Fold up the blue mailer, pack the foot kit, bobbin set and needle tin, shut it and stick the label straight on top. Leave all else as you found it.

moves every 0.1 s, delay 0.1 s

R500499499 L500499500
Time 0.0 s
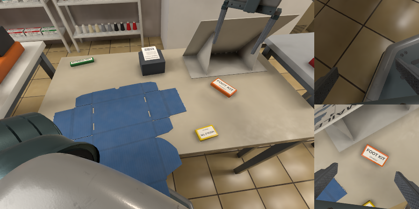C553 R571576376500600500587500451128e602532301 L481753293531589533574499433128e414641222 E529553

B495499503
B483497511
B472494518
B470493519
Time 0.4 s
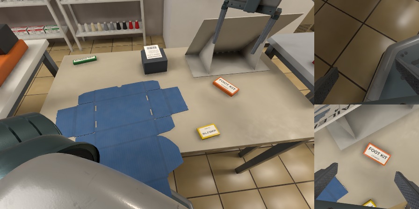C553 R571577375500600499587500451128e603532300 L480753292531589532574498433128e414641223 E529553

B479495513
B493498507
B501500510
L501501501 B503499522
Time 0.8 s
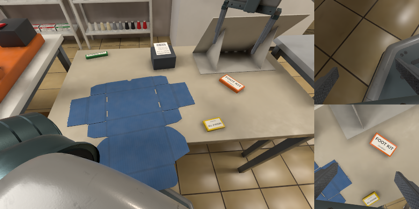C553 R571576377500600500587500451128e603532302 L481752295531589533574499433128e414641224 E529553

B502498534
B501498545
B501498554
B502497563
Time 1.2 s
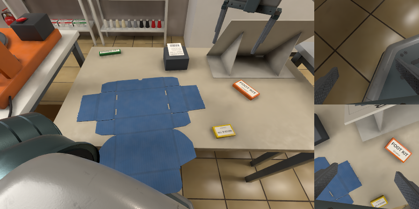C553 R571576376500600500587500451128e604532299 L481753294531589533574499433128e414641224 E529553

B502496569
B502496574
B502496577
B503496579
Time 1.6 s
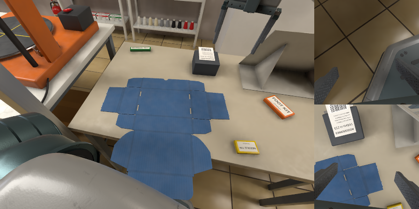C553 R571577376500600500587500451128e604532297 L481753293531589533574499433128e414641225 E529553

B503496578
B502496575
B502496571
B502496565
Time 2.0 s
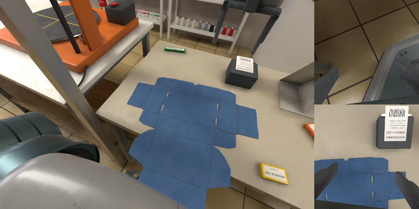C553 R571577376500600499587500451128e604532298 L481753293531589533574498433128e414641224 E529553

B502497557
B501498548
B501498538
B501498527
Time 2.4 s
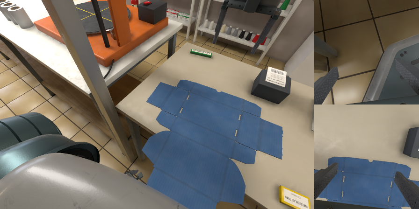C553 R571576376500600500587500451128e603532299 L481753293531589533574498433128e414641223 E529553

B501499515
hold
hold
hold
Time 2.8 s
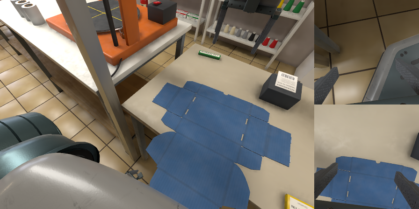C553 R571576376500600500587500451128e602532301 L481753293531589533574499433128e414641222 E529553

hold
E496500
E480500
E456501
E427501
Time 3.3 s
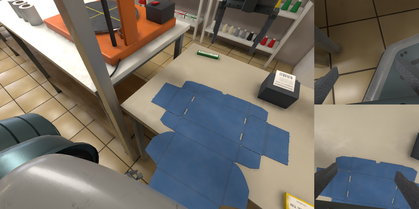C553 R568576378500600500588500453128e601532303 L480753293530589533576499435128e414641220 E528553

E399501
E373502
E353502
E338502
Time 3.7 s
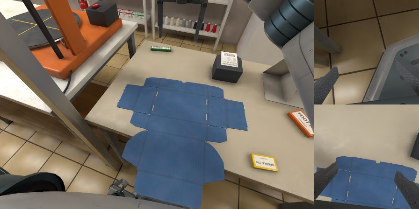C553 R509576392500600500599500489128e567532335 L458753281516589542595499467128e424641189 E506553

E330502
E329502
E334502
E346502
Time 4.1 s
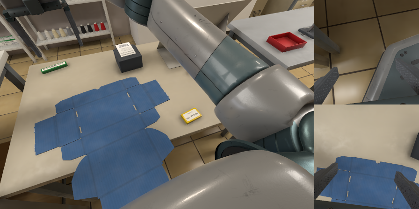C554 R402576359500600500582500557128e483532353 L436752241485589542593499537128e470640150 E466554

E364502
E388502
E416501
E448501
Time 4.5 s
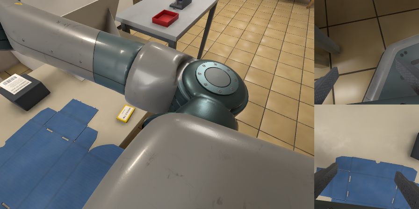C554 R346576278500600500534500594128e416532321 L442752202463589526554499584128e523640147 E430554

hold
hold
hold
hold
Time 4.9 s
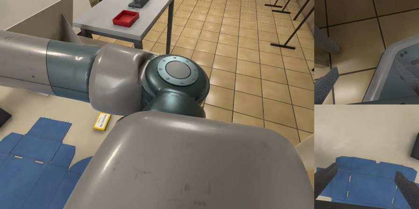C554 R340576250500600500517500599128e401532304 L448752192459589519539499592128e537640152 E420554

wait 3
R501497501 L500498500
R501493501e500494499 L500493500e499494500
R501487501e500488499 L500487500e499488500
R501480500e500481499 L501480500e499481500
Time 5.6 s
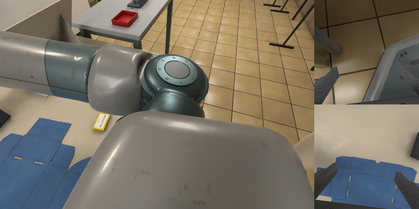C554 R340576250500600500517500599128e401532304 L448752192459589519538499592128e538641152 E420554

R502474500e500476498 L501475500e500476500
R502468500e500471498 L501469500e501473499
R501466500e500469497 L500466500e502471499
R501467501e500470498 L500468500e501472499
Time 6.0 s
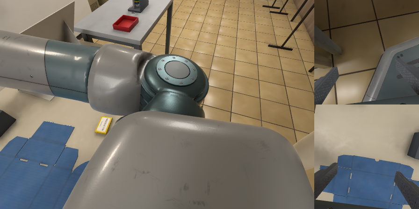C554 R340575250500600500517500599128e401532304 L448751192459589518538499592128e538641152 E420554

R501470501e500472498 L500470500e500473500
R501473501e500474499 L501474500e499474500
R501473501e500474499 L501473500e499474500
R501473500e500475499 L501474500e499474500
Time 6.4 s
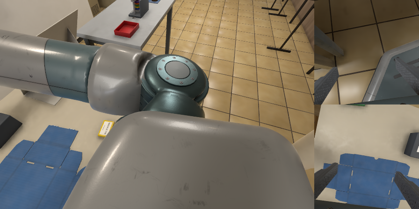C554 R340574250500600500517500599128e401532304 L448750192459589518538499592128e539641152 E420554

R502472500e500474499 L500472500e499474500
R502473500e500474499 L500473501e499474501
R501472501e500473499 L500472501e499473500
R501471501e500473499 L501472501e499473500
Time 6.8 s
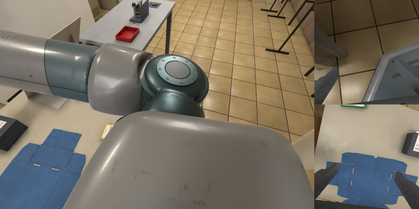C554 R340574250500600500517500599128e401532304 L448750192459589518538499592128e539641152 E420554

R501472501e500473499 L501473500e499473500
R502473500e500474499 L501473500e499473501
R502472500e500473499 L500472500e499473501
R501471501e500473499 L500471500e499473500
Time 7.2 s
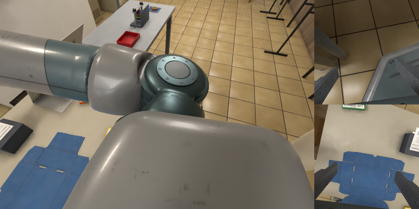C554 R340574250500600500517500599128e401532304 L448750192459589518538499592128e539641152 E420554

R501471501e500473499 L500472500e499473500
R501472501e500473499 L501473500e499473500
R502473500e500473499 L501473500e499473500
R502475500e500475499 L500475500e498474501
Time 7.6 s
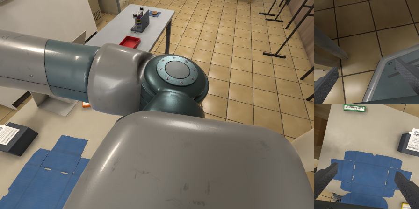C554 R340574250500600500517500599128e401532304 L448751192459589518538499592128e539641152 E420554

R501478500e499477500 L500479500e496475502
R501484501e499484500 L500485500e496482501
hold
hold
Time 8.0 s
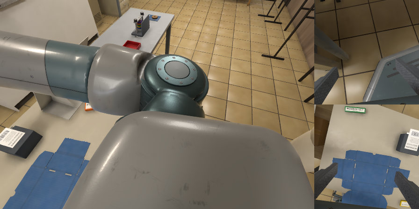C554 R340576250500600500517500599128e401532304 L448752192459589519538499592128e538641152 E420554

hold
hold
R502498500 L501498501 E507500
E525500
E553499
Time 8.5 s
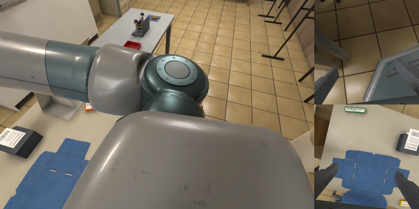C554 R340576251500600500517500599128e402532305 L448752192459589519539499592128e537640152 E420554

E584499
E613498
E637498
E654498
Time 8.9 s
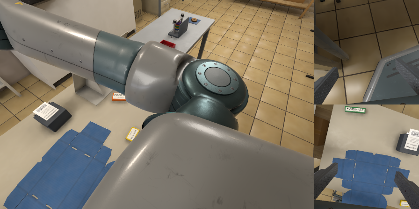C554 R353576297500600500546500589128e428532330 L439752210466589530564499577128e512640145 E437554

E663498
E664498
E657498
E642499
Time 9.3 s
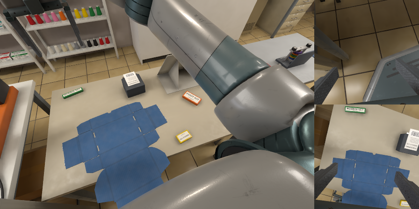C554 R427576375500600500591500541128e506532354 L439752253493589545598499519128e456640156 E476554

E621499
E593499
E560499
hold
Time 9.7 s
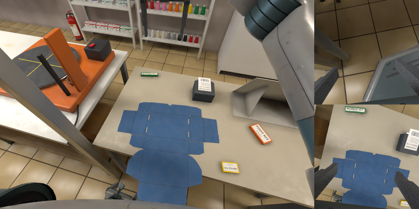C553 R514576392500600500599500486128e570532333 L460752282517589542593499464128e423641192 E508553

hold
hold
hold
hold
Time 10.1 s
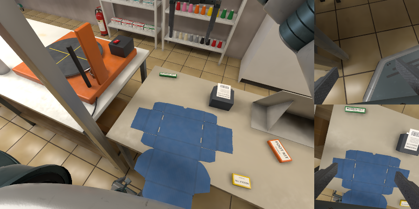C553 R531576389500600500597500476128e581532324 L466752286522589540589499455128e419641200 E514553

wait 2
B499497501
B497488502
L500499499 B494476503
B491464505
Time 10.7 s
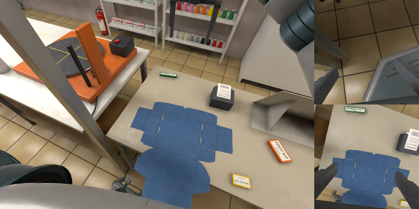C553 R531576389500600500597499476128e582532324 L466753286522589539589498455128e420641199 E514553

B488454506
B485446507
B484441508
B484438509
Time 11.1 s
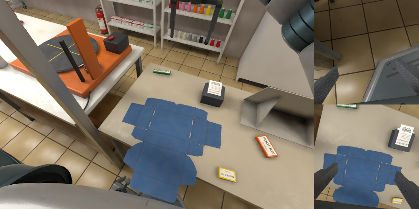C553 R532576389500600500597500476128e582532324 L466752286522589540589499455128e420640200 E514553

B484437509
B484439508
B485444508
B487450507
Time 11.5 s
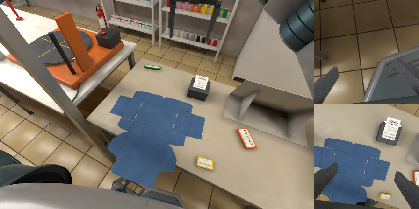C553 R531576389500600500597500476128e580532325 L465752286522589540589499455128e419641200 E514553

B489458506
B492468504
B495480502
hold
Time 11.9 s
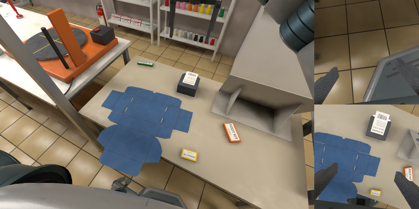C553 R531576390500600500597500476128e580532325 L465752287521589540589499455128e418641201 E514553

hold
hold
hold
hold
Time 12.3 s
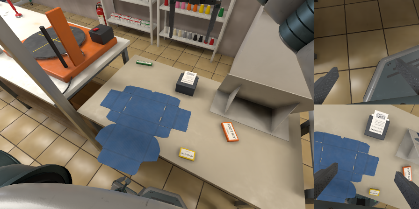C553 R531576389500600500597500476128e581532324 L466753286522589540589499455128e419641200 E514553

hold
hold
hold
hold
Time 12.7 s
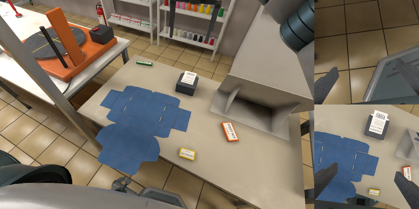C553 R531576389500600500597500476128e581532325 L465752286522589540589499455128e419641200 E514553

R494511472488512512492e521505496 L495501509505507496494
R488521446476524524500e545520491 L491502516509515492492
R486526428465535529500 L488503518510520489500
R484522426458539528500 L489503513508522488500
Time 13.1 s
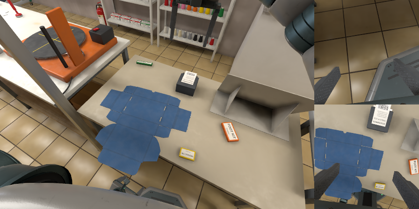C553 R530579383490599491594507466120e587534324 L465753289527587542586498449120e413641204 E514553

R482517432454540524500 L490502505505521489500
R480514439451539519500 L490501499503521490500
R478511449448538516500 L490500494500519492500
R478509458446538513500 L489499491498518494500
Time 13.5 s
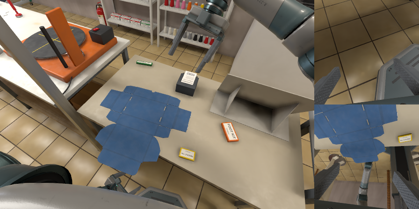C553 R524587361452579461567504426120e603552319 L462754291547579540571493430120e389638225 E514553

R477509468445537510500e526557477 L486497490496516496500
R478509477445535508500 L483496490494516498500
R477509485445533506500 L480493490493515499500
R477511491445532504500 L477492490492514501500
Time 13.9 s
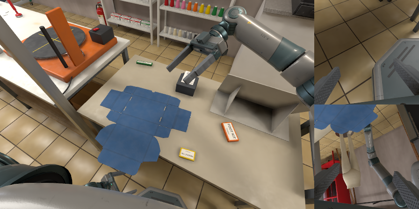C553 R516590349425543450534460415120e612570312 L459754289558577527556487418120e377632247 E514553

R477513497443532503500 L473490489492512502500
R477516502442531502500 L469487489491511504500
R478518506442530501500e518534471 L463483490490510506500
R479521509443528501500e517527473 L458478492489508509500
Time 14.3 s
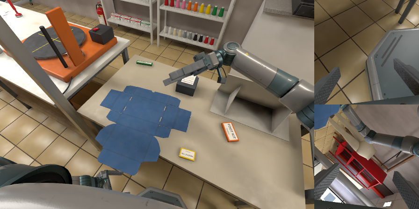C553 R508594348408512464509415448120e619586302 L451751286559579512544480413120e369624266 E514553

R480524513442527501500e515523475 L451472493489505512500
R482528515441527501500 L447465495488503514500
R483531516440526501500 L445459497489501516500
R486534516440526501500 L445454499489499517500
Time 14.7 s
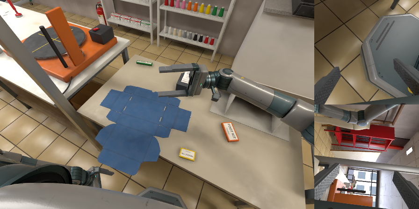C553 R501602352400496492503401510120e624594294 L436743284550587498541475412120e362610281 E514553

R487537516441525502500 L446451500491497518500
R489539515441525502500 L449449503492496517500
R490541513442525502500 L454448509494494517500
R492542510442525501500 L459448515495492516500
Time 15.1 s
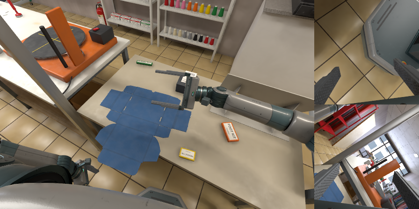C553 R496613358403500523516429569120e626597290 L417727285532594490548474416120e353591288 E514553

R494544507442526500500 L465448522497491515500
R496546504442527498500 L470448528498490515500
R499547500443529496500 L474447533500489515500
R502546495445529493500 L476446534501488514500
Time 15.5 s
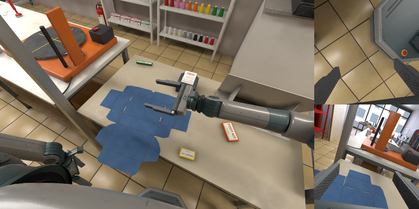C553 R493627361412521543541485590120e625594293 L405711291516598488560480423120e347575287 E514553

R504546488446531489500 L478444534502487514500
R507544482446533486500 L482442534503487513500
R509541475448535483500 L493440535504487511500
R512537470451536480500e453481537 L505441537505487507500
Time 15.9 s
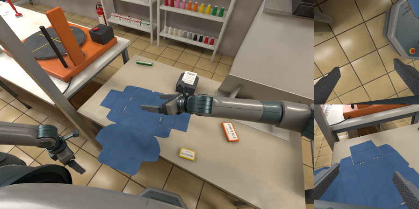C553 R493643359432558546570531565120e618588301 L397693302502600491573492432120e343563284 E514553

R515533466455537477500e447481537 L516446539506488504500
R517530462458539475500e442485534 L524454542506489501500
R518526457460540472500e437489531 L530463545505490500500
R517522456464539472500e437495525 L535471549504490499500
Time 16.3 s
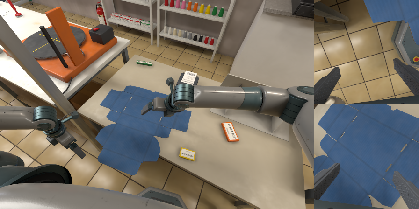C553 R498655349466590527594532511120e603583313 L400675315497600496582501443120e343558284 E514553

R512525466475528479500 L539480552503490498500
R507530480486516488500 L540487552502490498500
R504526491 L531492538
L519495521
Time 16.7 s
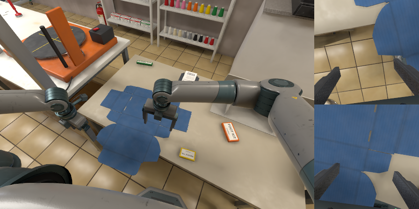C553 R502664338495600502595505471120e588584318 L412668332498600500588501452120e348564292 E514553

R501505499
hold
hold
hold
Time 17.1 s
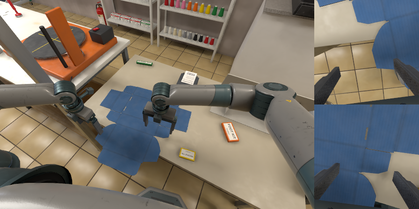C553 R502668337497600501595503469120e586586317 L416667337499600500589501455120e349567296 E514553

hold
hold
R502498499
L501498498
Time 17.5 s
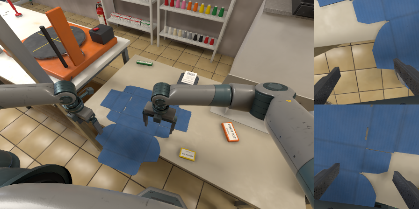C553 R502668337497600501595504469120e586586317 L416667337499600500589501455120e350567296 E514553

hold
hold
hold
R503500501 L513499512500496499500e509507514
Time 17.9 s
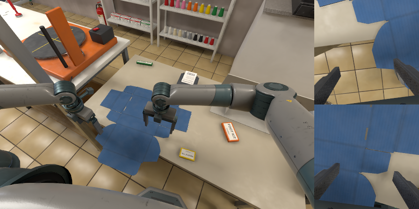C553 R502668337497600501595504469120e587586317 L416667337499600500589501455120e350567296 E514553

R506501503500501500500 L526500526500492498500e517513526
R508502505 L537500537499490497500
R508503506500502500500 L540501540499490497500
R506504504 L537503536499492497500
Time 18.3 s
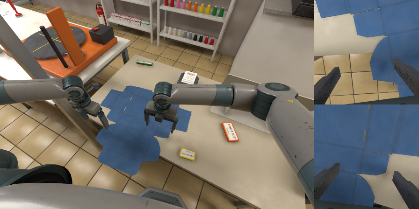C553 R504668339497600501595503468120e587586317 L424667346501600499593499462120e354570303 E514553

R503506502 L532506531
R501507499 L529507527
R501509499 L527510525
R501514499 L524517522
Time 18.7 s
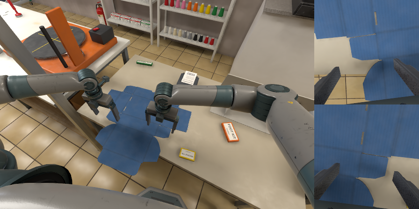C553 R505670339497600501594503467120e588587316 L434669356503600498595496468120e362577312 E514553

R501519499 L519524518
R501523499 L512527511
R500523498 L506525505
R500519499 L502520501
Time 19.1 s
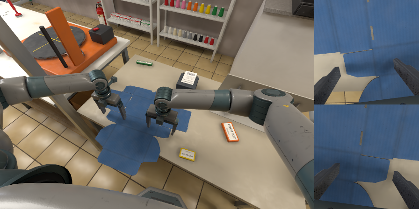C553 R505677339497600501594503467120e587590315 L440677362503600498594496468120e369583318 E514553

R500515499 L500515499
R500509499
R501504499
L501503499
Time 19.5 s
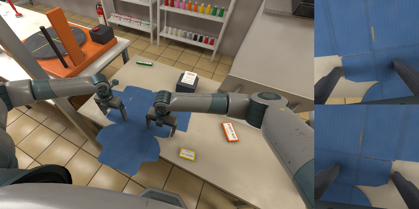C553 R505681340497600501594503467120e586594314 L440681363503600499595497468120e371586319 E514553

hold
hold
R495502501e496499502 L507502497
R490501503 L512501495
R489500504 L513500495
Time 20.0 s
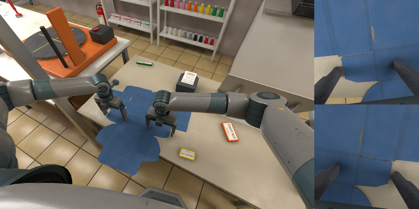C553 R504681340498600501594502467120e585593315 L440681363502600499595498468120e371586319 E514553

R492499503 L511498496
R501497499 L511497496
R507496496 L516495494
R516493493 L525493490e511502509
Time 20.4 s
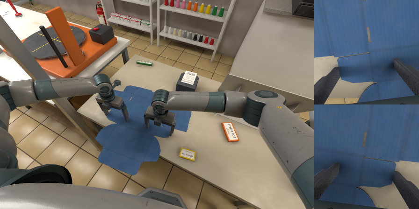C553 R504681340498600500594502467122e583593315 L443681361502600499595498468122e373586319 E514553

R523491490 L532490488
R528489489 L538489486
R529488488 L541488485
R527486490 L540487485
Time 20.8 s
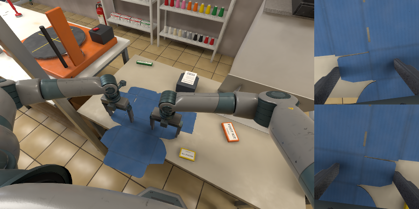C553 R511679337498600501594502467122e591591313 L451679358502600499595498468122e376587322 E514553

R521484491 L538485486
R512482495 L533482487
R504481497 L526482489
R506487497e509491500 L511487495
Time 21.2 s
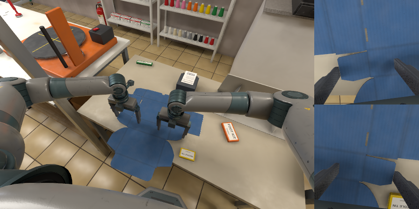C553 R519674335498600501594502467122e599589311 L461674355501600500595499468122e381589326 E514553

R511496494 L497497500
R513508494 L491508502
R511516495 L491516502
R505521497 L497520500
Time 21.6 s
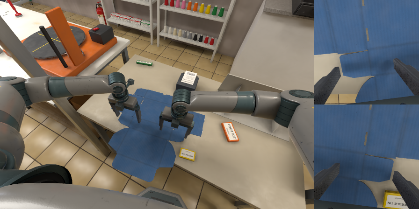C553 R522673334497600501594503467120e603587310 L461673355503600499595497467120e381589326 E514553

R500520499 L502520498
R495511501 L507510497
R492498503501500500480 L509498496500500500480
R494484502502500503500 L507485497500500497500e499492503
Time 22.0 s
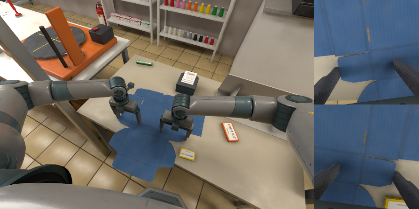C553 R522679334497600501594503467121e603591309 L461679355503600499595497468121e382592325 E514553

R493475501503500506500 L508476496498501494500
R490478502 L512480494498501492500
R492488501502500506500
L508497496
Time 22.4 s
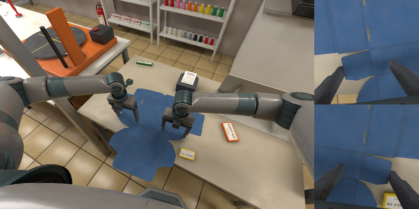C553 R522673334496600502594505467102e604588310 L460673356505600499594495468102e380588326 E514553

hold
hold
hold
hold
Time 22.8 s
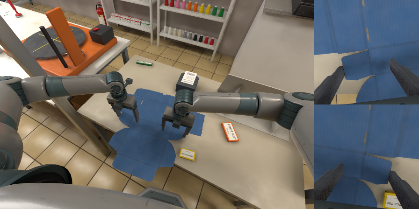C553 R522673334495600502594506467102e605588309 L461673355506600498594494468102e380588326 E514553

R493492501503500508478 L509492496497501492478
R489485502504500512460 L513485494496501488460
R473483508506499517469e514502492 L529485488494501483475
R468491510506500517477e507509492 L532492488494500483478
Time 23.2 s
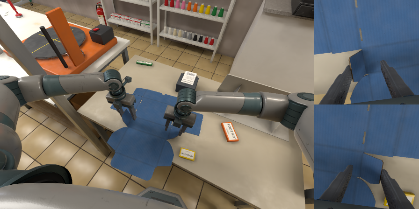C553 R520670335488599504594512467061e607587309 L463670355512599496594487467061e378587326 E514553

R467496511506500517500e504513492 L533496488494500484500
R469503509506500516490 L531503488495500485489
R474513508505500513500 L528512489496500487500
R478520506504500509500 L524520491497500490500
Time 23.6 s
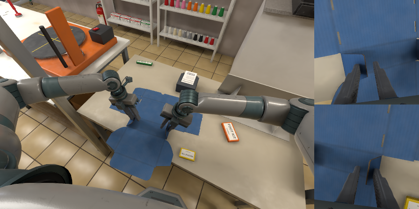C553 R510669338471595510590531469030e609591306 L473669351529595490590469469030e377588323 E514553

R484524505502500506500 L518524493
R489524503 L511524495
R495521501 L506518497
R500514499 L503509498
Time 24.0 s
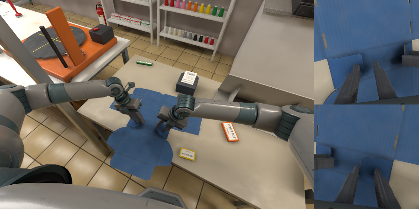C553 R504675340465593512588537470032e607597304 L478676349535593488587463469030e380594323 E514553

R506494497 L498492500
R511473497500500499517e511482504 L494475503500500501517
R519454501498500494500e510465513 L489455511502500505500
R525443509497500489535e503451522 L487443521504500510529
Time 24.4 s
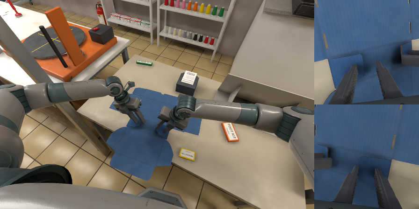C553 R505673339465593512588537469046e607597303 L477673350535593488588463469046e379593322 E514553

R533451526495500486500e496449525 L492450540505500514500
R539466544495500485525 L499466559505500515525
R545486559494500486500 L505486574505500514500
R548501566495500487520 L506501581505500513520e556494538
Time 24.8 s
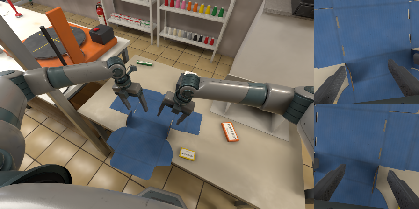C553 R516659350479598508592522468095e608583310 L475659364521597493592478468095e383585330 E514553

R550515567496500488500 L505515582505499513500e560498534
R549525564497500489505 L503526581505499512505e564502531
R546536559498500491500 L503536575504500510500
R541542553499500494500 L503542567
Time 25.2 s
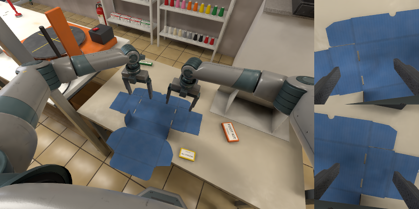C553 R531664371492600502594508467120e601577314 L476664390508600496594492467120e401584341 E514553

R531540540500500496500 L503539550503500504500
R521533526 L502532533
R511520513 L501520516
L500510506
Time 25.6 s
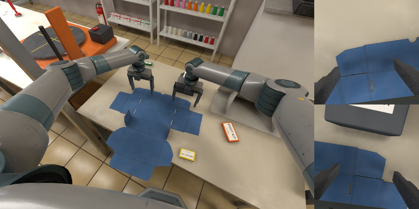C553 R541676384496600500594504467120e590583316 L477676406503600498594496467120e418588345 E514553

hold
hold
L500500499
hold
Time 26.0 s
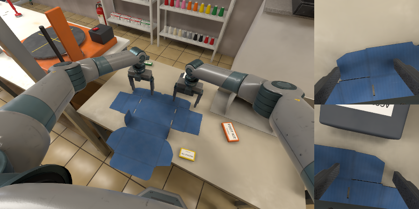C553 R541678385497600501594503467120e589584316 L477678408503600499594497467120e421589345 E514553

hold
hold
R500499498
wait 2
R495500502 L493499502
R490501505 L487501505
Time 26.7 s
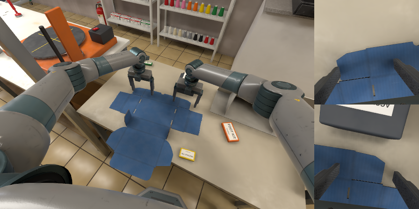C553 R541678385497600501594503467120e589584316 L477678408503600499594497467120e421589345 E514553

R489506505 L488506505
R491510503 L495510502
R491509502e480505503 L505509498
R490505502e480502504 L511504496500500500500
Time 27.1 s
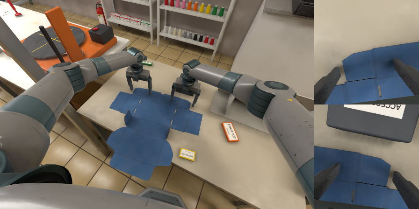C553 R538680387497600501594503467120e585586317 L474680409503600499594497467120e420590345 E514553

R491500502 L511499495
R493499501 L507498497
R495497500 L504496498
R496495500 L505494498
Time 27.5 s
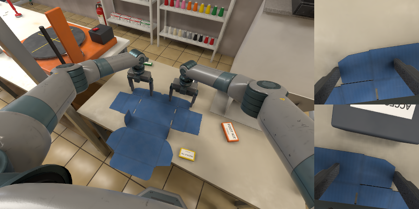C553 R536681388498600501594502467121e580586318 L475681409502600499595497467121e422591345 E514553

R496491500 L506491497
R496487500 L506488496
R494484500 L508484496
R492481500 L509481495
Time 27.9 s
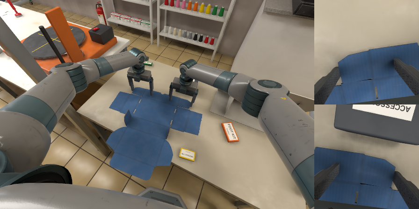C553 R536679388498600501594502467121e581585318 L476679409502600499595498467121e421590345 E514553

R489479501 L512479495
R489478502 L513479495
R497485499 L504485498e500492503
R507495495 L494495501
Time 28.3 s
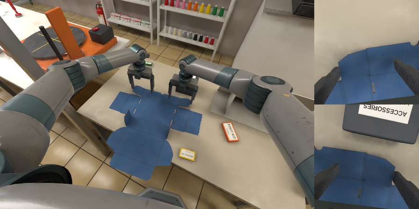C553 R535673388499600501594501467121e581582320 L477673408501600500595498468121e421587346 E514553

R512507494 L489507503
R511516495 L490516502
R504520497 L497520499
R500520498 L502519498
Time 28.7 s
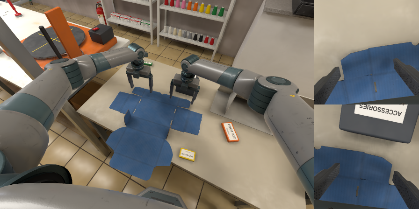C553 R537674387497600501594503467120e585582318 L475674409503600499594497467120e419587346 E514553

R495510501 L506510497
R492500502 L509500496
R492495501 L508494496
hold
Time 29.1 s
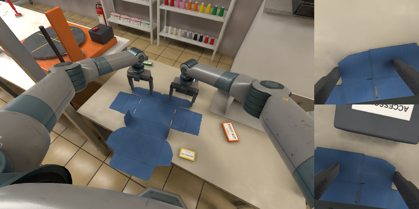C553 R536679388497600501594503467121e582585318 L476679409503600499594497467121e421589345 E514553

hold
hold
hold
R496488499502500505479e509494501 L506489497499500495479
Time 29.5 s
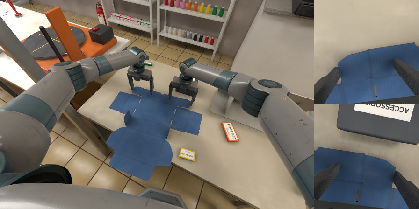C553 R536678388499600501594502467121e581585318 L476678409502600499595498467122e421589346 E514553

R496478499503500508460 L505479497498500492460
R493470500504500512466 L508471496496500488460
R479471503506499516471 L522474492495501484466
R471483506506499517500 L531485488493501482500
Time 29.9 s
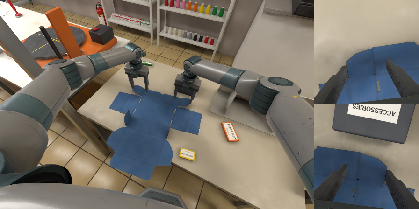C553 R538672388495600502594505467084e587581319 L474672410505600499595495468085e417586346 E514553

R470491510506500517480 L532491489494500483480
R467495510506500517500 L534495487494500483500
R469502509505500516490 L532501487495500485490
R474512507505500513500 L528511488496500487500e513514498
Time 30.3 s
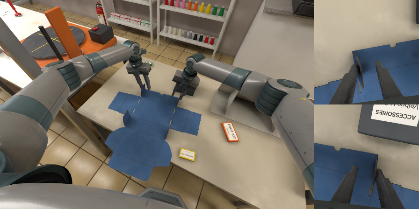C553 R528668390477597508592524468040e591583316 L484668406523597492592476468040e416588344 E514553

R478520506503500510500 L524520490497500491500
R484524505 L518524493
R489524503 L512524494499500497500
R495518501 L506517496
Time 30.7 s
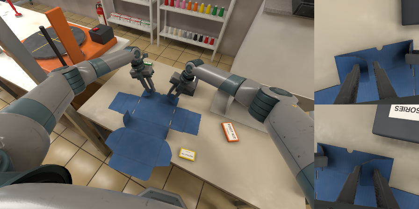C553 R520674393465593511588536470030e587590315 L492674403534593488588464470031e420593343 E514553

R499508499501500500500 L502507498
R504489497e506494501 L498490499
R508473495500500499514e517484502 L493474500500500501514
R512455492499500496500e522471506 L487456500502500505500
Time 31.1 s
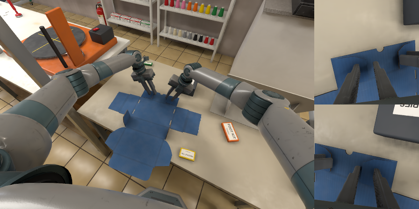C553 R519677394465593512588537470030e585592315 L493677403536593488588462470030e421595343 E514553

R514446485497500491534 L481446497503500509524
R515450472496500488500 L473450487505500512500
R518463459495500486528 L462463479505500514528
R524485446494500486500 L449485472505500515500
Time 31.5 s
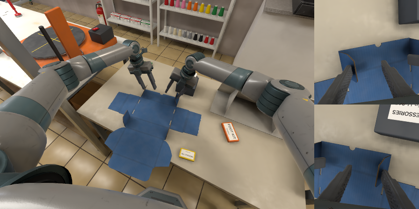C553 R522662390472596510590530469066e593581316 L488662402528595491590470469066e413587344 E514553

R531504438494500486523e529491491 L439504471504500515523
R540523434494500486500e532501485 L431522473504500514500
R546534435495500488504e534508481 L427534477503500512504
R550542442496500491500e535515477 L428540485503500509500
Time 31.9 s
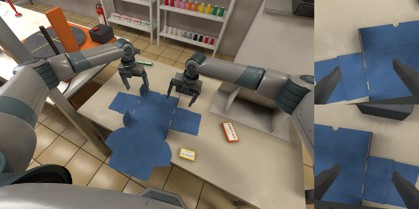C553 R532661372488599505594513468117e603577314 L469661394512599497594488468116e398583339 E514553

R548543452497500494500 L435542491501500506500
R535532468 L455530497
R519517483
L492505499
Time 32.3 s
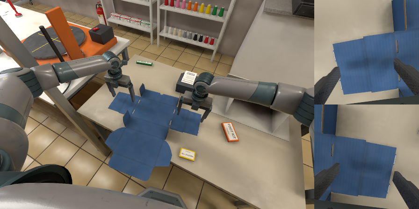C553 R547674356496600502594504467121e615581306 L448674390504600499595496468120e387586332 E514553

R502501497
hold
hold
hold
hold
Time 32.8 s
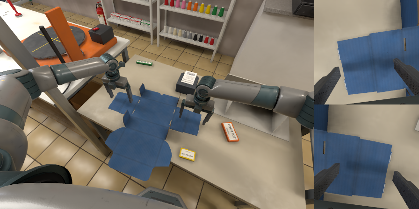C553 R548675354497600501594504467121e616582305 L446675390504600498595496468120e386586331 E514553

L502498499
Le504497504
hold
hold
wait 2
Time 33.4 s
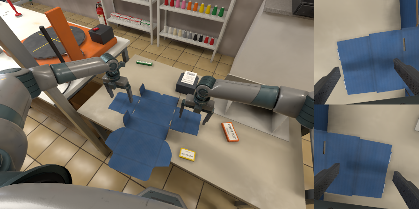C553 R548675354497600501594504467121e616582305 L446675390504600498595496468120e386585332 E514553

R498507497 L496506497
R496514496 L492513496
R496517496 L492517496
R497514498 L496514497
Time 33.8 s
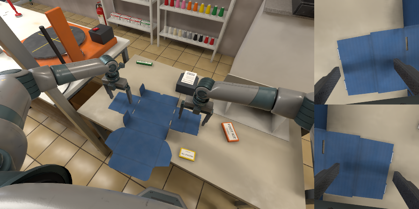C553 R547678354496600501594504467121e615583305 L445678390504600498595496468120e386586331 E514553

R494508500 L504508497
R490503502 L510503495
R490500502 L510499495
R493499501 L507498496
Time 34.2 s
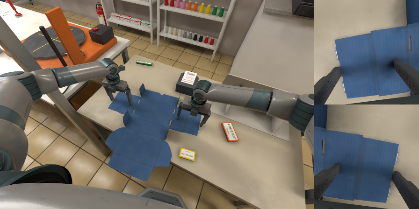C553 R545681354497600501594503467121e613586306 L445681389503600499595496468120e386587331 E514553

R497497500 L504496498
R497495500 L504494498
R497491500 L505491498
R496488500 L505488498
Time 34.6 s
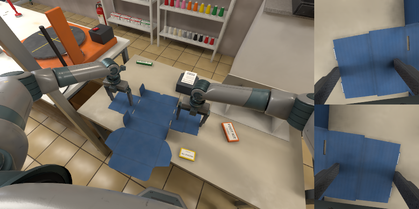C553 R545680354498600501594502467122e612586306 L446680389503600499595497468121e387587331 E514553

R495484501 L507485497
R493482501 L508482496
R491479502e496488507 L511479496500500499500
R489480502 L512480496
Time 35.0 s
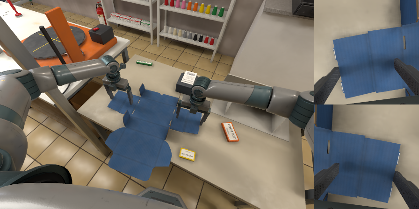C553 R544676355498600501594502467122e612584307 L446676388502600499595498468122e386586331 E514553

R494492501 L508492497
R500506499 L501506499
R507517496 L495517501
R510520495 L492520502
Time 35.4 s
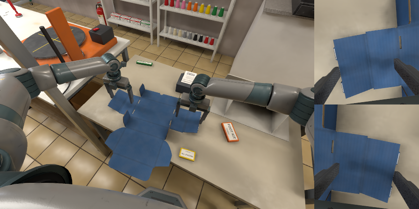C553 R544675355498600501594502467122e612581308 L447674388502600499595498468121e386585332 E514553

R508518496 L494518501
R504514498 L497514500
R498508500 L502508498
R494501501 L507501497
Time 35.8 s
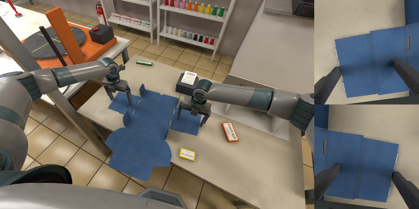C553 R546680354497600501594503467121e613585305 L445680389503600499595497468120e386587331 E514553

R492491502 L509490497
R492481502 L510480496
R487471503501499502500 L515471495500501498500
R481467505502499505500 L521468492499501495500
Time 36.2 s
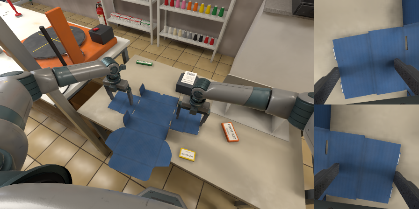C553 R545678354498600501594502467123e612585306 L446678388502600499595498468122e386587331 E514553

R473472508504499509500e500492504 L528473490497501490500e499492503
R467483510505500514500e500501500 L534484488495500486500
R462502511506500518507 L538503486494500483500
R465519511507500519500 L535519487494500482500
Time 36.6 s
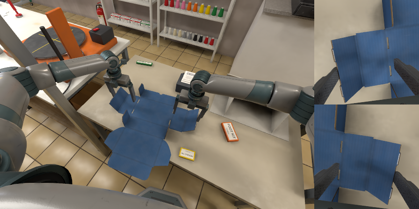C553 R537669358491599503594510468122e612581309 L453669387510599497594489468121e385584333 E514553

R475524508505500514500 L526523491496500486500
R479519506 L521520491
R482510504 L518510492
R484499503501500502490 L516499493499500498489
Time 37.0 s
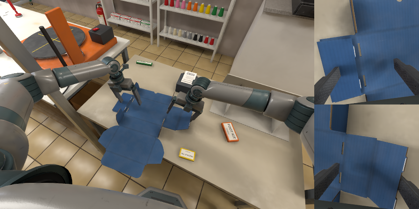C553 R530676360477597508592525468121e611588305 L461676384523597493592476469121e386589331 E514553

R486488503 L515490493
R490481502500500501488 L512483494499500498481
R494477496 L514478489
R496476489500500500485 L518477481500500499485
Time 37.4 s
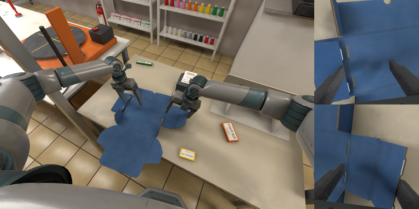C553 R525673361475597508591526468100e609588306 L465673382524597492592475469100e388589331 E514553

R499479479e510489499 L527479469
R502482471500500500485e515490495 L533481460500500500485
R504487464 L538487452
R506491461500500500490 L540491449500500500490
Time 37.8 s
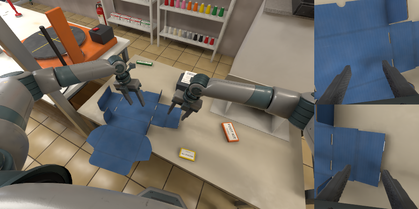C553 R525667354476597508591526468070e612585306 L474667372524597492592475469070e387588331 E514553

R508496463 L534496454
R509498468 L525497463
R507499479 L515499476
hold
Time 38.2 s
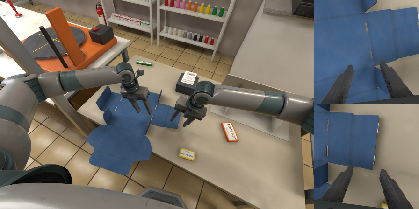C553 R527665343476597509591526468060e618585302 L484665359524597492592475469060e389590332 E514553

R502500495
hold
hold
hold
hold
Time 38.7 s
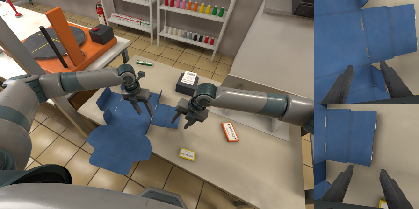C553 R528665342476597508591526468060e620585301 L485665357524597492592475469060e390591332 E514553

R500499499
L499500499
hold
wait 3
L483503510501498503510
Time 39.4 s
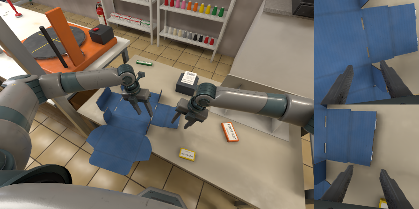C553 R528665342476597508591526468060e620585301 L485666357524597492592475469060e390591331 E514553

L466508522502496507500e492491500
L448514533504496511500
L440519537504497513500
L438523537504499514500
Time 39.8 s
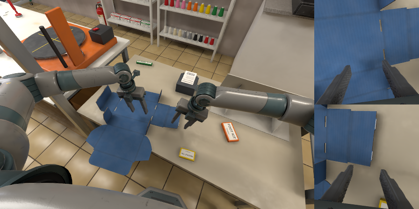C553 R528665342476597508591526468060e620585301 L474669364517598495594482471070e387589331 E514553

R501499499500499500510 L441526534504499513500
R506501497500497498500 L453525527504500511500
R512502495499496496520 L465521519503500508500
R522505492498496494500 L479516511502500505500
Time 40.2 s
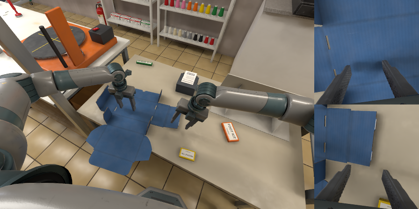C553 R529665341476597508592525470083e620585301 L456677375503600499596496472070e385588330 E514553

R531507490498497492515e509491497 L490512504
R541509488497499491500e513490494 L502507497
R547510487497500490515 L512503490501500501500
R548511486497500490500 L524502480
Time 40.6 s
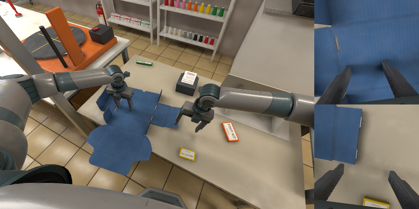C553 R539668339485599505595516472114e623582300 L452681377500600500596500472070e385589329 E514553

R546511487497500490505 L536502471e516509506
R540511488498500492500 L547502462e522512508
R534510490498500494500 L554502457e528515510
R522507493499500497500 L557502454
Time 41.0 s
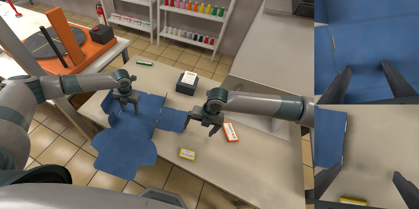C553 R553672335495600502596505472120e628581296 L463681369500600501596500472069e389591331 E514553

L557503454
L552503458
R501500499 L544503464
R500504499 L532503473
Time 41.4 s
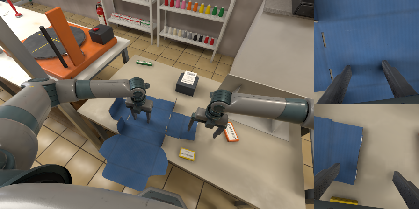C553 R557673334497600501596503472120e631581294 L480681356500600501596500472069e398597334 E514553

R499508500 L522503480
R498508500
L506503492
hold
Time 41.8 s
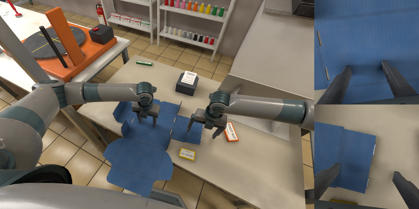C553 R557676334497600501596503472120e630582294 L487681350500600500596500472069e404600335 E514553

hold
hold
L501502497
R497500501500501500500 L500500498500501500500
R491501504500502500500 L499495499500503500500
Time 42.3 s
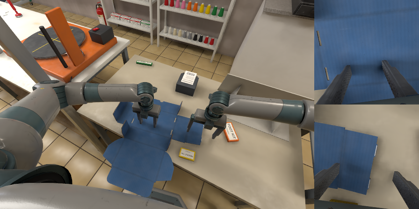C553 R557676334497600501596503472120e630582294 L488681350500600500596500472069e405600335 E514553

R484504509500503500500 L493493505
R478507512 L483493516
R477509513 L478497521500501500500e486487501
R481511510 L479503519
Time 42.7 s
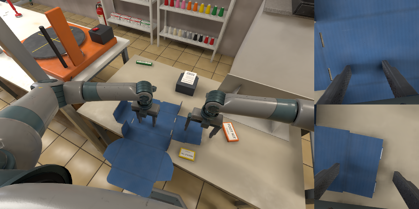C553 R552677336497600501595503469120e626584297 L485679351500600500595500470070e403599335 E514553

R487510506 L486508512
R492507503 L494510506
R494504501 L498509502
R493501502e492499506
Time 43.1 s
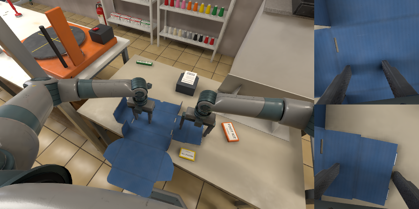C553 R547680339497600501595503469120e621587300 L481681356500600500595500469070e400597335 E514553

R491497503
R490491504
R491485503
R491481503
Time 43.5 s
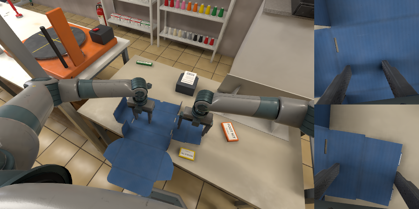C553 R545680341497600501595503469121e618586302 L480681357500600500595500469069e400597335 E514553

R488479503501500502500
R486478504501500503500
R482479506502500507500
R476482507503500510500
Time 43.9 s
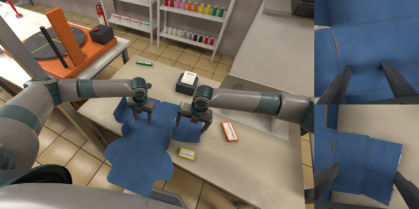C553 R543674342497600501595504469121e617584304 L480681357500600500595500469070e400597335 E514553

R471493509505500514500
R470509509506500517500
R473520508505500515500
R479523506504500511500e497521492
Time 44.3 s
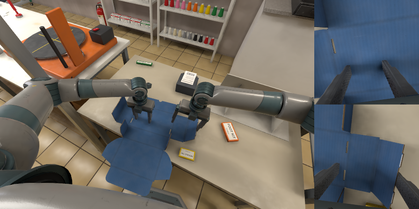C553 R535671344485599505594516469121e619585303 L480681358500600500595500469070e400597335 E514553

R482516505
R484505505
R486493504500500501489
R490484503
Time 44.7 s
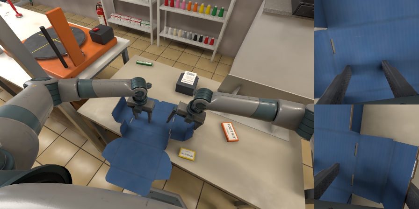C553 R529677346476597508592526470121e617590301 L480681358500600500595500469070e400597335 E514553

R491479503500500500489
R489477504
R484479505501500501484
R482481506
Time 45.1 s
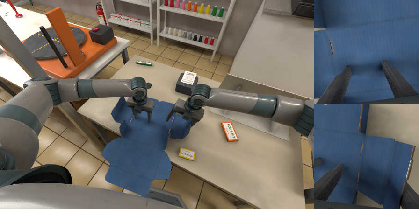C553 R526671347476597508592525470101e615588303 L480681358500600500595500469070e400597335 E514553

R480486506500500501485
R481490505
R483494505500500500489
R489497503
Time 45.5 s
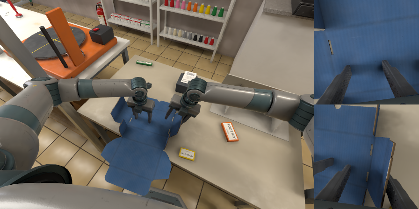C553 R520666349476597508592525470071e612586307 L480681358500600500595500469070e400597335 E514553

R493498502
hold
hold
hold
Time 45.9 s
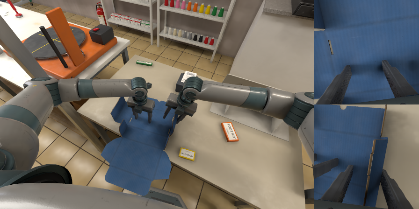C553 R518665349476597508592525470060e609586308 L480681358500600500595500469070e400597335 E514553

R493500503
R487500505500499501500e489499507
R489500505
R497500502500499500510
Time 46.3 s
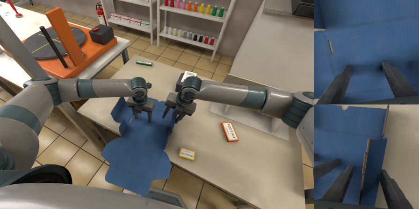C553 R516665350476597508592525470060e608586309 L480681358500600500595500469070e400597335 E514553

R511498497
R523494492500500500510
R534485489500500498500
R539476487499500495500
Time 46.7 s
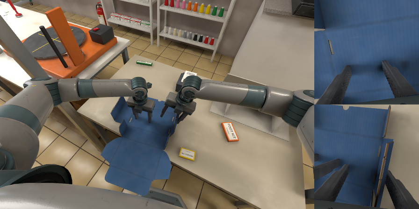C553 R518664350476597507592525471080e609585309 L481681358500600500595500469070e400597335 E514553

R539468487497500492500
R534463488496500490490e513465503 L499504498500500500510
R524458492496500489500 L498485501499499498500
R510457496497497490500 L494463504499499497522
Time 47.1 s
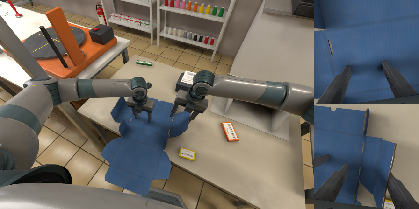C553 R530656346483598506594518470075e617577306 L480681358500600500595500469073e400597335 E514553

R488467503500483493500 L485441510499499495500
R468481508503466497500 L474434513499500494512
R457498511505454499500 L464444516498500494500
R455510513506450501500e463502519 L458458518498500495508
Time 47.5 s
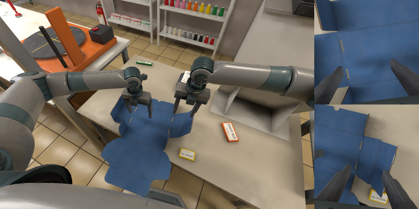C553 R529645346490599503598510485070e613568311 L476666360505600499595495470107e393589334 E514553

R459520513507450501500e464507516 L457474519498500496500
R465528511507450501500e468511512 L458486518499500497506
R471535508507451500500 L462497516499500497500
R476541506507452499500 L467507513499500497500
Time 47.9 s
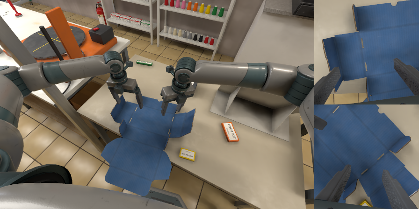C553 R515650350488599504591510541070e602569317 L463656366510599497595490470121e381581329 E514553

R481546505507452499500 L475518510499500496500
R485549504507454499500 L484527506498500495500
R491550502506460499500 L495535501498500493500e497512492
R495548501505468499500 L504538498498500493500
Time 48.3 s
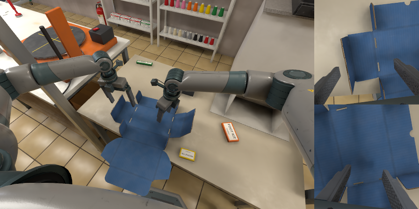C553 R508664352487599504556504582070e593576318 L454660370515599495594485470121e375581325 E514553

R499539500503480499500e487518498 L509535496498500493500
R499529499 L511528496499500494500
R500521499 L509519496
R501516499501499500500 L506511497500500497500
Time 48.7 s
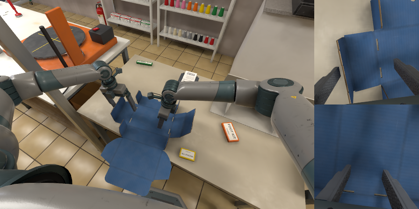C553 R506678353487599503531501595070e588583317 L455672369522597492593476470121e375585323 E514553

R501510498 L504505498
R501509498
hold
hold
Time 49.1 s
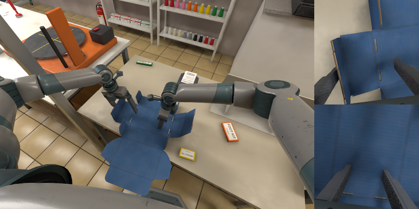C553 R506681354487599504530500595070e588584318 L457675369525597492592474470121e376587323 E514553

hold
hold
R500509498 L502502499
L503505498
L506507497
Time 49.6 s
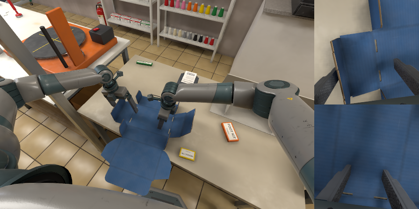C553 R506681354487599504530500595070e588584318 L457676370525597492592474470121e376588323 E514553

L508505497
L511500497500499500500
L513495496
L514487495
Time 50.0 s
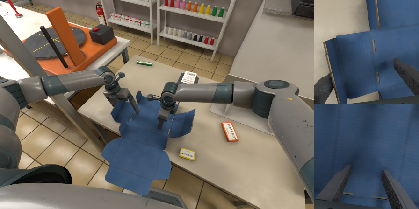C553 R506681354488599504530500595070e587584318 L459677369524597493592475471122e378589324 E514553

L518479494
L524475492
R499508498 L530474490
R500507497 L536476487
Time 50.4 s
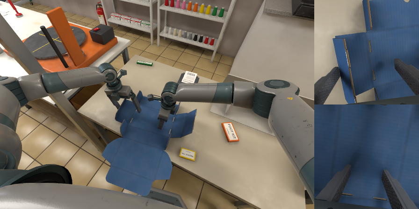C553 R507680354488599504530500595070e588584318 L462671368522597494593477471123e379587325 E514553

R502506496 L541480484
R506504492 L548485480e519504513
R510504489 L549490478
R514503486 L548496475
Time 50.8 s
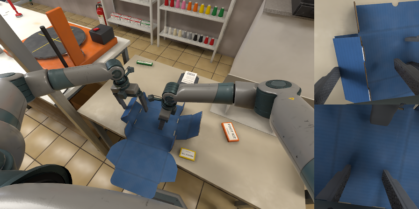C553 R508680352488599504530500595070e589584318 L473664364521597494593478471122e383587329 E514553

R516503484 L544498475
R516503482 L536500476
R515503484 L527499481
R512504487 L520501484
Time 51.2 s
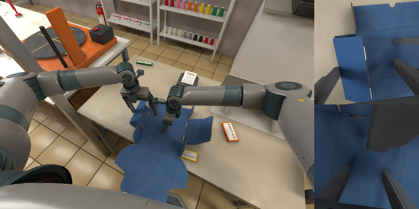C553 R512680348487599504530500596070e594584316 L485663357522597493593477471122e390589332 E514553

R509504490 L514501489
L509501493499500498500
hold
hold
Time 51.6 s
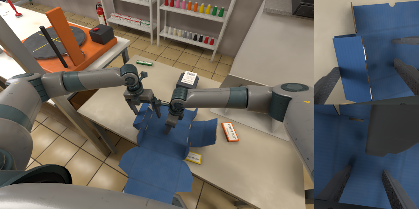C553 R515680345487599504530500596070e598584314 L488663354523597493593476471121e392591333 E514553

hold
R501506498502500505500
R501508497503500509500 L503500498499500498491
R501508497504500513500e525513483 L501500499
R501509497504501514500e525514482 L500500500499500498483
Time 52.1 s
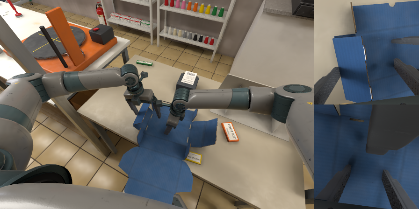C553 R515680346483598505529500596070e601584313 L489663354523597493593476471121e393591333 E514553

R501509497503501510500 L502500500
L506499498500500499475
L512497496
L520498493499500498489
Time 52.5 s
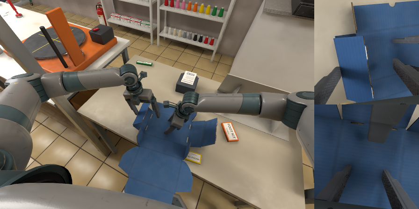C553 R515680346471595509530500596070e608586309 L487663355523597493593476471101e392591334 E514553

L524501492
L526505492499500497497
L525510492
L522515493
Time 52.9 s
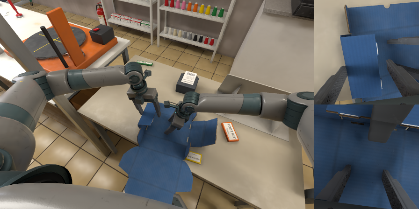C553 R515680346471595509530500596070e608586309 L493660354521598493593478471089e397591337 E514553

L516518495
L509519497
L492518502
L477515507
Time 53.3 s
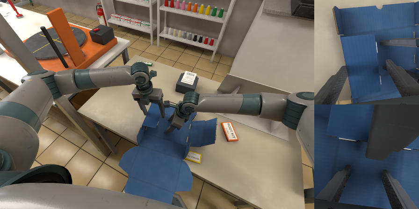C553 R515680347470595509529500596070e608587310 L497659353520598494594479471087e401592340 E514553

L462510512500501497500
R500508497 L458501513500501499496e465487486
R500497497499501498500 L463483511502500503500e474479494
R503482498499501496503 L471464509503500507486
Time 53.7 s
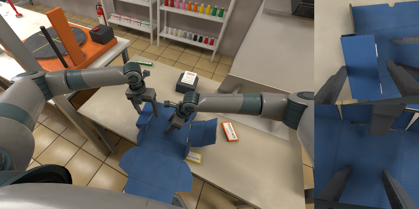C553 R515680346471595509529500596070e608586309 L488662355519598493593480471085e394590335 E514553

R519463503497501491503 L484454503503500509500
R536446509496500488500 L497454499503501508500
R547449514496500487500 L511467495503507504500
R547460516496500489500 L522482492502514500500
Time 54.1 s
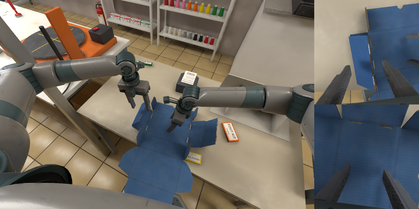C553 R520671346478597507530500595073e609578311 L480649357511599497595488470071e391582336 E514553

R545470517497500491500 L528494490501520498500
R545476520497500492503 L533499489501524495500
R553484525497500491500e509478499 L544504487503535490500
R558492529497500490500e505484500 L553510486504545486500
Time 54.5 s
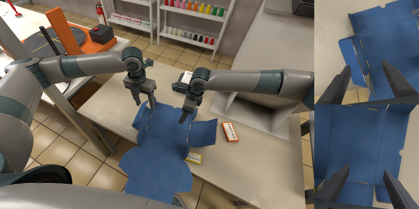C553 R534660352489599503530500595076e613567311 L488645354512599496587488453071e397581340 E514553

R549501523498500492500e504492499 L553516486506546485500
R533508514499500495500e500501500 L547520488507542486500
R519513506499500497500 L540522490507537487500
R511514503500500498500 L537523491507535487500
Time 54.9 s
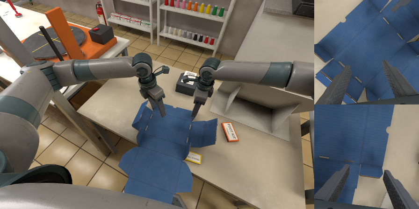C553 R550659360498600500530500595076e615563311 L504649350524597493552481417071e404586341 E514553

R507511501 L535526490508533488500
R503507500 L535529490509532489500
L535531490510531490500
R501502499 L536533490511531490500e524518499
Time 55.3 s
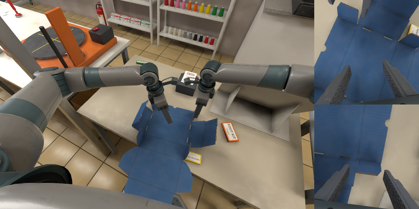C553 R553663361500600500530500595076e615565310 L516658347533594489514483402071e410592341 E514553

L538542489511530491500e529522498
L538549489511528492500e533525496
L529540491508519495500
L517522494505510497500
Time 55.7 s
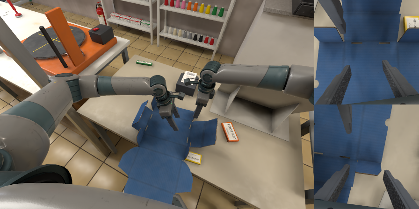C553 R553663361500600500530500595076e615565310 L528671344539591487479495402071e418599340 E514553

L506508497
L501501499
R499499499
hold
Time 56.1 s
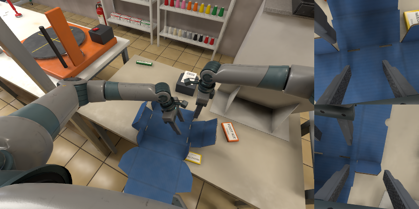C553 R553663361500600500530500595076e615565310 L532677343540591487470500405071e422602340 E514553

hold
R500504499 L499505500
R499508498 L499510500
R499510497 L499514499
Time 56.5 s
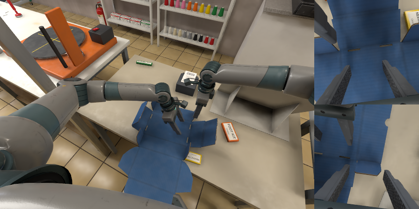C553 R553664361500600500530500595076e615566310 L532678343540591488470500405071e422602340 E514553

R499508496 L500514499
R498505493
R497502490 L500510499
R496497486
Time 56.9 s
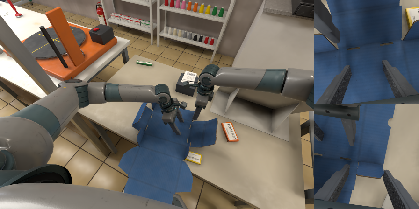C553 R553667360500600500530500595076e615568311 L533680344541591487470500405071e423603339 E514553

R495492481
R492488474
R490488467e507493497
R488492461e505494498
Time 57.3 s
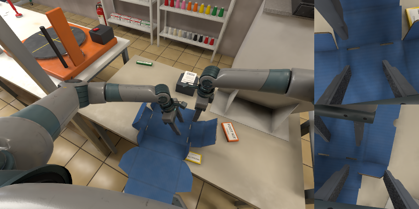C553 R551663356500600502530498595078e617566310 L532680344541590487470500405071e423603339 E514553

R487497457
R486503455
R487510455
R488516457
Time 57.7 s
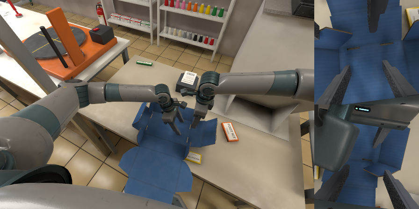C553 R547660344501600503530496595077e619564309 L533680344541590487470500405071e423603340 E514553

R490518462
R494507476
R497493487496500500534
R495483482
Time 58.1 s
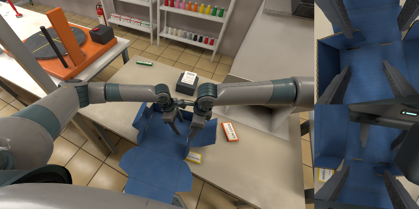C553 R544663334501600502530498595079e620567308 L533680345541590487470500405071e423603340 E514553

R490484468498500500528
R486495454e500502500
R486509451e497512500
R489523463
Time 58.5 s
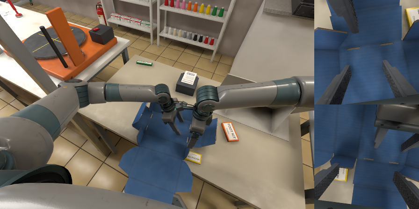C553 R541659323501600501530499595122e620566308 L533680344541590487470500405071e423603340 E514553

R494530480
R499525497
R503514506
R505500512502500500500
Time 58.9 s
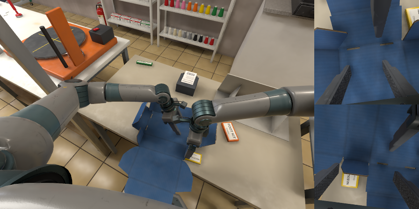C553 R539668317501600500530500595122e618572308 L533679344541590487470500405071e423603340 E514553

R506489515504500499500
R508482523508500498500
R510479530511500497500
R511480536513500496500
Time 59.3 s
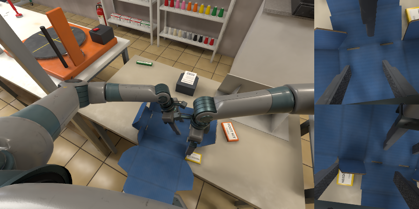C553 R541664321501600503529497596124e619570308 L533679345541590488470500404071e423603340 E514553

R513483540515501495500
R514488542516501495500
R514495541515501495500e498492503
R514502538512500496500
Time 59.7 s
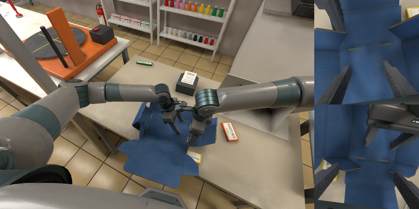C553 R544658332505599515529484594122e620565309 L533680345541590488471500404070e423603340 E514553

R512508533509500497500
R510509523
hold
hold
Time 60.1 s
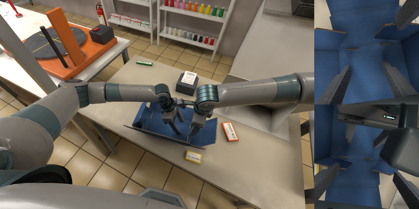C553 R547658342507597521529478593121e620563309 L533680345541590487471500404070e423603340 E514553

hold
hold
hold
R502507502
R502509506502499499500
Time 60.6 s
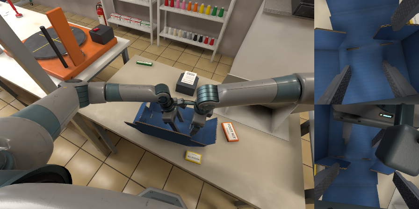C553 R547658342507597522529477593121e620563309 L533680345541590487471500404070e423603340 E514553

R503512509500499500500
R504515511498500500500
R504518509493500502500
R503519507489500503500
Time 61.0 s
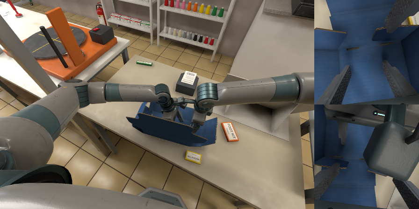C553 R547659345506598521529478593121e619563309 L533680345541590487471500404070e423603340 E514553

R500516502491500503500
R499512498496500501496
R497507494501500500500
R496506492503500499492 L498506498
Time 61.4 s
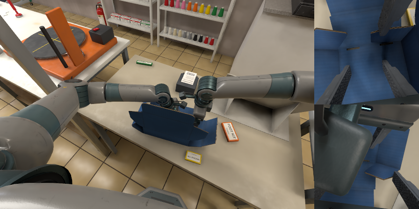C553 R548663347503599510529490595117e618564309 L532680344541591487471500404070e423603340 E514553

R495505491503500499500 L492489500501500501500
R495506490502500499491 L484468502501500503500
R495506488502500500500 L472443505503502505500
R495506486500500500491 L462428506505506508500
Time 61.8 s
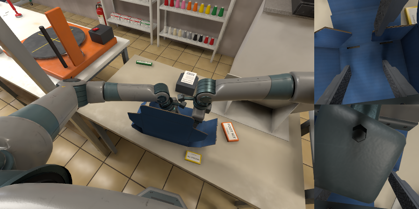C553 R547662346505599514529485594099e617564309 L530677344540591488471500404071e420602340 E514553

R496506486 L449428508510518510500
R497507487497500501495 L441436511513530510505e469441514
R498508489 L443451513513536507500e466449507
R498509490495499502495 L450466513511537503505e465461500
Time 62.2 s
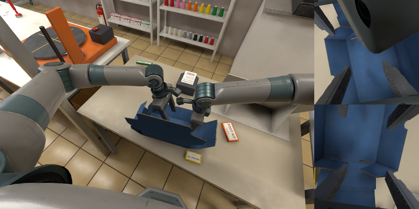C553 R546662343505599516529483594085e618565309 L516655347530595492456506410075e412585345 E514553

R498509490 L457477513509535500500
R498510491495500501496 L461482513509534498507
R498510491495500501500 L464488513509534494500
R499511492494500502495 L466493513509535490508
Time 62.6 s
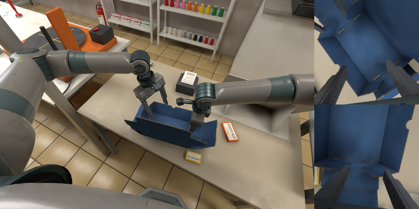C553 R545662341504599514529486595075e618565309 L501645352525597493424515436087e400575344 E514553

R499511492 L467497512508536487500
R499511493494500502500 L469499512508536486505
R499511493494500502500 L474502512509532486500
R499512493494500502495 L479506510509529486505
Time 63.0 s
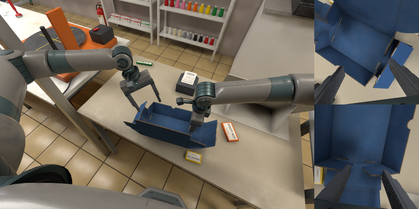C553 R545662340504599511529489595070e618565309 L490643356534594490409530472100e386572337 E514553

R500512493495500502500 L483508508508525486500
R501512494495500502500 L484509507508524486505
R501512494495500502500 L485509507508523487500
R501512494495500502491 L487511507507522488500
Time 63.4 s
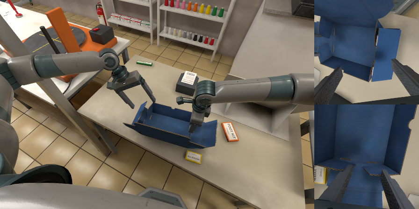C553 R544662339502600507529493595064e618566309 L483646359545588486411546504110e378574330 E514553

L494523504504516492500e500512496
Re497504501 L501533501e508515501
L505530499500504499500
hold
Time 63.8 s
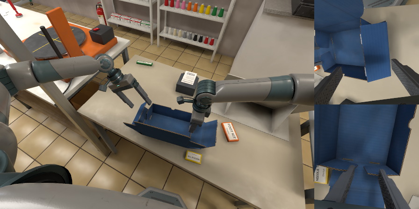C553 R544663338501600504530496595053e619566309 L480652361551584481420554524110e376578328 E514553

R502510498498500500500
L501501499
hold
hold
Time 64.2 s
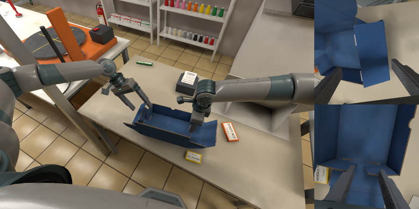C553 R544663338501600504529496595054e618565309 L481656361551584481420555525110e378580328 E514553

hold
hold
L501500500
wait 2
R502512498501500500500 L502500500
R501513497504500499497 L502503499
R501514497506500498500 L503516495499501500500
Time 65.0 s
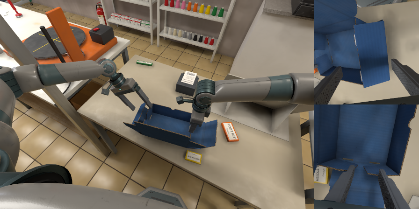C553 R544663338502600505530495595053e618565309 L481656361551584481420554525110e378580328 E514553

R501515496507500498495 L505529489
R501515496508500497500 L512526487498502501500
R501515496509500497495 L520512488498502501500
R501516495510500497500e495514500 L526497490497503501500
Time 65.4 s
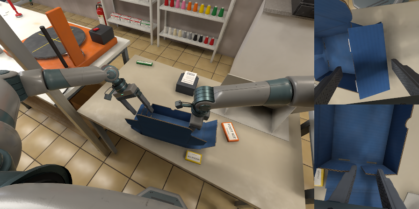C553 R544664339505599515529484594038e618566309 L483664358551584479420555525110e380583328 E514553

R501515495510500497496e495514500 L527489491496503501500
R500515494507500498500e496512500 L527487491495503502500
R500513495503500499496 L525489491495503503488
L523494493497503506500
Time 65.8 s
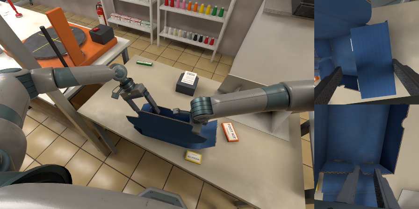C553 R544665338509596527529472591026e616569310 L491661355548583473420555525110e386585332 E514553

L519499494498503509500
L513501496499502508500
L508501498500501505500
hold
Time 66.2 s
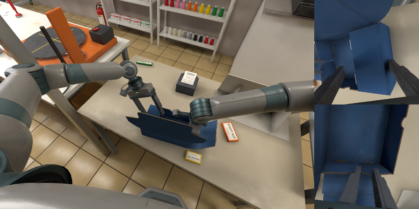C553 R544666338509596527529471591026e616569310 L497661353540586469416548526099e394584338 E514553

hold
hold
hold
hold
L496499501496501492500
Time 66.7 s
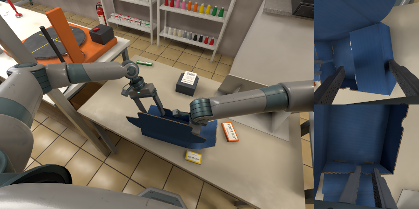C553 R544666338509596528529471591026e616569310 L497661353539587470416547526099e395584338 E514553

L491499503492502486483
L489500503490504487500
L492501502492504495480
L497504501495505508500e521495514
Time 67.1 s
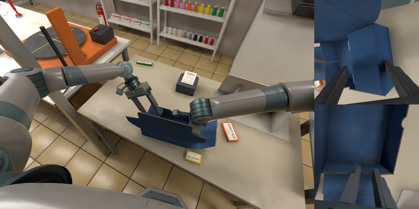C553 R544665338509596527529471591026e616569310 L494661354548579462422558524074e392587335 E514553

L501506500497505520497
L502506500495507528500
L501506501492508533497
L501507501493507536500
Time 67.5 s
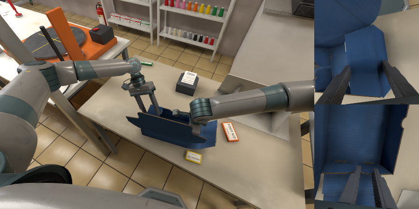C553 R544665338509596528529471591026e616569310 L494663354529584454414543526068e402585341 E514553

L502509501497505537496
L501513500502502532500e566492517
L500516500505501525500
L497518501
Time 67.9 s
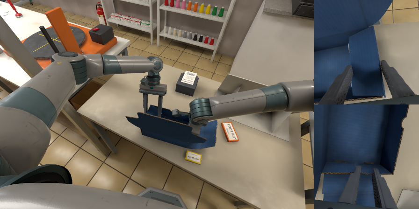C553 R544665338509596527529471591026e615569310 L494666354493586450405510529064e425582350 E514553

L495519501503500507492
L494518502
L493516502500500501492
L493512502
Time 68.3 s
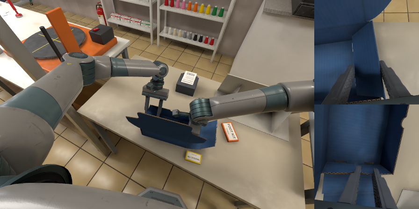C553 R544666338509596528529471591026e615569310 L492673355485587452404500530049e432583350 E514553

L493508502500500500488
L493503502
L493499502501500500489
L494496502
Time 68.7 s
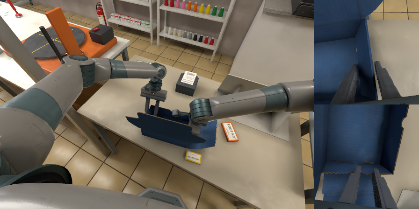C553 R544666338509596528529471591026e615569310 L490675355485586452405500530028e431585350 E514553

L494493502500500501490
L493493502500500501500
L495493501500500501490
R500510496 L495496502501500501490
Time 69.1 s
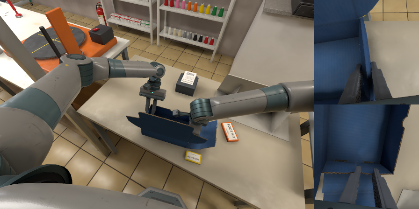C553 R544666338509596528528471591026e615569310 L488674356485587452404500530016e429584350 E514553

L497500501
L497506501
L498511501500500500500
L498515501500500500494
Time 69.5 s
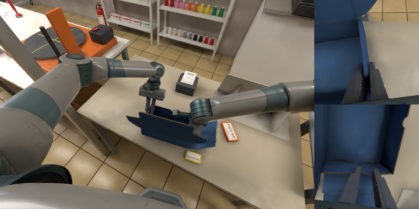C553 R544666338509596527529471591026e615569310 L488674356485587452405500530013e429584350 E514553

L498515501
L500513500
hold
hold
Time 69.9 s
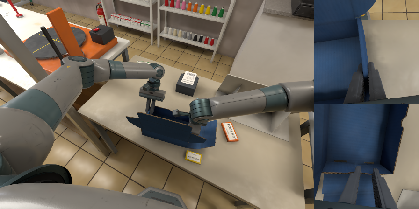C553 R544666339509596528529471591026e616570311 L488676357485586452405500530009e430586350 E514553

hold
hold
hold
hold
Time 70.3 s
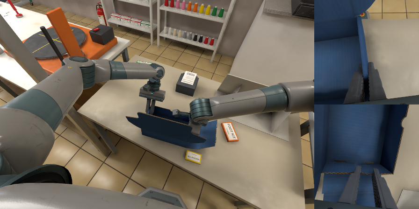C553 R544666339509596528529471591026e616570310 L488677357485586452405500530009e431586350 E514553

R499500494491497503500 L500508499
R498490493483494504500
R496480492477492506500
R490470495477488506487
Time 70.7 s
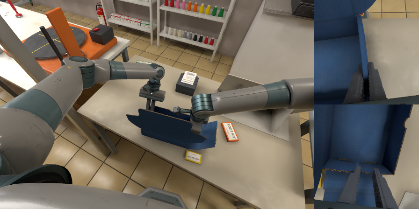C553 R543665337506598518526481595028e616567310 L488677357484586452405500530009e430586349 E514553

R471466502483473504500
R452468508490456502480
R440476512496448501500
R439485515499448500495
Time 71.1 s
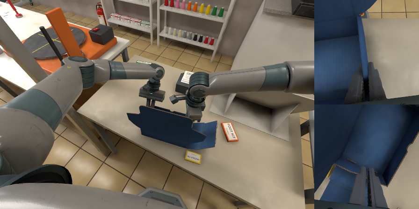C553 R534654338500600500494500600006e612559314 L488677357484586452405500530009e430586349 E514553

R441494514501452501500e447495523
R443498514502454503500e453499518
R444501513504455505500e458502514
R443503512505455508500
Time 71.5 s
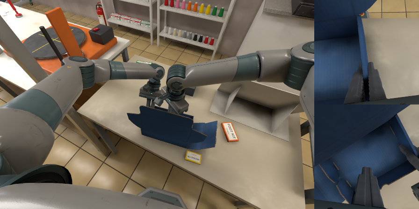C553 R515652343499600500442499582000e595556322 L488677357484586452405500530009e431586349 E514553

R439507511507454510500
R435511510509455511500
R442514508508465510500
R454517506507478508500
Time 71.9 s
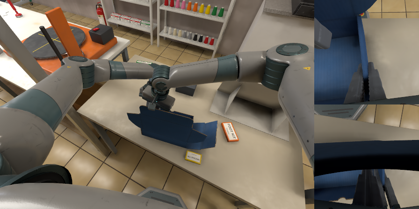C553 R494654346487599504410487543000e583559325 L488677357484586452405500530009e430586349 E514553

R472520504
R487522502502496503500
R496522500
R500520500e498512498
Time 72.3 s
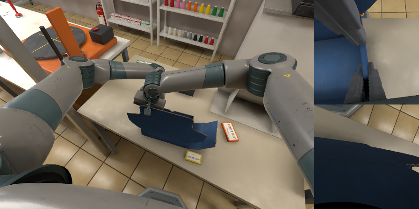C553 R485661348481598506406480529000e576566325 L488677357485586452405500530009e431586349 E514553

R501517499
R501520499
R501520499
hold
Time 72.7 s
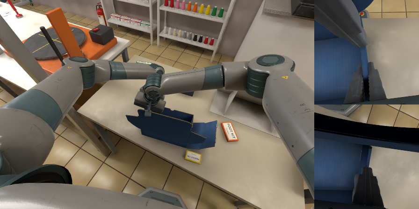C553 R485662349480598507407479529000e575568326 L488677358485586452405500530009e431586350 E514553

R501520499
hold
hold
hold
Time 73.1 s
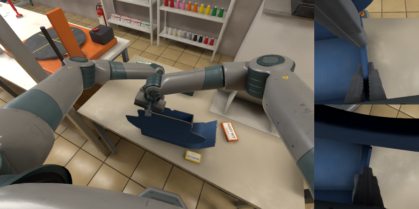C553 R485662349480598507407479529000e576568326 L488677358485586452405500530009e431586350 E514553

hold
hold
hold
R501523499 L500507498500500500500
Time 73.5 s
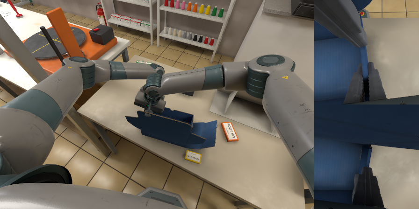C553 R485662349480598507407479529000e576568326 L488677358485586452405500530009e431586350 E514553

R501526499500501499500 L500508498
hold
L500509498e503501500
R500526499
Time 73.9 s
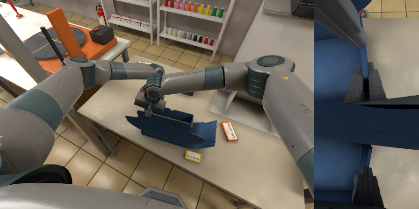C553 R484662349479598507407478529000e576568326 L488678358485586452405500530009e431587351 E514553

hold
hold
hold
hold
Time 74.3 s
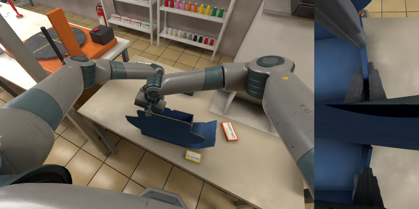C553 R485663349479598507407478529000e576568326 L488678358485587452405500530009e431586351 E514553

R500527499
R500529499
hold
hold
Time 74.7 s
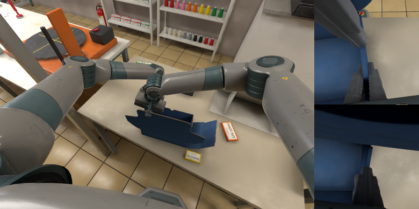C553 R484663349479598507407478529000e576569326 L487678358485587452405500530009e431586351 E514553

hold
hold
hold
R510502498499501496500
R523479496498501494500
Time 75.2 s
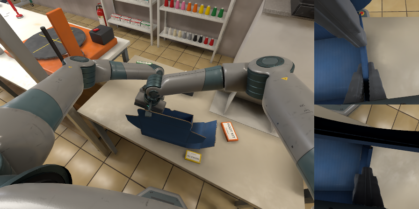C553 R484663349479598507407478529000e576569326 L487678358485587452405500530009e431586351 E514553

R547466492497501491500e528463500 L500504499500500500500
R566459488497501490500 L500502500
R580465483497500489500 L500501500
R586475480496500489520
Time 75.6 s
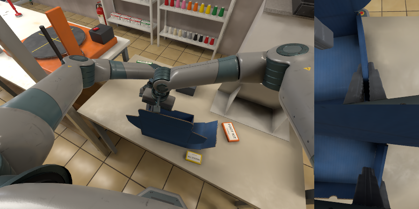C553 R500654345488599504406488530000e583560324 L488678357485587452405500531009e431585349 E514553

R587481477496500490500e558472481
R588484475497500492538e562476476
R587484473e567477468 Le503502499
R587484471498500497524
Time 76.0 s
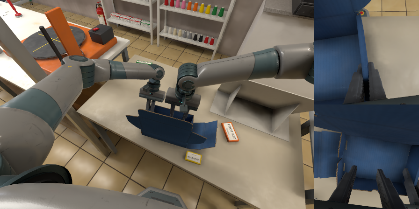C553 R527648339498600501405498531045e602550318 L488678356485587452405500531009e431585349 E514553

R587487470
R587492470
R586499470e569493441
R585507471e563499438
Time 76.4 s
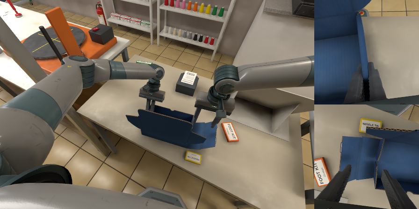C553 R556644330500600500405500531068e626544304 L488678357485587452405500531009e430585349 E514553

R579523479e550508445
R570536486
R548533494
R526520497
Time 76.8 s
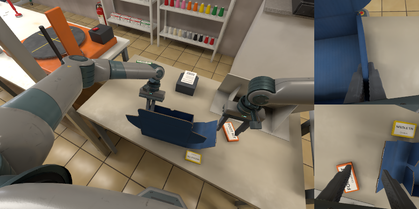C553 R581651324499600500405499531068e645545285 L488677357485587452405500530009e430585349 E514553

hold
hold
hold
hold
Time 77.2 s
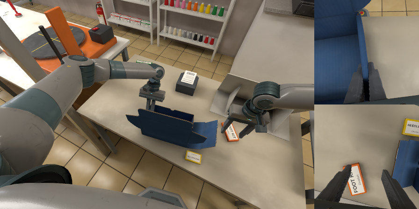C553 R585654323500600500405500531068e648548281 L488677357485587452405500530009e430585349 E514553

hold
hold
R498500500
hold
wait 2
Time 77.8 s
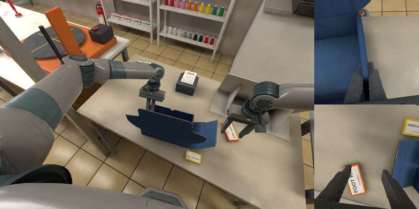C553 R585654324500600500405500531068e647548281 L488677357485587452405500530009e430585349 E514553

hold
R500510500
R498518501500500500503
R485509505500500503500
R471492510500500506500
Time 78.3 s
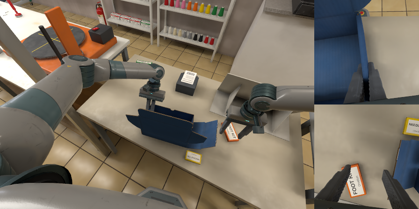C553 R584657324500600499405500531071e647549282 L488677357485587452405500530009e430585349 E514553

R463477512500500506500
R460473513500500505500
R457482513500500507500e483495521
R453493514500500512500
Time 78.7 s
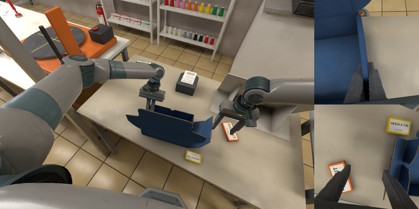C553 R573651328494600499405494531071e644549287 L488677357485587452405500530009e430585349 E514553

R452500514500499517500
R453502514499499521503
R456503514499498525500
R458506513498497528500
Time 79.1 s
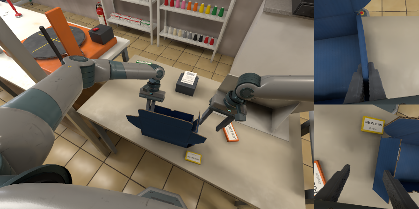C553 R558652332475597498407477530074e640552291 L488678357485587452405500530009e430585349 E514553

R461511512499496529500
R465515512498495528500
R469519511495494520500
R472521510489493510496e469532524
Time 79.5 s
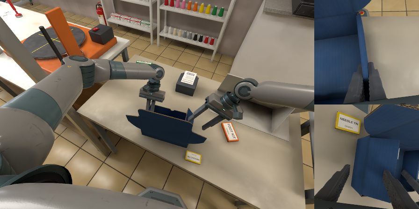C553 R546656337447584493417450527074e641566288 L488678357485587452405500530009e430585349 E514553

R476521508481492493500e447512549
R481519506475492479497e426494567
R487516504474494469500
R493515502477496466497
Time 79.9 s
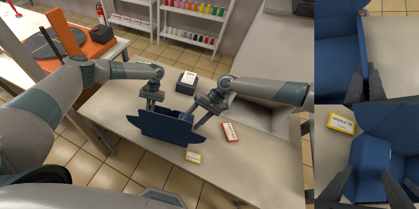C553 R538663339454583470412461529067e627573300 L488678357485587452405500530009e430585349 E514553

R499515500483498470500
R502517499490499477500
R505519498495500485500
R506519498498500492492 L500500498500501500521
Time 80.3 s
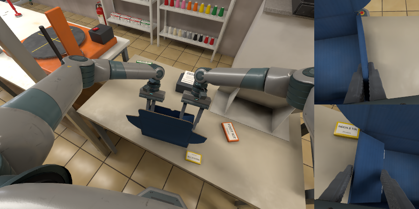C553 R538668339481586453405495531064e604570315 L488678356485587452405500530009e431585349 E514553

R507518497 L500496498
R507515497e496508499 L501492498
R506510497 L501490499
hold
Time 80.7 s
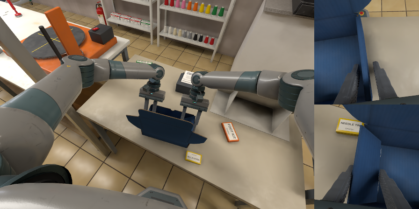C553 R539673339485586452405500531056e600573316 L488677356485587452405500531030e430585349 E514553

hold
hold
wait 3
L500499498
hold
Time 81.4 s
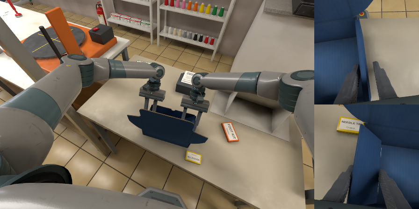C553 R540674339485586452405500531056e600574316 L488676356485587452405500531030e430584349 E514553

L500499498
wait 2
R502501498500500500490 L504477510
R505502497500500500490 L508456521502500500500
R507501497500500500490 L509439525511500497500
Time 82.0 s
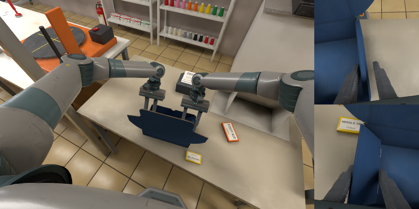C553 R540675339485586452405500531047e600574316 L489673357485587452405500531030e430584349 E514553

R507499497501500500490 L508437518520500494500e472455508
R505496497501500500490 L512449502526500492500
R503495497500500499490 L520466484527500491500
R503495498500500500490 L528481471526500491500
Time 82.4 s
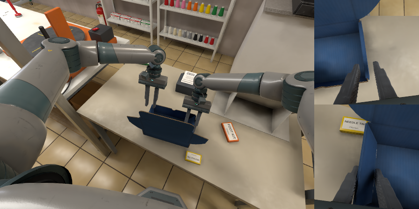C553 R542675338484587453405500531030e602574315 L492655363490596472405499531030e423571352 E514553

R503496499500500500490 L533488466525500491500
R503496499500500500490 L535492465519500493500
R502496499 L536495466
R501496498500500500495 L537498467
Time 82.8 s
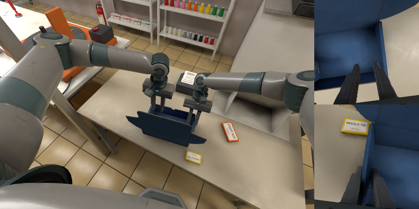C553 R543674338485587452405500531021e603573315 L502651353499600499405499531030e419567352 E514553

R501496498500500500490 L538500468500500499470
R501498499500500500490 L547503464498500495500
R501501499 L558506460497500491500e539517501
R500505499 L565509460496500487500
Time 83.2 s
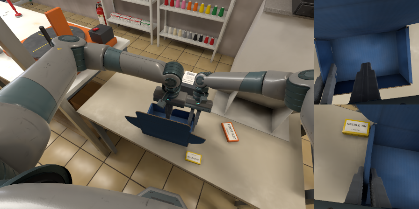C553 R543673338485587452405501531013e603572315 L516651342502600499405502531000e430570353 E514553

R500510498 L566512464495500486500
R500514499 L557514472496500488500
R500516499500500500495 L544516481497500490500
R500513498 L528518489
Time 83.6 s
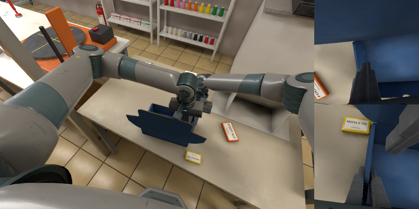C553 R543676338484586452405500531010e603574315 L536655331515599495406516530000e442577352 E514553

L514521495
L505522498
L501521500
L499517500
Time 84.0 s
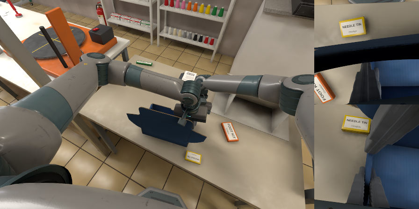C553 R544677338484586452405500531009e602576315 L542662330519598494407520530000e446584351 E514553

L499519500
L499519500
hold
hold
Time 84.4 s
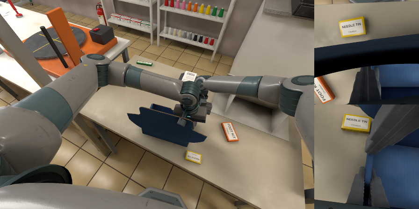C553 R544678339484586452405500531010e602577316 L542663331520598494407521530000e446585351 E514553

hold
hold
hold
hold
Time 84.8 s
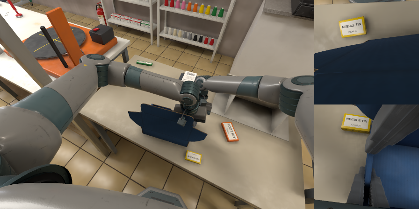C553 R544678339484586452405500531009e602577316 L542663331520598493407521530000e446585351 E514553

hold
hold
hold
R499504499 L500521500
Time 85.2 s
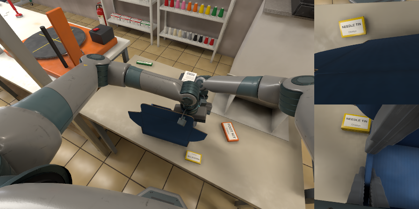C553 R544678339484586452405500531009e602577315 L542663331520598493407521530000e446585351 E514553

R499505499e495500502 L499524500
R499506499 L500525500
hold
hold
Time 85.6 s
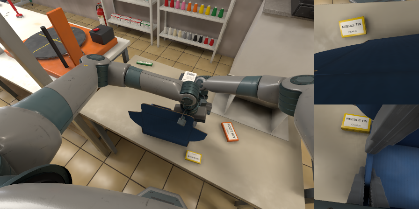C553 R544678340484586452405500531009e602577316 L542663331521598494407522530000e446585352 E514553

hold
hold
R499499501500500499521 L496503504
R501489505 L489483508501500503500
R505469515 L470471515502500507500
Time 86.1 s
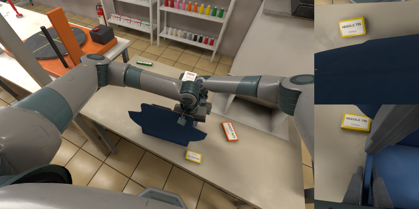C553 R544678339484586452405500531030e602576316 L541662331520598493407521530000e446585351 E514553

R508447524502500499500e504466506 L451463518504500510500
R507435523511500496500e515448503 L435470522505500513500
R507435517520499493511e524436498 L430481527505500514510
R520459507522496494500e535447488 L437485537504495512508
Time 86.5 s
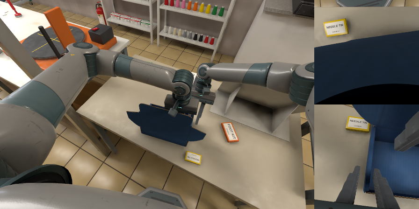C553 R546663345487590458405501531041e604567316 L526653336509600497405510531000e438575352 E514553

R539487498519492496511e538469482 L448484546502488508505
R554510491514488498500e541490476 L457482552501483504500
R561520488511486499511e544499471 L460480553500481502506
R562522487511486499500e542503470 L457480544500481501500
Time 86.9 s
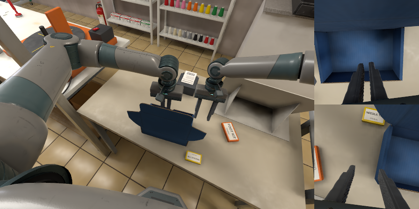C553 R558658345494597477403499522063e616553311 L509648352501600500402501518017e426568353 E514553

R562523486511486499512e541505468 L451481532500481500506
R561521487511486499500e540504466 L444481517500480500500
R561522486511486498511e538507464 L437482504500480500505
R562523486511486498500e537508462 L434483496500480501500
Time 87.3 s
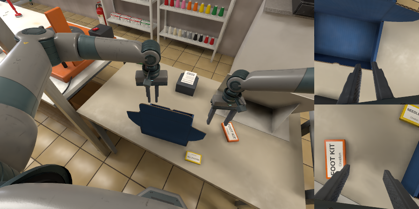C553 R578665342498599489400498506086e630553300 L492642362501600500400501496028e411563350 E514553

R560522487511487498500e535507461 L433483493500481501506
R544517490508490499500e524507472 L433484492500481501500
R525509494e513504484 L432483492500480501506
Re503503496 L432483492500480501500
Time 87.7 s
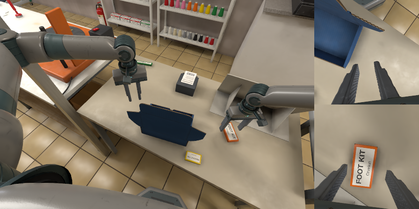C553 R596672338500600499400500492086e642555288 L470636360501600500403501474040e390559342 E514553

L434484492500481500500
L451488493500486500500
hold
hold
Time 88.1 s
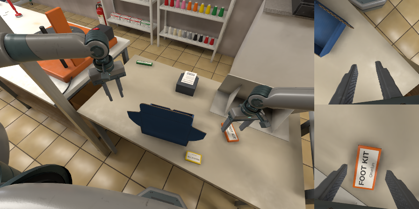C553 R598672338500600500400500491086e644555286 L451632358501600501410501456040e373555329 E514553

L498499499
hold
hold
L500499499
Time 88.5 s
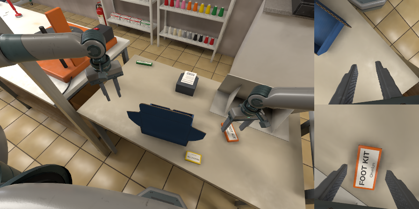C553 R597673338500600500400500491086e644555286 L450631358500600500411500455040e370555327 E514553

hold
hold
R501499499
hold
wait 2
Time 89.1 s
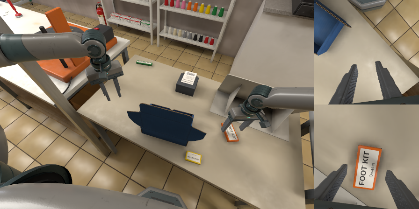C553 R598672338500600500400500491086e644555286 L450631358500600500411500455040e371555328 E514553

R499510499500500500494
R499520498500500500492
R499525498
R500520499
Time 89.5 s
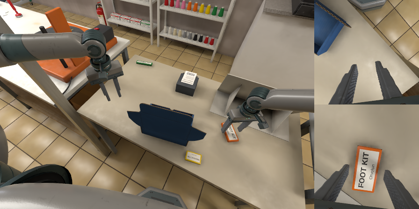C553 R597676338500600500400500491078e643557287 L450631358500600500411500455040e371555328 E514553

R500512499
R500505499
hold
R500500499500500500497
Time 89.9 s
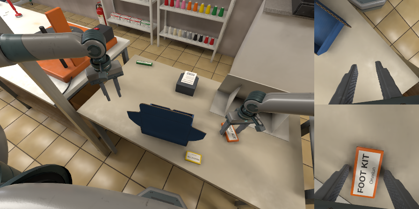C553 R597680338500600500400500491078e642561287 L450631358500600500411500455040e371555328 E514553

R500500499
R500500499500500500477
R500500499
R500500499500500500495
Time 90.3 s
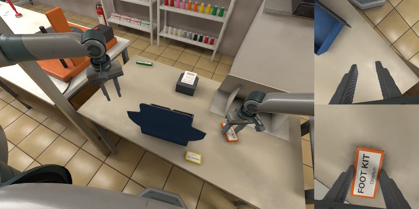C553 R597681338500600500400500491056e642561288 L450631358500600500411500455040e371555328 E514553

hold
R499497499
R492483499500502500500
R482467500500503500500e498481505
R465459500501506500500e491476514
R451460500500508500500 Le502498502
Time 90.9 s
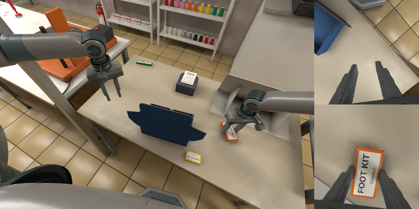C553 R595677338500600500400500493056e642559288 L450631358500600500411500455040e371555328 E514553

R441464499500510500500
R438466501500510500500
R438468500500511500500
R437470500500511500500
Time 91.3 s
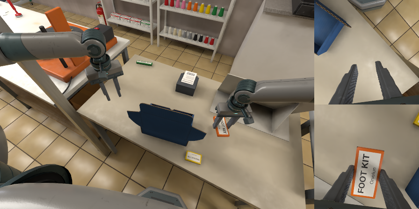C553 R578664338501600500400501503056e636551295 L450631358500600500411500455040e371554328 E514553

R435477500500511501500
R432485500500510501500 L500499498
R431492500500510501500
R430496500500510500500e448507534
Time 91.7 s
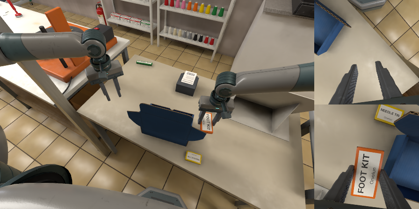C553 R557656339500600500401500515056e625549305 L450631358500600500411500455040e371554328 E514553

R430497500500511500500e446506532
R434498500500510500500e445506529
R452498499500507501500
hold
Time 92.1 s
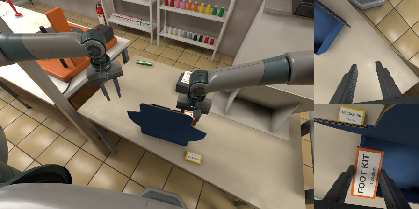C553 R534656339501600500404501527056e607551316 L450632358500600500411500455040e371554328 E514553

hold
hold
hold
R500499499
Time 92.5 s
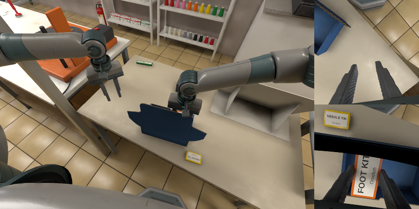C553 R528656339500600500405500530056e603552318 L450632358500600500411500455040e371554328 E514553

R500511499 L500504509500496500503
R501532499 L500513525500488500500
R502551499 L500522541500481500500
R502559499 L500527550500477500500
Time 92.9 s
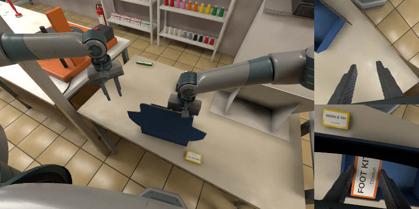C553 R528659339500600500405500530056e602555319 L450633361500600500413500451043e372555329 E514553

R501552499501501500500 L500529553500476500505
R501539499e489527500 L500529553501476500500
R500524499 L500528553501476500503
R500512499 L500528553501476500500
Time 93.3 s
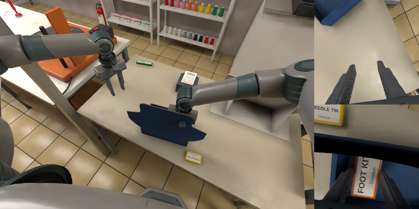C553 R528677339500600499405500531056e599567318 L450643377500600499429499430048e379560333 E514553

R500505498500500500510 L500528554501475501503
R501501498500500500507 L500529554501475501500e537515520
R501487499 L500529555502475501503
R501463499 L499529554502476500500
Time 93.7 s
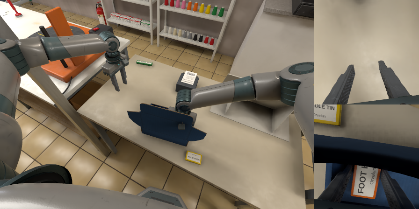C553 R528680339500600500405500531063e598569318 L450652395500600499451499413054e389565340 E514553

R500439499 L500528554502476500503
R500424499e512450501 L500527554502476500500
R500432498e510454500 L500523544502479501500
R501455498e505468500 L500514527
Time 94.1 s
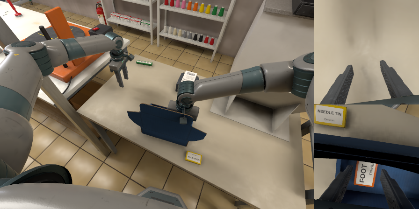C553 R528665339500600500405500531063e601559318 L449662413500600499476499403060e403571345 E514553

Re501488500
L500500503501498500500
hold
hold
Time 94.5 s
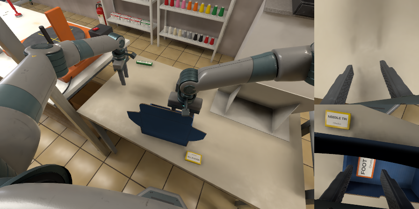C553 R528654339500600500405500531063e602551318 L449666420500600500488500401060e411574348 E514553

hold
hold
hold
R501499499 L501498499
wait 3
R501500499
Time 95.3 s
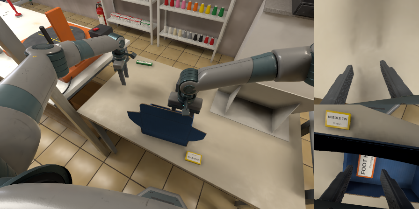C553 R528654339500600500405500531063e603551318 L449666421500600500488500401060e411574348 E514553

L501498498 B504501499
B512503496
B522506493
B530509491
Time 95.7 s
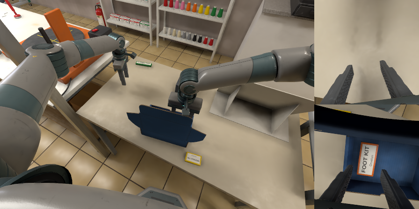C553 R528654340500600500405500531063e602552319 L449665422500600500488500401060e411574348 E514553

B537511489
B542512488
B546512487
B548513486
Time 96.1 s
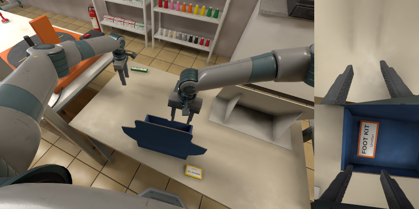C553 R528654339500600500405500531063e602552316 L449666421500600500488500401060e411574345 E514553

B548513485
B547513485
B545512486
R501498498 B540511488
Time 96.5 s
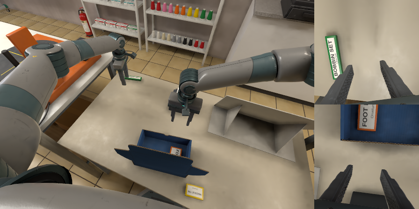C553 R528654339500600500405500531063e602551316 L449666421500600500488500401060e411574344 E514553

B534509490
B527508492
B519506494
B510503497
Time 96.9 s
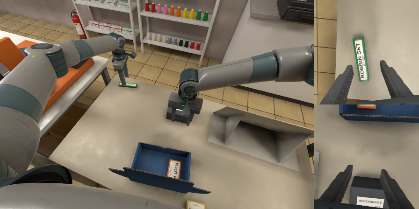C554 R528654338500600500405500531063e603551316 L449666420500600500488500401060e410573345 E514553

hold
hold
hold
hold
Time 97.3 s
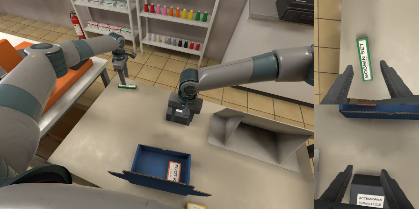C553 R528654339500600500405500531063e603551318 L449666421500600500488500401060e410574348 E514553

hold
hold
hold
hold
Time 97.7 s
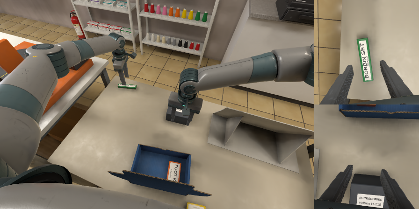C553 R528654339500600500405500531063e603551318 L449666421500600500488500401060e411574348 E514553

L501513499500500500496
L501528500500501500494
L501536500
L501532500
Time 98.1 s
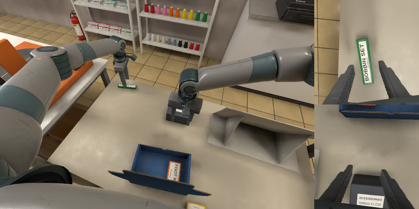C553 R528654339500600500405500531063e603551318 L449671421500600500487500401054e413576348 E514553

L501524499
R500499495500502501503 L500516498501500501495
R497497478498514505500 L500509497
R494496459495528510500 L500503498501500500477
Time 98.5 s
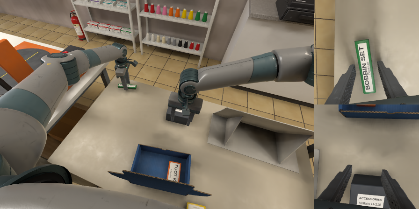C553 R528654338500600500405500532066e603551318 L450680421500600500487500401049e418582347 E514553

R491494443493539514500
R492494437492544516505 L502497497500501500495
R499494437492545517500 L507484492500505500500
R511498440491545517500e561530452 L514471484500511500500
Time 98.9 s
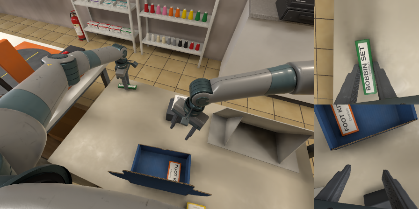C553 R525652321484599496427491568071e613556312 L450680421500600500486500401029e418582347 E514553

R526507452491545517500 L526467471500520500500
R538518465491545517505 L537473459500528500500e481483499
R547528477492545517500 L545481450499533500500e488487500
R552533484492545516500 L547484448499536500500
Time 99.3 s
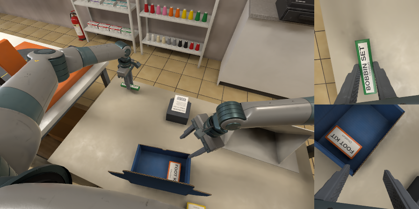C553 R534655307464593501473489596076e635568294 L458672412500600501464501407029e410577347 E514553

R553535487492545516500 L548485447499537500500
R551534489492543515500 L547485447499537500500
R537525492495531511500 L547485448499537500500
R521513495497517506503 L548486448499537500500
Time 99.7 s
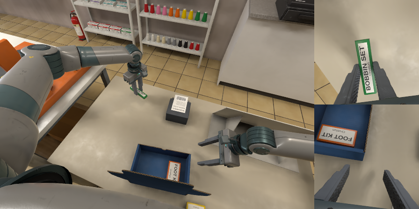C553 R550667303451586514524498597076e653578263 L473667395499600501429500429029e407574347 E514553

L548486448499537500500e518494507
L547487448499537500500e521493508
L547486448499537500500
L547485448499537500500
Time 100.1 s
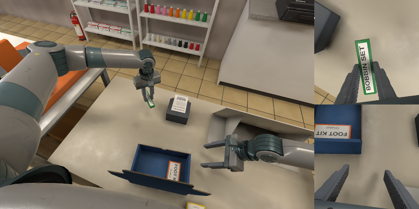C553 R554669303450585517533500594079e657580253 L489663379499600501407500464029e412572349 E514553

L547485447499537500500
L546485448500537499500
L546485448500536499500
L544487451499534500500
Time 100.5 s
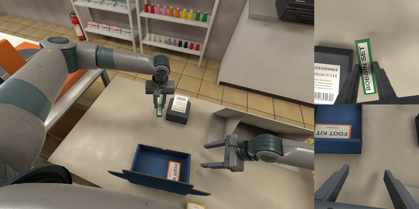C553 R553669303450585517533500595079e656580254 L505658362500600501400500506029e421571352 E514553

L531490464499525500500
L517494480
hold
hold
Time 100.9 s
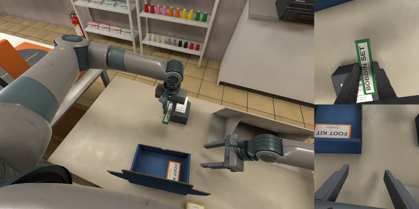C553 R553669303450585517533500595079e656580254 L515655351499600500405499532029e431570354 E514553

hold
hold
hold
hold
R497500499 L498500500
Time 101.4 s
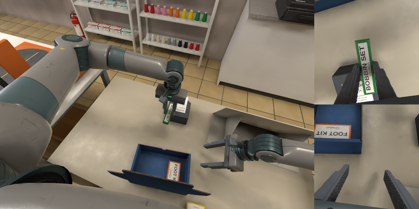C553 R553669303450585517533500595079e656580254 L515655351500600500405500532029e432570354 E514553

L497500500
hold
L498500499
hold
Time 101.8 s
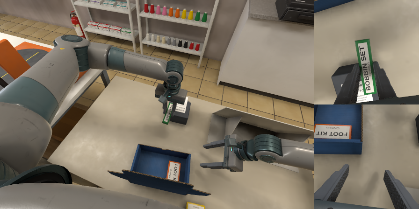C553 R553669303450585517533500595079e656580254 L515655352500600500405500532029e431570354 E514553

hold
B497499501
B488496504
R499498499 B476492509
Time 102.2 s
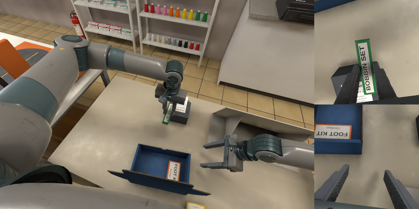C553 R553669302450585517533501595079e656580253 L514656351500600500405500532029e432570354 E514553

R499497496501500500500 B464487513
B454484516
B446481519
B442480521
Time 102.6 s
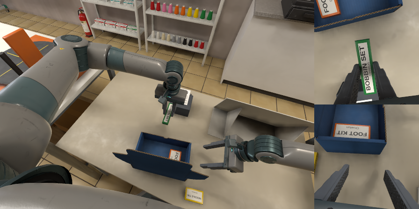C553 R553669302450585517532500595079e656580255 L514655350500600500405500532029e432570357 E514553

R500500501 B440479521
B442480521
B447481519
B454484517
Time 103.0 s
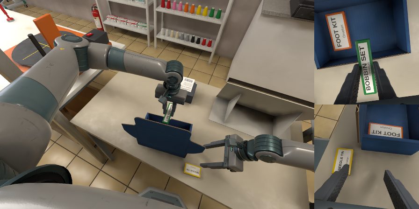C553 R553669303450585517533500595079e656580256 L515655352500600500405500532029e432570358 E514553

B463487513
B474491510
B487495505
hold
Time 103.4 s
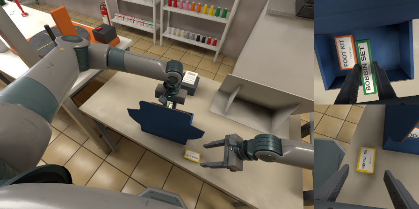C553 R553669304450585518533500595079e656580256 L515655353500600500405500532029e432570356 E514553

hold
hold
hold
hold
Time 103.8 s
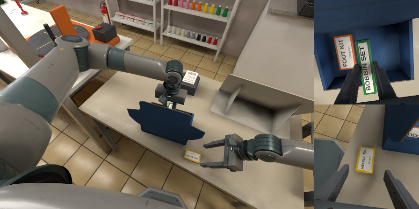C553 R553669303450585517533500595079e656580253 L515656351500600499405500532029e431570353 E514553

hold
hold
hold
hold
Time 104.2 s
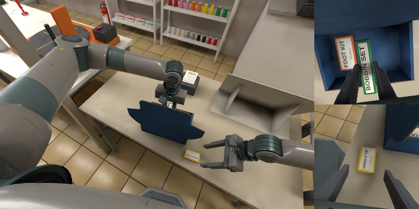C553 R553669303450585517533500595079e656580254 L514655352500600500405500532029e431570354 E514553

hold
hold
hold
Le505482504
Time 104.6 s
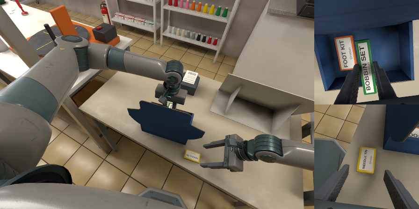C553 R553669303450585517533500595079e656580254 L515655351500600500405500532029e431570354 E514553

Le510468506
Le515454508
Le518453506
Le522451505
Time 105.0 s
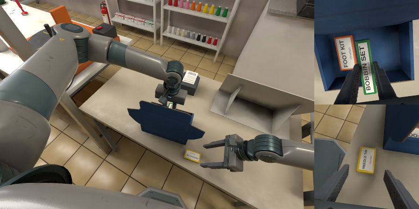C553 R553669303450585517533500595079e656580254 L515655351500600500405500532029e434562355 E514553

Re499501501 Le524451502
Le528452500
Le529453498
Le531456496
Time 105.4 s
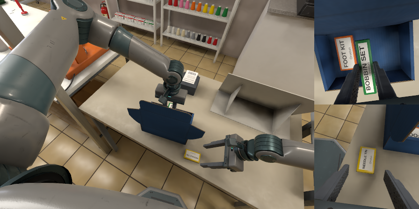C553 R553668303450585517533500595079e656580253 L515655351500600500405500532029e441545357 E514553

L499498499e533458494
Le537458491
Le533466491
hold
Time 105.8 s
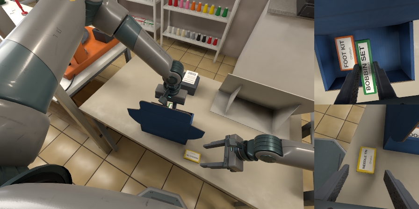C553 R553669303450585517533500595079e656580253 L515656351500600500405500532029e451531355 E514553

hold
L498499500
hold
hold
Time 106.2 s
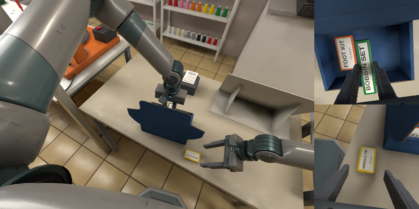C553 R553669303450585517533500595079e656580254 L514655351500600500405500532029e456525353 E514553

hold
L496502490e496507502
R497501500500500500495 L494507483500501500500e491515504
R487509503 L493524483e483541509
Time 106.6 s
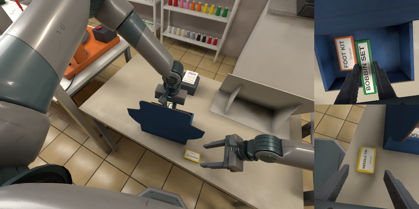C553 R553669303450585517533500595078e656580253 L514656350500600500405500532029e456526353 E514553

R477519506500500500496 L496542490e478565511
R472524507 L497555496e477582509
R473525507 L498557500e477585503
R479519505 L499546500501500499500e479573499
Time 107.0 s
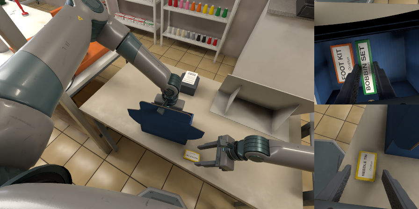C553 R547675305449585517532500595070e652586258 L513669347499600499406500533029e451542356 E514553

R486512504500500500495 L499531500e482553497
R492507501 L499518499e489534497
R495503500500500499479 L499508499501500500510
L499503499501500500508
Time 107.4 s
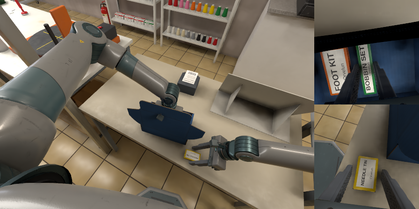C553 R542679306449585517532500595050e649591262 L513679347500600500406500533032e445562356 E514553

R500499499 L499497499
R506491497 L499476499
R516481498501499500495 L499452499
R530473511501496500500 L499435499
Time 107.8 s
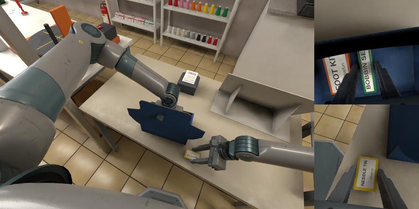C553 R543678306450585517532500595047e648591262 L513676347500600501406500533037e444562355 E514553

R540469526500491500500 L498432499500499500500
R538469537500487500500 L491442503499494500500e483460500
R528469541500483500500 L483454508499487500500e475466499
R516469539500481500500 L476462512499482499500
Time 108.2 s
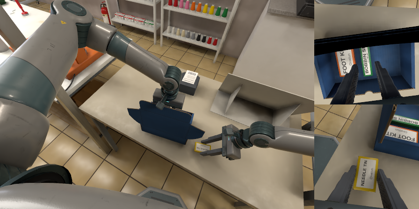C553 R555669314448585512523500597047e653578263 L512656348500600501405500530037e439548357 E514553

R508469537500478500500 L472464513500478499500
R499470534500474500500 L468463512500475499500
R491469533500469500500 L465460513501472499500
R479469531500462500500 L460456514500467499500
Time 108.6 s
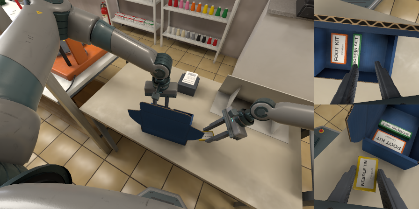C553 R558662326447585498497500600047e651570272 L503646352501600501400501505037e428541355 E514553

R466470530500456500500 L455452514500462499500e451471483
R450477528500453500500e434501577 L452451509500458499500e450469480
R438485525500453500500e419503579 L452453501500456499500
R429493523501454500500e405506576 L454455493500455499500
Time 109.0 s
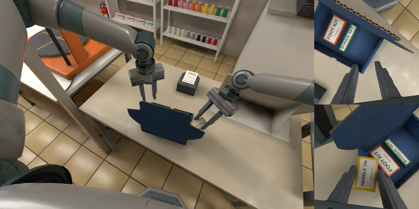C553 R547652336454585473450501587047e637567292 L489629356502600502407503463037e411530350 E514553

R424499521501456500500e395509568 L458460486500455499500
R421503521501461500500e390509557 L464468474500455499500
R421505522501467500500e386511546 L472482465500456499500
R421508522501474500500e385512534 L480509462500462500500
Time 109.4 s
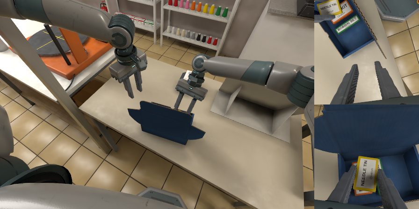C553 R523651344472585455416501554047e605569315 L476617351503600503437504422037e396522341 E514553

R426509522501480500500e390513521 L488533467500470500500
R447508515501488500500e419511511 L494534478499481500500
R472504508e456506504 L499522488
Re484502501 L501507495500496500500
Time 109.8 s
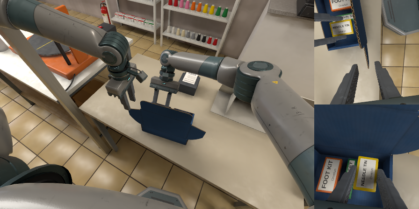C553 R501654350483584449406501533047e571572324 L472625342502600504465504406037e393525340 E514553

R500500499501500501500
hold
L500499498
hold
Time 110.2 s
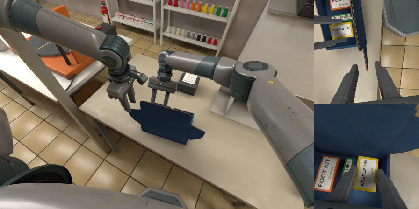C553 R500654351482585450406500533047e567573324 L472626341501600504467505406037e392526341 E514553

R499511499
R500533498
R500551498
R501559498
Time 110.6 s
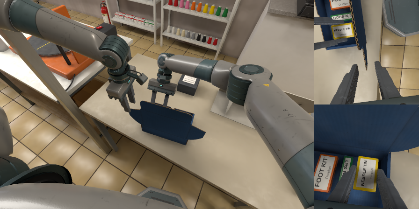C553 R499660351482585450406500533047e566575324 L472626341502600504467504406037e392526340 E514553

R501552498e471531490
R501540498e475522492
R501525499
R501513499
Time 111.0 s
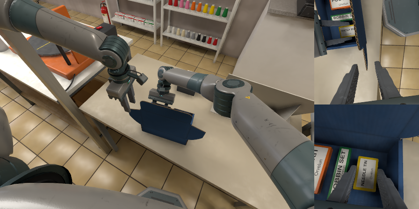C553 R499677350482584449406500533047e558586320 L472626341502600504467504406037e392526340 E514553

R501505499501500500510
R501501498501500500508
hold
R500499498500500500500
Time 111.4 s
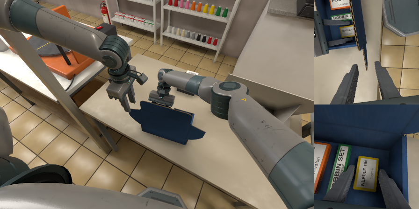C553 R500679351482585450406500533055e556588320 L472626341502600504467504406037e392526340 E514553

R501486501
R503465505
R506443507500501500500
R510430505500503500500e532460513
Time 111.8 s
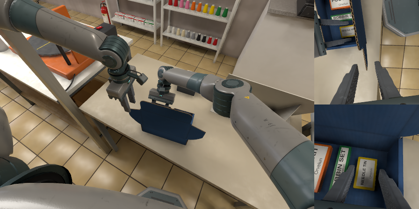C553 R500674352483585450406500533055e558586320 L472626341502600504467504406037e393526340 E514553

R518432498501508498497e550456509
R530443491503516495500e568456503
R541454484504523493500
R550458480505530491500
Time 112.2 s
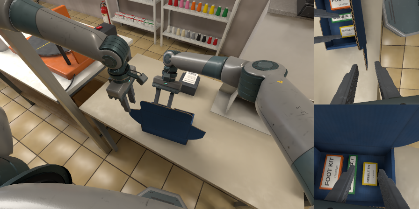C553 R506653352480587455410502543052e573572324 L472626341502600504467504406037e393526340 E514553

R556458477505534489496e585454480
R558456475506538487500
R558456473506540486497
R555457471507541486500
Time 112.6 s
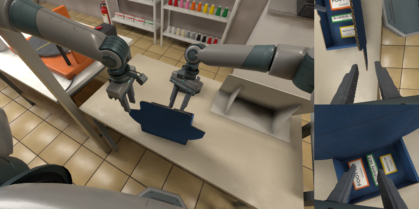C553 R523640345477593470433508574045e602557318 L471626341502600504467504406037e392526340 E514553

R551458469507542486500e554445465
R543462470507539486500e541446468
R535466471506536487496e528450473
R526472471505533488500e516459480
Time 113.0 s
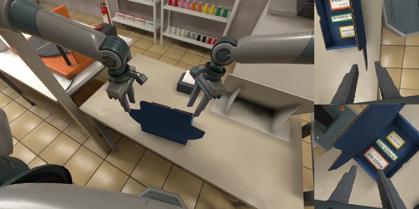C553 R539626336482598488474508596041e621538307 L471626341502600504467504406037e392526340 E514553

R518476471505531489500e508463485
R511481469504529490500e500467491
R505487467504527490497
R499507465504525491500
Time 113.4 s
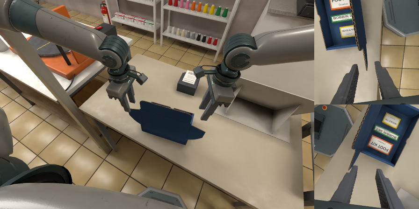C553 R545619327492600498510502599038e626524301 L471626341502600504467504406037e392526340 E514553

R494526466504521492500
R494529475502514495500
R495518486501508497500
hold
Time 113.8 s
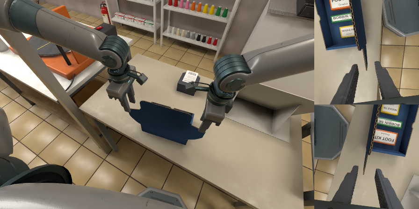C553 R544625317500600503531497595038e621522305 L471626341502600504467504406037e392526341 E514553

R500501497500501500500
hold
hold
R501515499500500500494 L502515500499500500495
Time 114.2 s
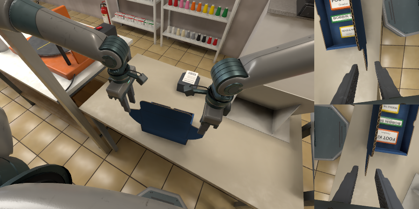C553 R543626317501600503533497594038e619523306 L471626341502600504467504406037e392526341 E514553

R502529499500500500484 L503529501499500500485
R502536499 L503537501
R502532500500500500496 L502533501500500500496
R501522500 L501522499
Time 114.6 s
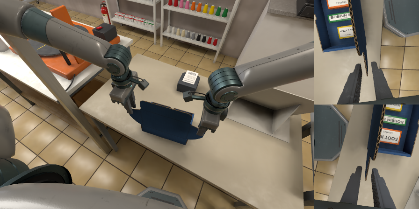C553 R544635317501600503533497594018e619529307 L472635342501600503467503406018e394531342 E514553

R500512499500500500482 L501511498500500500482
hold
R500502499500497500500 L501501499500503500500
R501502505500482500500e496496501 L504501505501517501500
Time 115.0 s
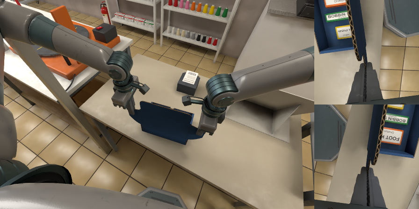C553 R544638317501600503533497594002e619533309 L472639342501600503467503406002e395535344 E514553

R502502511500465499500 L507501510501534501500
R501502516499453499500 L511501513501547502500e518492507
R498502518499447499500 L514501513501553502500e520491508
R495502518499445499500 L517501512501555502500e523492509
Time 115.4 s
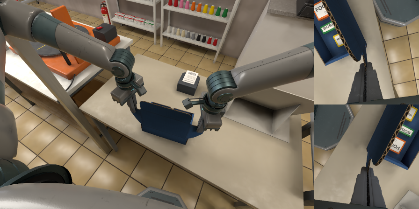C553 R545638321501600503497497600002e618531309 L474638345501600503436503423002e397533345 E514553

R493502518499445499500 L519501510500554502500e525494510
R491503517498447500500 L520502508499553502500e526496510
R490503517497448501500 L520502507498551501500e525498509
R489504516496450502500 L521503506496549501500e527502510
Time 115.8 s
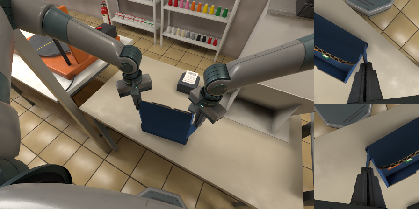C553 R543638327500600501441499580002e615528310 L479638349500600500403500474002e404530347 E514553

R489505515494453504500 L520504506494547501500e527504510
R490507515491458506500 L519506507490542501500e529509511
R493509516488465509500 L517509509486535501500e529514511
R497513518483473511500 L515512513481527502500
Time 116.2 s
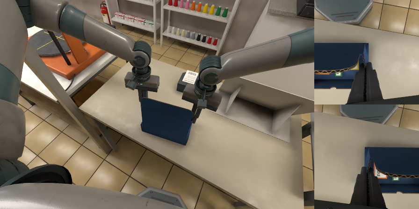C553 R539639332497600492409501541002e611530312 L485639351497600491403499524002e412531350 E514553

R500516520479480512500 L514515515477520504500
R503519519475488512500 L511519517474512506500
R505522518473495511500 L508521518473505508500
R506522516473500509500 L506522517474500509500
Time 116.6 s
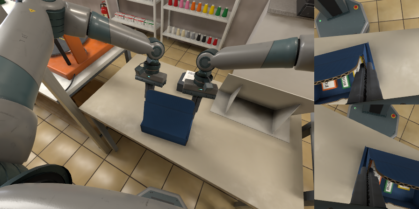C553 R539644339488593465402496521002e609544315 L489644356487593465410504543002e424540354 E514553

R507522513474502508500 L504521514476498510500
R506520510476503506500 L503520512478497509500e563552499
R504514505483502504500 L502514507484498507500e550540496
R502508502490501502500 L501508503
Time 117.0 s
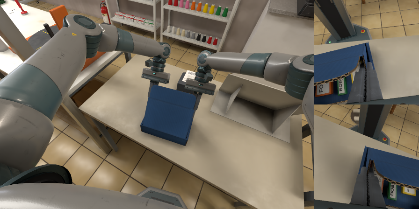C553 R541651343479577439404494526002e600563318 L491651361479576439408506539002e443557356 E514553

R501502499
hold
hold
hold
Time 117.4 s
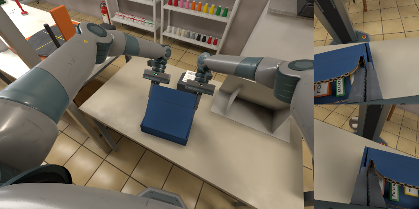C553 R541653344478574436404494527002e595568319 L491652361477573436408506539002e449562355 E514553

L500500499500500500516
hold
hold
hold
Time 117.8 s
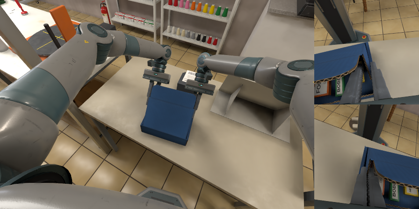C553 R541653344478573436404494527002e595568319 L491653361477573435408506539018e449562355 E514553

L501492504501499500500
L504477516503495503500
L499466525503486506511
L482467525501467509500e475489501
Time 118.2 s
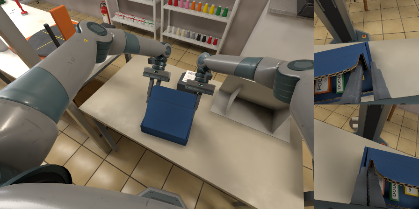C553 R541653344478573436404494527002e595568319 L492649364478574436407504536023e450561355 E514553

L466476516497450510518e443494501
L459486504491439510500e418505496
L464492493484436509514e409519488
L474496485478437508500e408534479
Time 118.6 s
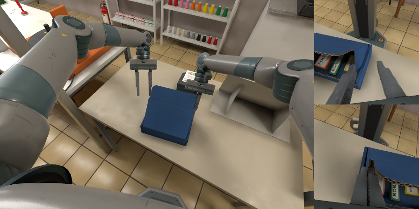C553 R541653344478573435404495527002e594568319 L482642369507570429402493483060e435557355 E514553

L484499481472439508509e411547468
L493501479467441507500e416559458
L503503478462443506500e426561452
L518502477457447505500e442554454
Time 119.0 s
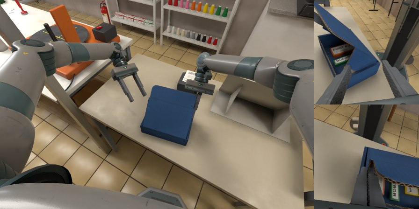C553 R541652344478573436404495527002e595568319 L478642363552550431435471430070e404570346 E514553

R501499498500500501500 L533501477458455503500e461543462
L544501479467469502500e482537473
L546500481479482501496e497532483
L539499485e506526492
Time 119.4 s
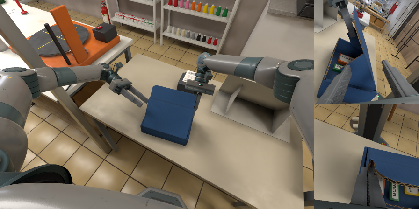C553 R542652344478573436404495526002e595568319 L487643357581526447472437427070e388585333 E514553

L528499489496497500460e508518496
L516499493499499500460
L507499496500500500464
hold
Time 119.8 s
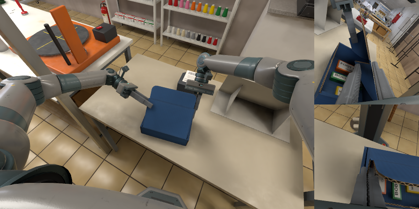C553 R542653344478573435404495526002e595568319 L495643354583523449476432430012e388591330 E514553

L502500498
hold
hold
hold
R499499499500501500516
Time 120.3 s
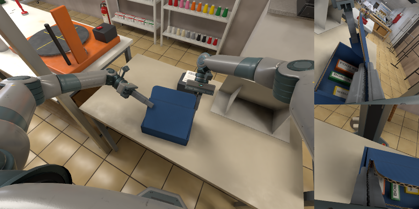C553 R542653344478573436404494526002e595568319 L496643354583523449477432431006e388591330 E514553

hold
hold
R501499499500500501500
R503493503500501499500
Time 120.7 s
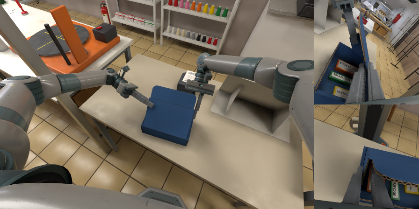C553 R541653344478573436404495527018e595568319 L496643354583524449477432431006e388591330 E514553

R509479514500503496500e490486506
R515467520502505495496
R522468516508504498500
R527475507515503501492
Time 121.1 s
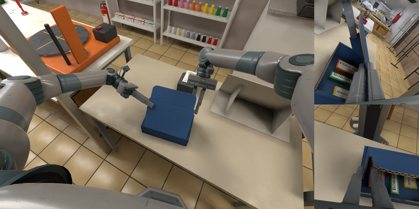C553 R544646349479575437405498530014e594564320 L496643354583524449477432431006e388591330 E514553

R531481500519502504500
R527477499523502505490e564464469
R513461502529504505500e563455464
R497444506535505505500e558443460
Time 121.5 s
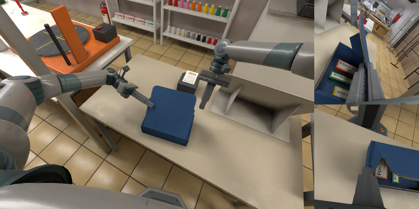C553 R553639350474586455406488531000e611554314 L496643354583524449477432431006e388591330 E514553

R477435506538507503500
R460439504536508502500
R442467502529507501500e495461497
R432500505520505500500e469483520
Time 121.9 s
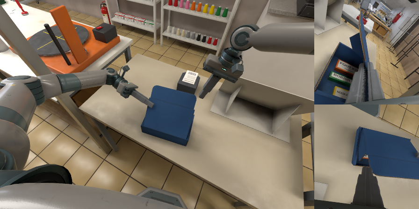C553 R546620353470595496408473530000e627534302 L496642354583524449477432430006e388591331 E514553

R437525516e456505533 L501502500500500499500
R448535528 L501504501498500499500
R460538536 L502506503496500500500e511512501
R467539537 L503507504494500501500e515515502
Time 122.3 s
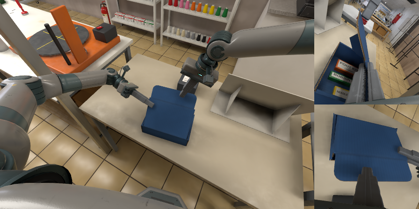C553 R526627358471595509409470529000e616531310 L496643355583523449477431432006e389591331 E514553

R471540534 L503507503493501501500e518517502
R473540530500500501500 L504506502493502501500e520516503
R477540524498499502500 L504506502493502501500e520515503
R481539518496498502500 L505506501493502501500e521515504
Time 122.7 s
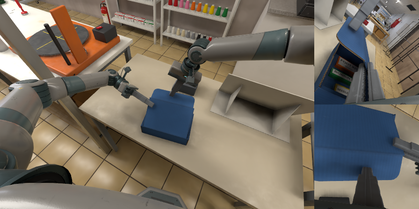C553 R517639369471595508409470529000e603542318 L496646357583520448481423439007e392596330 E514553

R483538509494498503500 L505505501493502501500e521515504
R484535500494498503500 L506505501494502500500e522515503
R486530492494498503500 L505505501494502500500e521514503
R489524487495498503500 L505504501495501500500e519513502
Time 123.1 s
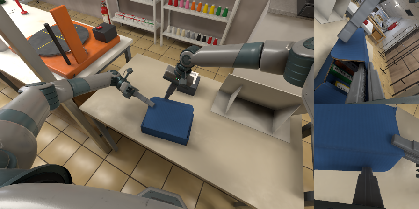C553 R512651373469595501409470529000e594553321 L496648358582518445483417447006e397599330 E514553

R491518484 L504504501496501500500e518513501
R493513483 L504504501496500500500e517513500
R494509483499500501500 L504504501496500500500e517513500
R497506485 L503505502496500500500e517513500
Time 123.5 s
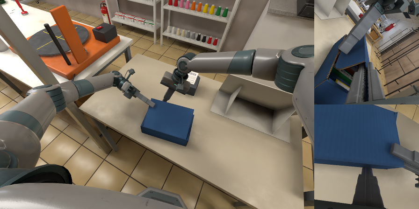C553 R508657369467594497409469529000e592559322 L497650359581516443484413453006e401603331 E514553

R499504489 L503506502496499500500e516513499
R500503492 L503506502496499500500e516513499
R501503496 L502507503495499500500e517512499
R501503498 L502508503494499500500e519512499
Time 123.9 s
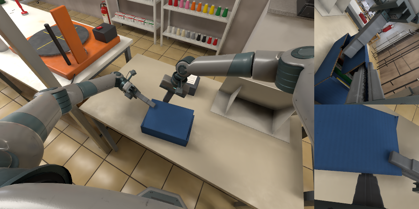C553 R508658367467594497410469529000e592560321 L498651359580514442486410459006e405606331 E514553

R502502500 L503509503493499501500e521512499
R502502500 L503509503493498501500e521512500
R502501501 L503509502494498501500e520512500
R503498501 L502508502495498501500e518510499
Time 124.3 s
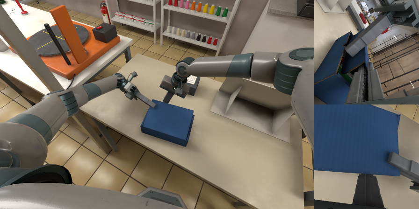C553 R508660368467594497409469529000e592561321 L498653360580510440488406467006e410609331 E514553

R508488503501500500500 Le513508500
R516476504503501500500 L502505500499498500500
R523462498508503500500
R525457486512504501500 L501502499501499499500
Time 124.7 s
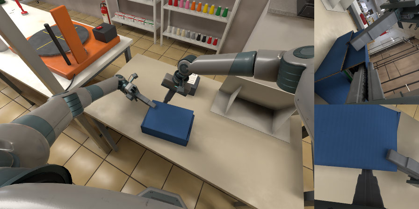C553 R511656369467595500410469529000e593559321 L498655361580509440490405472006e414611330 E514553

R518471469512503505500e544468483
R509491457508502508500
R507506462504500508500
R509509476
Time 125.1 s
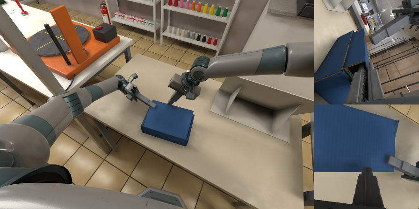C553 R516648360463592513412461528000e607548317 L498655361580509441490404472006e414611331 E514553

R508507489
hold
R502501498
hold
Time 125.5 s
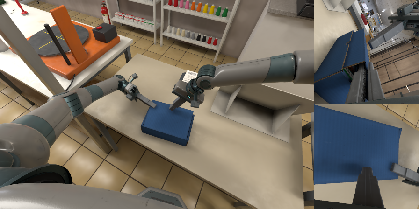C553 R518651356460591513414458528000e613551313 L498655361580509441490404472006e413611331 E514553

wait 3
R501499499
hold
hold
R502500499500501500500 L498500499502500498516
R503502499500502500500 L492500501
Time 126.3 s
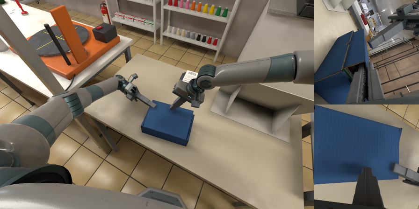C553 R518651356460591513414458528000e613551313 L498655361580509441490404472006e413611331 E514553

R503504499 L477498507
R503506499 L462494512
R503513501 L452487515
R502520502 L451479515500500500500
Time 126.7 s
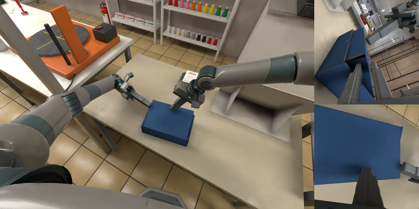C553 R519652357460591514414458529000e613551313 L490655364580508441489405471022e413611331 E514553

R502525502 L459467512
R502526501e494519502 L470459508e475478504
R501522500e494516502 L482465504
R501517499e496512501
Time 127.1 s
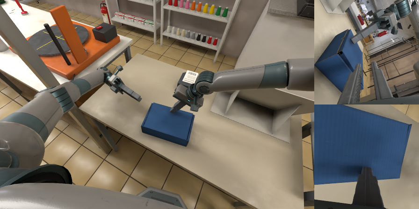C553 R519660358460591513414458529000e612556313 L477645368581509441489405471022e406605331 E514553

Re497507501
R501505499
hold
hold
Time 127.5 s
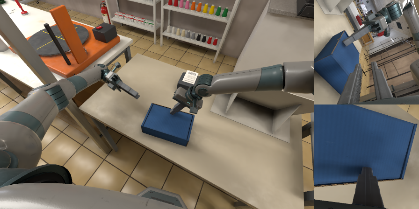C553 R519663358460591514414458529000e611559314 L476642369580508441489405471022e402603332 E514553

hold
hold
hold
L502498498
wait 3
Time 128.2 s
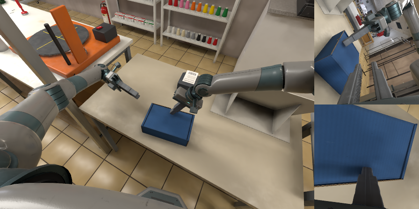C553 R520663358460591513414458529000e611559314 L476642369580508441489405471022e402603332 E514553

R506486496497508499510 L510501481512507500510
R512473493492517498509 L518504464523515500519
R522469488486531497500 L525505449532521500500
R527471485482541496506e510472496 L527506444535523500510
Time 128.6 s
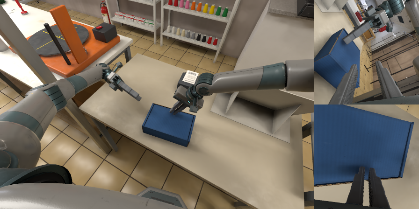C553 R521660357462591513416460537009e613556313 L478642364577514437487408463041e400602331 E514553

R532478482479548495500e508475496 L527506443537523500500e482487497
R533481482477551495510e507477496 L527507444537523500510e490490500
R534482482476553495500e508480495 L526506444537523500500e490487501
R534483482476553495506e508483494 L527507444537523500510e495490503
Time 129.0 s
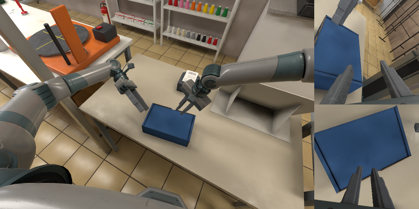C553 R530651353472596509444476579020e616547311 L487645346559542431473429435061e393599329 E514553

R534483481476553494500e509485493 L527506444537523500500e500491506
R535483481476552494505e510486492 L528506444536523500509e508494508
R534483481476552495500e513487490 L528506444536524500500
R534483482476552495506e514488489 L528507443536524500510
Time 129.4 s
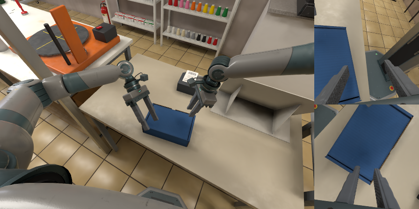C553 R541646347480598497500503600031e619541309 L496647328541570441454460421080e392595330 E514553

R534482482476552495500e515490488 L528507443536524500500
R532483483477549495500e516492487 L527505447534522499500
R523487487484535496500 L519502462524516499500
R513493492491520497500 L511500479
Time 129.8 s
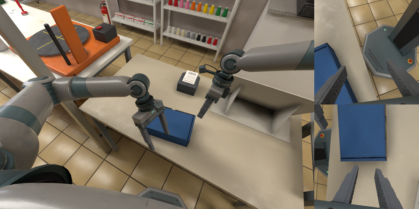C553 R552641342479596483555526579037e625537305 L505650310528589465433491426090e402597335 E514553

hold
R500499499
hold
R499499499500499500500
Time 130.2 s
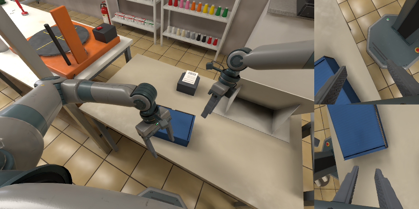C553 R555639340478595479569531566037e626536303 L507651305526593473428500431090e407598337 E514553

L500499499
hold
hold
hold
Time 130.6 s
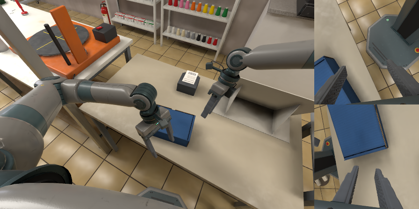C553 R555639340478595478568531566037e626536303 L507651305526593473428500431090e407598337 E514553

hold
L499500499
hold
L499500499
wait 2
B502499503
L499499499501500500500 B509497510
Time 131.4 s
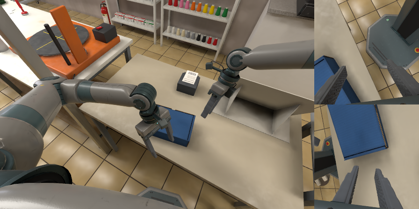C553 R555639340478595478568531567037e626536303 L507651305526593473428500431090e407598337 E514553

B518493521
B528489533
R501502502 B536486543
B543485550
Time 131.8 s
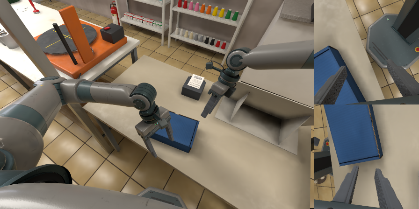C553 R556639341478595479568530567037e627536301 L507651306526593474428500431090e408598338 E514553

B548484555
B551482559
B552482561
B551483561
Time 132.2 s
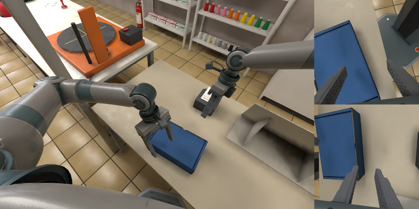C553 R555640340478595478568531566037e626536298 L507651306526593473428500431090e407598337 E514553

B548484557
B543485552
L499499498 B537486545
B529489536
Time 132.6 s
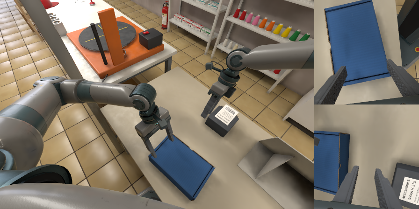C553 R555640340478595478568531566037e626536299 L506651305526593473428500431090e407598336 E514553

B520492525
B511496513
hold
hold
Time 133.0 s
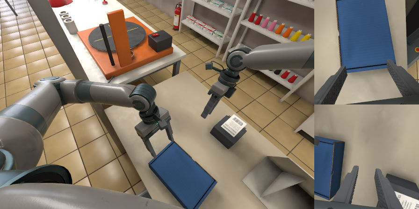C553 R555640339478595478568531566037e626536302 L506651304526593473428500431090e406598336 E514553

hold
hold
hold
R522506504497501503500 L502515499500501500500
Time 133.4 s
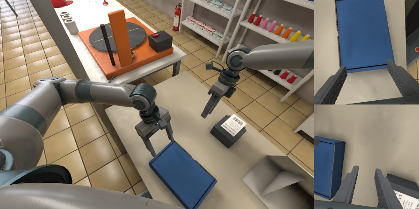C553 R555639340478595479568531567037e626536304 L507651305526593473428500431090e407598337 E514553

R543510508494502506500 L502527496
R562515510492503509500e527533479 L502527495
R568517512492503511500e523534481 L502516497
R569518512492503511500 L501506498500500500500
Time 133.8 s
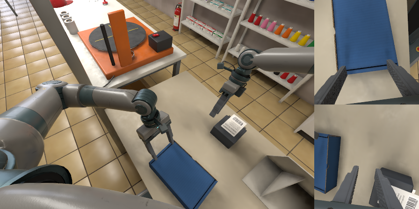C553 R569643343471592473567539563037e631542299 L507658305526593473427500431090e407601335 E514553

R568518512491504510500 L500501499
R567518512491503509500
R566517512492503509500
R557514511493503508500e482537514
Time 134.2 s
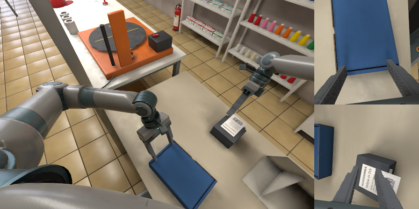C553 R591649348459584465564554555037e636554295 L507659304526593473427500431090e406602334 E514553

R547512508494503507500e477532516
R539509507495502505500
R532507506496501504500
R520504503
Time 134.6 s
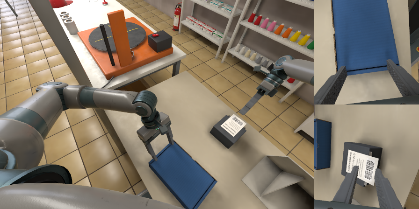C553 R607653351451578461560563549037e630565299 L507659304526593473427500431090e406602334 E514553

R508502501499500501500
hold
hold
hold
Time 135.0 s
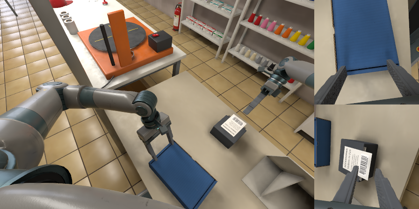C553 R611654352449576459559565548037e625570302 L507659304526593473427500431090e406602334 E514553

R492513493500500499497
R485525488500499500500
R482525484500499500494
R484515486500499500492
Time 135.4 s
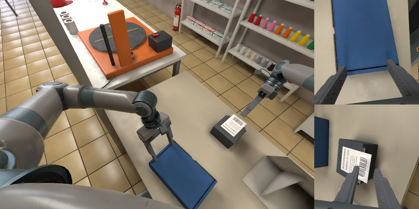C553 R609659350450576459559565548028e625572302 L507659304526593473427500431090e406602334 E514553

R488506490
hold
R496500497
R498499498
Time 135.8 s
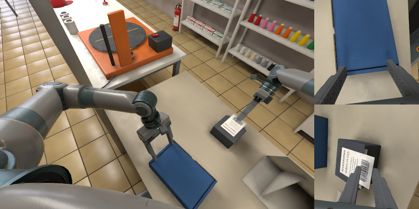C553 R605662347450576459559565549026e628572299 L507659304526593473427500431090e406602334 E514553

hold
R499499498500500500474
hold
hold
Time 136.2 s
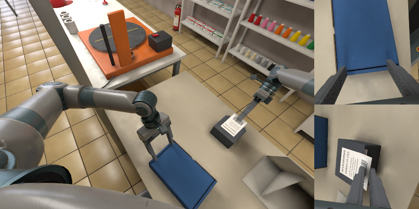C553 R605662347450576459559565548008e628572299 L507659304526593473427500431090e406602334 E514553

hold
R500505499501500499500
R499501498
R497496497e506490496
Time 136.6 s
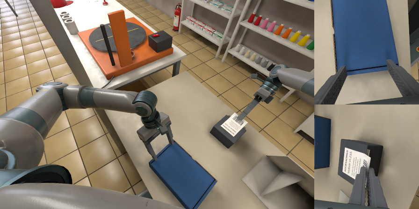C553 R605661347449575458558566548005e628573300 L508659305526593473427500431090e407602335 E514553

R495489495
R494483494
R493475493
R490464491
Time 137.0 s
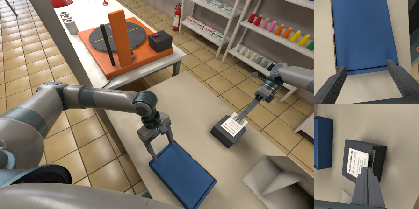C553 R604657346450576459559565548000e631569298 L507659305526593473427500431090e407602335 E514553

R486453488e520466485
R482447484e520463484
R470453477e519466483
R457465468500499500500e518472481
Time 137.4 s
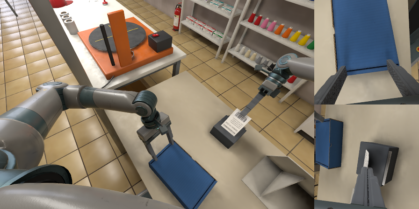C553 R599643342451577459559564549000e638558292 L507659304526593473427500431090e406602334 E514553

R447477462e514478485
R442484459500499500500e511484487
R440490458500499500500e506489491
R439494457500498500500e503495496
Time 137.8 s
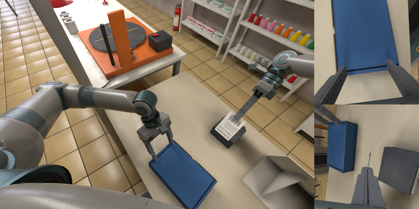C553 R583635330452577459559563550000e644549286 L507659305526593473427500431090e406602335 E514553

R439497457e499496501
R439499457500498500500e496497505
R439500458e492497511
R439501457501499500500
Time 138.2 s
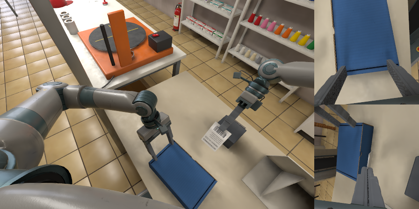C553 R563634317453578459559563552000e645546285 L507658305526593473427500431090e406602335 E514553

R439500458501499500500
R439502457
R439501457500499500500e474500528
R439501457500498500500e468497533
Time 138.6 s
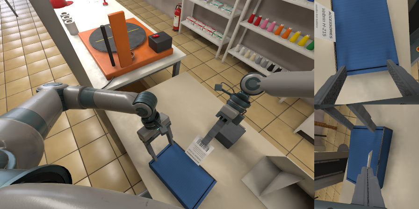C553 R544636303454579459558562553000e641546290 L507660305526593473427500431090e406603334 E514553

R440501457
R443501460
R459500470500499500500
hold
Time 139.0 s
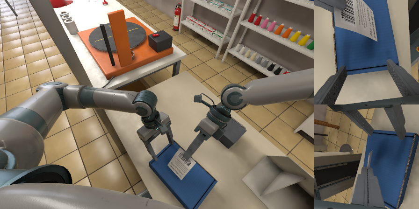C553 R525635290455579458558561554000e630544301 L508659305526593473427500431090e407602334 E514553

hold
hold
hold
hold
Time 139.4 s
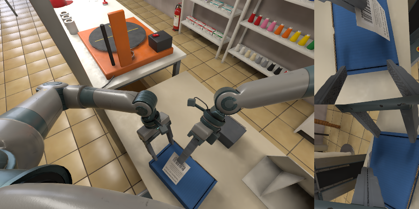C553 R521635287456579458557561554000e626544304 L508659305526593473427500431090e407602335 E514553

R501509500 L499504498
R502517501 L499509498
R503519501 L500512498
R503515501501500500500 L500511499
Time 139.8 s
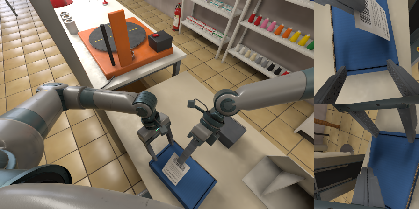C553 R522639288455579458557562554000e626546305 L507660304526593473427500431090e407603334 E514553

R506515504502500498500e500505501 L500507499
R510518508503500497500e498501502 L499505499
R513523511504500496500e497501503
R514525513504500495500e497505501
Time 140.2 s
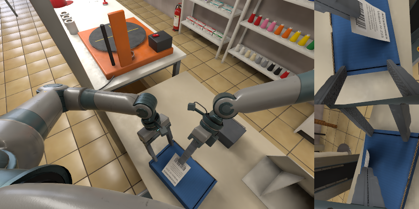C553 R524645289457580459558559555000e626548305 L508662305526593473427500431090e406604334 E514553

R512528511505500495500e497507503
R510528509504500496500e498516501
R508526507503500497500e500520499
R506521505e504522496
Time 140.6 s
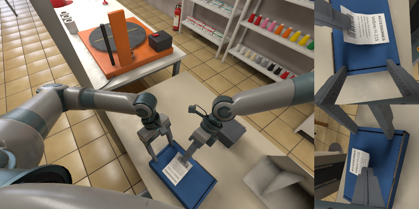C553 R528653293461584463561554558000e625550306 L508662305526593473427500431090e406604334 E514553

R504514503e505515496
Re503510497
hold
hold
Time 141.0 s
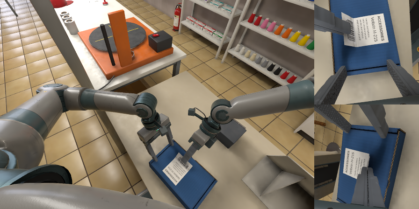C553 R529658294461584463561554558000e626557305 L508662305526593473427500431090e406604334 E514553

hold
R502500501501500499516
hold
hold
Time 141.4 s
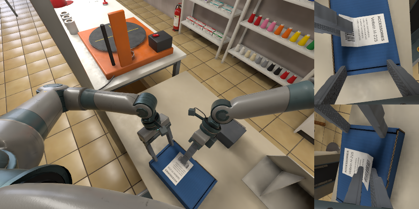C553 R529658294461585463562553558016e626557304 L508662305526593473427500431090e406604334 E514553

hold
R503493502
R509483508
R510476509504500496500
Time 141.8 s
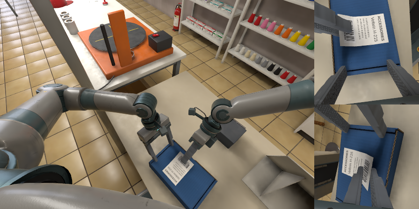C553 R529657295462585464562553558016e626556304 L508662305526593473427500431090e406604334 E514553

R505475504510500489500
R498479498512500487500e478462517
R496487496509500490500
hold
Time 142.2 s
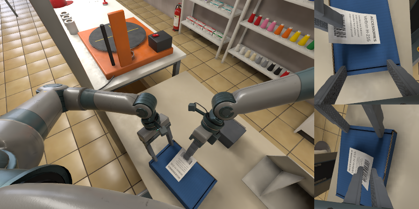C553 R531650296471591472566540563016e624546306 L508662305526593473427500431090e406604334 E514553

R500498499502500498500
hold
hold
hold
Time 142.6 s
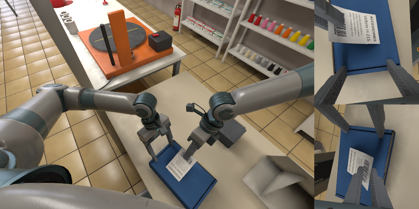C553 R531649296473593475568537564016e621543308 L507662305526593473427500431090e406604334 E514553

hold
R500499499500500500484
hold
hold
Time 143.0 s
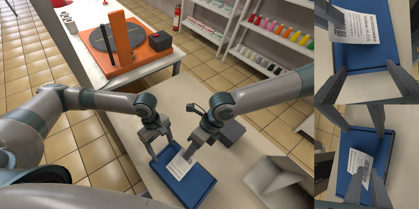C553 R531649296473593475568537564002e621543308 L508662305526593473427500431090e406604334 E514553

hold
hold
hold
R496489497497500504500
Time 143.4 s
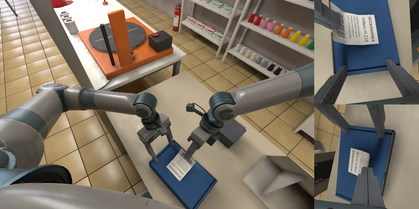C553 R531649296473593475568537564000e621543308 L508662305526593473427500431090e406604334 E514553

R492478493493500508500
R487468488490500512500
R484465483488500513500
R480468480488500513500
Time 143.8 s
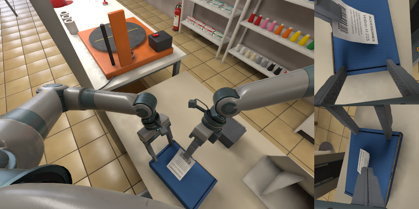C553 R528642294466588468564547561000e625543305 L508662305526593473427500431090e406604334 E514553

R479475480489500511500
R484485485
R491493491496500504500
R496497496
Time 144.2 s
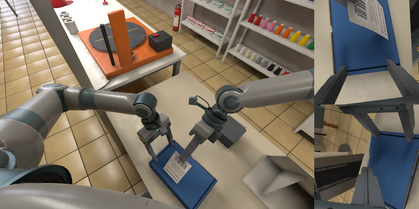C553 R522635288456580459558560555000e628547303 L508662305526593473427500431090e406604334 E514553

hold
hold
hold
R500508499e498503503
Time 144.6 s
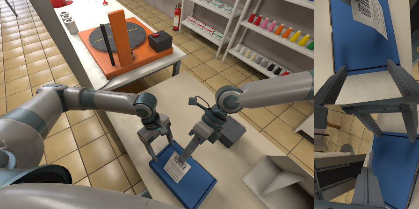C553 R522634288456579458558561554000e629548303 L508662305526593473427500431090e406604334 E514553

R500515499
R500518499
R500515500
R505515505502500498500
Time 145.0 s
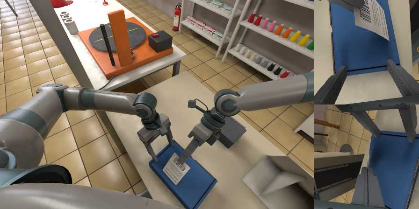C553 R522639288455579458557561554000e628549303 L508662305526593473427500431090e406604334 E514553

R511517510503500497500
R515522513504500496500
R515526513504500496500
R513529512504500495500
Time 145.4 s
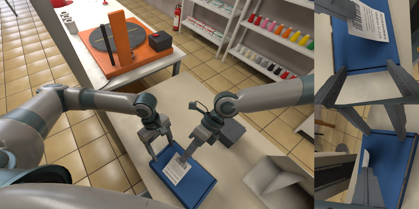C553 R525645291458581460559558556000e628552303 L508662305526593473427500431090e406604334 E514553

R511530509504500495500
R508527507e495508504
R505522504 L500504498
R503514502 L500498498
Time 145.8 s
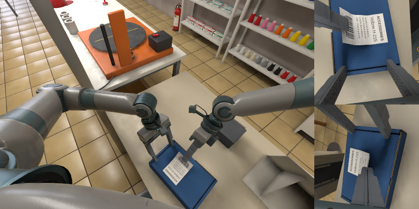C553 R529654294461585463562553558000e627555304 L508662305526593473427500431090e406604334 E514553

L500492498
L500486498
L500482496499500498460
L502483482494500489460
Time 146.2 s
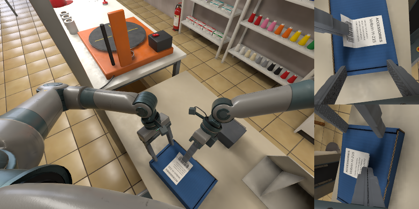C553 R529657294462585463562553558000e626556304 L508659304526593473427500431085e407603334 E514553

L505487464489501481460
L513498451490501482462
L520508448494501488500
L520515460
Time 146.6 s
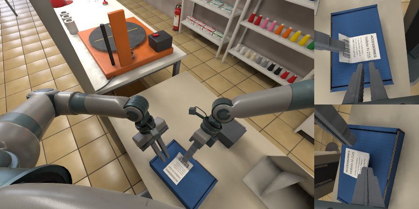C553 R530657294462585464562553558000e627556304 L510656294540584464427506432012e400605329 E514553

L514517475
L506512490
L501507496
hold
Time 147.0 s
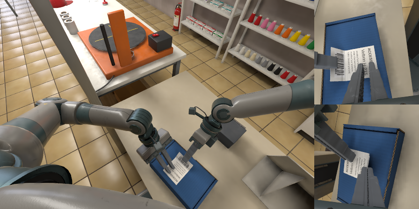C553 R529657295462585464562553558000e626556304 L514661286542583463427507432012e403613325 E514553

hold
R499500499500500500516
hold
R500500500501500500500
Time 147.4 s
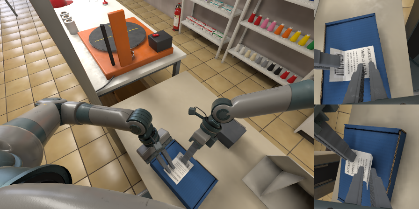C553 R529657294462585463562553558016e626556304 L514661286543583463427507432012e403613325 E514553

R500499499
hold
hold
R507490506
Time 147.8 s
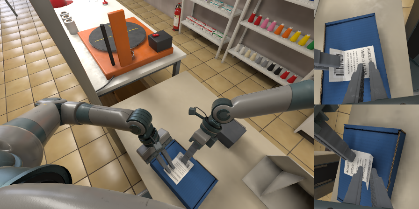C553 R529657294462585464562553559016e626556304 L514661286543583463427507432012e403613325 E514553

R512482511501500499500
R509477508507500493500
R502479501512500487500
R497485496511500488500
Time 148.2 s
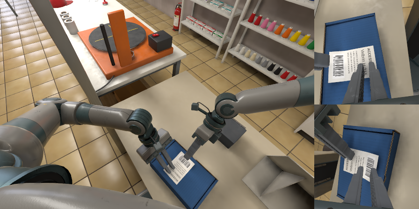C553 R532652297465588467564548560016e628552303 L514661286542583463427507432012e402613325 E514553

R497491497507500492500
hold
R500499499
hold
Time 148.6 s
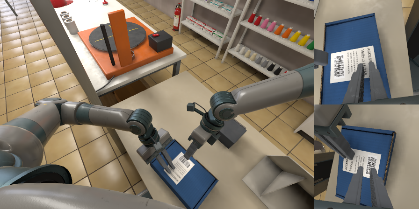C553 R531649297473593475568537564016e622543307 L515661286543583463427507432012e403613325 E514553

hold
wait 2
R502499500 L500494501
R503501501501501499500e498496501 L499485505500500500508
R501513498508500491500e478497515 L494475515
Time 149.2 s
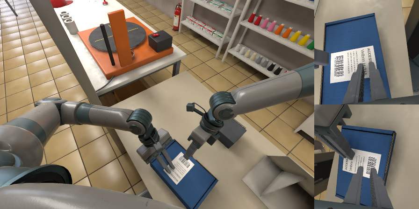C553 R531649296473593474568537564016e622543308 L514661286542583463427507432012e403613325 E514553

R498526494515500483500e459513527 L486469525500500500530
R494534493519500480500e449531531 L480466534501500501500e486477508
R492534496518500482500 L476463540501500503521e482460517
R494528499514501488500 L477464541502500505500
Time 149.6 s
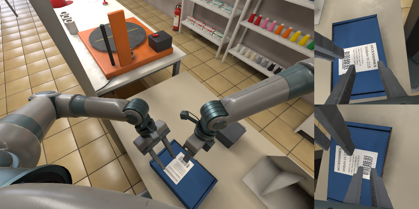C553 R531656295487598486571519567016e612546314 L511652293542583463427507432050e399606328 E514553

R498519500 L480465539502500506500
R500511499504500497500 L486474528502500505500
R501505499 L492484515
R500498498
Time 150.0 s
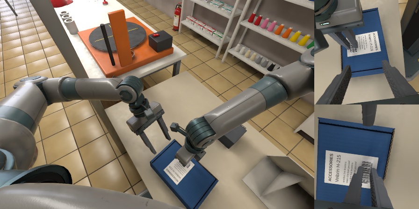C553 R530663295498600498573503568016e602555318 L504641305538586465427504432070e395593334 E514553

R500491498500500500500 L499498501500500501500
R493488491
R482489482
R478498478
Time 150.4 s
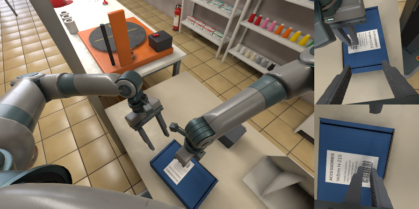C553 R530662295498600498573503568016e601553319 L503640307536586465427503432070e395592334 E514553

R482509482
R491512490
R497510495
R500499498
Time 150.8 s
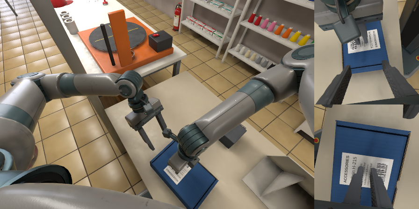C553 R524663289498600498573503568016e595559321 L503640307536586465427503432070e395592335 E514553

R500491497
R492488491
R481489481e476500508
R478498478
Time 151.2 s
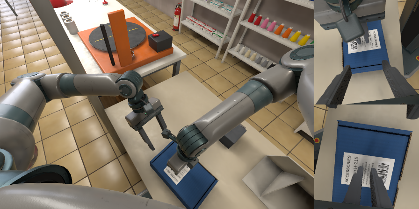C553 R523661288498600498573503568016e594558321 L503640307536586465427503432070e395592334 E514553

R483509482
R491513490
hold
R500493498501500499500
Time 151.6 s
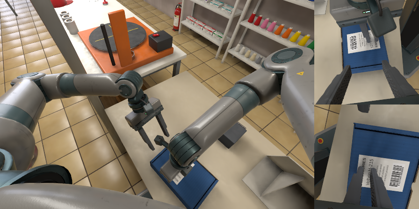C553 R517663283498600498573503568016e586563323 L503640307536586465427503432070e395592335 E514553

R501475499502500498540
R507453505500500500540
R516435513495500505540
R531433517491500510540e577420472
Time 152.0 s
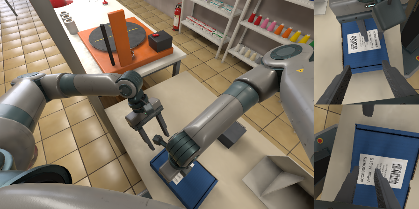C553 R517657283499600499573501568049e584558324 L503640307536586465427503432070e395592334 E514553

R546441517489500512532e599425455
R547456512490500512500e591445449
R532474506e563472462
R515488502e531489480
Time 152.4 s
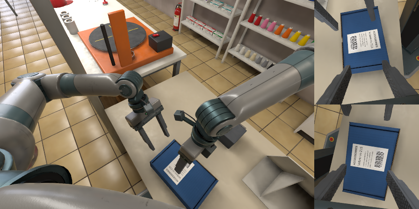C553 R529637289488599489572516567090e612535313 L503640307536586465427503432070e395592334 E514553

R503496500499500501500e511498493
Re504500498
hold
hold
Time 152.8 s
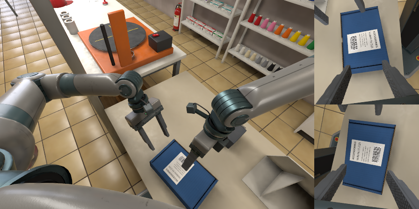C553 R533634289484598486571521567090e619532308 L503640307536586465427503432070e395592335 E514553

hold
hold
hold
hold
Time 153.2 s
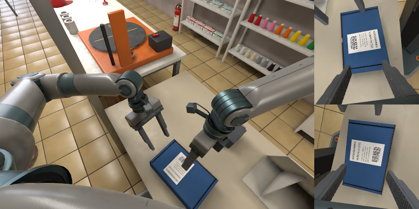C553 R533634290484598486571521567090e619532308 L503640307536587465427503432070e395592335 E514553

hold
hold
hold
hold
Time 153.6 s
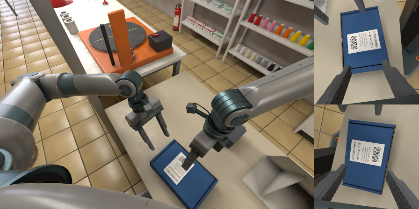C553 R533634289485598486571521567090e619532308 L503640307536586465427503432070e395592335 E514553

hold
hold
hold
hold
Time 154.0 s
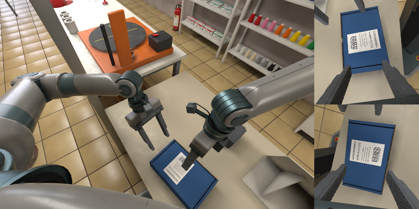C553 R533634289485598486571521567090e619532308 L503640307536586465427503432070e395592335 E514553

done
